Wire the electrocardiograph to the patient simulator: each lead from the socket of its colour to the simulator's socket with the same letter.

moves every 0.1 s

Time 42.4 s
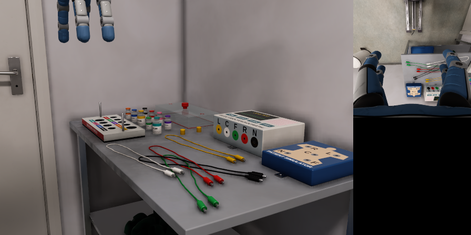C512 R463497394500600500453500588126t518426647i518574647m482574647r482426647e376419360

hold
B505500500
B518500500
B534500500
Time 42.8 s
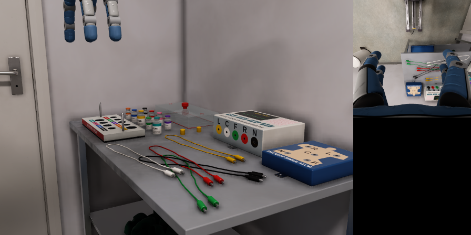C512 R467497396501600500453500588126t518426647i518574647m482574647r482426647e378419361

B547500501
B551500501
B547500501
B535500500
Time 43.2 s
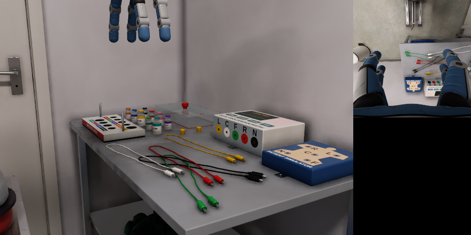C512 R485497406500600500453500588126t518426647i518574647m482574647r482426647e396419371

B519500500
hold
hold
hold
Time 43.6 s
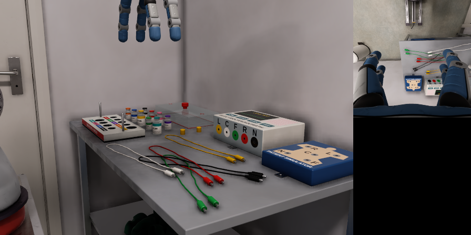C512 R488497407500600500453500588126t518426647i518574647m482574647r482426647e401419373

hold
hold
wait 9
R500501501
R502504504500501500500t500504500i500496500m500496500r500504500
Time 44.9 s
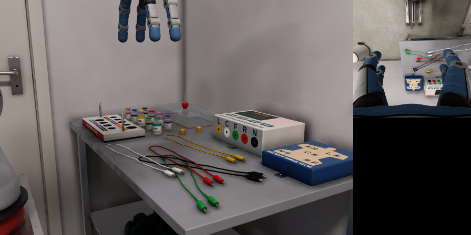C512 R488497407500600500453500588126t518426647i518574647m482574647r482426647e401419373

R506508509500503500500t500507500i500493500m500493500r500507500
R511515517499507500500t500510500i500491500m500491500r500509500
R514522525499511500500t500510500i500490500m500490500r500510500
R518528530498515501500t500508500i500490500m500490500r500510500
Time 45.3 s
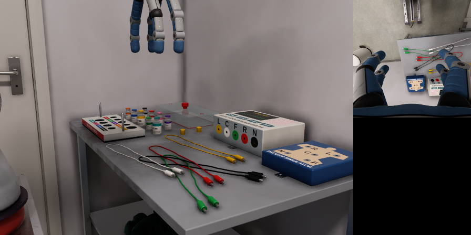C512 R492503415500600499462501593110t518437647i518563647m482563647r482437647e409418376

R520530532498517501500t500506500i500489500m500489500r500511500
R520531533498519500500t500505500i500489500m500489500r500511500
R519529533498521500500t500506500i500489500m500489500r500511500
R520529533498523500500t500507499i500490498m500490498r500510498
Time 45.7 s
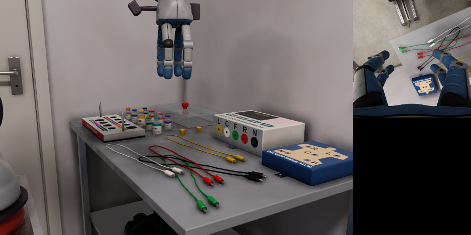C512 R501516429498600496490504599089t518445647i518550647m482550647r482450647e427419386

R520529532499523500500t500508500i500496500m500496500r500504500
R519529531499523500500t500508500i500497499m500497499r500504499
R518529531498524501500t500500501i500492499m500492499r500508499
R519529531498524501500t500514499i500472494m500472494r500528494
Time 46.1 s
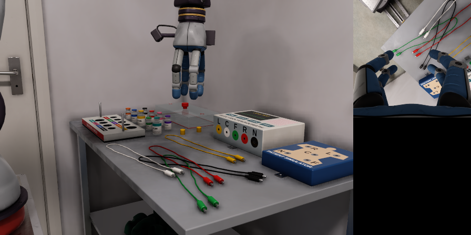C512 R509529442495600494525508597073t518453647i518543646m482543646r482458646e443423398

R519530531498524500500t500500499i500500499m500500499r500499500
R519530531498524500500t500501499
R519530531498524500500t500497499i500514502m500514502
R519531532498523500500r500494500
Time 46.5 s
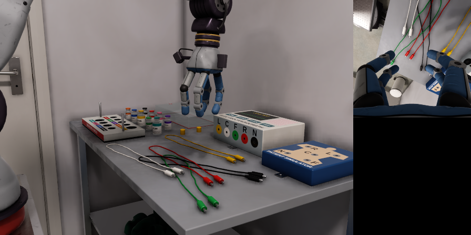C512 R517542456491599492558511581068t518457646i518541645m482541645r482459646e458432411

R520532533498523500500
R521535534498522501500
R521536534498520501500
R519535532498517500500
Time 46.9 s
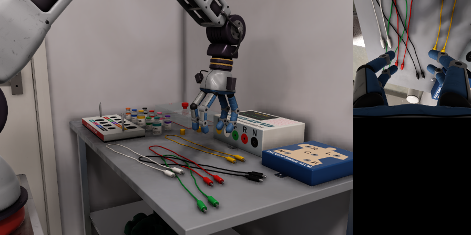C512 R526557470487599492580515558069t518457646i518542645m482542645r482457646e471446425

R516531527499514499500
R512523519500508499500
R507515511501504500500
R503507505
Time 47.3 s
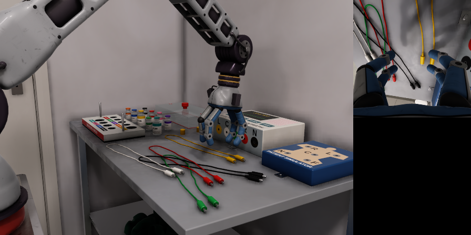C512 R531567479486599493588516545069t518457646i518542645m482542645r482457645e478457432

hold
hold
hold
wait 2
R499504500
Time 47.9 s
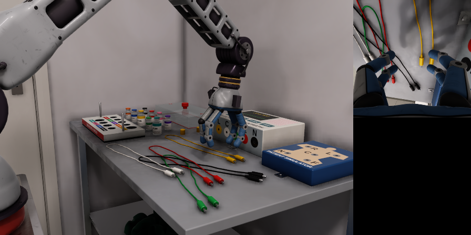C512 R532568479486599493588516545069t518457646i518542645m482542645r482457645e478457432

R498510500499499500500
R497515500
R497517499500499500500
R498515499
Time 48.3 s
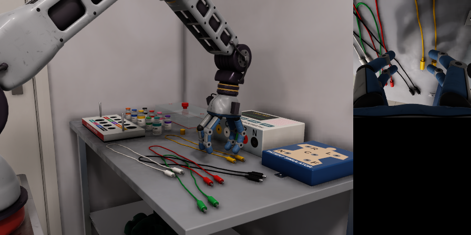C512 R531573479486599492587516546069t518457646i518542645m482542645r482457645e479459434

R498512500
R499508500
R498505499
R494502496
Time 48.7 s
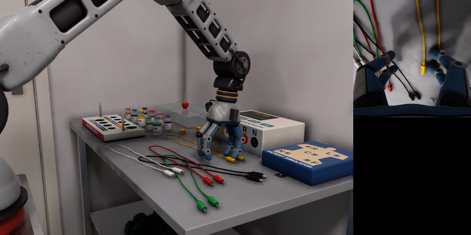C512 R530577479486599493587516546069t518457646i518542645m482542645r482457645e480460434

R490501495
R488501494
R489500494
hold
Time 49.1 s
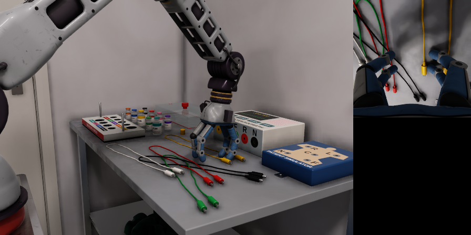C512 R526578477486599493587515546070t518457646i518543645m482543645r482457645e478457433

R501500500
hold
hold
hold
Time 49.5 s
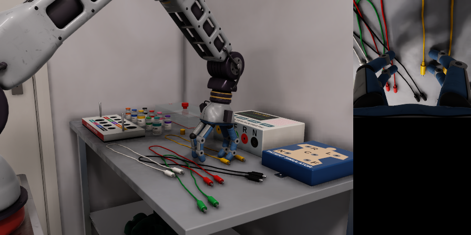C512 R526578477486599493587516546070t518457646i518543645m482543645r482457645e478457433

R504500502501499498500t500503495i500497495m500497495r500503495
R507499503502499496500t500507491i500493491m500493491r500507491
R508499502503499495500t500509487i500491487m500491487r500509487
R508500502503499494500t500510490i500491490m500491490r500510490
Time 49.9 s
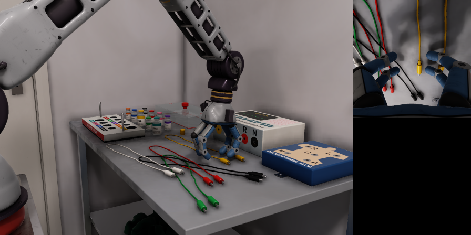C512 R528577478491599495587510548054t518464636i518535637m482535637r482465637e477456433

R508501502503499495500t500508494i500491494m500491494r500510494
R507502502503500496500i500490498m500490498r500510498
R506504501502500496500t500503499i500494499m500494499r500506499
R504505501502499497500t500503500i500495500m500495500r500506500
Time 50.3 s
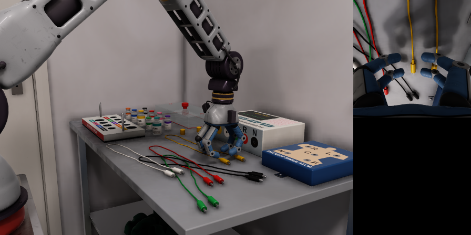C512 R532578478498600499587502548036t518472631i518524631m482524631r482476631e477456432

R502507501501500498500t500506500i500496500m500496500r500504500
R501508500
R499508500500500500500t500504500
R500508500t500499500r500501500
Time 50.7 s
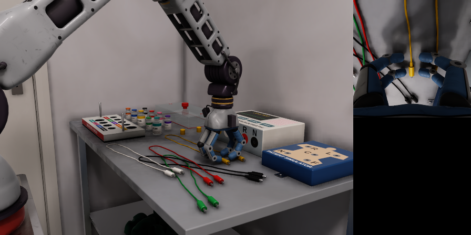C512 R532581479500600500587501549027t518478631i518521631m482521631r482480631e478457433

R500507500t500502498i500493497m500493497r500507497
R500506500t500501500i500499500m500499500r500500499
Rt500502500r500499500
Rt500501501i500503501m500503501
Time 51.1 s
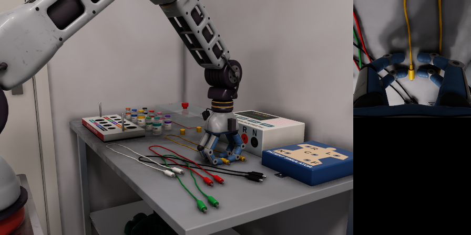C512 R532584479499600500587501549022t518480630i518517630m482517630r482482630e478458433

Ri500503501m500503501
Ri500503502m500503502r500499501
Rt500500501i500503502m500503502
hold
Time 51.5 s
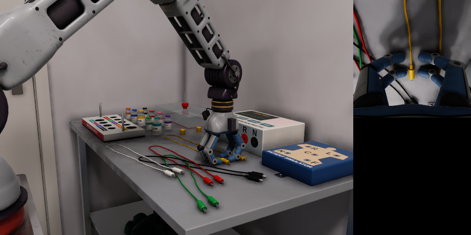C512 R532583479500600500587500549023t518480630i518519630m482519630r482481630e478458433

Rt500502500i500500501m500500501r500501500
Rt500505500i500496500m500496500r500505500
R500503500t500505500i500495500m500495500
Rt500504500r500505500
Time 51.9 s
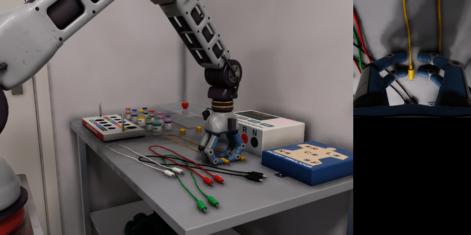C512 R532583479500600500587500549016t518484630i518516630m482516630r482484630e478458433

Rt500503500i500496500m500496500r500505500
Ri500496501m500496501
Rt500502501i500496501m500496501r500504501
Rt500503501i500496501m500501501r500499501
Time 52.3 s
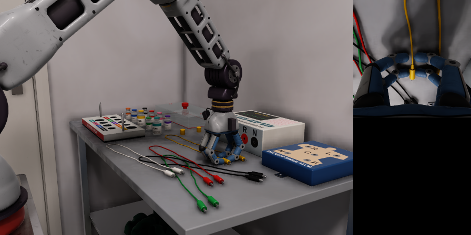C512 R532583479500600500587500549008t518487630i518512630m482513631r482487631e478458433

Rt500504500i500495500r500499500
Rt500504500i500495500
Rt500504500i500495500m500501500
Ri500495500
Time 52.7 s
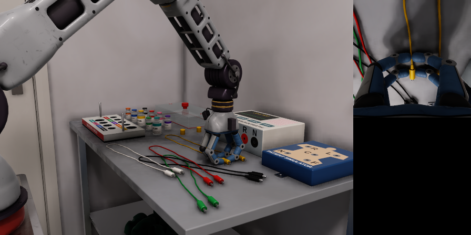C512 R532583479500600500587500549000t518491630i518507630m482514630r482487630e478458433

Rt500504500i500495500
Rt500502500i500499500
Rt500508494i500487491m500486492r500514492
Rt500516487i500475480m500474482r500526482
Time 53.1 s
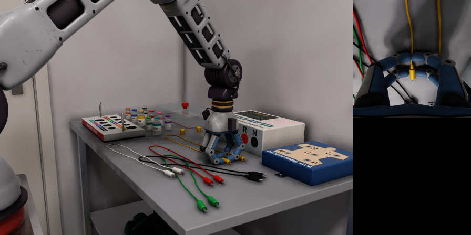C512 R532583479499600500587500549000t518493630i518506630m482513630r482488630e478458433

Rt500522481i500468469m500468473r500532473
Ri500469471m500470475
Ri500470473r500530475
Rm500469476
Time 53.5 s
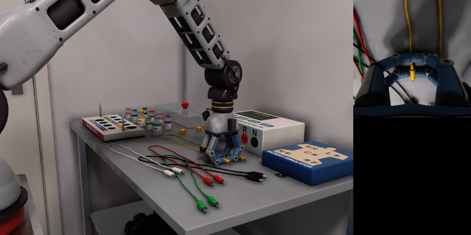C512 R532584479499600500587501549000t518495629i518504629m482511628r482490628e479458433

hold
R500500500i500470472r500530475
R500494500
R499486501500499500500m500469475
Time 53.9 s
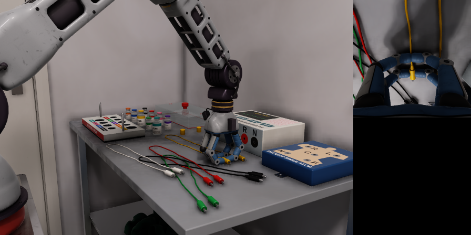C512 R532583479499600500587501549000t518494629i518504629m482511628r482490628e478458433

R497475506500493500500
R495468511500486500500
R493468517500479500500
R491474521500475500500
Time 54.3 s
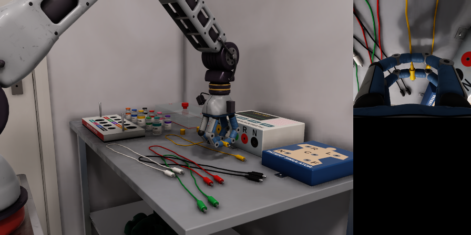C512 R530571483500600500576500565000t518494629i518504629m482511628r482490628e473452432

R488482524500472500500
R488488526500472500500
R488494527500472500500
R489497526500472500500
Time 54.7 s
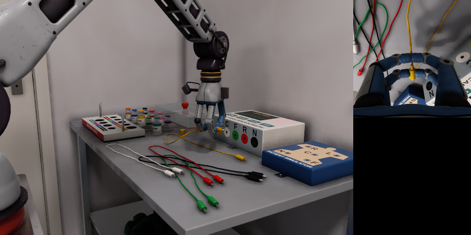C512 R525565494500600500543500590000t518494629i518504629m482511628r482490628e469453436

R489499526500472500500
R489501526500472500500
R490502527501472501500
R492504528501472501500
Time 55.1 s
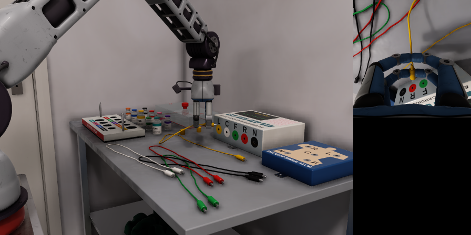C512 R520565506500600500502500600000t518494629i518504629m482511628r482490628e467456442

R495508530500472500500
R498511532500473500500
R505515530501476500500
R510518525501480500500
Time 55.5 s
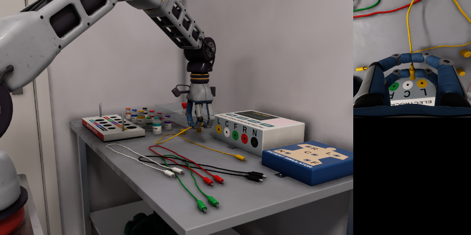C512 R520568517500600500467500594000t518494629i518504629m482511628r482490628e469466451

R511517517500488500500
R510511510
R506505504
hold
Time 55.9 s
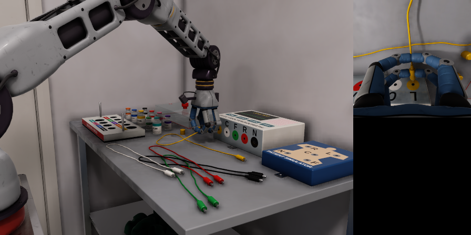C512 R524575524500600500453500588000t518494629i518504629m482511628r482490628e472475455

R500500500
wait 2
R503501502501501499500
R506503504501502498500
R507502504
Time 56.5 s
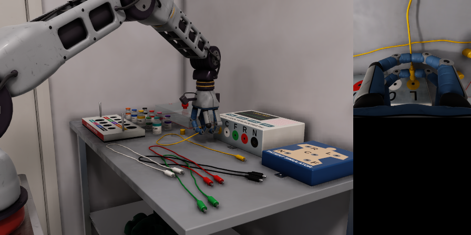C512 R525575525501600501455500589000t518494629i518504629m482511628r482490628e472476455

R506500504
R505500503
R504501503
R505500502
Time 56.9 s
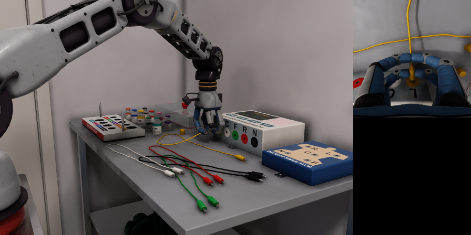C512 R527575526501600501455500589000t518494629i518504629m482511628r482490628e473478456

R506500503
R506500504
R507500504
R509499505
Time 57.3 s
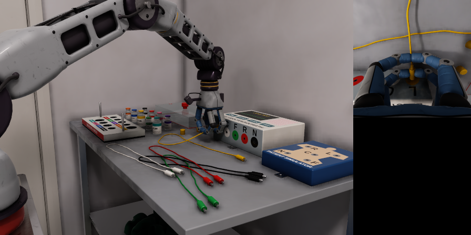C512 R529575527502600501455500589000t518494629i518504629m482511628r482489628e474481456

R509500505
hold
R508499504
hold
hold
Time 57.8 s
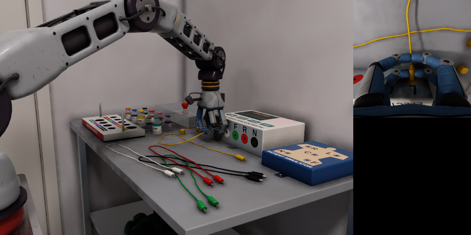C512 R530575527502600500455500589000t518494629i518504629m482511628r482489628e474482457

R503500502m500470476
R500500499
R500500499
hold
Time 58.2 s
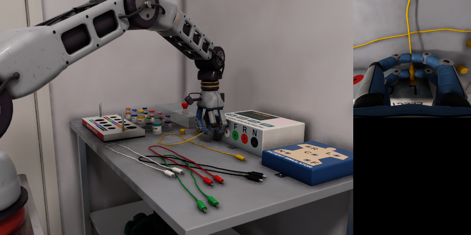C512 R530575527502600501455500589000t518494629i518504629m482511628r482490628e474480456

hold
R501500500t500518488i500472478m500472481r500528481
Rt500501504i500492500m500490501r500510501
Rt500476514i500523513m500520515r500480515
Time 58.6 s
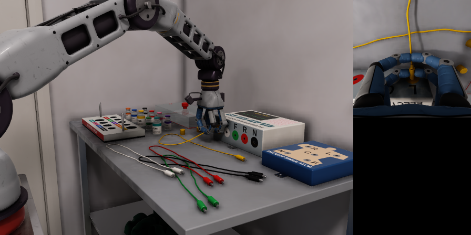C512 R530575527502600501455500589000t518493632i518505632m482511630r482489631e474480456

R501501500t500465513i500538513m500531514r500469514
R501499500t500466509i500540511m500536511r500464511
R500491500t500484503i500522504m500519504r500481504
R500482500t500496500m500505500r500494500
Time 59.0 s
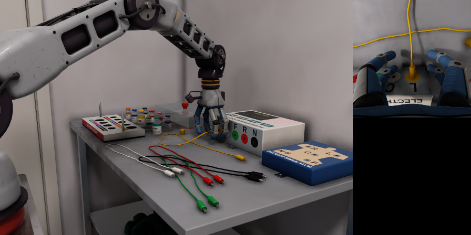C512 R530573527502600501455500589069t518457646i518542646m482545646r482456646e474480456

R499475499500501500500t500501499r500501499
R494473492500503500500t500499500
R489477483501507500500
R484481472502513500500t500499500
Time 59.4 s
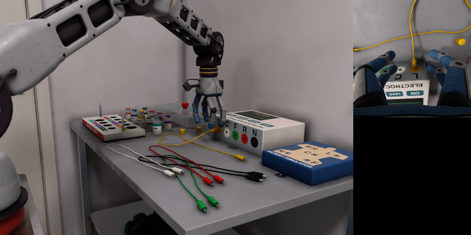C512 R527563524502600502460499591070t518457645i518543646m482543645r482457645e471470452

R482485463502519500500
R481489460502522500500
R482493460503524500500
R483496462503524500500
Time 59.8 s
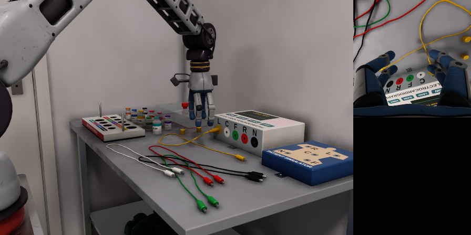C512 R520558509503600504486496599071t518457645i518543646m482543645r482457645e464452440

R484497463503524500500i500499500
R485498464503525500500
R485498464503525500500
R484501464503525500500
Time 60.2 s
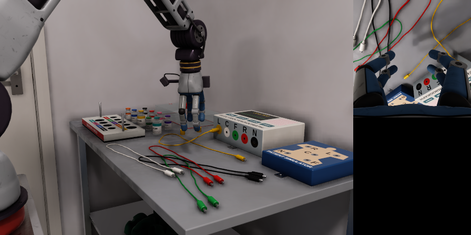C512 R513557494506599508523491597070t518457645i518543646m482543645r482457645e458440428

R484503463503525500500
R484506461503524500500
R483510460503523500500
R484515463502520500500
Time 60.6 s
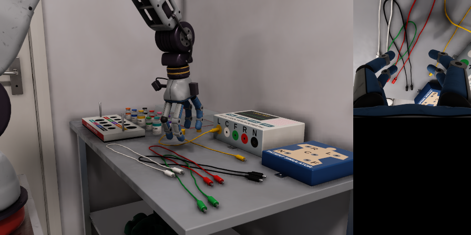C512 R505560475510599511560485579070t518457645i518543646m482543645r482457645e452432418

R486518468501516500500
R491516478501510500500
R495512487500505500500
R497507494
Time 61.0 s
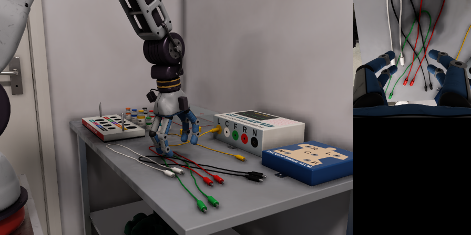C512 R501567465512599511572484567070t518457645i518543646m482543645r482457645e452431416

hold
hold
hold
R501504502
R502509504500499501500
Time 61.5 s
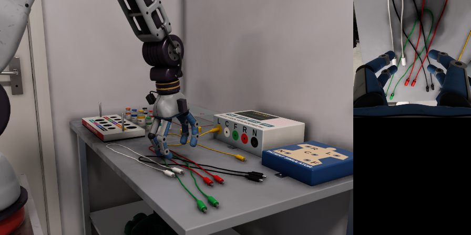C512 R501567464512599510572484567070t518457645i518543646m482543645r482457645e452432416

R503514505
R503516504
R502515503
R501512502
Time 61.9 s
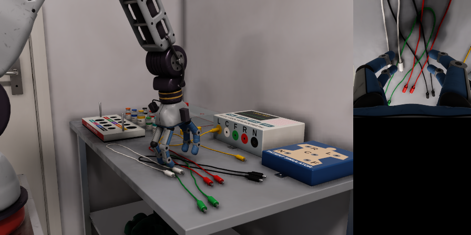C512 R502573466511599510572485568070t518457645i518543646m482543645r482457645e456435421

R501508501
R502505502
R505502505
R509500509
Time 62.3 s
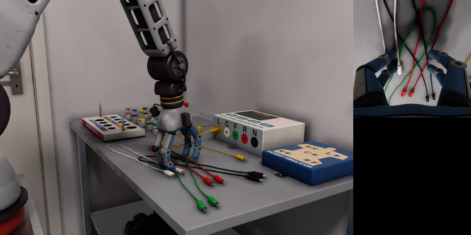C512 R503577468511599510572485568070t518457645i518543646m482543645r482457645e458437423

R511500511
R510500510
hold
R500499499501500500500
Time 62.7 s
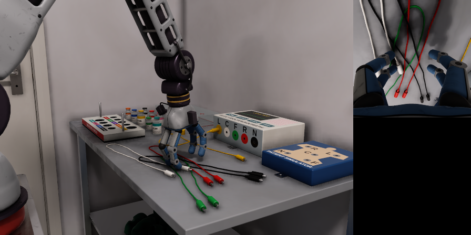C512 R507576471511599510572485568070t518457645i518543646m482543645r482456645e460439424

Rr500501500
R499500499
hold
hold
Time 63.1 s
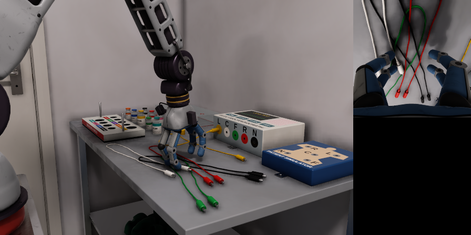C512 R506576471511599511572484568070t518457645i518543646m482543645r482457645e460438424

R497500496498496502500t500502498i500499498m500498498r500502498
R495500493496492503500t500505493i500495493m500495493r500506493
R494499492495491504500t500508489i500492489m500492489r500508489
R494500492495491504500t500510488i500491487m500491488r500509488
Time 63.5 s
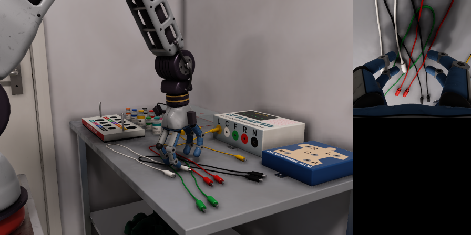C512 R505576469507599508567489574061t518461640i518539641m482538641r482462640e460438424

R494501492495492504500t500509492i500491491m500490492r500509492
R494502492495493503500i500490496m500490496r500510496
R495504494496494503500t500503499i500490499m500490499r500510499
R497506496497495502500t500503500i500495500m500495500r500505500
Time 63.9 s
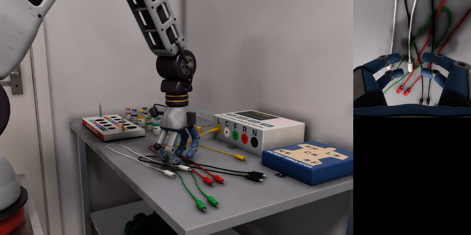C512 R502577465501600501557499582037t518472631i518525631m482525631r482475631e460439424

R498508497t500506500i500495500m500495500r500505500
R499509499t500507500
R500510500t500504500m500498500r500502500
R500509500t500503500
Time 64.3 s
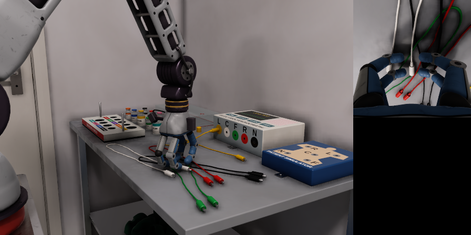C512 R501580464500600499555500583027t518478631i518521631m482520631r482480631e462441426

R500508500t500501499i500494498m500495498r500505498
R500507500t500499500i500500501m500499500r500501500
Rt500501500i500501500m500501500r500499500
R499502499500500501500i500503501m500502502r500498501
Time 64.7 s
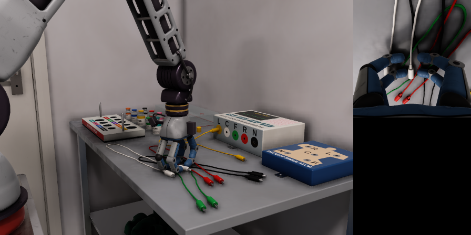C512 R501583464500600500556500583023t518479630i518518630m482518629r482481630e463442427

Rt500501500m500502502
Rm500502502
Ri500503502m500502502
Rm500503503
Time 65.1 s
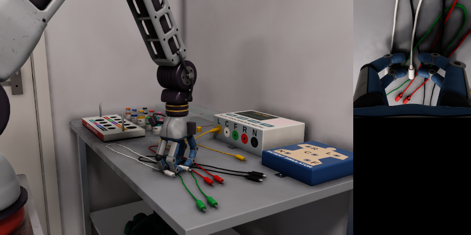C512 R501583464500600500555500583023t518480630i518519630m482519629r482480631e463442427

hold
Ri500503502
R500503500
Ri500503502m500503503
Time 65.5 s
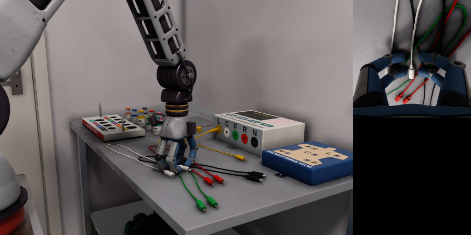C512 R501583464500600500555500583024t518480630i518520630m482519630r482480631e463442427

Rt500503500i500498501m500498501r500503500
Rt500505500i500496501m500496501r500505500
Ri500496501m500496501r500505500
Rt500504500i500496501m500496501r500505500
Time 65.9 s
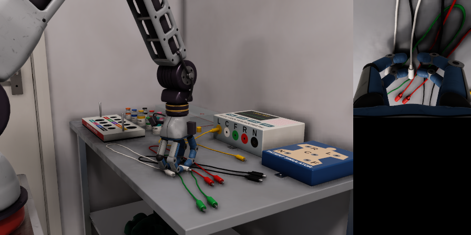C512 R502583465500600500555500583017t518484630i518517630m482517630r482484631e463442427

Rt500503500i500495500m500496500r500505500
Rt500503500i500495500m500496500r500505500
Rt500503500i500495500m500496501r500501500
Rt500503500m500496501r500499500
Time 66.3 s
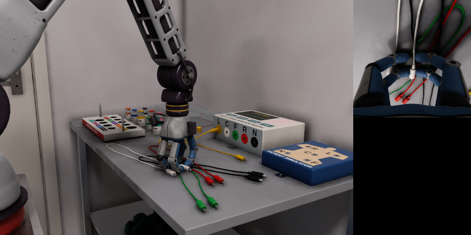C512 R502583465500600500555500583009t518488631i518513630m482514630r482488631e463442427

Rt500504500i500495501m500501501
Rt500504500
Rt500504500i500500501
Rt500504500i500501500
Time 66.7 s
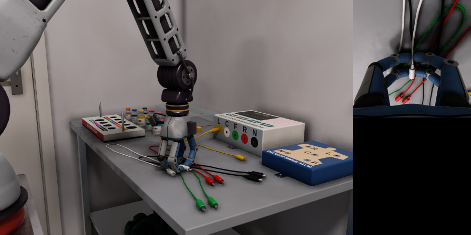C512 R502583465500600500555500583002t518492631i518510631m482514630r482486631e463442427

Rt500504500
Rt500504500
Rt500504500
Rt500504500
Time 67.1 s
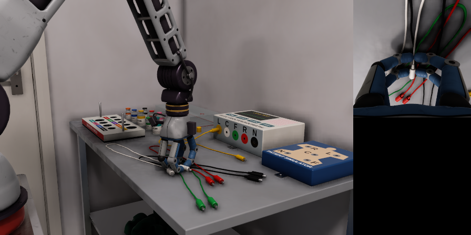C512 R502583464500600500555500583000t518496631i518512630m482515630r482486631e463442427

Rt500502498i500495498m500495499r500506497
Rt500511490i500481488m500481489r500520487
Rt500518483i500470477m500471478r500530476
Rt500521480i500468472m500469474r500531473
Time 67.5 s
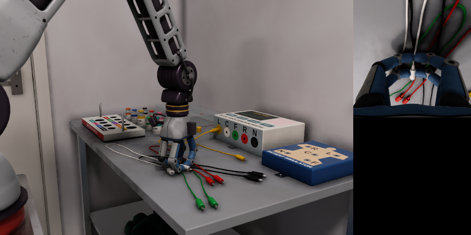C512 R502583464500600500555500583000t518498630i518511629m482512629r482490629e463442427

Rm500469476r500530475
Ri500468473
hold
hold
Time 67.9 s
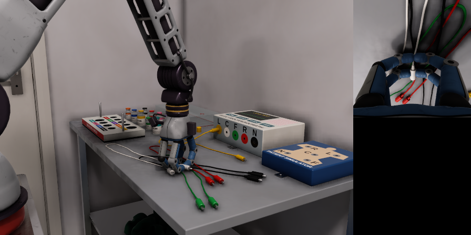C512 R502583464500600500555500583000t518498630i518510629m482512628r482491628e463442427

R499497499
R499492499
R500487500
R500484500r500530475
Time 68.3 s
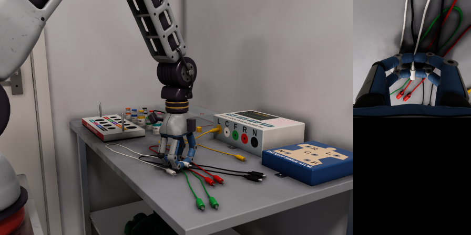C512 R501581464500600500555501583000t518498630i518510629m482512628r482491628e462441426

R500485500
R500489500
R500495500
R500498500
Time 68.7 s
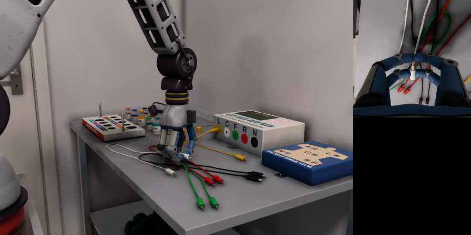C512 R501575464500600500556500583000t518498630i518510629m482512628r482491628e460438423

hold
hold
Rt500515498i500483497
Rt500494510i500501506
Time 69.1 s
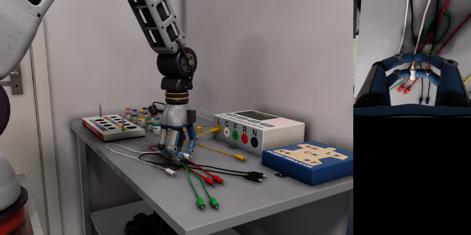C512 R501575464499600500556501583000t518498632i518511631m482512628r482491628e460438423

Rt500485509i500502506
Rt500484506i500505505m500469475
Ri500506505
Ri500506505
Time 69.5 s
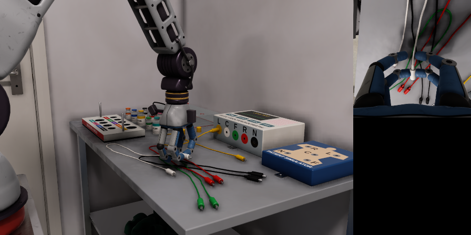C512 R501575464499600500556501583015t518484641i518515639m482512629r482491629e460438423

Ri500506505
Ri500506504
hold
hold
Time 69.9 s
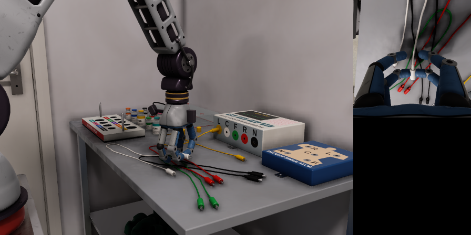C512 R501575464499600500556501583023t518482642i518522644m482512629r482491629e460438423

R501494501501499500500
R502487504502497500500
R505480513504492500500
R508479523506486500500
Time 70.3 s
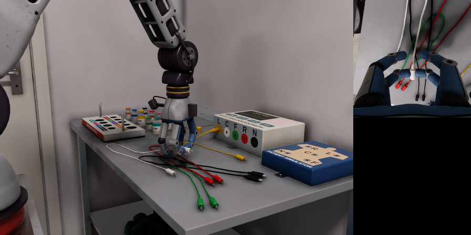C512 R502571466499600502553499585024t518482642i518522644m482512629r482491629e458436421

R511483531508482499500
R514489534510481499500
R514494533510480500500
R513497531510480500500
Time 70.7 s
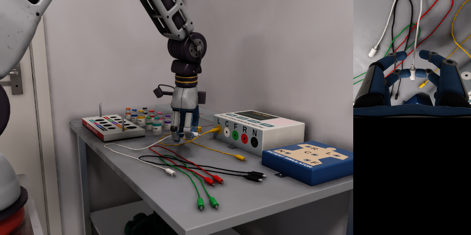C512 R508565481498599516525485596024t518482642i518522644m482512629r482491629e460438423

R512500531511480500500
R513501531511479499500
R514502531511479499500
R515504531511479500500
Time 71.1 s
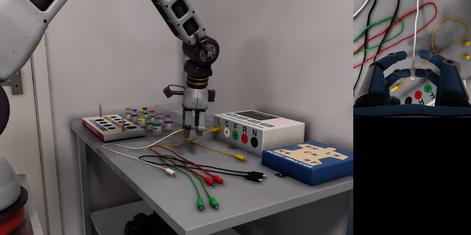C512 R513565495492595529494470595024t518482642i518522644m482512629r482491629e466444427

R519508533511478500500
R522511535511478499500
R525516532510480499500
R525518527509484500500
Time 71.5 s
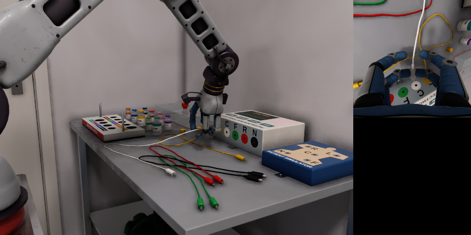C512 R522569509481590539465457583024t518482642i518522644m482512629r482491629e477457434

R520516519506491500500
R513511510
R506506504
hold
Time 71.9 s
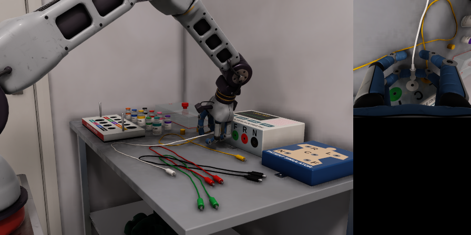C512 R528574515478588542459453578024t518482642i518522644m482512629r482491629e483466438

hold
hold
hold
R505501502500499499500
R509502504500499498500
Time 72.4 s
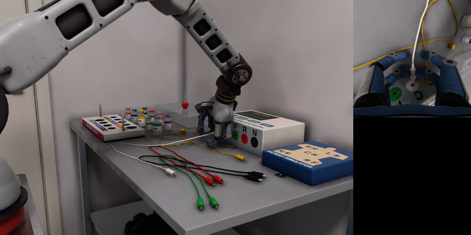C512 R529574515478588542458453578024t518482642i518522644m482512629r482491629e483467438

R509502504
R506500503
R505501503
R504501503
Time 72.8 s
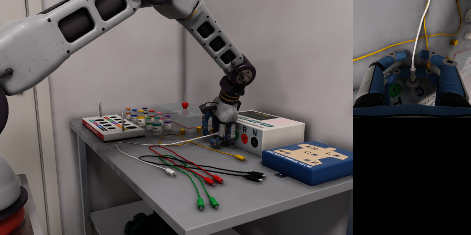C512 R532575517479589542457454578024t518482642i518522644m482512629r482491629e484469439

R505500503
R506500503
R507500503
R508499504
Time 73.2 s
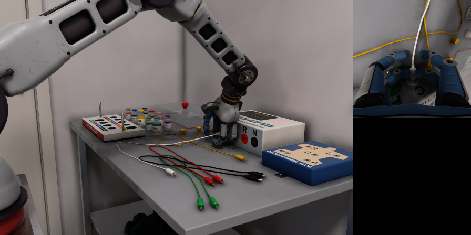C512 R533575517479589541457454578024t518482642i518522644m482512629r482491629e485471439

R510499505
R511500506
R509500505
hold
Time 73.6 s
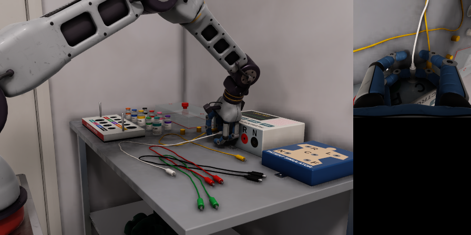C512 R535575518479589541457454578024t518482642i518522644m482512628r482491628e486472440

hold
R502500501
R499500499
R498500499
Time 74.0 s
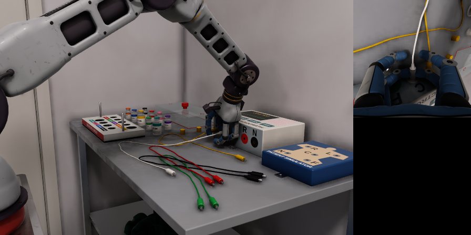C512 R535575518480589542457454578024t518482642i518522644m482512628r482491629e485471439

hold
hold
R500500500t500501499i500502501m500475482r500525482
Rt500501500i500501501m500490496r500510496
Rt500499500i500500501m500499500r500501500
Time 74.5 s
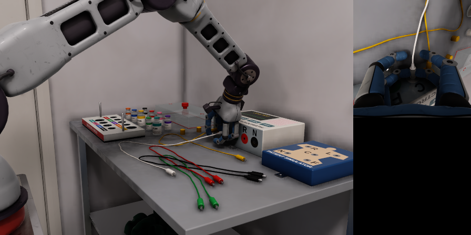C512 R535575518479589542457454578024t518483641i518524645m482512629r482490630e485472439

R500500500m500499500r500501500
R501498499t500498500i500500501m500500499r500500499
R502493496t500498500i500501500r500500499
R504484493t500497498i500507501m500502499r500497499
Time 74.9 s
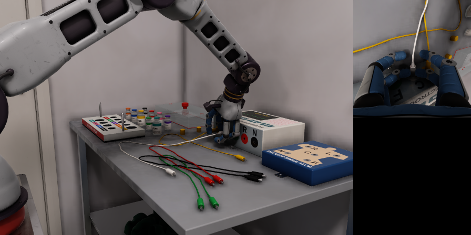C512 R535573517479589542457454578027t518481641i518524646m482513629r482489629e485471439

R504477488t500496495i500515502m500506500r500491500
R501477480499504501500t500494492i500523501m500510501r500488501
R496481471497508502500t500490494i500525500m500512501r500487501
R491485462495514503500t500490496i500523499m500512501r500487501
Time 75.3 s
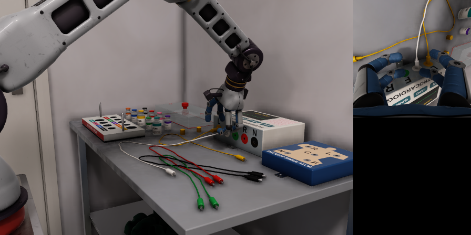C512 R535564507481589541465455582061t518472633i518549648m482524630r482476630e483462432

R488488456494519504500t500491501i500519499m500512504r500488504
R487491456493522504500t500491506i500516499m500512509r500488509
R487494459492523505500t500490510i500514499m500512512r500488512
R488495461491523505500t500493510m500509511r500491511
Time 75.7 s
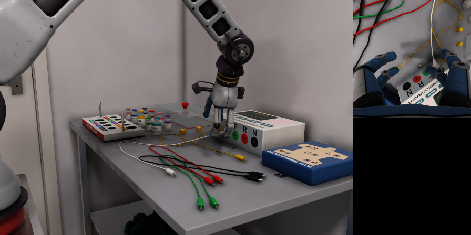C512 R530560490487592538493461592091t518461639i518568647m482538639r482462639e475448422

R489496463491524505500i500504500
R489497465492524505500i500499500
R490498465492524505500t500499500
R490498466491524505500i500498500
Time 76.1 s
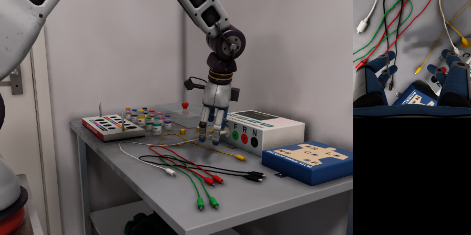C512 R525559472493595529534475591097t518457645i518570646m482543645r482457646e469440415

R490498467491524505500i500498500
R490499467492524505500i500497500
R490499467492524505500i500497500
R490499467491524505500i500497500
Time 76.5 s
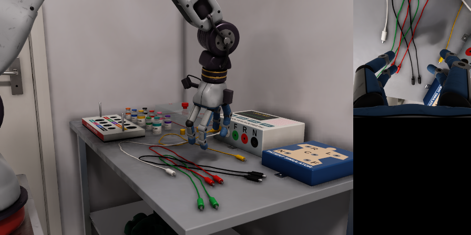C512 R521559458494598520566489574094t518457645i518567647m482543645r482457646e464435409

R490500467491524505500i500498500
R490501466492523505500i500498500
R490502465492523505500i500498500
R489502463492524505500i500497500
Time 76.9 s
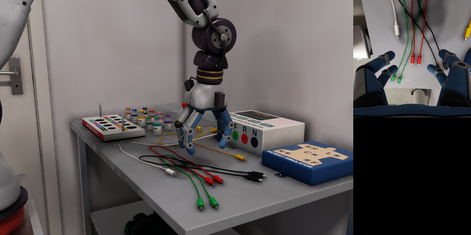C512 R517559444493599512586500551092t518457645i518564647m482543645r482457646e461431404

R488504462492524505500i500497500
R488506460492523505500i500497500
R488509459492522505500i500497500
R489513461493519504500
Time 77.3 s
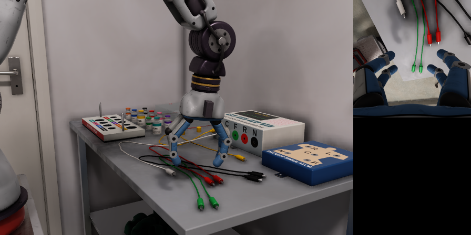C512 R510562425487599503598512514088t518457645i518560647m482543645r482457646e460430399

R490516466494516504500i500497500
R493515476496510502500i500497500
R496512486498504501500i500497500
R498507494i500497500
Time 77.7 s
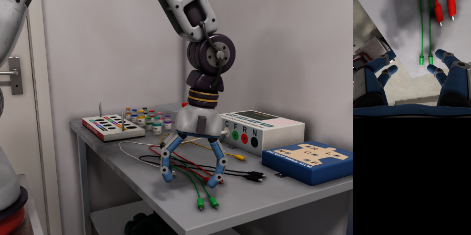C512 R508568415484599500599516501084t518457645i518557647m482543645r482457646e463431396

Ri500497500
Ri500497500
Ri500497500
R500500500i500497500
R499504500500501500500i500497500
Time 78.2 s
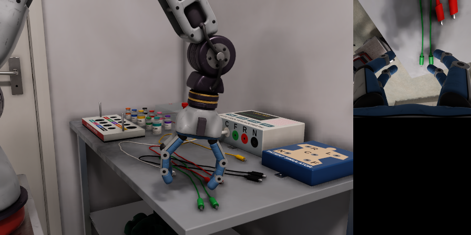C512 R508569415485599500599515501080t518457645i518553647m482543645r482457646e464431396

R497508500i500497500
R497513501i500497500
R497516501i500497500
R497515501i500497500
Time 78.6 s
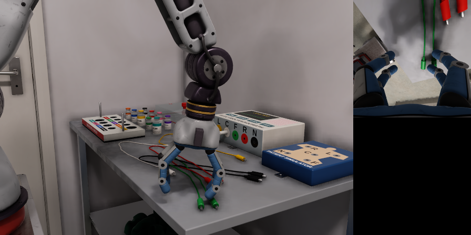C512 R506575415484599500599516500077t518457645i518549646m482543645r482457646e467433398

R499511500i500497500
R500507500i500497500
R502504500i500497500
R508503500i500496500
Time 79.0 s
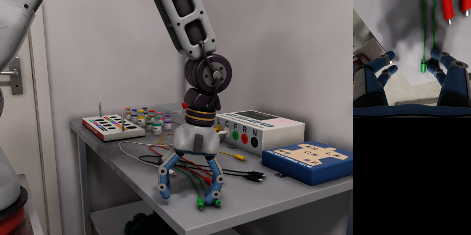C512 R507577415485599500599515500073t518457645i518545646m482543645r482457646e469434399

R514502500499500501500i500495499
R516502500i500498499
R515501500
R510500500i500503500
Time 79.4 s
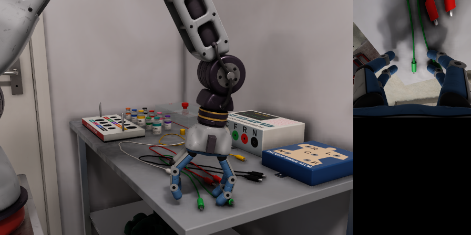C512 R512577415484599500599516500066t518457645i518539645m482542645r482457646e473437399

Ri500504500
hold
Ri500504501
hold
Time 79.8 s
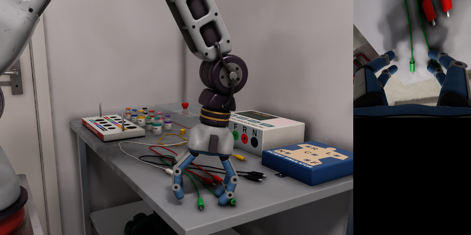C512 R514577415484599500599516500069t518457645i518541645m482543645r482457646e473437399

Ri500504501
R500501500
Ri500504500
Rt500502499i500502499m500499499r500501499
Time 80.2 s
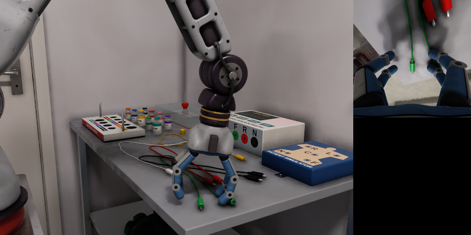C512 R513577415484599500599516500069t518457645i518542645m482543645r482457646e473437399

R500501500500500498500t500505494i500497494m500496494r500504494
R499501500500500495500t500508490i500493490m500493490r500508490
R498500500501499494500t500509488i500490487m500491487r500509487
R499499501501499494500t500509492i500490491m500491491r500509491
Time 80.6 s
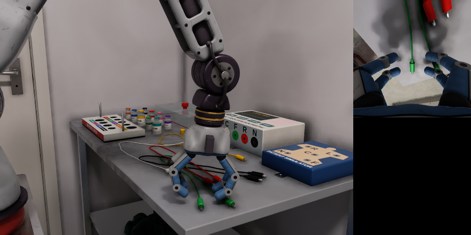C512 R513577415491600500600509501049t518467633i518532633m482533633r482467634e471436399

R499500500500500494500t500507495i500490495m500490495r500509495
R499502500500500495500t500504498i500490498m500490498r500510498
R499504500500500495500t500503499i500495499m500494499r500506499
R500505500500500496500t500505500i500495500m500495500r500505500
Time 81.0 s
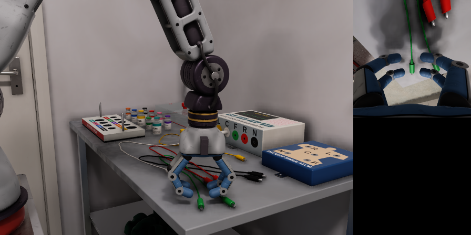C512 R513579416499600500600501501034t518473630i518523630m482523630r482477631e469434399

R499506500t500506500m500497500r500504500
R500507500t500502499i500498499m500498499r500502499
R500508500t500508496i500489494m500488494r500512494
R500509500t500500501i500499500m500499500r500501500
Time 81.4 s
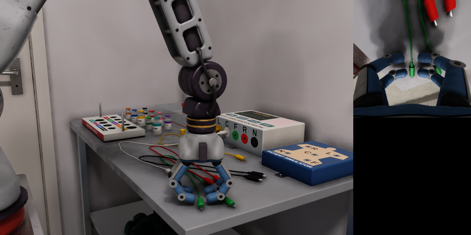C512 R513582416499600500600501501019t518481628i518516627m482516628r482484628e471436400

R500508500t500500501i500499501m500499501r500501501
R500506500t500499502i500505503m500505503r500495503
R500503500
hold
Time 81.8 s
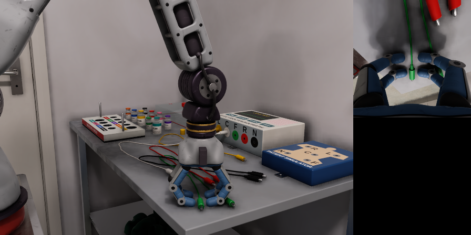C512 R513584416499600500600501501023t518480630i518519630m482518630r482481630e472437401

Ri500502501m500502501
Rm500502501r500498501
Rt501502501i500501501m500501501r500500501
R500502500t500505501i500497501m500497501r500504501
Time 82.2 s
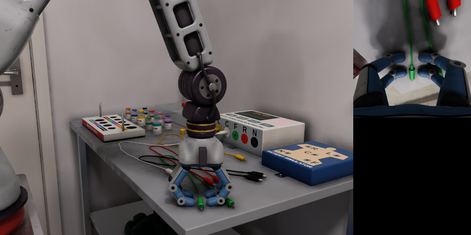C512 R513584416500600500600500501022t519481630i518519630m482519630r482481630e472437401

Ri500496501m500496501
Rt500504500m500496500r500505500
Rt500503500i500495500m500495500r500505500
R500503500500500500500t500503500i500495500m500495500r500505500
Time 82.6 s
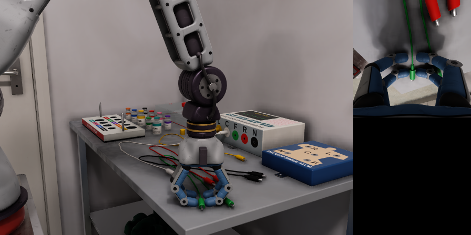C512 R513584416500600500600500501012t518486630i518514630m482514630r482487630e472437401

Rr500505500
Rt500503500i500496500m500501500r500499500
Rt500503500i500496500r500499500
Rt500504500i500496500
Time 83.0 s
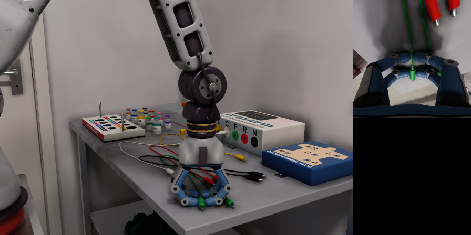C512 R513584416500600500600500501003t518490630i518509630m482514630r482487630e472437401

Ri500496501m500501501
Rt500503501i500496501
Rt500503501i500496501
Rt500504501i500495501
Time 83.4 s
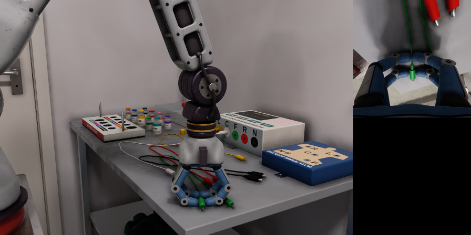C512 R513583416500600501600500501000t518492631i518507631m482514630r482486630e472437400

Rt500504500i500498500
R499503499t500506495i500489493m500489494r500511494
Rt500515488i500476481m500476484r500524484
Rt500521480i500468469m500468473r500532473
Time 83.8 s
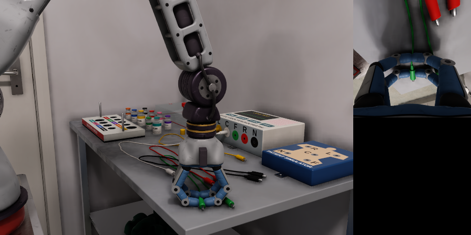C512 R513584416500600501600500501000t518495629i518505629m482512629r482490628e472437400

Rt500521482
Ri500470472m500469475r500530476
hold
Ri500470473
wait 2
R500496501
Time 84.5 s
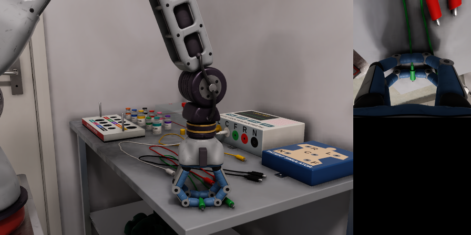C512 R513584415500600500600500501000t518495629i518504628m482511628r482490628e473437401

R500489502
R501478508501496499500
R502469516502491498500
R503469526504485498500
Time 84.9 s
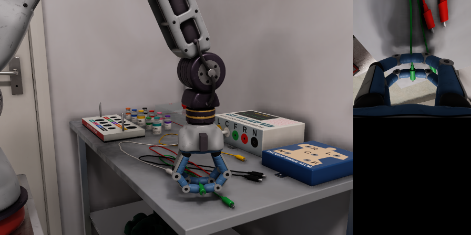C512 R513577418500600501600499505000t518495629i518504629m482511628r482490628e466433399

R504475534505480498500
R505482538506477497500
R505487538507476496500
R504492536507476497500
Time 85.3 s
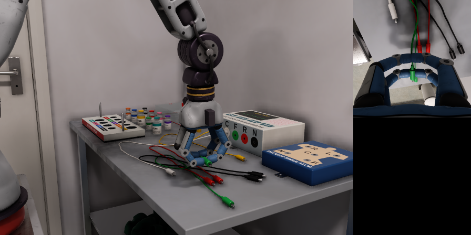C512 R516566435504599511592492539000t518495629i518504629m482511628r482490628e460430402

R504495534506476497500
R504497532506477496500
R504498531507477496500
R504499530507477497500
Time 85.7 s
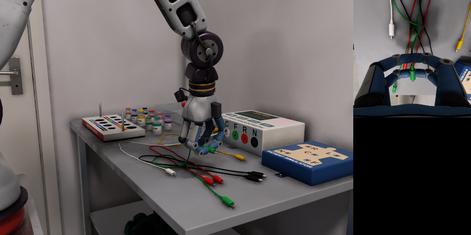C512 R517565450504598521572483567000t518495629i518504629m482511628r482490628e461432406

R504499529506477497500
R505499530506476496500
R505501531506476496500
R504502532507476497500
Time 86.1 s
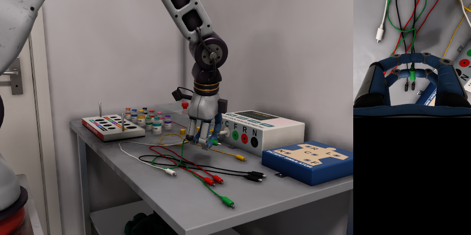C512 R519564461500596529547475584000t518495629i518504629m482511628r482490628e465435410

R505501532507476497500
R506501532507475496500
R507502534507475496500
R508504535506476497500
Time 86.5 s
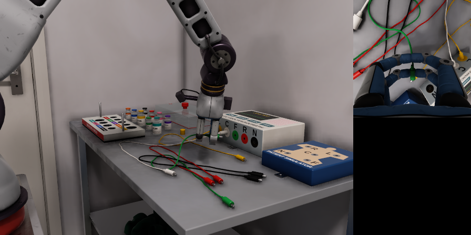C512 R521565476493593537513464593000t518495629i518504629m482511628r482490628e470441417

R510505536506476497500
R512507538507476496500
R514510539507477496500
R517513536506480497500i500470472
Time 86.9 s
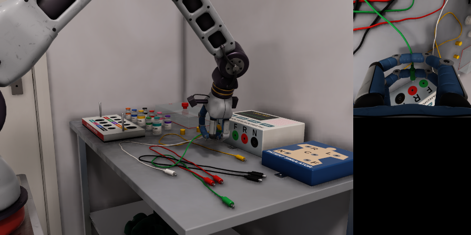C512 R526568494483590541473456586000t518495629i518505629m482511628r482490628e478452426

R518515532505483498500
R516514523503490498500
R512511512501496499500
R506506505
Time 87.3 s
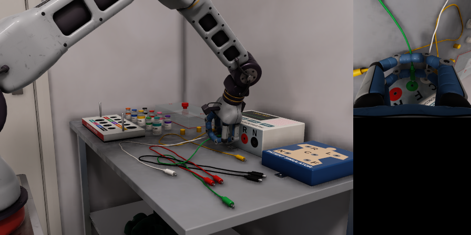C512 R533574504478588541458453578000t518495629i518505629m482511628r482490628e485464432

R502503501
hold
hold
R504501503500502500500
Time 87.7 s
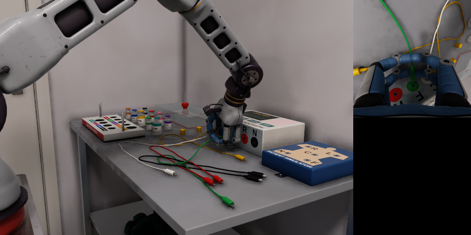C512 R533574504478588541459453578000t518495629i518505629m482511628r482490628e485464432

R508502505500503500500
R508502505
R507500504500501500500
R506500503
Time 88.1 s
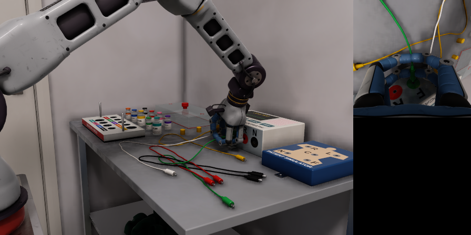C512 R537575506479588542461453579000t518495629i518505629m482511628r482490628e487467433

R505500503
R504500503
R506500503r500530475
R507500503
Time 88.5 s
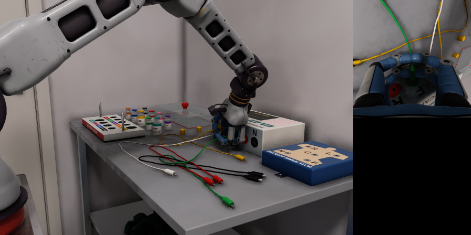C512 R538575507479588542461453579000t518495629i518505629m482511628r482490628e488469434

R508500503
R510499505
R512499506
hold
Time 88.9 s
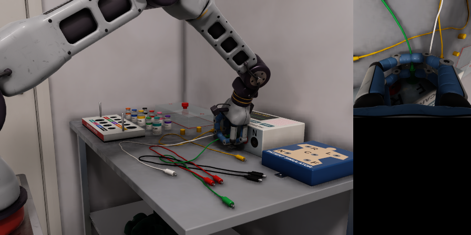C512 R540575508479588542461453579000t518495629i518505629m482511628r482490628e488470434

hold
R503499501
R499499499
R498500498
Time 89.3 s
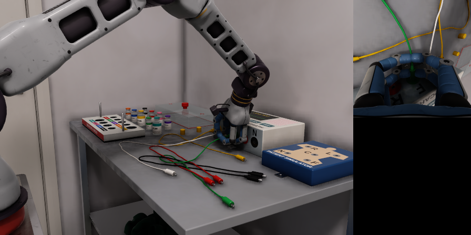C512 R539575508480588542461453579000t518495629i518505629m482511628r482490628e488469434

hold
hold
R500500500500500500500
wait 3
R500500500
hold
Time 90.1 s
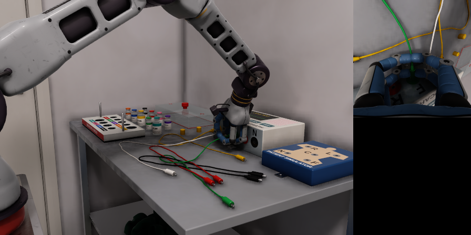C512 R539575508479588542461453579000t518495629i518505629m482511628r482490628e488469434

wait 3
Rt501517489i500473480m500473483r500526483
Rt500498506i500495502m500492503r500507503
R499500499t500472515i500527515m500517513r500482513
Rt500464513i500538513m500527513r500471513
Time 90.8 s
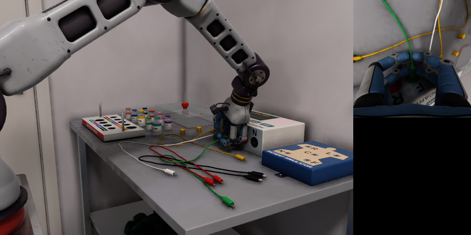C512 R539574508480588542461453579021t518479641i518516640m482519638r482482638e488469434

Rt500467508i500538509m500536511r500463511
Rt500486502i500520502m500520505r500479505
Rt500496500i500506500m500514502r500493501
Rt500498499m500514501
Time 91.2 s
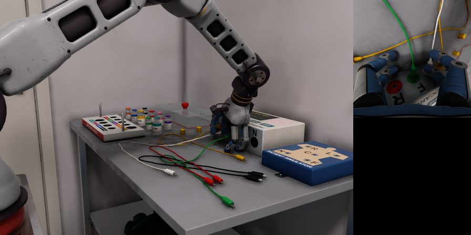C512 R539574507480588542461453579068t518460646i518543645m482534645r482458645e488469433

Rt500501501i500477496m500488497r500522496
Rt500521497i500457487m500467489r500542487
Rt500498500i500505501m500511501r500495501
Ri500521504m500521504
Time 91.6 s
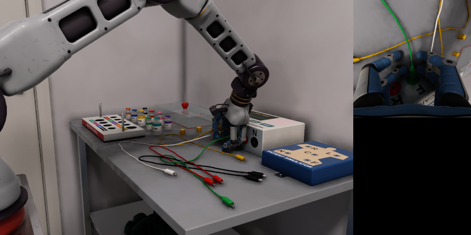C512 R539575508479588542461453579043t518465645i518525643m482525644r482476643e488469434

R501497499
R502494498m500514501
R503487495t500497500m500513500
R504480491t500499500m500512500
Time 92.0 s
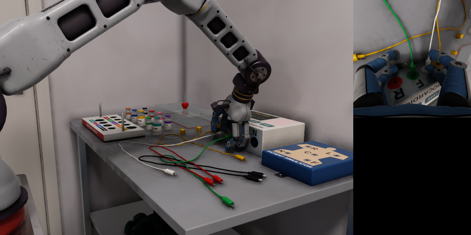C512 R540572507479588542461453579069t518457645i518543646m482541645r482458646e488467433

R504478488498503501500m500505500
R501481487496508502500m500499500
R499485488494514502500m500497500
R499488488491520502500m500497500
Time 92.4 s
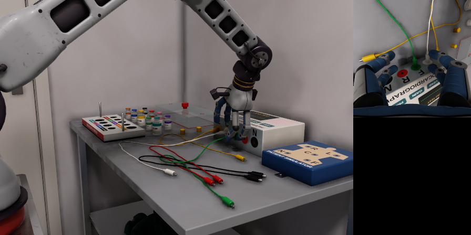C512 R541563501483591539475458587070t518457645i518543646m482544645r482458646e485461429

R498492489489523503500
R498494490489523503500
R498496491490522503500
R498497491490522503500
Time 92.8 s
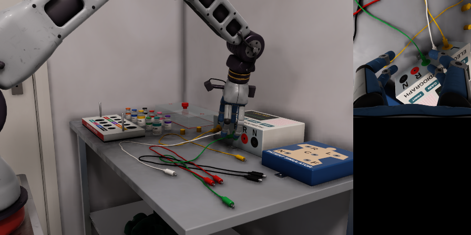C512 R540561496491595529509472596070t518457645i518543646m482543645r482457646e480456428

R498498491490522503500
R498499491489522504500
R499500491489523504500
R499501491489524503500
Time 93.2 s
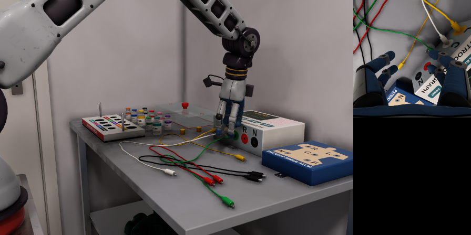C512 R539561491493598516542488590070t518457645i518543646m482543645r482457646e478455429

R498502490489524503500
R498503490489524503500
R498506490489524504500
R499507491488525504500
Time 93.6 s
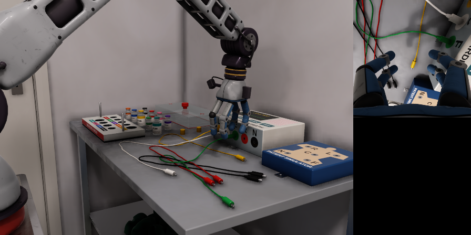C512 R538563487491600503571505570070t518457645i518543646m482543645r482457646e478457431

R500509491489523503500
R499511492491520503500
R499511494493515502500
R499510495496509501500
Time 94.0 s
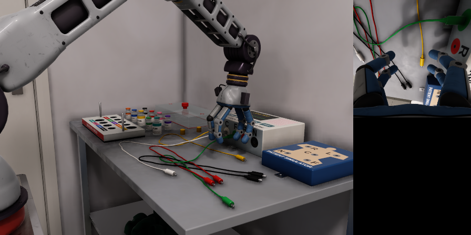C512 R538567483486599493587515547070t518457645i518543646m482543645r482457646e481461434

R499507497
R500503499499501500500
hold
hold
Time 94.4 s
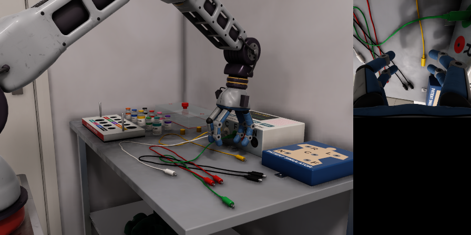C512 R538568483486599492588516545070t518457645i518543646m482543645r482457646e482462435

R500501500
R500504500
R500509500501499500500
R500514500
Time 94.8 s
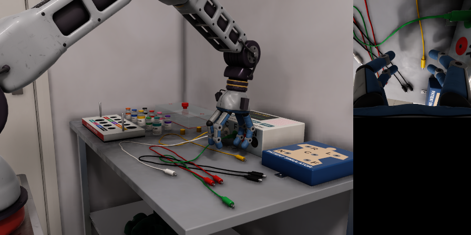C512 R538571483486599493587515546070t518457645i518543646m482543645r482457646e482463435

R500516501500499501500
R499514501
R499511500
R499507499
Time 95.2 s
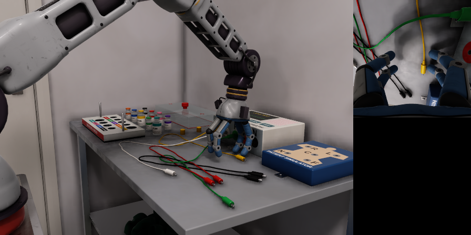C512 R538576483486599493587516547070t518457645i518543646m482543645r482457646e484466436

R499505499
R496502498
R493501496
R492500495
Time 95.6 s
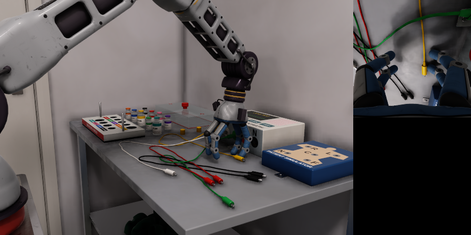C512 R536577482486599493587516547070t518457645i518543645m482543645r482457646e483465436

R493500496
R497500499
R501499501
hold
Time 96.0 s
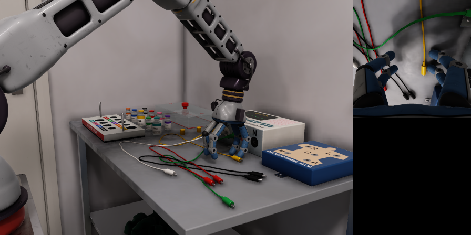C512 R535577482486599493587516547070t518457645i518543645m482543645r482457646e482464435

R501500501
hold
hold
R504499501502499497500t500502498i500498498m500498498r500501498
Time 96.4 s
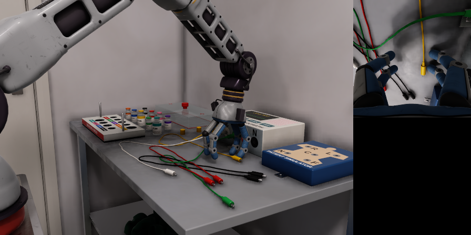C512 R535577482486599493587516547070t518457645i518543645m482543645r482458646e482464436

R507499503503499495500t500505493i500495493m500495493r500505493
R507499504503499494500t500508489i500492489m500492489r500508489
R507501504503499495500t500510488i500491488m500491488r500509488
R507501503503499495500t500509493i500490492m500490492r500509492
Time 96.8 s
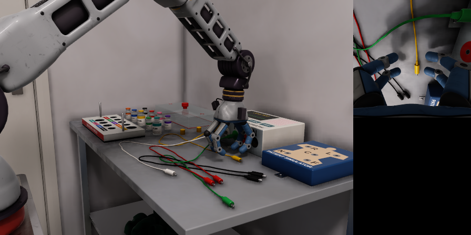C512 R538577483494600498587506549049t518468633i518532633m482532633r482468633e481462435

R507503503502499495500t500506497i500490496m500490496r500510496
R505503503502499496500i500490499m500490499r500510499
R504505502502499497500t500503499i500494499m500494499r500506499
R502506501t500505499i500495499m500495499r500505499
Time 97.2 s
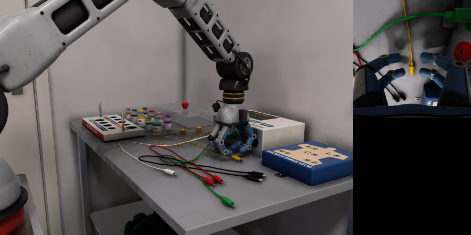C512 R541579484500600500587500550033t518473631i518522631m482522631r482478631e481462435

R501508500t500507500i500497500m500497500
R500508500t500504500i500498500r500502500
R500508500t500503500
R500507500t500501498i500495498m500495498r500505498
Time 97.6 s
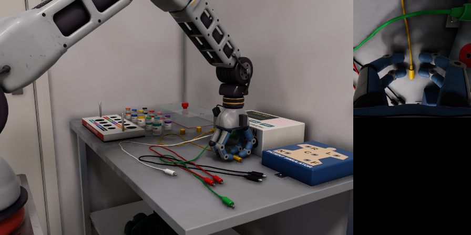C512 R541583484500600500587500550025t518479631i518520631m482520631r482480630e482464436

R500506500t501500500i500499500m500501500r500501500
Rt500501500i500501500m500501500r500499500
Rt500501501m500502501r500498501
Ri500502501
R500501500m500501501
Rt500502501i500499501m500499501r500501501
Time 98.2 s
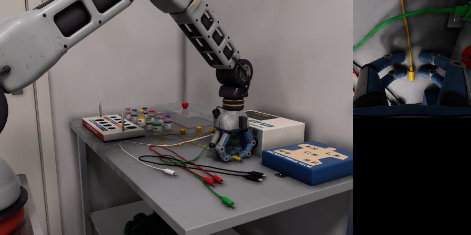C512 R541583484500600500587500550023t518480630i518520630m482519630r482481630e482464436

Rt500505500i500495500m500496500r500505500
R500502500m500495500
Rt500504500i500495500m500495500r500505500
Rt500503500i500495500m500496500r500505500
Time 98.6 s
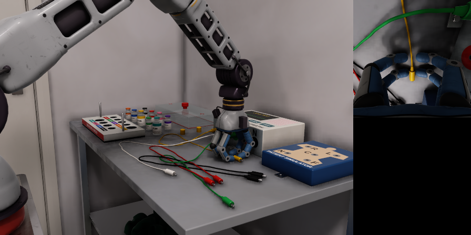C512 R541583485500600500587500550014t518485630i518515630m482515630r482485630e482464436

Rm500496500
Rt500503500i500495500m500500501r500500501
Rt500503500i500496500r500499500
Rt500504500i500496500m500501500
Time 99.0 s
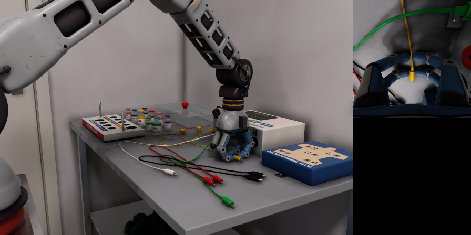C512 R541583485500600500587500550004t518489630i518509630m482513630r482487630e482464436

Rt500504500i500496500
Rt500504500i500496500
Ri500496501
Rt500504500i500495500
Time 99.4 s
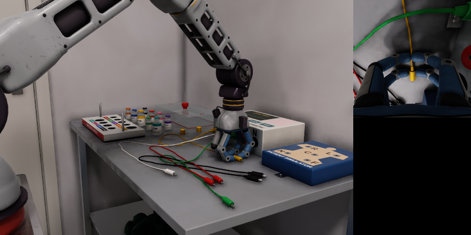C512 R541583485500600501587500550000t518492631i518507631m482514630r482486630e482464436

Ri500495500
Rt500503497i500493496m500494497r500506497
Rt500512490i500480485m500480488r500520488
Rt500520483i500471473m500471477r500529477
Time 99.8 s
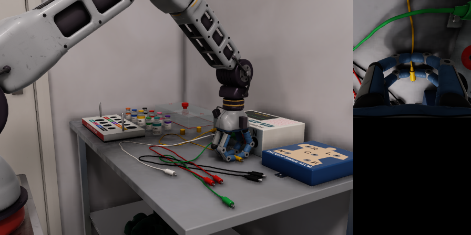C512 R541583485500600501587500550000t518493630i518505630m482512629r482489629e482464436

Rt500522481i500469469m500469474r500531474
Ri500469470m500470475r500530475
hold
Rm500470476
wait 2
R500494500
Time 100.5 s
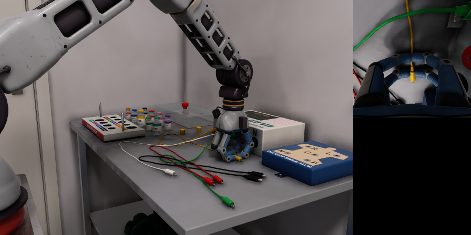C512 R541584485500600501587500550000t518494629i518505629m482511628r482489628e482464436

R501485500500500499500
R502471498503504496500
R504462496506508493500
R508456494510512489500
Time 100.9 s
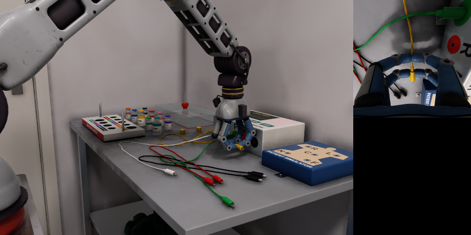C512 R542572484506600505589493545000t518494629i518505629m482511628r482489628e478456431

R512458492513515486500
R516462489515517485500
R519469488515517485500
R522475486516517486500
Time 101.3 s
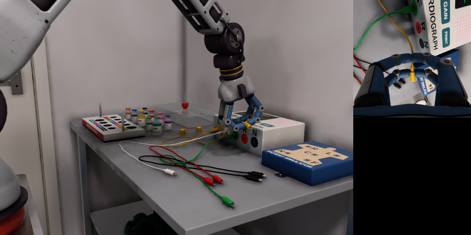C512 R549556480530593521592466518000t518494629i518505630m482511628r482489628e469442421

R525479485517517486500
R527484484518516487500
R528488484519515488500
R529493484521515489500
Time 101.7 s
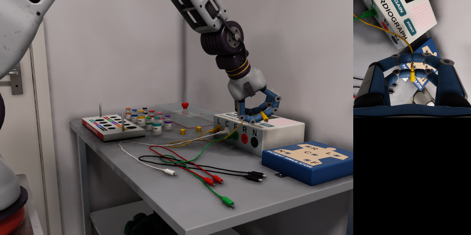C512 R561548473553578534585449485000t518494629i518505630m482511628r482489628e467438413

R529495484522514490500
R531497483524512491500
R531499483525510493500
R530501484526508495500
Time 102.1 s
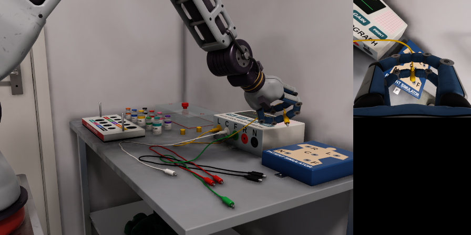C512 R575546466569556546572450452000t518494629i518505629m482511628r482489628e474441409

R531501485527507496500
R532503486527506497500
R533504487527504498500
R535507488528501499500
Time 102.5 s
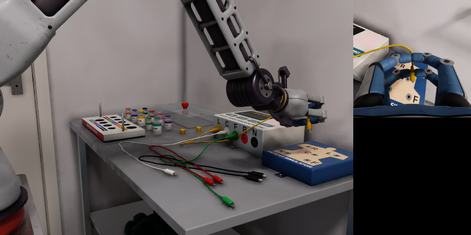C512 R589546460576532557565472430000t518494629i518505629m482511628r482489628e488451406

R536511490527499499500
R533515495524497499500
R528517500520497499500
R520516502512498499500
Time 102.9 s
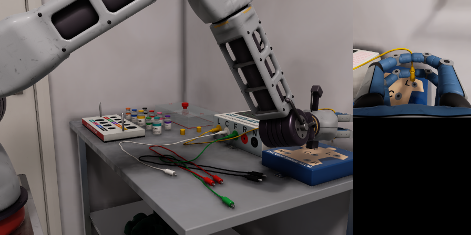C512 R603552458574509567567497426000t518494629i518505629m482511628r482489628e503469403

R512512504505499499500
R506507503
hold
hold
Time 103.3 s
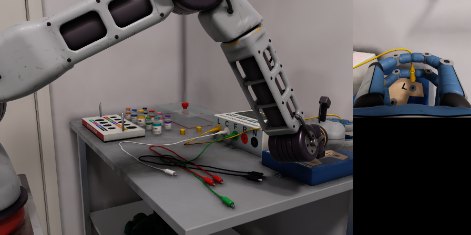C512 R606555459573505568568500427000t518494629i518505629m482511628r482489628e507475403

hold
hold
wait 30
R499504498501500501500
R498508497502500502500
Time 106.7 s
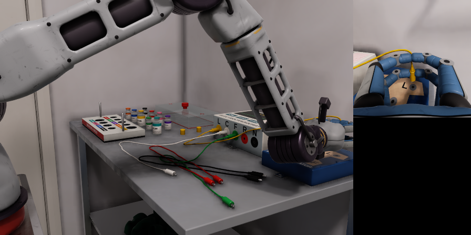C512 R606556459573505568568500427000t518494629i518505629m482511628r482489628e507475403

R498509498
R499507500
R500506500
R500505500
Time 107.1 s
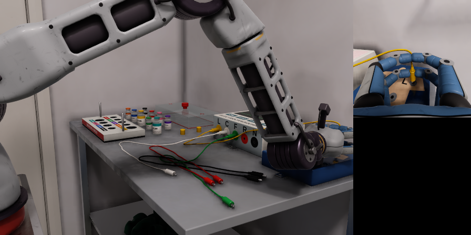C512 R605559459573505568568502427000t518494629i518505629m482511628r482489628e508477403

R500505500
R500506500i500469471
R500506500
R500507500
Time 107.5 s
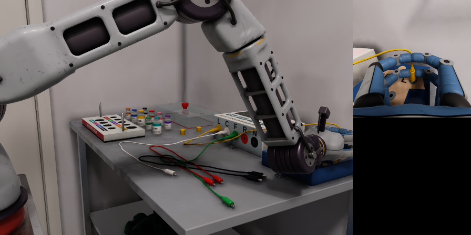C512 R606561459573505568568502427000t518494629i518505629m482511628r482490628e509479403

R500509500
R499510499
R499511499
R499510500
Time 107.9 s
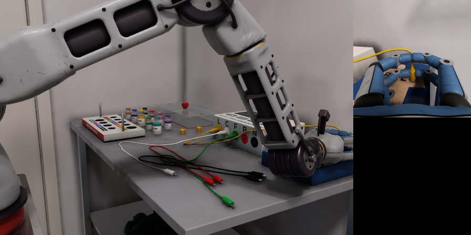C512 R606562459573504568568502427000t518494629i518505629m482511628r482489628e509481404

hold
hold
R499504500
R499499500
R499498500
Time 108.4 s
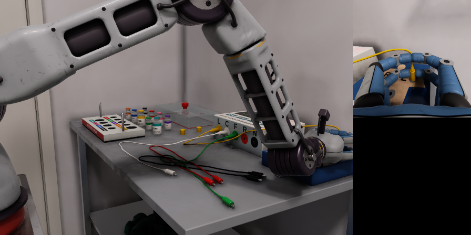C512 R606562459573505568568502427000t518494629i518505629m482511628r482489628e509480403

R500498500
Rm500470475
hold
hold
Rr500530476
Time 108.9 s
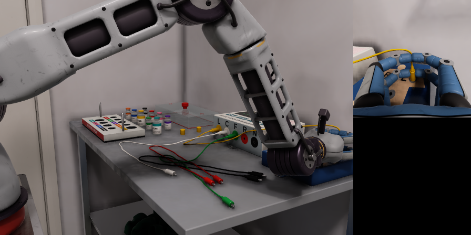C512 R606562459573505568568502427000t518494629i518505629m482511629r482489628e509480403

R500499500t501515491i500475483m500476486r500524486
Rt500493509i500501506m500499507r500501507
R499499499t500471515i500528513m500526516r500474516
R498499498t500464513i500540513m500529513r500471513
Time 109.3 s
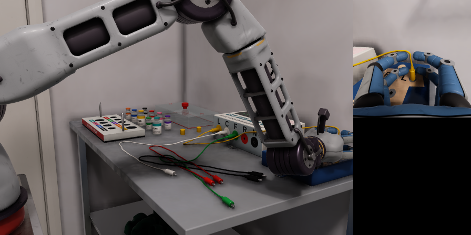C512 R605562458573505568568502427026t518476642i518517640m482523641r482477641e509479403

R495500496t500471507m500531509r500469509
R489497490t500487500i500518502m500515502r500485502
R485493485t500497500i500505500m500505501r500494501
R481487482498501500500t500500499
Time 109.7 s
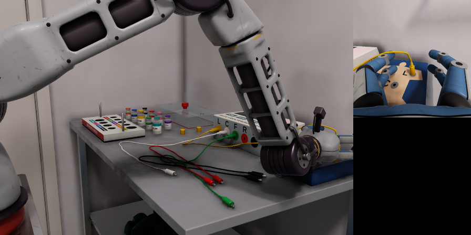C512 R601560454573505568568502427070t518457645i518543645m482544646r482456645e508476401

R478482480495501500500m500499500r500501500
R477475481487502500500
R478474483478503499500
R475479489474503499500
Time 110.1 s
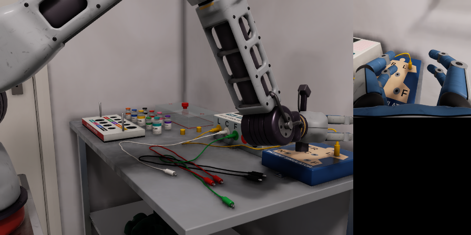C512 R591551446576517563565487425070t518457645i518543645m482543646r482457645e497458397

R472488493473502499500
R470494497473500500500
R470498499473498501500
R471500500473496502500
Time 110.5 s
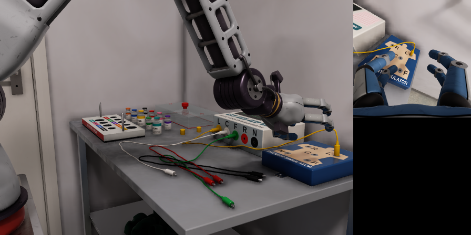C512 R577548444575543550565456439070t518457645i518543645m482543646r482457645e482443398

R472501501474494502500
R472503502474493503500
R472504503474492505500
R472505503476490507500
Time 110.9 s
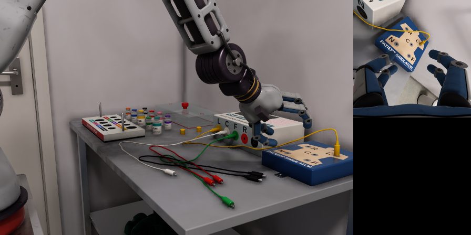C512 R566550444569561538572442463070t518457645i518543645m482543646r482457645e470436400

R472506503477489508500
R471507503478488509500
R470507504479487511500
R470509503480486513500
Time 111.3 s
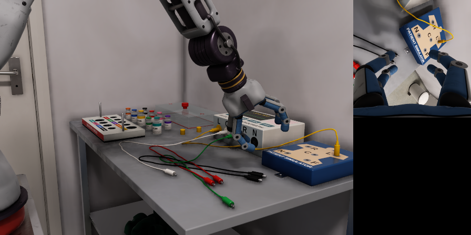C512 R552554445551583524585447500070t518457645i518543645m482543646r482457645e463432402

R469512504482486514500
R466515505484485516500
R466517504486486516500
R469520504488488515500
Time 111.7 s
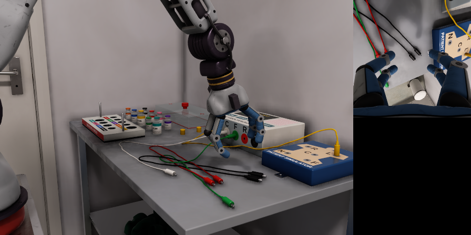C512 R536561447527596512591471529070t518457645i518543645m482543646r482457645e462433406

R473522504490490513500
R480519502494494509500
R488513501497498505500
R494507500499499502500
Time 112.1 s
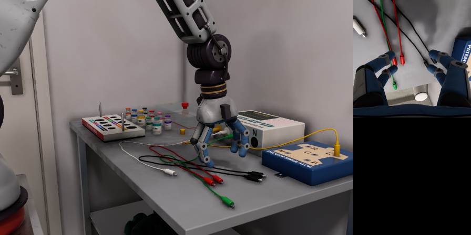C512 R529568448515599506591484538070t518457645i518543645m482543646r482457645e465436411

hold
R500500500
hold
R501501500
R502504501
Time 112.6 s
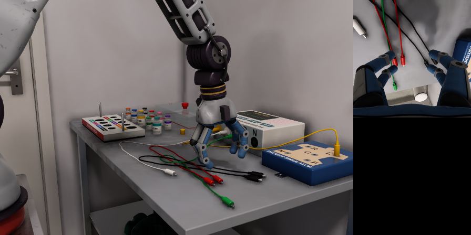C512 R529569448515599506591484538070t518457645i518543645m482543646r482457645e466436411

R503508502
R504513503
R505516503500501501500
R504515502
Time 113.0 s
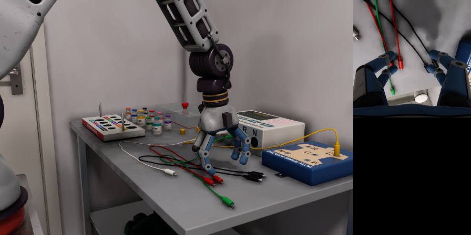C512 R530574449514599506591485538070t518457645i518543645m482543646r482457645e470439413

R502512501
R500507500
R498504499
R492502497
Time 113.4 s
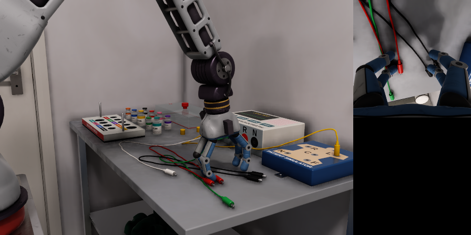C512 R530577449514599506592485537070t518457645i518543645m482543646r482457645e472441414

R487501495
R484500493r500499500
R485500493
R491500496
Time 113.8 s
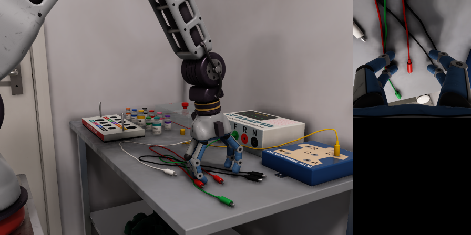C512 R524577447514599506591485537070t518457645i518543645m482543646r482458645e469439413

hold
R500500500
hold
Rt500502498i500498498m500498498r500501498
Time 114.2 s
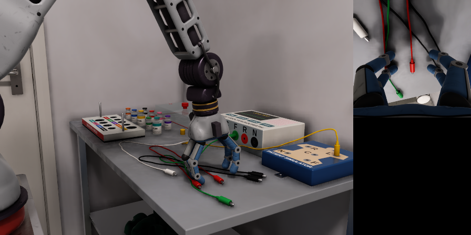C512 R523578446514599506592485537070t518457645i518543645m482543646r482457645e468438413

R501500500499499502500t500505493i500495493m500495493r500505493
R501500501498499504500t500508489i500492489m500492489r500508489
R501500501498499506500t500510488i500491488m500491488r500509488
R501500500498499506500t500509493i500490492m500491492r500509492
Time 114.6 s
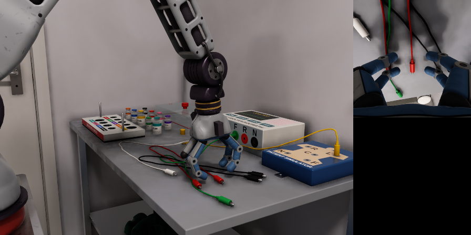C512 R524577446509600504592491539051t518466634i518534634m482534635r482466635e470440414

R502501500497499505500t500506497i500490496m500490496r500510496
R502502501498499505500t500503499i500490499m500490499r500510499
R501504500498500504500t500503499i500495499m500494499r500506499
R500505500499500503500t500505500i500495500m500495500r500505500
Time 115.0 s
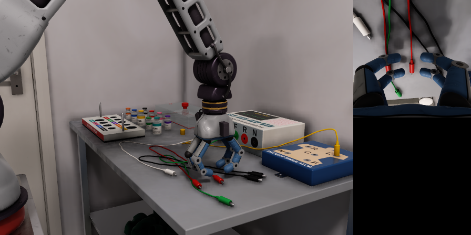C512 R524578446501600501592499540034t518473631i518523631m482523631r482477631e473442415

R500506500t500507500m500497500r500503500
R500507500t500506498i500492497m500492497r500508497
R500508500t500499500i500499500m500499500r500501500
R500508500t500501500
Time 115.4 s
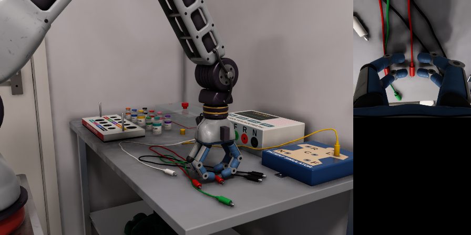C512 R524581446500600501592500540022t518479630i518517629m482517629r482483629e475444416

R500507500
R500505500
R500503500
hold
hold
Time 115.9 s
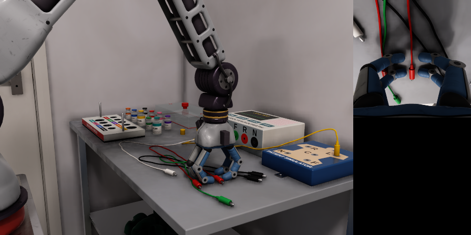C512 R524583446500600501592500540024t518480630i518519630m482519630r482480630e476445417

Rt500504500i500497500m500497500r500503500
Rt500505500i500495500m500495500r500505500
hold
Rt500503500i500495500m500496500r500504500
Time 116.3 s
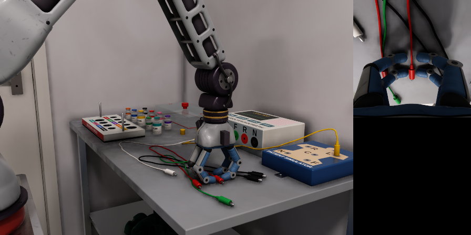C512 R524583446500600501592500540015t518484630i518516630m482515630r482484630e476445417

Rt500503500i500495500m500496500r500504500
Rm500496501r500504501
Rt500503501i500496501m500499501r500499501
Rt500503500i500496500m500501500
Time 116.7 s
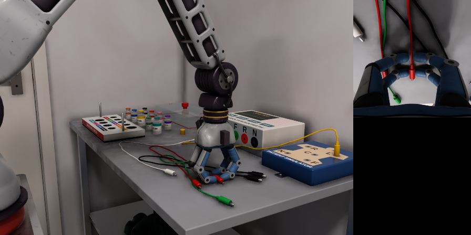C512 R524583446500600501592500540007t518487630i518511630m482513631r482487631e476445417

Rt500504500i500495500m500501500r500499500
Rt500504500i500495500
Rt500504500i500495500
Rt500504500i500495500
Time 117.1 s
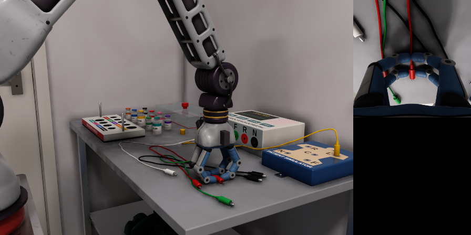C512 R524583446500600501592500540000t518491631i518506631m482513630r482486630e476445417

Rt500504500i500495500
R500502500499500500500t500503497i500493496m500494497r500507497
Rt500513490i500480484m500480487r500520487
Rt500520482i500470472m500470476r500530476
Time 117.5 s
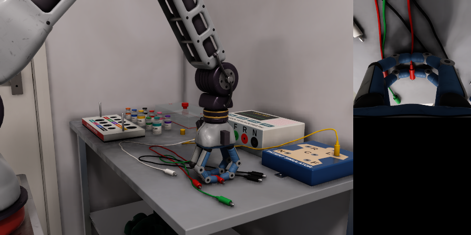C512 R524584446500600500592500540000t518493630i518505630m482511629r482489629e476445417

Rt500522481i500468469m500469473r500531473
Ri500469471m500470475r500530476
Rt501520484i500470472
hold
hold
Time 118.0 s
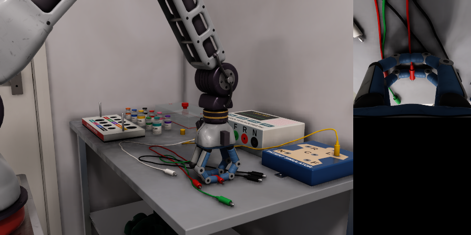C512 R524584446500600500592500540000t518494629i518504629m482511628r482489628e476445417

R500494500
R500486501500499500500
R500477505502495500500
R501471509504489499500
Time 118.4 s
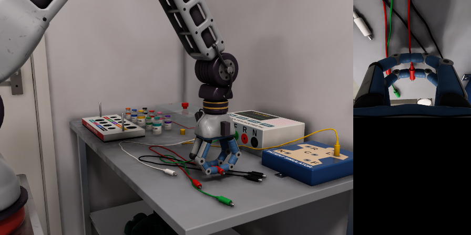C512 R524577448500600502589499545000t519494629i518504629m482511628r482489628e473442415

R502471514506483498500t500521483
R502475518507479498500
R502482521507478498500
R502487522507478498500i500469471m500470475
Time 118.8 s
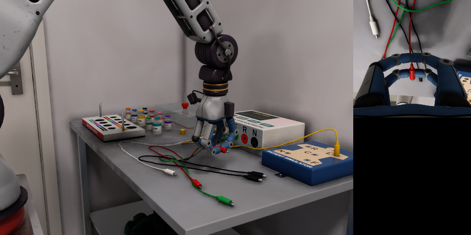C512 R525567456502599512571490569000t518494629i518504629m482511628r482489628e468438413

R502492522507478497500
R502495521508478497500
R502497521507478498500
R503498521507478498500
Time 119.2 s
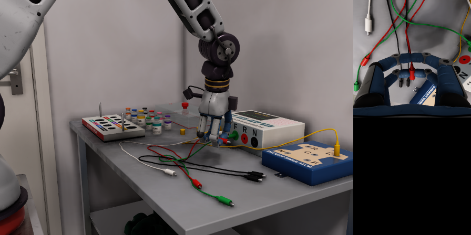C512 R526564466500597523544480587000t518494629i518504629m482510628r482489628e468438414

R503500521508478498500
R503501520508478498500
R504502521508478497500
R505503523508477497500
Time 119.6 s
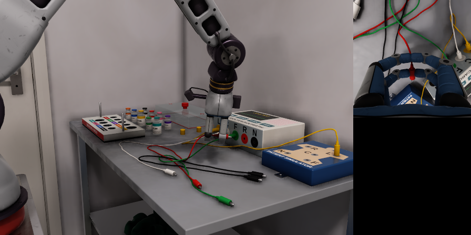C512 R527565474495595532517470594000t518494629i518504629m482510628r482489628e471442416

R506504524508476498500
R508505525508475498500
R511508525508476497500
R514511525508476497500
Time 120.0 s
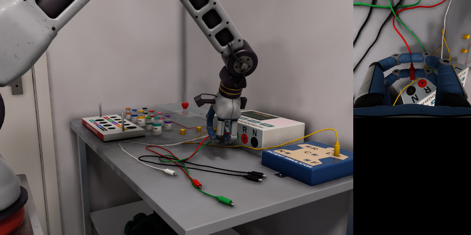C512 R531567486485591539478458588000t518494629i518504629m482510628r482489628e478449421

R516514523507479497500
R517516520506483498500
R514513514504490499500
R511510508
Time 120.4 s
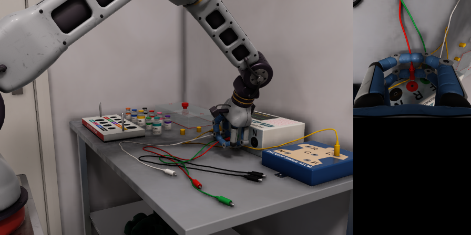C512 R537573494478588541459453578000t518494629i518504629m482510628r482489628e487461426

R506505504
R502502501500500500500
hold
hold
R504501503500501500500
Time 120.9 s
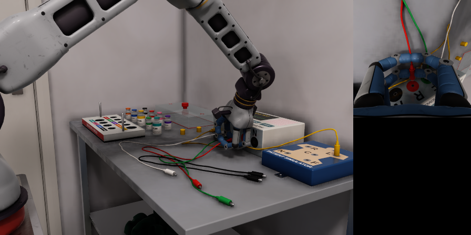C512 R539574494478588541459453578000t518494629i518504629m482510628r482489628e488463427

R509502507500502500500
R509502507
R506500504
R505500503
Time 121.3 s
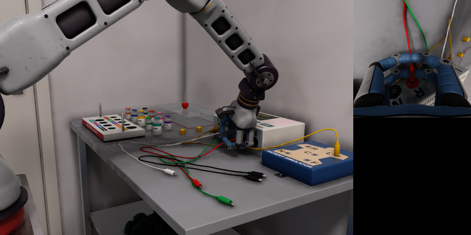C512 R542575497478588542460453579000t518494629i518504629m482510628r482489628e490466428

R505500502
R505500503
R505500503
R506500503
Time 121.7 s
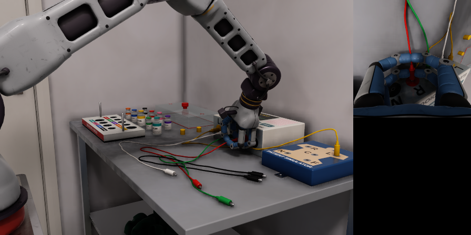C512 R544575498478588542460453579000t518494629i518504629m482510628r482489628e491468429

R507500503
R509499505
R509500505
R508500504
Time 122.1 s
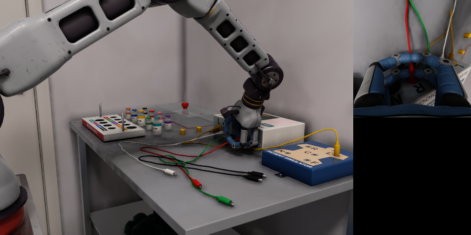C512 R545575498478588542460453579000t518494629i518504629m482510628r482489628e492470429

hold
hold
R503499501
R498499499
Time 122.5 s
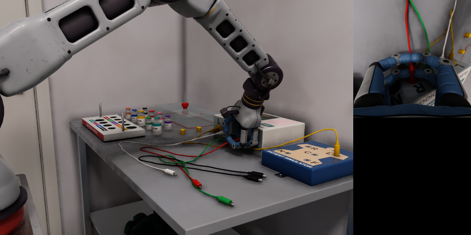C512 R545575498479588542460453579000t518494629i518504629m482510628r482489628e491469429

R498500499500500500500
R499500499r500531475
hold
hold
Rt500518487i500472477m500472481r500528481
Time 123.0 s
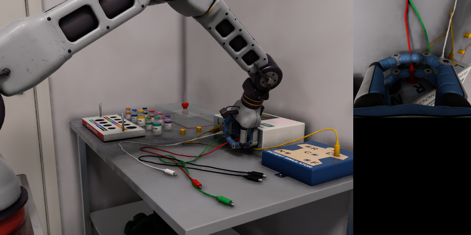C512 R545575498479588542460453579000t518494629i518504629m482510628r482489628e491468429

R500500500t500501504i500492500m500490501r500510501
Rt500476514i500525514m500520515r500480515
R500500500t500466514i500536513m500531515r500469515
R500499499t500466509i500540510m500536511r500464511
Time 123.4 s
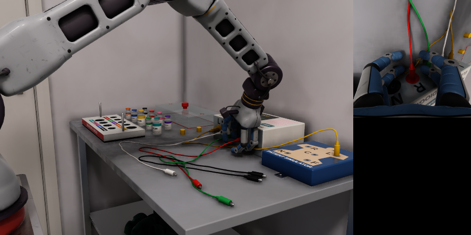C512 R545575498479588542460453579046t518467644i518529644m482530644r482468644e491468429

R502492496t500484502i500522503m500519503r500481503
R503484493t500496500m500514501r500495500
R504478489i500501500m500508500
R502476482498504500500t500499500m500501500
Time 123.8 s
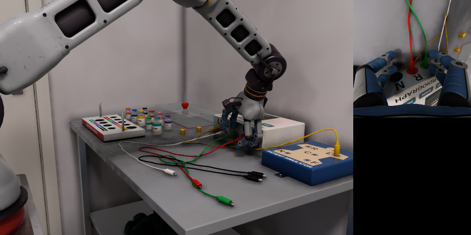C512 R546567494479588542461453579069t518458645i518543645m482546645r482456645e490465426

R498479477495509501500t500499500m500498500
R496482472491514501500
R495487468488518501500
R495490468488520501500m500499500
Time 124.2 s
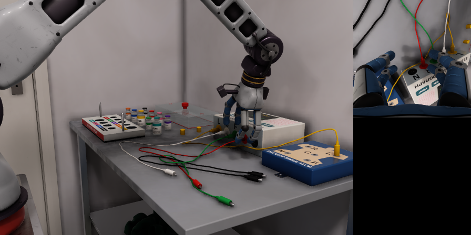C512 R544560481487593533481464592070t518457645i518543645m482544645r482457645e484454420

R495493470487521502500
R495496473487521502500
R496497474487520501500
R496498474488520501500
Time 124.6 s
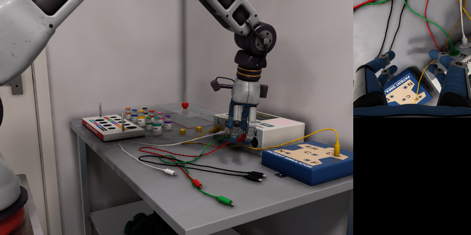C512 R543559470492597521508480598070t518457645i518543645m482543645r482457645e479447417

R496499475488520502500
R496500474487521502500
R496503473487521501500
R495506471487521501500
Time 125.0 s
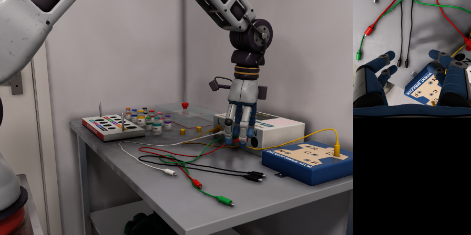C512 R541560457494600503542500591070t518457645i518543645m482543645r482457645e476445415

R496510470487521502500
R496514472488519502500
R496518476490515501500
R497516483494509501500
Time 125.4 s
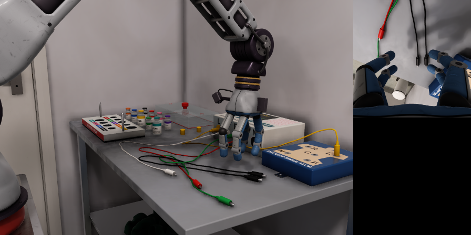C512 R539566445490599489563514576070t518457645i518543645m482543645r482457645e479446415

R499512489497504500500
R500507495499502500500
hold
R500500500
hold
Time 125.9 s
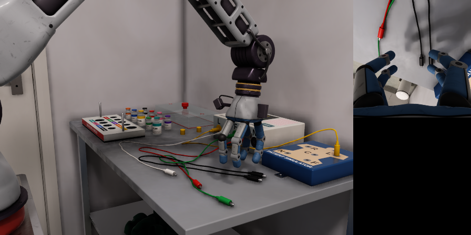C512 R539568443490599488565516574070t518457645i518543645m482543645r482457645e480448415

R499501500
R499505499500498500500
R498509497500497500500
R498513496500496500500
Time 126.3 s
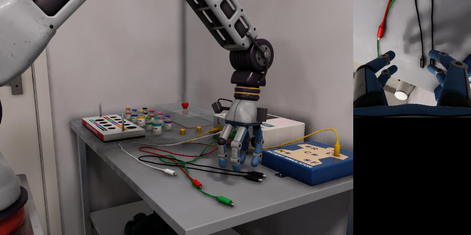C512 R538571442490599488563516576070t518457645i518543645m482543645r482457645e480448415

R498515497500495500500
R498515498
R499511498
R500508498
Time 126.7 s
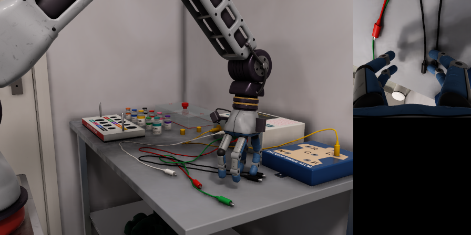C512 R538577441490599488560516578070t518457645i518543645m482543645r482457645e482450416

R499505498
R496502495
R493500492
R492500490
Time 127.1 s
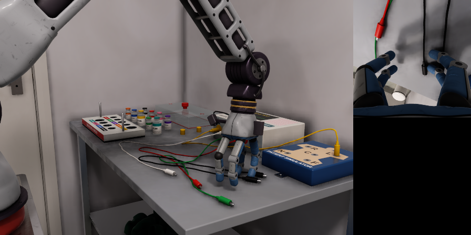C512 R536578439490599488560516578070t518457645i518543645m482543645r482457645e482450415

R493500491
R497499495
R501499501
hold
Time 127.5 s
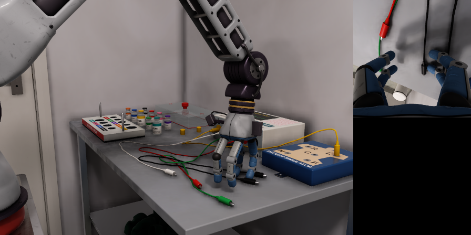C512 R535577437490599488560516578070t518457645i518543645m482543645r482457645e481448414

hold
hold
R503500503502498499500t500504495i500497495m500496495r500504495
R506500505504497497500t500507491i500493491m500493491r500507491
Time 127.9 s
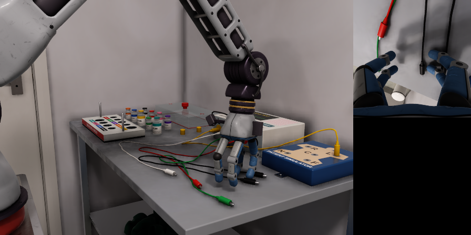C512 R535577438492599489559513580065t518460642i518540643m482540643r482460643e481448414

R507500505505497496500t500509487i500491487m500491487r500509487
R506500505505497496500t500510490i500490490m500491490r500510490
R506501505505498497500i500490494m500490494r500510494
R505502505504498497500t500504498i500490498m500490498r500510498
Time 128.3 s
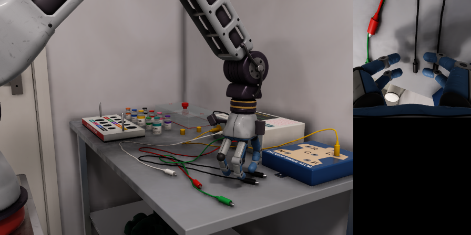C512 R539578441497600496556505583041t518471631i518528631m482528631r482472631e481447413

R505504504504498497500t500503500i500494499m500494499r500506499
R503505503503498498500t500504500i500495500m500495500r500505500
R502507501t500506500i500496500m500496500r500504500
R501508500t500505500
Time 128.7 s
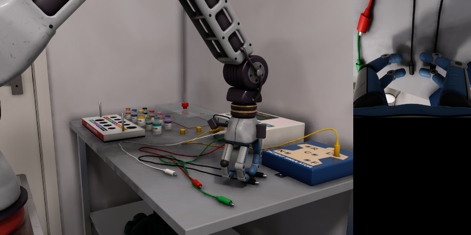C512 R540580442500600499554501584029t518476631i518521631m482522631r482479631e482448413

R500508500t500504500
R500507500t500499500
R500507500t500502498i500493497m500493497r500507497
R500506500t500506497i500488495m500488495r500512495
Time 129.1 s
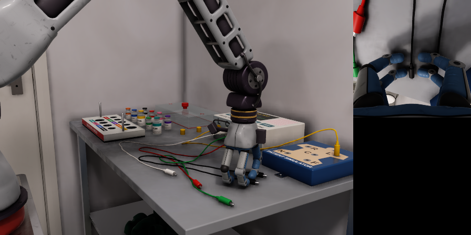C512 R540583442500600500554500584022t518479630i518517629m482517629r482483629e483450414

Rt500509496i500487494m500488494r500513494
Rt500500501i500505502m500506502r500495502
R500500500t500496503i500510504m500509504r500491504
Rm500510504r500490504
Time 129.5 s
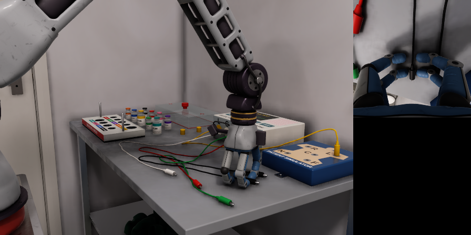C512 R540584442500600499554501584020t518481630i518517629m482518630r482482630e483450414

Rm500505502r500495502
Rr500497501
hold
hold
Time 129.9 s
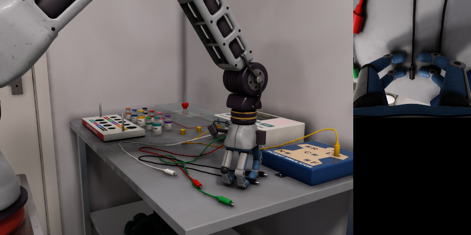C512 R540583442500600499554501584024t518480630i518520630m482520630r482479630e483450414

Ri500501501
Rm500502502r500499501
hold
Rt500503501i500498501m500499501r500502501
R500503500t500505500i500495500m500495500r500505500
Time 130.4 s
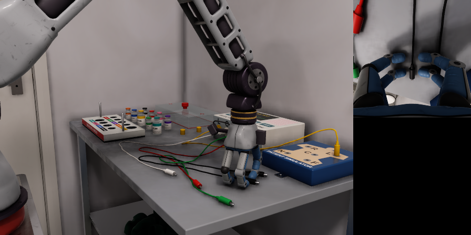C512 R540583442500600499554500584021t518481631i518519631m482520631r482480631e483450414

hold
Rt500503500i500495500m500495500r500505500
Rt500502500i500495500m500495500r500505500
Rt500502500m500496500r500505500
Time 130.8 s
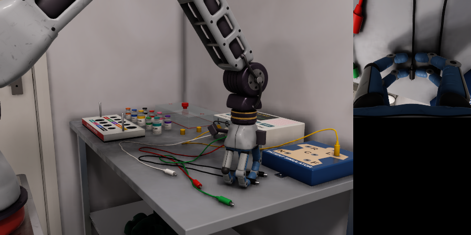C512 R540583442500600499554501584011t518486630i518513630m482514630r482486630e483450414

Rt500503500i500496500m500496500r500505500
Rt500503500i500496500m500501500r500499500
R499503500t500504500i500496500r500499500
Rt500504500i500496500
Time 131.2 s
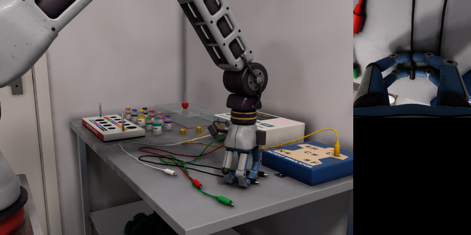C512 R540584442500600499554500584002t518490630i518508630m482514630r482487630e483450414

Ri500496501
Rt500503501i500496501m500501501
Rt500503501i500496501
R500503499t500504500i500495500
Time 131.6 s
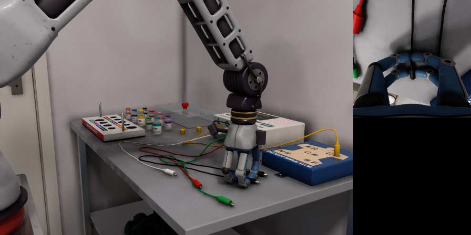C512 R540583442500600500554500584000t518492631i518506631m482514630r482486630e483450414

Rt500500499i500499500m500499500r500501500
R500504500500500500500t500509493i500486490m500486492r500514492
Rt500517486i500475478m500474481r500526481
Rt500522481i500469470m500469473r500531473
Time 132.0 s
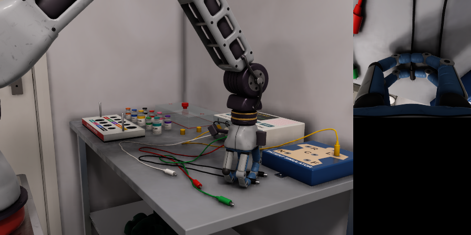C512 R540584442500600500554500584000t518494628i518504628m482511628r482489628e484450414

Rt500520483i500470472m500470475r500530475
Rt500520484i500470473m500470476
Rm500470477r500529477
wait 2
R500497500
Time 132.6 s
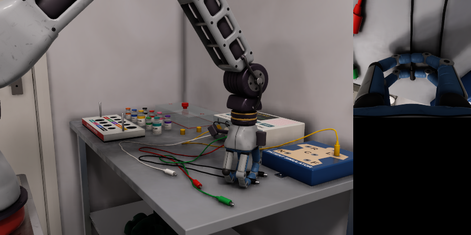C512 R540584442500600500554500584000t518494628i518504628m482511628r482489628e484451414

R500490500
R499479503501497500500t501520484
R499470507503492500500
R498467513505487500500
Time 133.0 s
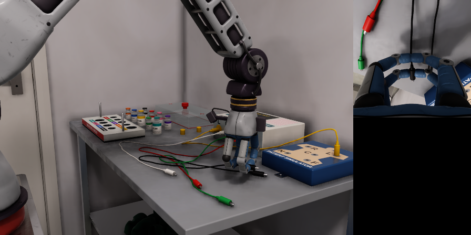C512 R539576443500600502550499587000t518494629i518504629m482511628r482489628e480446412

R497469520507482500500r500530476
R496477526508478500500
R495485529508477500500
R495493531508477500500
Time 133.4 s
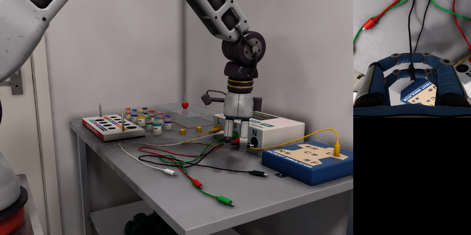C512 R537565456497599513517487598000t519494629i518504629m482511628r482489628e475443412

R496497531508477499500
R497501530508477500500
R498503531509477500500
R502507532509477500500
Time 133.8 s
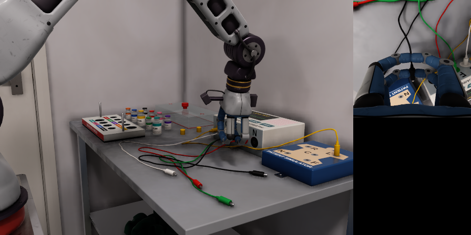C512 R536565470492597524483475595000t519494629i518504629m482511628r482489628e477446416

R506510533508477500500
R511515531507480500500
R515518526507483500500
R515517518505489500500
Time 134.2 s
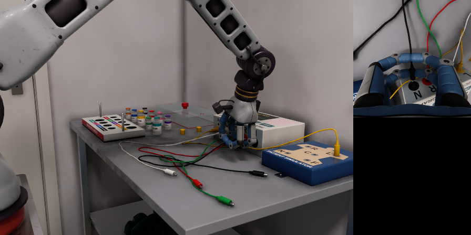C512 R540571481485594529459467585000t519494629i518504629m482511628r482489628e485456423

R512513510
R507507505
hold
hold
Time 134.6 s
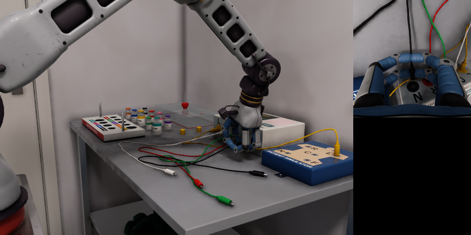C512 R544575484483594530456466583000t519494629i518504629m482511628r482489628e488461425

hold
hold
R505500503499502501500
R509500506498503503500
R509500506
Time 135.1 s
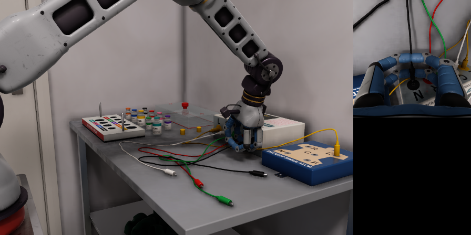C512 R546574485482594529459466584000t519494629i518504629m482511628r482489628e489463425

R506500504
R505499503
R505500502
R505500502
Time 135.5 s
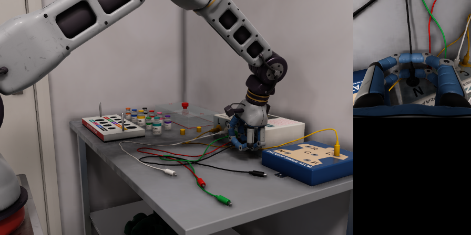C512 R548574487482594529459466585000t519494629i518504629m482511628r482489628e491466426

R505500503
R506500503m500470476
R507499503
R509499504
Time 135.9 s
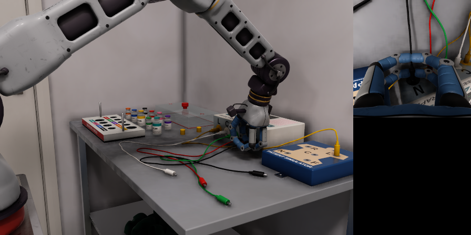C512 R549575487481594529459466585000t519494629i518504629m482511628r482490628e492468427

R510499505
R508499504
hold
R507498503
hold
R506498503
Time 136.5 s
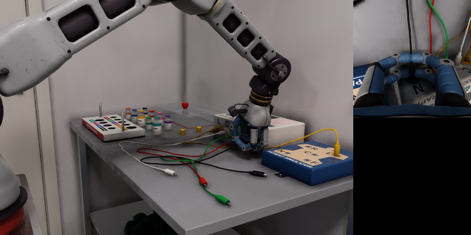C512 R550575488482594529459466585000t519494629i518504629m482511628r482489628e492469427

R503498501
R499498498
R499498498
hold
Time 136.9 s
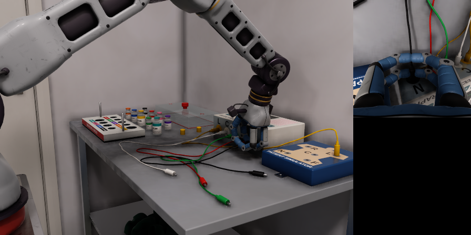C512 R550575488482594529459466585000t519494629i518504629m482511629r482490628e492468427

R499499499m500470475
hold
Rm500470476
R500499499t499513490i500478483m500477484r500523484
R500499500t500499498i500498496m500493496r500506496
Rt500488502i500513501m500506501r500493501
R500499500t500488502i500515501m500508502r500491502
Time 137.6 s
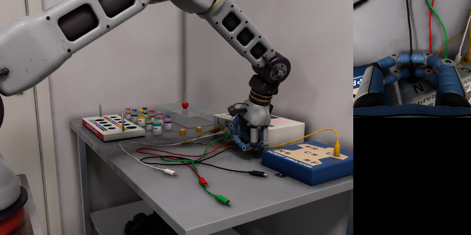C512 R550574488482594529459466585001t519490629i518507628m482513629r482488629e492468427

R501496498t500489502i500515502m500509501r500491502
R502491497t500496500i500507501m500505501r500495501
R503483495i500502500m500501500r500499500
R503477492499501500500t500501500i500499500r500501500
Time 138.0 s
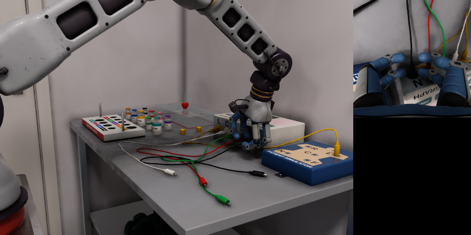C512 R551570486482594529459466585024t519480630i518520630m482520631r482480631e491466426

R497476486498506501500
R490480482498512501500
R485486478497518502500
R481492476495523502500
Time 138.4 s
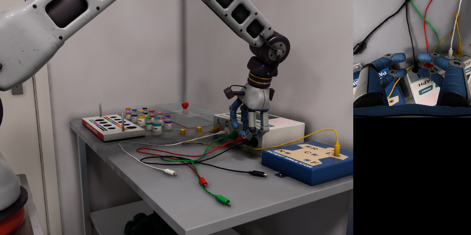C512 R548562479485595529474468591022t519481631i518519630m482519630r482481631e485456420

R480496477494526502500
R481497480494526502500
R483500481494526502500
R483500482494526502500
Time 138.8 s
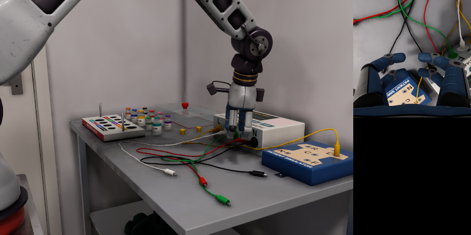C512 R540561470493597525513476596022t519481631i518519630m482519630r482481631e477445415

R483501483494527502500
R484502484494527502500
R484503484495526502500
R484503484495525502500
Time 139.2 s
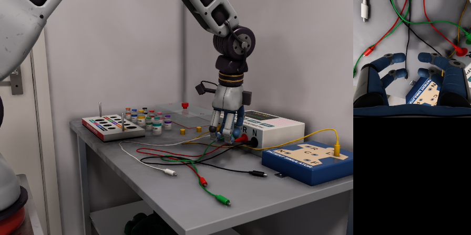C512 R533562463499598520546483587022t519481631i518519630m482519630r482481631e471440413

R485503485494525502500
R485505485494525503500
R485506484495525502500
R484507483495525502500
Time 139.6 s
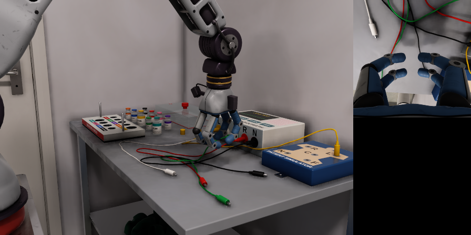C512 R526564455501599511578492561022t519481631i518519630m482519630r482481631e466437412

R483509483494526502500
R484512483494525502500
R484515483495523502500
R485517485496520502500
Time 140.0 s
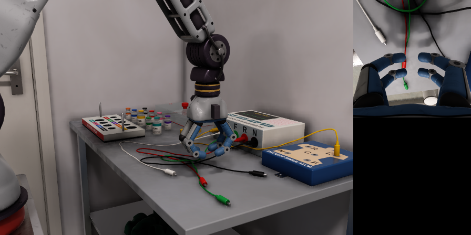C512 R519569448501600503596498529022t519481631i518519630m482519630r482481631e465436412

R489515489497513501500
R493512492498506500500
R496507496
hold
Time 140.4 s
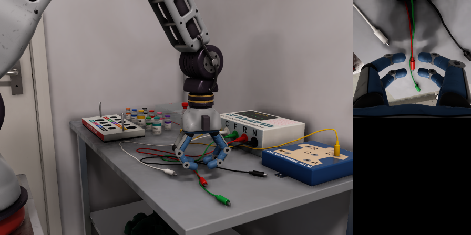C512 R515574444500600500599500517022t519481631i518519630m482519630r482481631e466437412

hold
hold
R501505500500500501500
R501511501
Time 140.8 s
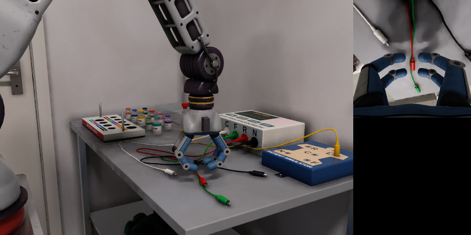C512 R515576444499600500599501517022t519481631i518519630m482519630r482481631e467437413

R501516502
R501517502
R501515501
R500510500
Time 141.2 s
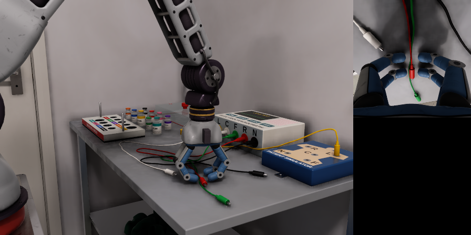C512 R516582445499600500599501517022t519481631i518519630m482519630r482481631e471441416

R500506500
R500504500
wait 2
Rt500503500i500497500m500497500r500503500
Rt500504500i500496500m500495500r500505500
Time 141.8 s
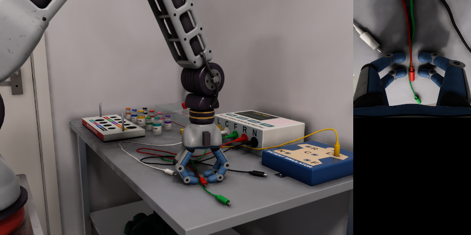C512 R516583445500600500599500517021t519482630i518518630m482519630r482481630e472442416

Rt500504500i500496500
R500501500t500503500i500496500m500496500r500505500
Rt500503500i500496500m500496500r500505500
Rt500503500i500496500m500496500r500505500
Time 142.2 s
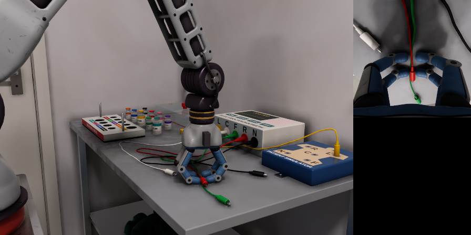C512 R516583445499600500599501517011t519486630i518513630m482514630r482487630e472442416

Rt500503500i500496500m500501500r500499500
Rt500503500i500496501m500501500r500499500
Rt500504500i500496501
Ri500496500
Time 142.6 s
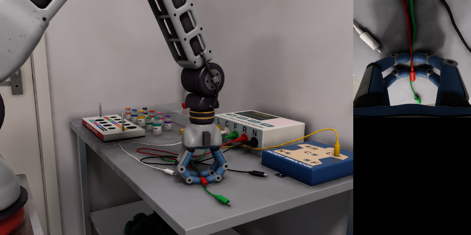C512 R516583445500600500599500517002t519490630i518508630m482514630r482487630e472442416

Rt500504500i500495500
hold
Rt500504500i500495500
Rt500503498i500494497m500494498r500506497
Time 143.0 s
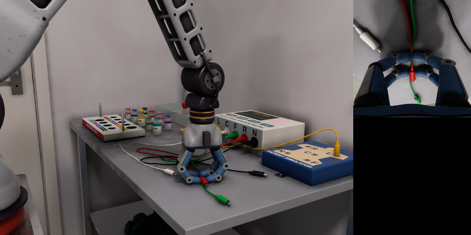C512 R516583445500600500599500517000t519492631i518507631m482514630r482486631e472442416

Rt500512491i500481486m500480488r500520487
Rt500520483i500470473m500470477r500530476
Rt500522481i500468469m500469474r500532473
hold
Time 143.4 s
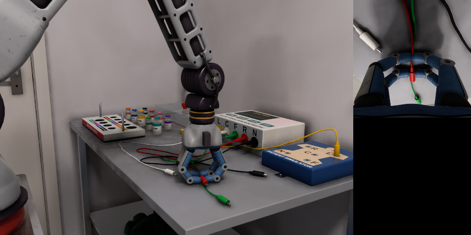C512 R516584445500600500599500517000t519494630i518506630m482510628r482489629e472442416

Rm500471477
Ri500468470r500531474
hold
R500498500
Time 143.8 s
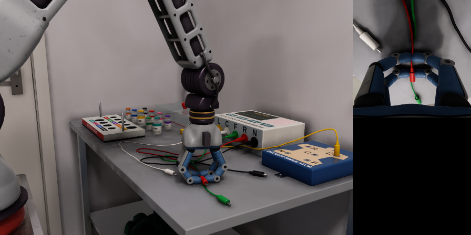C512 R516583445499600500599501517000t519494630i518506630m482510628r482489629e472442416

R500494500
R500488500
R500484500
R500484500
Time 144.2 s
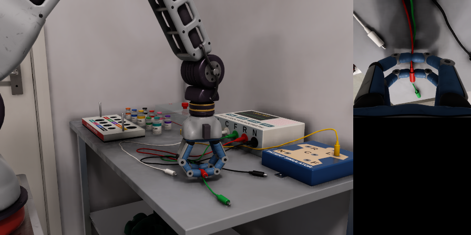C512 R516578445500600500599500517000t519494630i518506630m482510628r482489629e469440415

R500487500
R500492500
hold
hold
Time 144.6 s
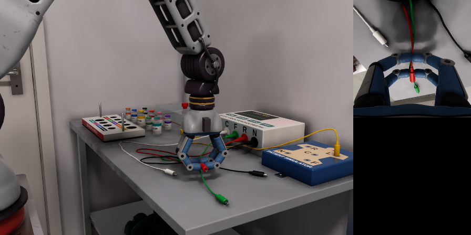C512 R516575445500600500599500517000t519494630i518506630m482510628r482489629e467438413

hold
Rt499509508i500501506
Rt499491510i500507507
Rt499488508i500508507
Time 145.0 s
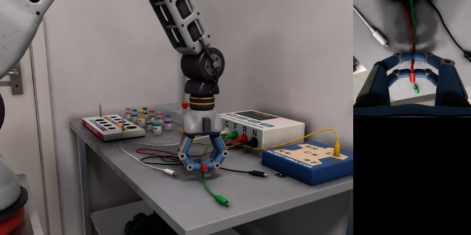C512 R516575445500600500599501517000t519495637i518509636m482511628r482489629e467438413

Rt500487505i500508506
Ri500507505
Ri500507505
Ri500507504
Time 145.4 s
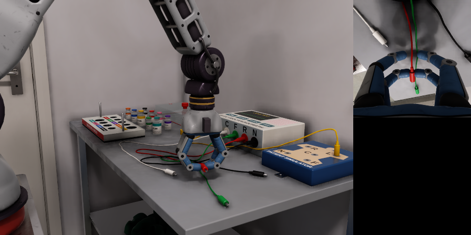C512 R516575445499600500599501517021t518482642i518520643m482511628r482489629e467438413

Ri500506504
hold
hold
R500494500501501499500
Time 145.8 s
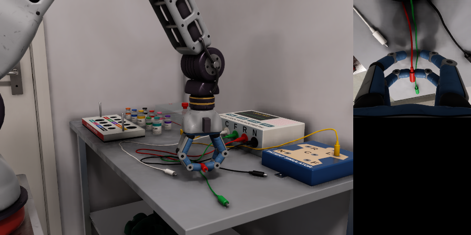C512 R516575445500600500599500517026t519482642i518524646m482511628r482489629e467438413

R501486500502501497500
R504475501504503493500
R507467503506505489500
R514462505509506485500
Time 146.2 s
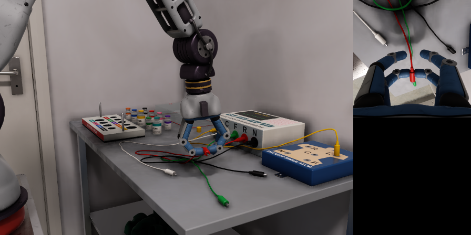C512 R518563446513599507599487511026t519482642i518525646m482511628r482489629e459432408

R521464508511508483500
R527470510513510483500
R531477511515510484500
R533483512516511485500
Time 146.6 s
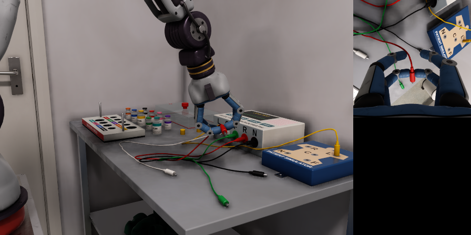C512 R529552450535591521594465495026t519482642i518525646m482511628r482489629e451427402

R534487512517511486500
R535491513518511487500
R535494513519511489500
R534497513521510490500
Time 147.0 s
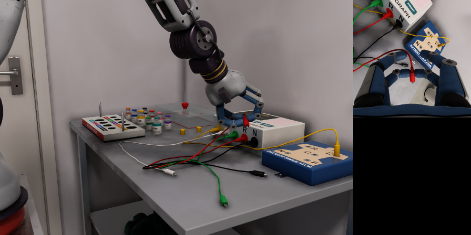C512 R545547456556575534582453468026t518482642i518525646m482511628r482489629e456429403

R535498513522509491500
R535499513522508492500
R535500514523507494500
R535501514524506495500
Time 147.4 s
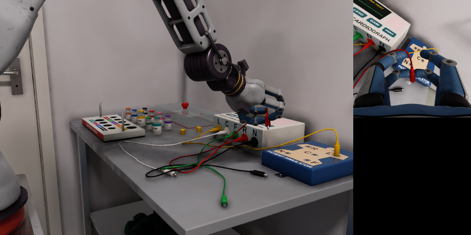C512 R563546463570552550571461441026t519482642i518525646m482511628r482489629e467435406

R536502514524505495500
R537504514524503496500
R537506516524502497500
R538509517524501497500
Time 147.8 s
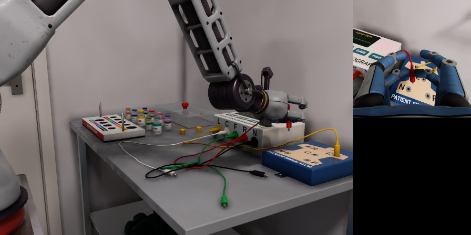C512 R579547470574528561566481428026t518482642i518525646m482511628r482489629e483448410

R538511518524499497500
R534515517521498497500
R529517516517498497500
R520515513510499498500
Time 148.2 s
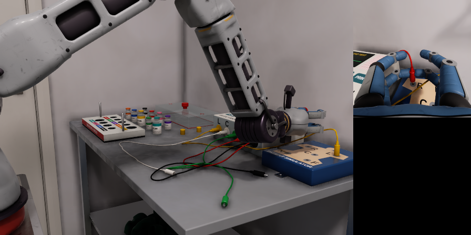C512 R593553477573507568568499427026t518482642i518525646m482511628r482489629e498467414

R512512508
hold
R501503501500500500500
hold
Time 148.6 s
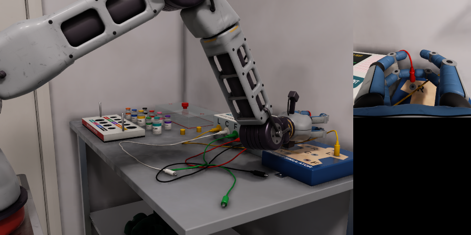C512 R595555478573505568568500427026t518482642i518525646m482511628r482489629e501472416

hold
hold
hold
hold
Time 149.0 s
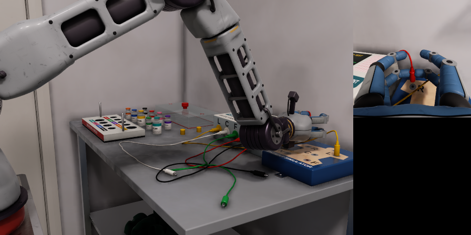C512 R595555478573505568568500427026t518482642i518525646m482511628r482489629e501473416

R500501500
R501505500501500501500
R502509501502500502500
R502509501
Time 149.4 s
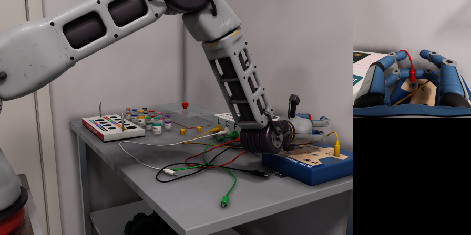C512 R595557479573505568568503427026t519482642i518525646m482511628r482489629e502474416

R501507501
R500506500
R500505500
R500505500
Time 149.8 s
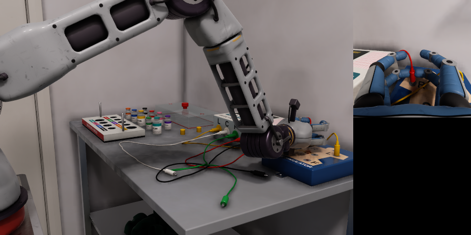C512 R595560479573505568568503427026t518482642i518525646m482511628r482489629e503476417

R500506500
R500507500
R500508500
R500510499
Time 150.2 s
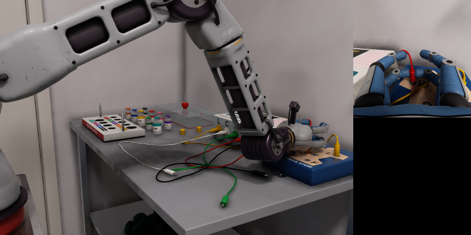C512 R596561479573505568568502427026t519482642i518525646m482510628r482489629e503478417

R499511499
R499512499
R499511500
R500510500
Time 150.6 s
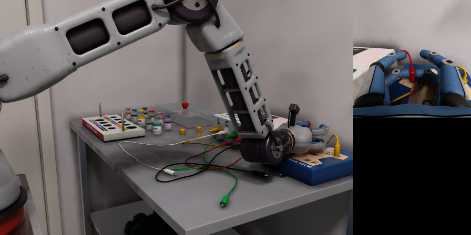C512 R595562479573505568568502427026t519482642i518525646m482510628r482489629e504479417

hold
hold
R500504499
R499499499
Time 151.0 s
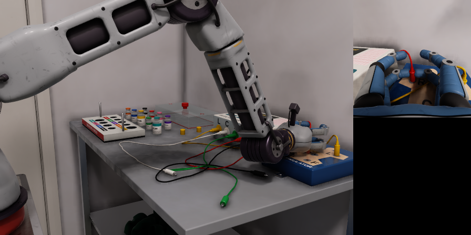C512 R596562479573505568568503427026t518482642i518525646m482510627r482489629e504479417

R500499500
R500499500500500500500
hold
hold
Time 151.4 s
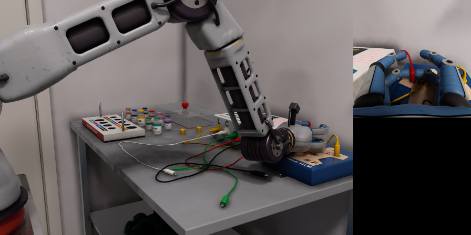C512 R595562479573506568568503427026t518482642i518525646m482510628r482489629e503478417

Rt500503491i500492491m500484492r500518489
R500500500t500500484i500493484m500509503r500491502
Rt500498487i500497486m500512503r500488502
R500500500t500496497m500513503r500488502
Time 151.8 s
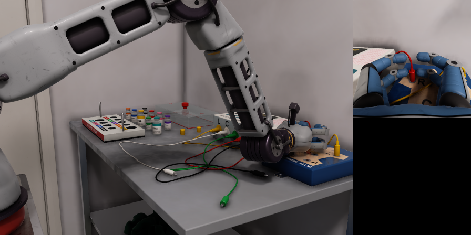C512 R595562479573506568568503427017t519483628i518517632m482516630r482484630e503478417

R497500498m500507502r500494501
R494499494m500499500r500501500
R490496489t500500501
R485493486
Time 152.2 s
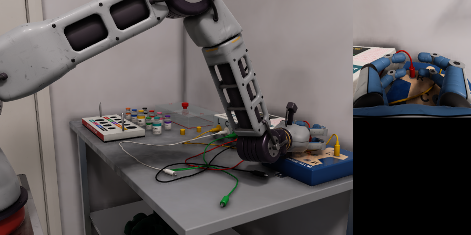C512 R593561476573506568568503427022t519481630i518519630m482521631r482479631e503476416

R480487482499500500500
R478481480496501500500r500501500
R476474479487501499500
R473472481479501498500
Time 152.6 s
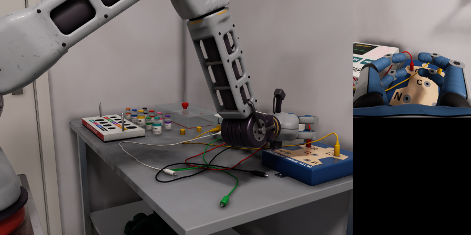C512 R583554468574511566567496426022t519481631i518519630m482520631r482480631e496463411

R468479485476500498500
R464491491475499498500
R463498494474497498500
R464500496474495499500
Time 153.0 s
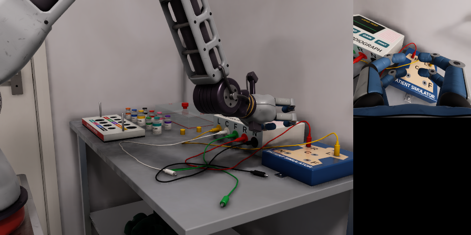C512 R566549463573535558568463437022t519481631i518519630m482520631r482481631e481445408

R466502496475494500500
R466504497475493500500
R466505497475491500500
R467504498476490501500
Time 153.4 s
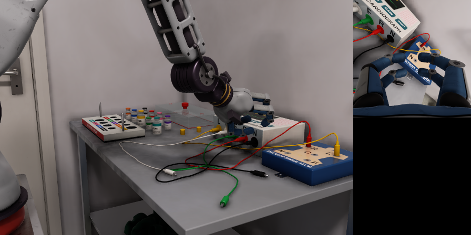C512 R551551461567555550574444462022t519481631i518519630m482520631r482481631e468436407

R468505498477489503500
R467506498477487504500
R467506498478486504500
R467507499479486505500
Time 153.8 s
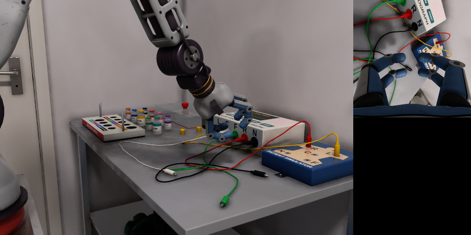C512 R537554460555574540581441497022t519481631i518519630m482520631r482481631e458431406

R467508499480485507500
R467508499481484508500
R467508498482485509500
R466510500483485510500
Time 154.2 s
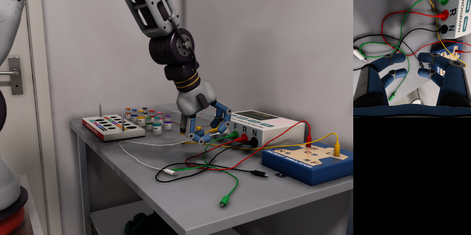C512 R524558459540587529584453527022t519481631i518519630m482520631r482481631e452428406

R464512500484484512500
R463513500485483513500
R463515499486484513500
R463518499486485514500
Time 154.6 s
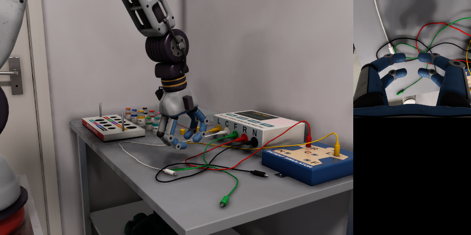C512 R505565458515598513579480558022t519481631i518519630m482520631r482481631e451429410

R465520499487486513500
R470521499490488510500
R478518499494492507500
R486514500497496504500
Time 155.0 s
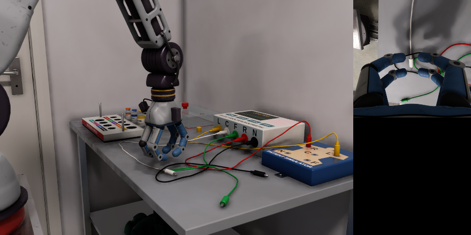C512 R493573458501600501570499571022t519481631i518519630m482520631r482481631e453433418

R494507500
R499502500499500500500
R500500500
hold
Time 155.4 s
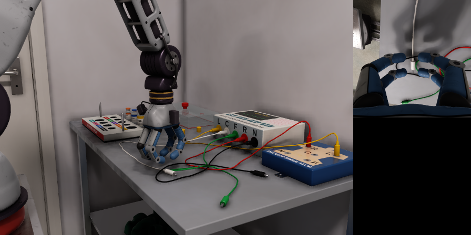C512 R492574458500600500570500572022t519481631i518519630m482520631r482481631e454434419

hold
R504502497499500499500
R507504494498500498500
R510506492496499496500
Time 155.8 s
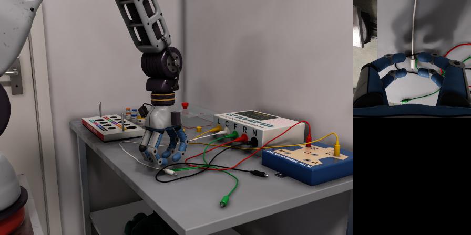C512 R494575456502600498570500572022t519481631i518519630m482520631r482481631e455434420

R512508491494499494500
R512510491494500494500
R511512491496500495500
R508512493498499497500
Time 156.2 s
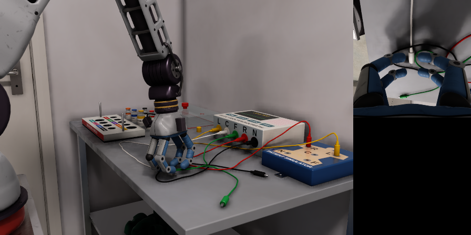C512 R499579452509599491569500572022t519481631i518519630m482520631r482481631e457437422

R504510496499500499500
R501507499
R500504501
R497502503
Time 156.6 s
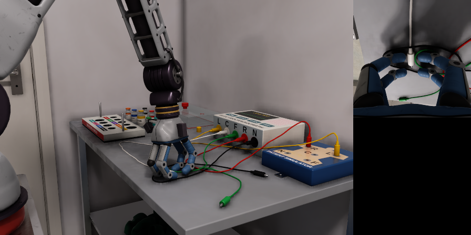C512 R500582451510599490569500572022t519481631i518519630m482520631r482481631e460439424

R494501506502500502500
R491501508503500504500
R490501509505500505500
R489501510506500505500
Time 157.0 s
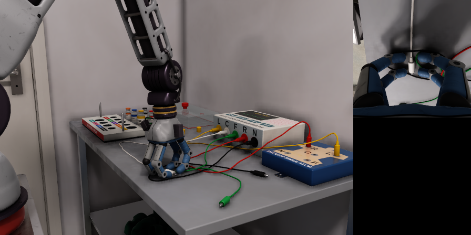C512 R496583455506600494569500572022t519481631i518519630m482520631r482481631e459439425

R490501509505500505500
R492501508504500504500
R494501506502500503500
R496501503
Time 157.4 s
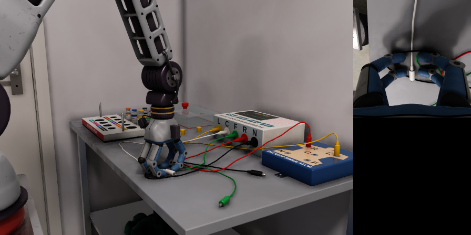C512 R492583459500600500569500572022t519481631i518519630m482519630r482481631e459439425

R498502502
hold
hold
hold
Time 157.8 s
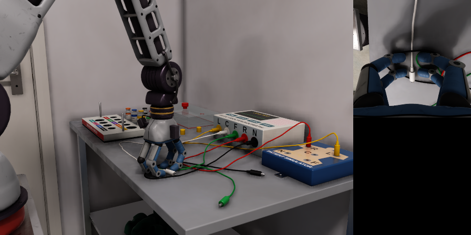C512 R492583459500600500569500572022t519481630i518519630m482519630r482481630e459439425

Rt500501500i500499500m500499500r500502500
Rt500504500i500496500m500496500r500505500
R500502499
Rt500504500i500496500m500496500r500505500
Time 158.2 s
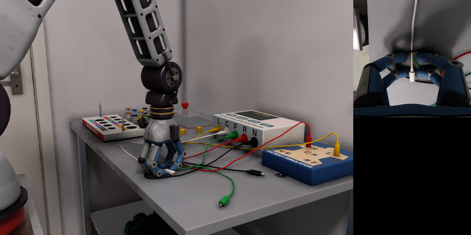C512 R492583459499600500569500572015t519485630i518516630m482516630r482485630e459439425

Rt500503500i500496500m500496500r500505500
Ri500496501m500496501
Rt500503501i500496501m500499501r500502501
R500502500t500503500i500495500m500501500r500499500
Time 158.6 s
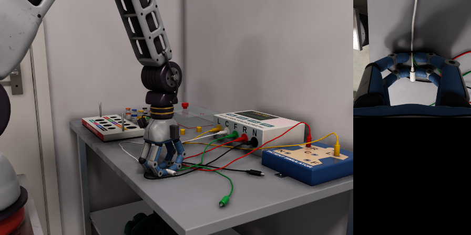C512 R492583459500600500569500572007t519488631i518511631m482514630r482488631e459439425

Rt500504500i500495500
Rt500504500i500495500m500501500
Rt500504500i500495500
Rt500503500i500495500
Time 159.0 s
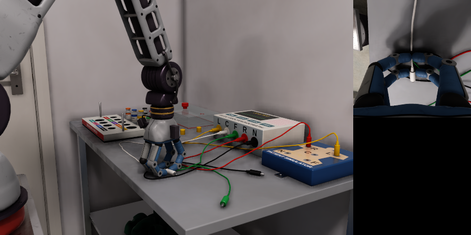C512 R492583459499600500569500572000t519492631i518508631m482514630r482487630e459439425

Rt500504500i500495500
Ri500499500
Rt500503497i500493496m500494498r500506497
Rt500512490i500479485m500480488r500520487
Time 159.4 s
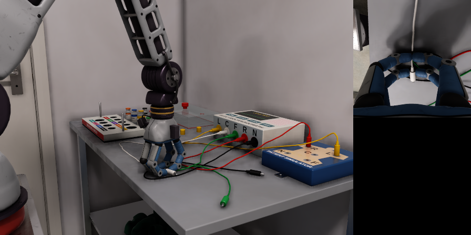C512 R492583459499600500569500572000t519493631i518507631m482513630r482488629e459439425

Rt500519483i500470473m500471478r500529477
Rt500522481i500468469m500469474r500531474
hold
Ri500468470m500470476r500530476
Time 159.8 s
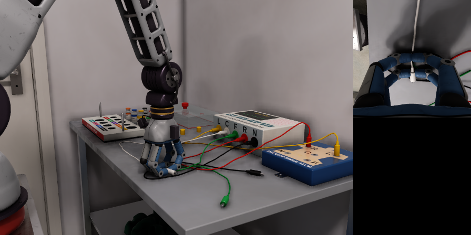C512 R492584459499600500569500572000t519494630i518506630m482512628r482490628e459439425

hold
hold
R500497499
R500491499
R500486500
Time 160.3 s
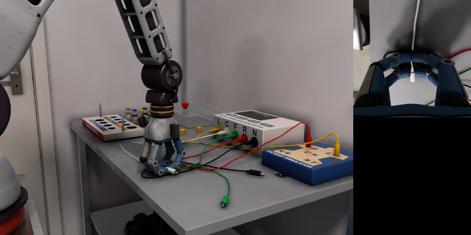C512 R492582459499600500569500572000t519494630i518506630m482512628r482490628e458438424

R500483500
R500485500
R500490500i500467469
R501495500
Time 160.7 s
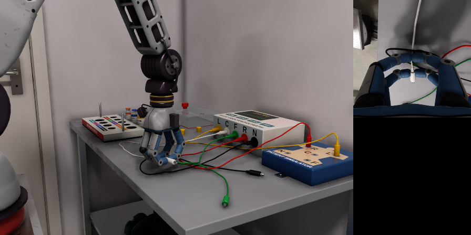C512 R492576459499600500569500572000t519494630i518506630m482512628r482490628e455435421

Rt500522481
hold
Rm500469476
Rt500520494i500481493r500530475
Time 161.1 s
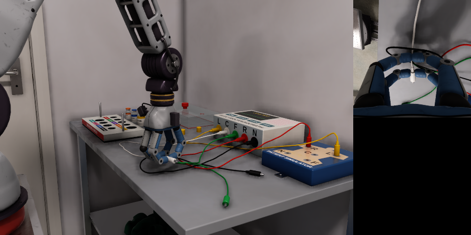C512 R492575459499600500569500572000t519494630i518506631m482512628r482490628e455435420

Rt500501509i500508507
Rt500488509i500508507
Rt500486506i500509506
Ri500508506
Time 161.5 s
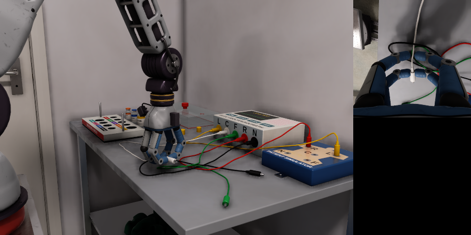C512 R492575459499600500569500572007t519490640i518513638m482511629r482490629e455435420

Ri500507505
Ri500507505
Ri500506504
hold
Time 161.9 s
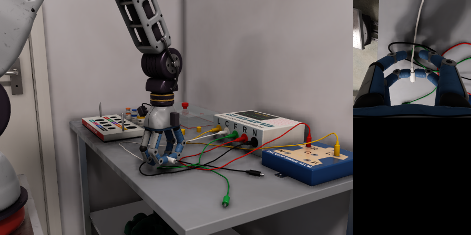C512 R492575459499600500569500572023t519483642i518522645m482511629r482490629e455435420

hold
R500494500501501499500
R501486500503503498500
R504474499506506495500
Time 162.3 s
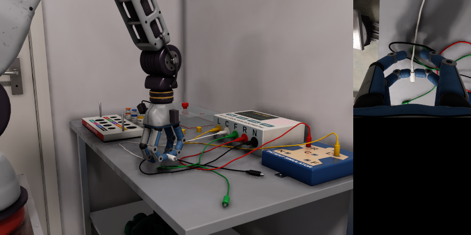C512 R492574459500600501570499571026t519483642i518525647m482511629r482490629e453433418

R510466498509510492500
R518463498513513489500
R527466498515515487500
R533471497516516486500
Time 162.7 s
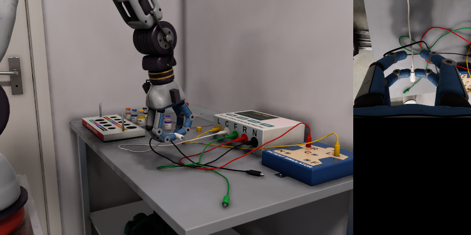C512 R500558458518597518580475554026t519483642i518525647m482511629r482490629e444425405

R536477497516516486500
R536483498516515487500
R536488498515515489500
R538491497516515490500
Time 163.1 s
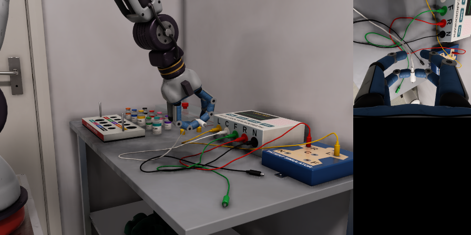C512 R516549458541585532583450526026t519483642i518525647m482511629r482490629e442423400

R539493497518515490500
R540495497521515492500
R540497497522515493500
R540498497523514495500
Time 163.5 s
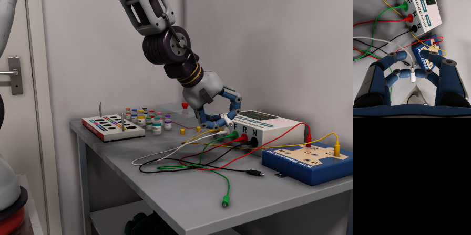C512 R534546457559568543578438491026t519483642i518525647m482511629r482490629e451426401

R540499497524513496500
R539500498525512497500
R539501499525511498500
R539501499526509499500
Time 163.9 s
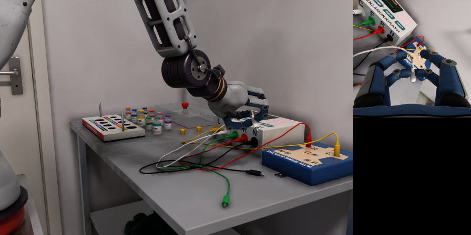C512 R552545456571547553570445455026t519483642i518525647m482511629r482490629e465433403

R539502500526507500500
R540504500526505501500
R541505501527504501500
R542507502527502502500
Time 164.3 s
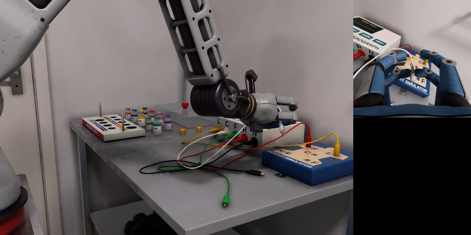C512 R570546456575525561566469432026t519483642i518525647m482511629r482490629e483446404

R543509503527500502500
R541513505524499501500
R537517507520498501500
R527516508514498500500
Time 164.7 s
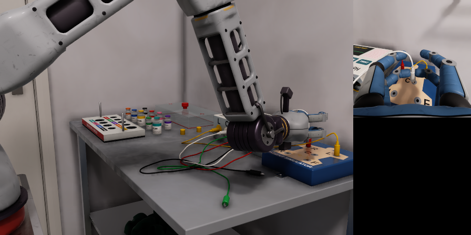C512 R587551458574504568568496427026t519483642i518525647m482511629r482490629e499464404

R516514507
R508508504502500500500
hold
hold
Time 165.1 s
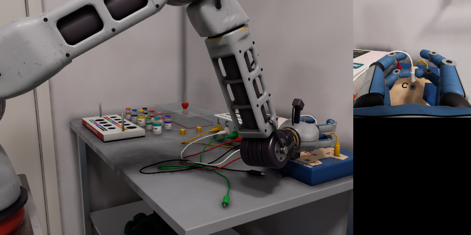C512 R592555460573500568568501427026t519483642i518525647m482511629r482490629e504471405

hold
R501505502499501501500
R501510503500501502500
R501510502
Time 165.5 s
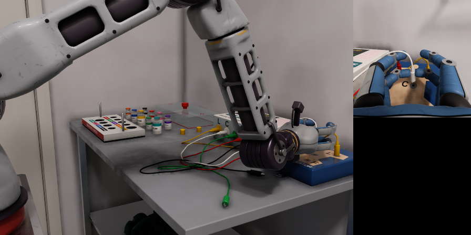C512 R592557461574501568568502426026t519483642i518525647m482511629r482490629e504472406

R500507500
R500506500
R500506500
R500505500
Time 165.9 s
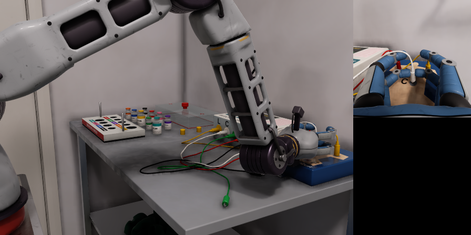C512 R592560461574501568568502426026t519483642i518525647m482511629r482490629e505474407

R500506500
R500508500
R500509500
R499510500
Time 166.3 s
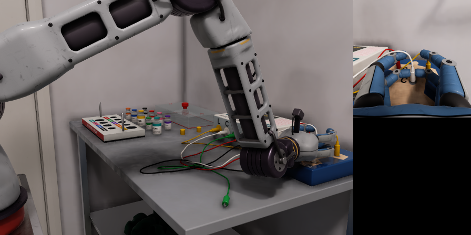C512 R592561461574500568568502426026t519483642i518525647m482511629r482490629e506476407

R499512500
R499513500
R500511500
hold
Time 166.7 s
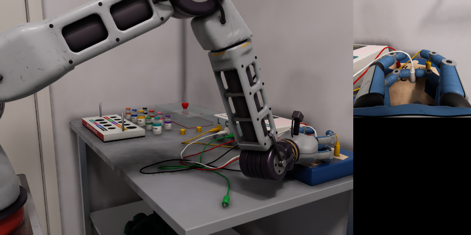C512 R592562461574500568568501426026t519483642i518525647m482511628r482490628e506477407

R500511500499500501500
hold
hold
R500505500
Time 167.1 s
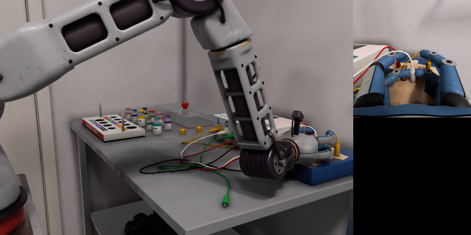C512 R592562461574501568568501426026t519483642i518525647m482511628r482490628e506477407

R500499500
R500499500
R500499500
hold
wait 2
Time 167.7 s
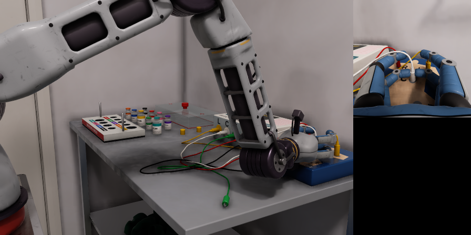C512 R592562461574502568568501426026t519483642i518525647m482511629r482490629e506476407

hold
R500499500
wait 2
Rt500501489i500492484m500500501r500500499
Rt500498489i500494484m500511503r500488503
Rm500512502r500487502
Rt499497496i500502496m500511501r500488502
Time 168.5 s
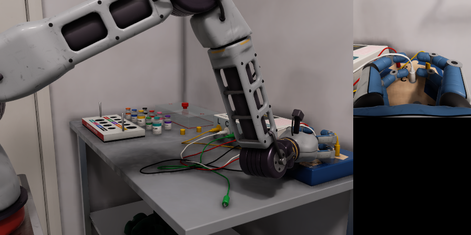C512 R592561461574501568568501426020t519482631i518517632m482519631r482482630e506476407

R500501500m500502500r500498500
Rm500498500r500503500
Rt500499500m500496500
hold
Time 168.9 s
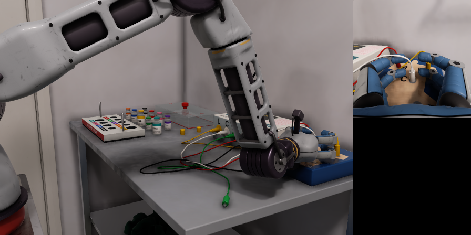C512 R592562461574502568568501426023t518480629i518519631m482521631r482479631e506476407

R498500499
R496500496t501501501
R492498492
R487495488
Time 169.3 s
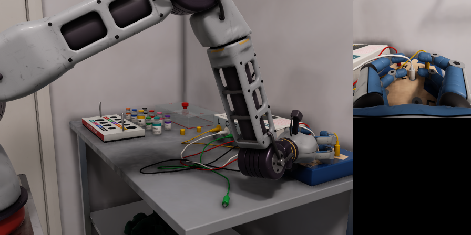C512 R590561459574502568568501426022t519480630i518519631m482519631r482481631e506475406

R482491484499500500500
R480486481497500500500
R481482482491501499500
R485482486481502498500t499500500
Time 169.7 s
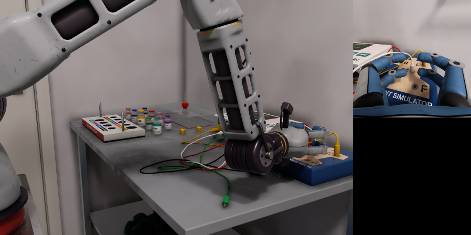C512 R582556452574506567567496426022t519481631i518519631m482519631r482481631e501465401

R487483489475502498500
R488484491473501498500
R488487493473500498500
R487491495473499498500
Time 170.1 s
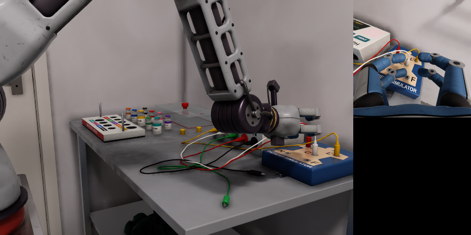C512 R577550447576528559565466432022t518481631i518519631m482519631r482481631e487448399

R485496498473497499500
R485500500473496500500
R485503501473494500500
R486505501474493501500
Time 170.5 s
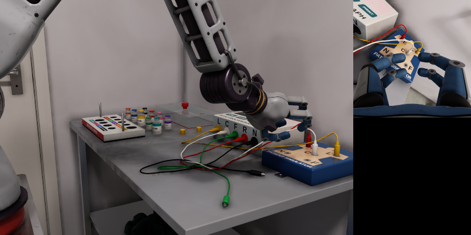C512 R570550447573549548568442455022t518481631i518519631m482519631r482481631e476440400

R487506502474492502500
R488507503474491503500
R489508504475489505500
R489509504476488506500
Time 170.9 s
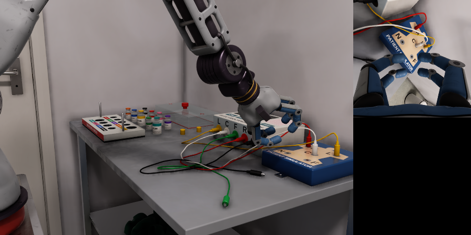C512 R565554448564568535575435489022t518481631i518519631m482519631r482481631e471437403

R489509504477487507500
R488509505479486509500
R488510504480485510500
R488511504481484511500
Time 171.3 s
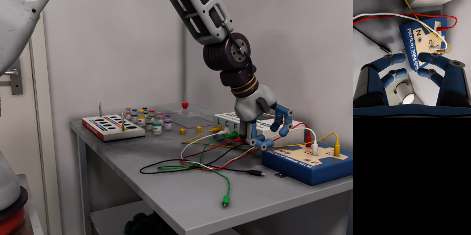C512 R559558449549584522581446526022t518481631i518519631m482519631r482481631e470437406

R488512505482483513500
R487513506484483515500
R487514506486483516500
R486516506488482516500
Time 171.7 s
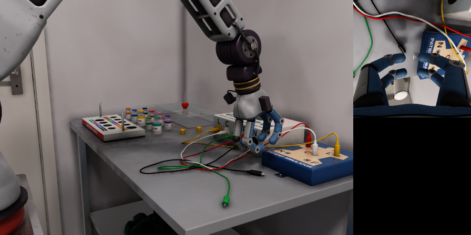C512 R553564451525596510578473556022t518481631i518519631m482519631r482481631e474442411

R486517505490483516500
R487517505492485515500
R489516505494489512500
R491514503497493507500
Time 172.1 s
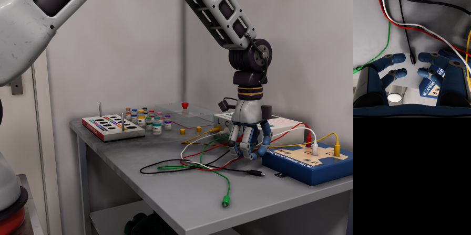C512 R547572453503600501567497574022t518481631i518519631m482519631r482481631e481449417

R495509502499497503500
R498504500
hold
R500500500500500500500
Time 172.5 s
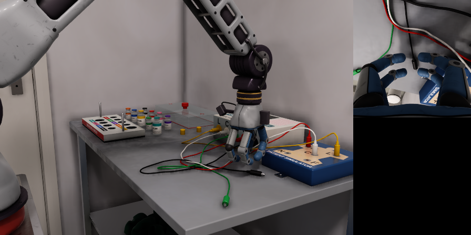C512 R545574454500600500565500576022t518481631i518519631m482519631r482481631e482451418

hold
R500503501500498500500
R500507501500494500500
R501513502500491500500
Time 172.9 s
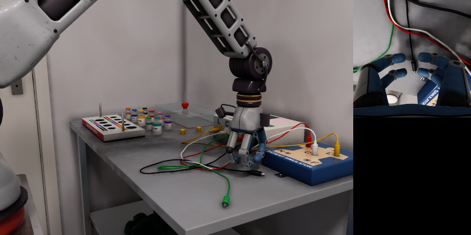C512 R545576454500600500560500580022t518481631i518519631m482519631r482481631e482451418

R501517502500489501500
R500518502500490501500
R500513501
R500508500
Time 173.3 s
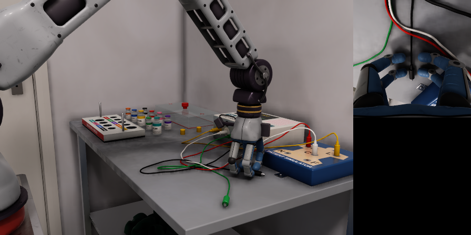C512 R545583455499600500551500586022t518481631i518519631m482519631r482481631e485455420

R500505500
R500503500
hold
Rm500501500
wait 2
Rt500503500i500497500m500497500r500503500
Rt500505500i500495500m500496500r500505500
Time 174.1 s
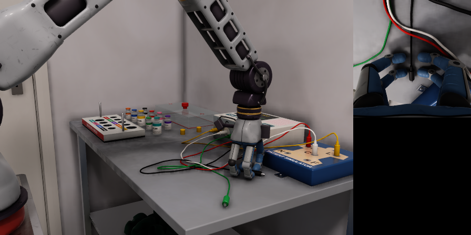C512 R545583455499600500551500586019t518482630i518518630m482518630r482482630e486456420

Rm500496500
Rt500503500i500495500m500496500r500505500
Rt500503500i500496500m500496500r500504500
Ri500496501m500496501r500504501
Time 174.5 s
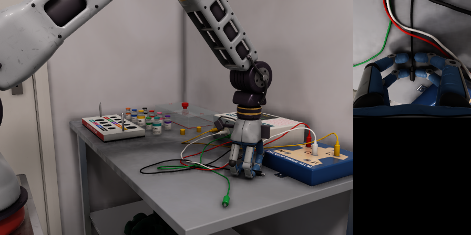C512 R545583455499600500551500586009t518487630i518512630m482513630r482487630e486456420

Rt500503501i500496501m500501501r500499501
Rt500504500i500495500r500499500
Rt500504500i500495500
Rt500504500i500495500
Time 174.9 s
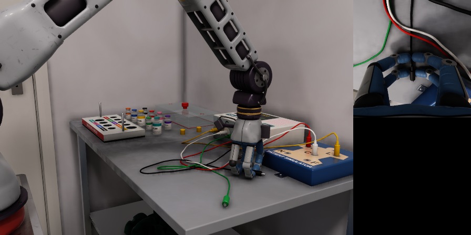C512 R545583455499600500551500586000t518491631i518507631m482514630r482486630e486456420

Rt500504500i500495500
Ri500495500
Rt500499499i500499499
Rt500509493i500486490m500486492r500514492
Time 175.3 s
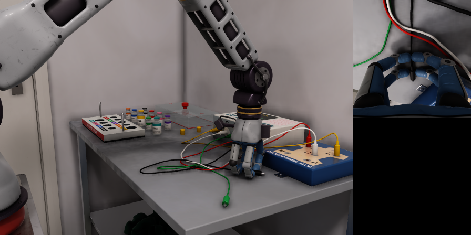C512 R545583455499600500551500586000t518491631i518506631m482514630r482487630e486456420

Rt500517486i500475478m500474481r500526481
Rt500523481i500468469m500468473r500531473
Ri500469471m500470475r500530475
Rt501520483i500470472m500470476
R500500500
hold
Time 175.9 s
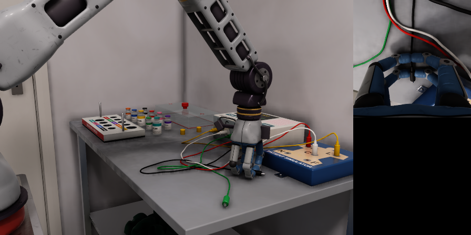C512 R545584455499600500551500586000t519494629i518505629m482511628r482489628e486456420

hold
R500494500
R500486500500500499500
R500477500502504495500r500530476
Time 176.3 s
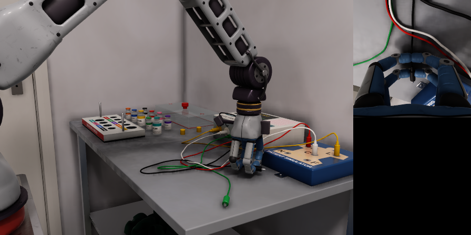C512 R545580455501600500552499586000t519494629i518504629m482511628r482489628e485454420

R500472500504510491500
R500470499508515487500
R501473499510517485500
R501476498512518485500
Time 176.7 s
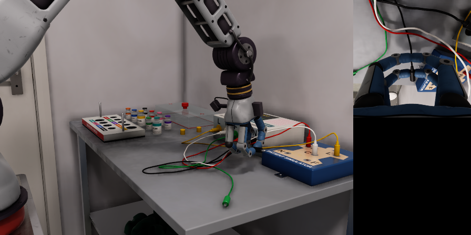C512 R546569455518598509565481573000t519494629i518504629m482511628r482489628e474443414

R501478499514519486500
R502480499516518487500
R503481500518517488500
R503483500519517489500
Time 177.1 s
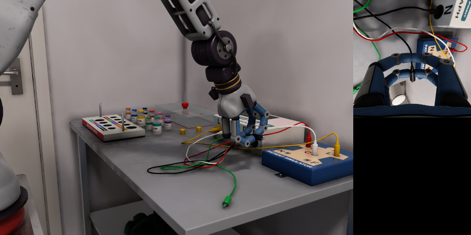C512 R548558455544586524576450542000t519494629i518504629m482511628r482489628e466435408

R504483499520517490500
R505485500521516492500
R506485500522514494500
R508486501523513495500
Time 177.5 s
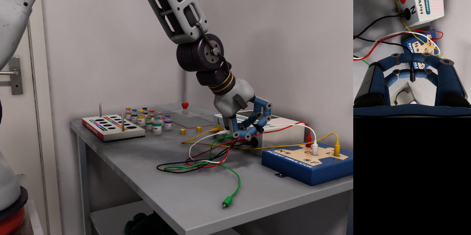C512 R551551455560571538575434505000t519494629i518504629m482511628r482489628e462432405

R509487501524513496500
R511491502525512498500
R513492502525510498500
R515495502526509499500
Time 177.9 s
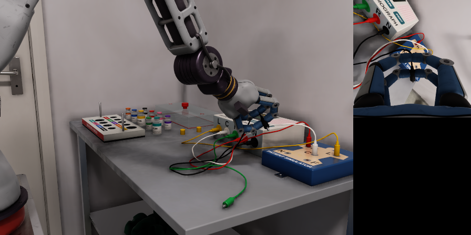C512 R556546456570552549570436468000t519494629i518504629m482511628r482489628e465433403

R516497503527508500500
R517499503527507502500
R517501504527506502500
R518504504527505502500
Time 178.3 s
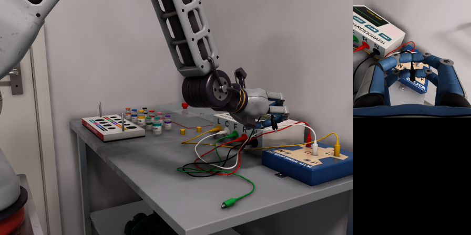C512 R564546458574531559567457439000t519494628i518504629m482511628r482489628e476440404

R518507505527503503500
R517508507527501503500
R517512507526500503500
R516514508524499503500
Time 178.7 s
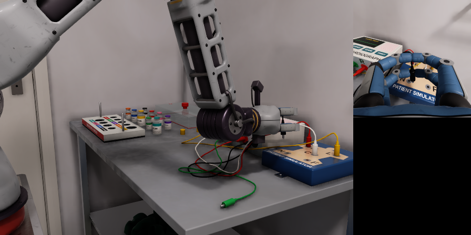C512 R571549461574510566567487427000t519494629i518505629m482511628r482489628e490453407

R514515508521499502500
R511514508513499501500
R508512507
R504506504501500499500
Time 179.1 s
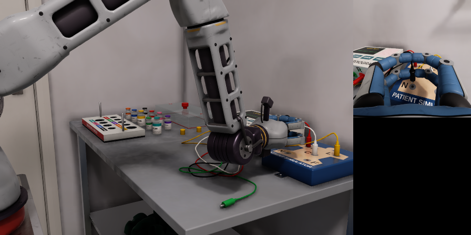C512 R575554464573500568568500427000t519494629i518505629m482511628r482489628e498465410

hold
hold
R500500500
hold
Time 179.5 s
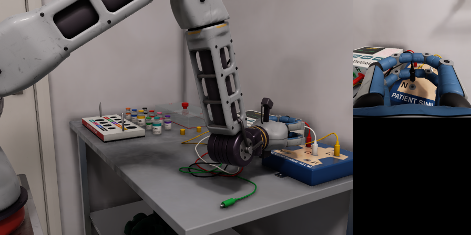C512 R575555464573500568568500427000t519494629i518505629m482511628r482489628e499466410

hold
hold
R500501500
hold
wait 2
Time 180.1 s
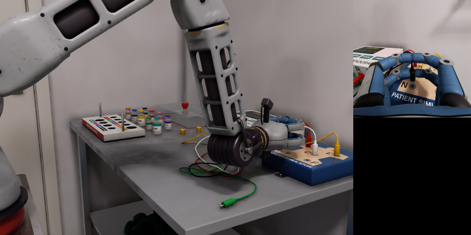C512 R575555464573500568568500427000t519494629i518505629m482511628r482489628e499466410

R501504501501500502500
R501508502502500503500
R501509501
R500507500
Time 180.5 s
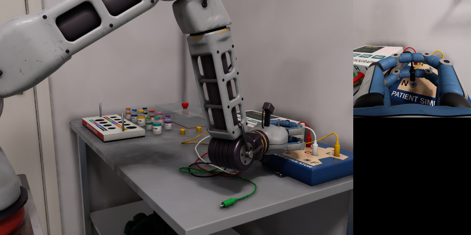C512 R576558464573500568568503427000t519494629i518505629m482511628r482489628e500468411

R500506500
R500506500
R500506500
R500506500
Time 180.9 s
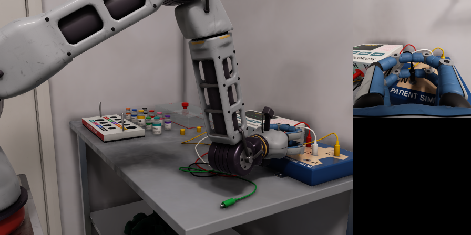C512 R576560464573500568568503427000t519494629i518505629m482511628r482489628e501470411

R500506500
R499507500
R499508500
R499510500
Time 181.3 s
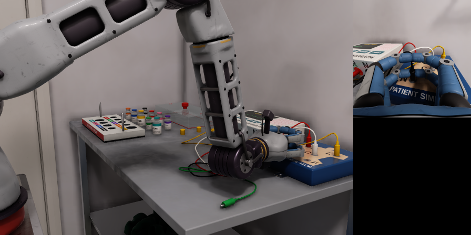C512 R576562465573500568568503427000t519494629i518505629m482511628r482489628e502472412

R499510500
R499509499
hold
hold
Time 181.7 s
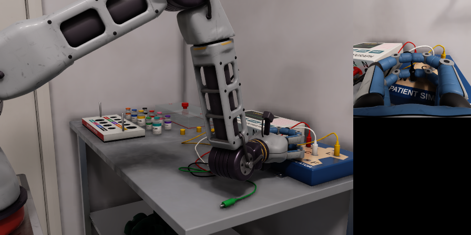C512 R576562465573500568568502427000t519494629i518505629m482511628r482489628e503473412

R499503499
R499499499
R499498499
hold
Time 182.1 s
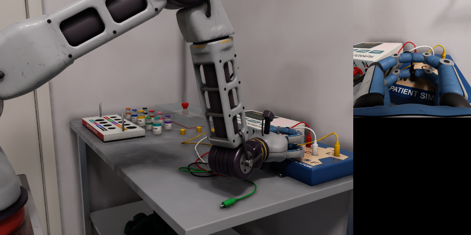C512 R576562465573501568568503427000t519494629i518505629m482511628r482489628e502472412

hold
Rt499518486i500472475m500473479r500527479
R499500500t499507494i500487488m500485490r500515490
Rt500492501i500507499m500501500r500498500
R499500499t500487503i500514501m500508502r500492502
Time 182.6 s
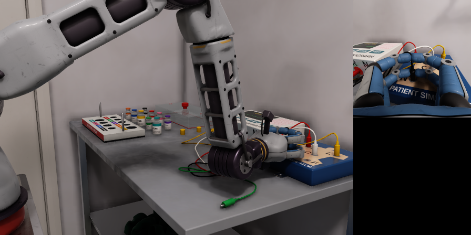C512 R576562464573500568568503427001t519490629i518507628m482513629r482488629e502472412

R497500497t500487502i500516502m500509502r500491502
R494499494t500493501i500511502r500492502
R490496490i500504501m500503501r500497501
R485493486m500499500
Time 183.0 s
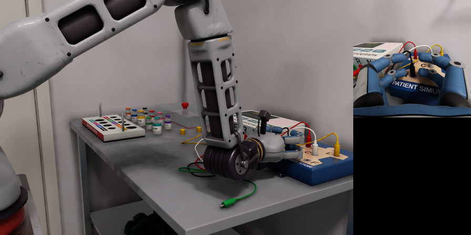C512 R572561461573501568568503427024t519480631i518520631m482520631r482480631e502471411

R481488481499500501500t500501500i500499500m500499500r500501500
R478482479496501502500
R478476480489502506500
R480475481483503509500
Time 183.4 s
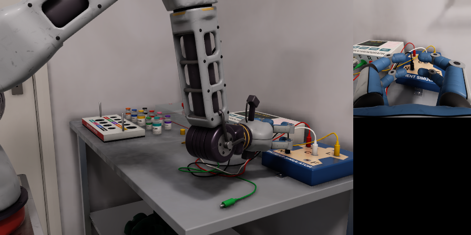C512 R563553453574512566566499425022t519481631i518519631m482519631r482481631e494458405

R480481479480504511500
R480491478478504512500
R481497478478503512500
R482502479478503512500
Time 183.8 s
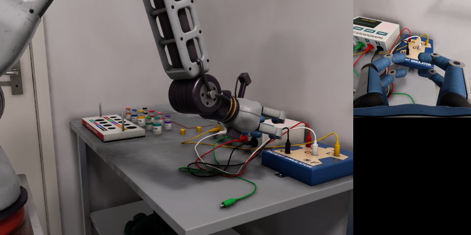C512 R556550444573540555564487424022t519481631i518519631m482519631r482481631e474438399

R483506480479503513500
R484508481480503514500
R486509481481502515500
R486509482482502516500
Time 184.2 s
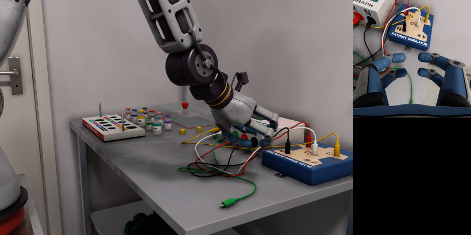C512 R548554435564568536565478427022t519481631i518519631m482519631r482481631e462430396

R487510482483503517500
R487512482484503518500
R487513481486504520500
R486515481487505522500
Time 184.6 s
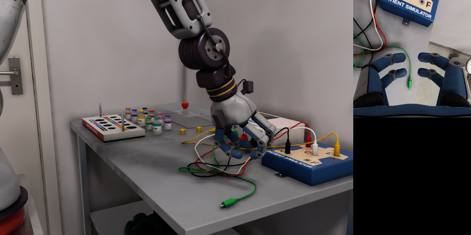C512 R542560427544588516567479429022t519481631i518519631m482519631r482481631e460429396

R486517481490506524500
R487520480492507524500
R487522481494507522500
R488522483496506519500
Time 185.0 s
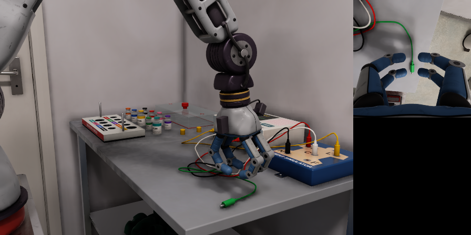C512 R534569417509600501564495424022t519481631i518519631m482519631r482481631e469434397

R491518488498504512500
R495513492499503506500
R497507496
hold
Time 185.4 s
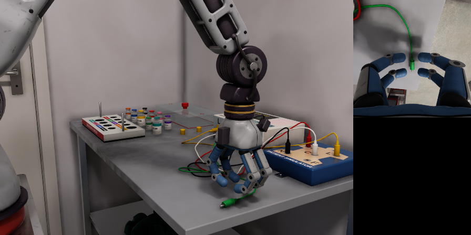C512 R532574414500600500562500421022t519481631i518519631m482519631r482481631e475438397

hold
hold
R501505500
R501510500
R501515500501499501500
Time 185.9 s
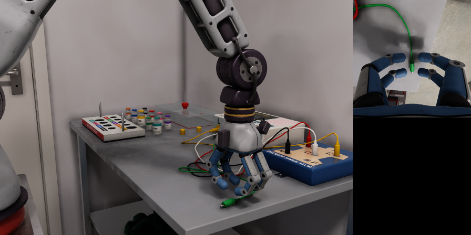C512 R532576414500600500562500421022t519481631i518519631m482519631r482481631e476439398

R501518501
R501516501
R500510500
R500505500
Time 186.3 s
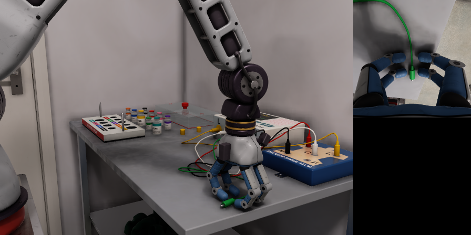C512 R532582414499600501563501422022t519481631i518519631m482519631r482481631e481443399

R500503500
R500502500
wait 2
Rt500503500i500497500m500497500r500504500
Rt500504500i500495500m500495500r500505500
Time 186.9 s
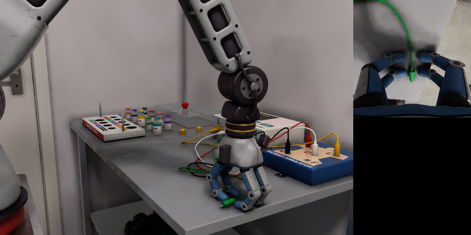C512 R532583414499600501563501422021t519482631i518518630m482519630r482481631e481443399

Rt500504500r500505500
Rt500503500i500495500m500495500r500505500
Rt500503500i500496500m500495500r500505500
Rt500503500i500496500m500495500r500505500
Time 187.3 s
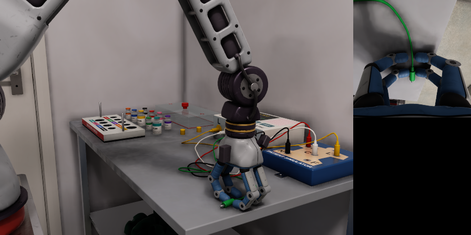C512 R532583414499600501563501422010t519486630i518512630m482513630r482487631e481443399

Rt500503500i500496500m500501500r500499500
Rt500504500i500496501r500499500
Rt500504500i500496501
Rt500504500i500495500
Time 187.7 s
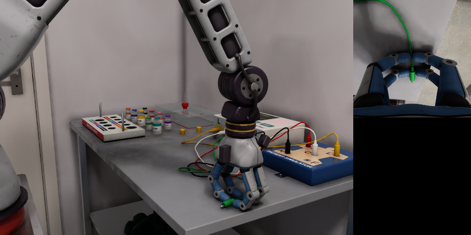C512 R532583414499600501563501422001t519491630i518508631m482514630r482487631e481443399

Rt500504500i500495500
Rt500504500i500495500
Rt500504500i500497500
Rt500508494i500486491m500486493r500514492
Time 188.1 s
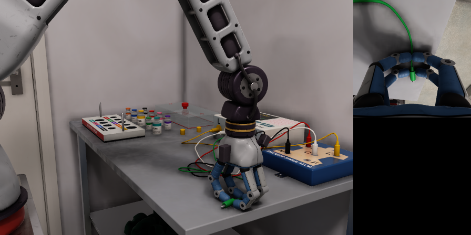C512 R533583414500600501562501422000t519493632i518507632m482514631r482486631e481443399

Rt500516486i500474478m500474482r500526481
Rt500522479i500467467m500468472r500533471
Rm500469473r500531473
Rt500520483i500470471m500469474r500531474
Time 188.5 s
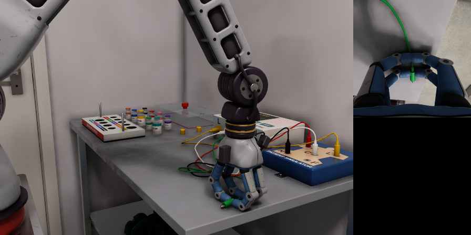C512 R532584414499600501563501422000t519495628i518504629m482511629r482490629e481443399

Ri500470472
hold
Ri500469471
R500497500
R500491500
R501480500500499497500
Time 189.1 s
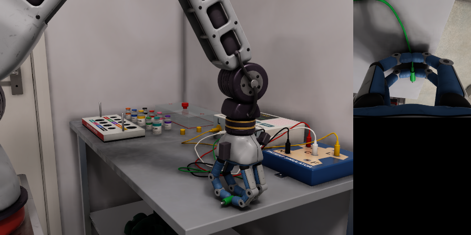C512 R532581414500600501563501422000t519495629i518504630m482511629r482490629e480442399

R502468501500497492500
R503461503501494486500
R505460505502492481500
R508462506504492478500
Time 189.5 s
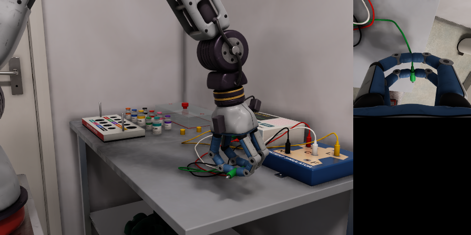C512 R535564416523597504568487428000t519495629i518504630m482511629r482490629e465432396

R511465508506493477500
R515469510508495477500
R518473512510496477500
R521479514513497479500
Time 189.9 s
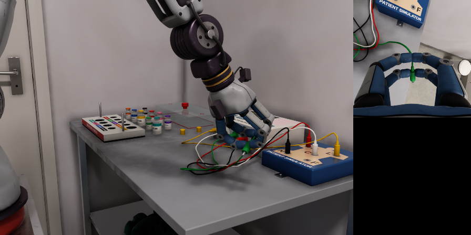C512 R542552420550585516567474431000t519495629i518504630m482511629r482490629e453426392

R523484516515497481500
R525489517516497482500
R526493518517498484500
R528497518519498486500
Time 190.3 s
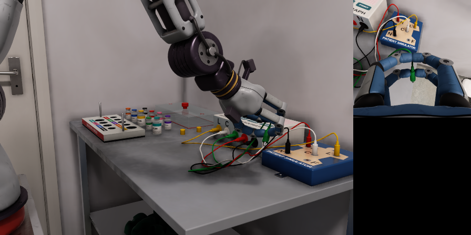C512 R553546428569563535562473427000t519495629i518504630m482511629r482490629e459428392

R528499518520497487500
R529501519521496488500
R530502521522496488500
R532506521523496488500
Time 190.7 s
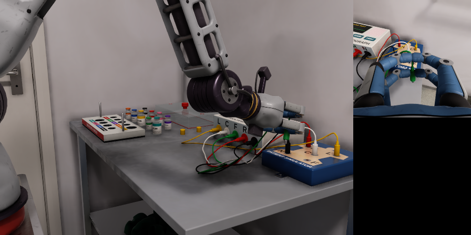C512 R567546438576532556562487423000t519495629i518504630m482511629r482490629e477438394

R532509523523495489500
R531514522521494490500
R528517521518494490500i500469470
R522518516513496493500
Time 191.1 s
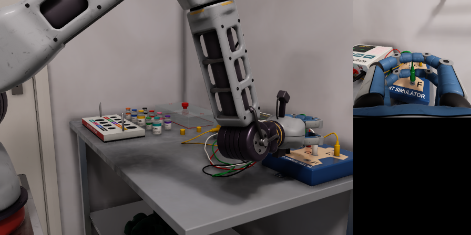C512 R580551448574504568568499426000t519495629i518504630m482511629r482490629e497459397

R514515511
R507509506502500498500
hold
hold
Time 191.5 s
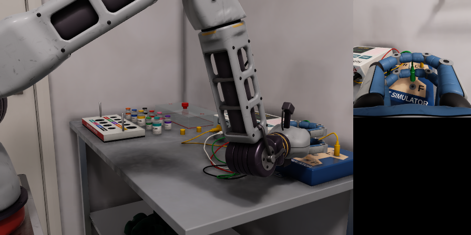C512 R583555450573500568568500427000t519495629i518504630m482511629r482490629e503467400

R500499500
hold
R500503501500500501500
R501507502500500502500
R501510502
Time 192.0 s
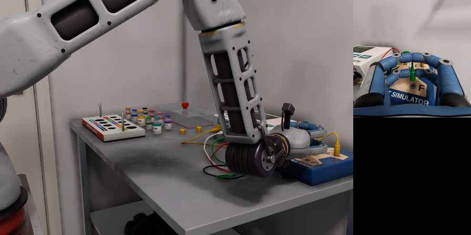C512 R583555450573500568568501427000t519495629i518504630m482511629r482490629e503468400

R501509501500500501500
R500507500
R500505499
R500505499
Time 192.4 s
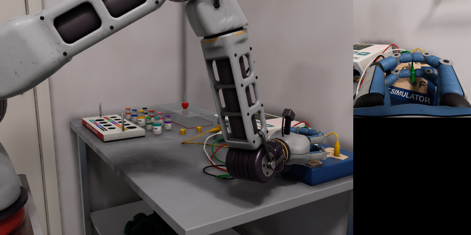C512 R583559450573501568568502427000t519495629i518504630m482511629r482490629e504470400

R500505500
R500506500
R499507500
R499509500
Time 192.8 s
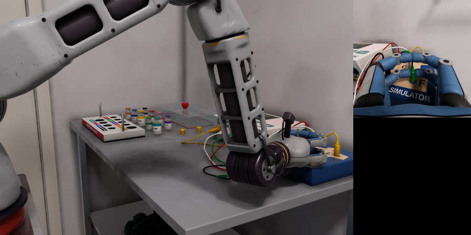C512 R583561450573501568568502427000t519495629i518504630m482511629r482490629e505472401

R499510500
R499511499
R499509499
R499510499
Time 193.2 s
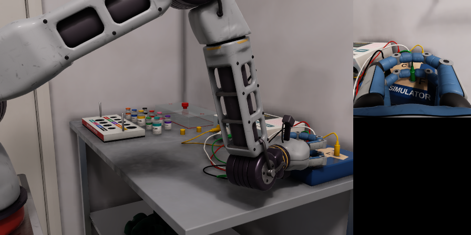C512 R583562450573500568568501427000t519495629i518504630m482511629r482490629e506473401

hold
R499510500
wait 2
R499504499
R499500499
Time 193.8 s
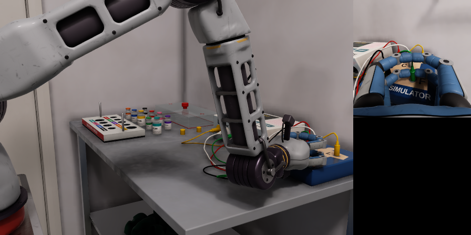C512 R583562450573501568568501427000t519495629i518504630m482511629r482490629e506473401

R499499499
hold
hold
Rt499517486i500472475m500472478r500528478
Rt499503495i500489490m500487491r500513491
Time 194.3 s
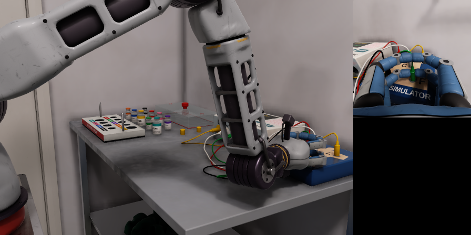C512 R583562450573501568568502427000t518494629i518504630m482511629r482490629e506472401

Rt500486501i500512499m500507500r500492500
R500500500t500480503i500522501m500515502r500484502
Rt500480504i500524502m500516502r500483502
Rt500490502i500514501m500511501r500489501
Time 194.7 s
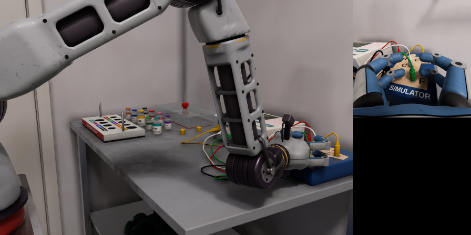C512 R583562450573501568568502427035t518474632i518524630m482525631r482475631e506472401

Rt500496500i500505500m500504500r500496500
R500500500t500499499
Rt500499498m500499500r500501500
hold
Rt500500499
hold
R499500499t500501500
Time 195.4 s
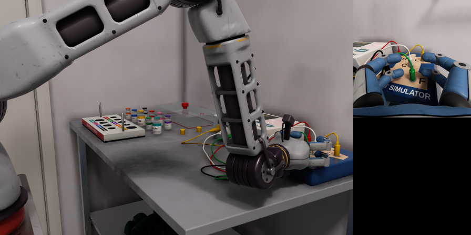C512 R583562450573501568568502427038t518473629i518527630m482526630r482474630e506472401

R496500496t500501501
R491498492
R487495488
R482491483
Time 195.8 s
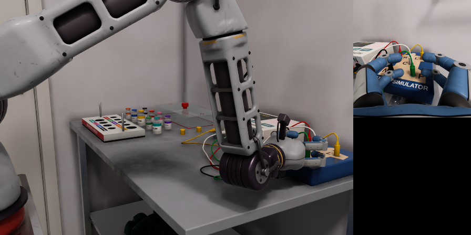C512 R579561446573501568568502427037t518474630i518527630m482526630r482474630e505470399

R479485480
R477474478
R476461477
R477451479
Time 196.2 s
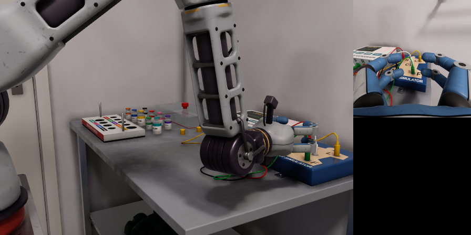C512 R568547437573501568568501427037t518474630i518527630m482526630r482474630e498458392

R483446484
R487443488
R489442489
R491445491
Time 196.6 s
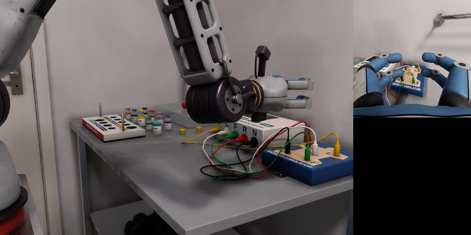C512 R563522431573501568568502427037t518474630i518527630m482526630r482474630e478439385

R493451493
R494461494
R496474496
R498487499
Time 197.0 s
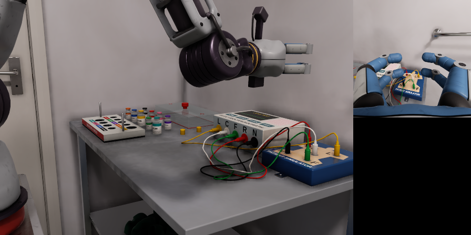C512 R560508429573501568568502427037t518474630i518527630m482526630r482474630e462429383

R500495500
hold
hold
hold
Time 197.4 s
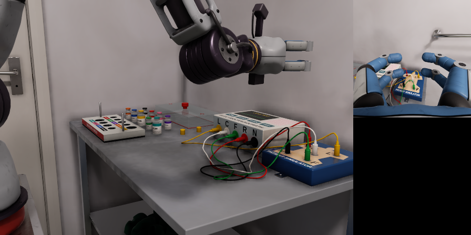C512 R560507429573501568568502427037t518474630i518527630m482526630r482474630e461428383

hold
hold
hold
hold
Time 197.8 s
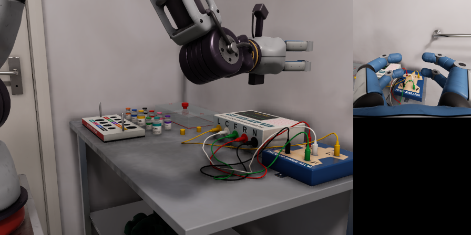C512 R560507429573501568568502427037t518474630i518527630m482526630r482474630e461428383

done
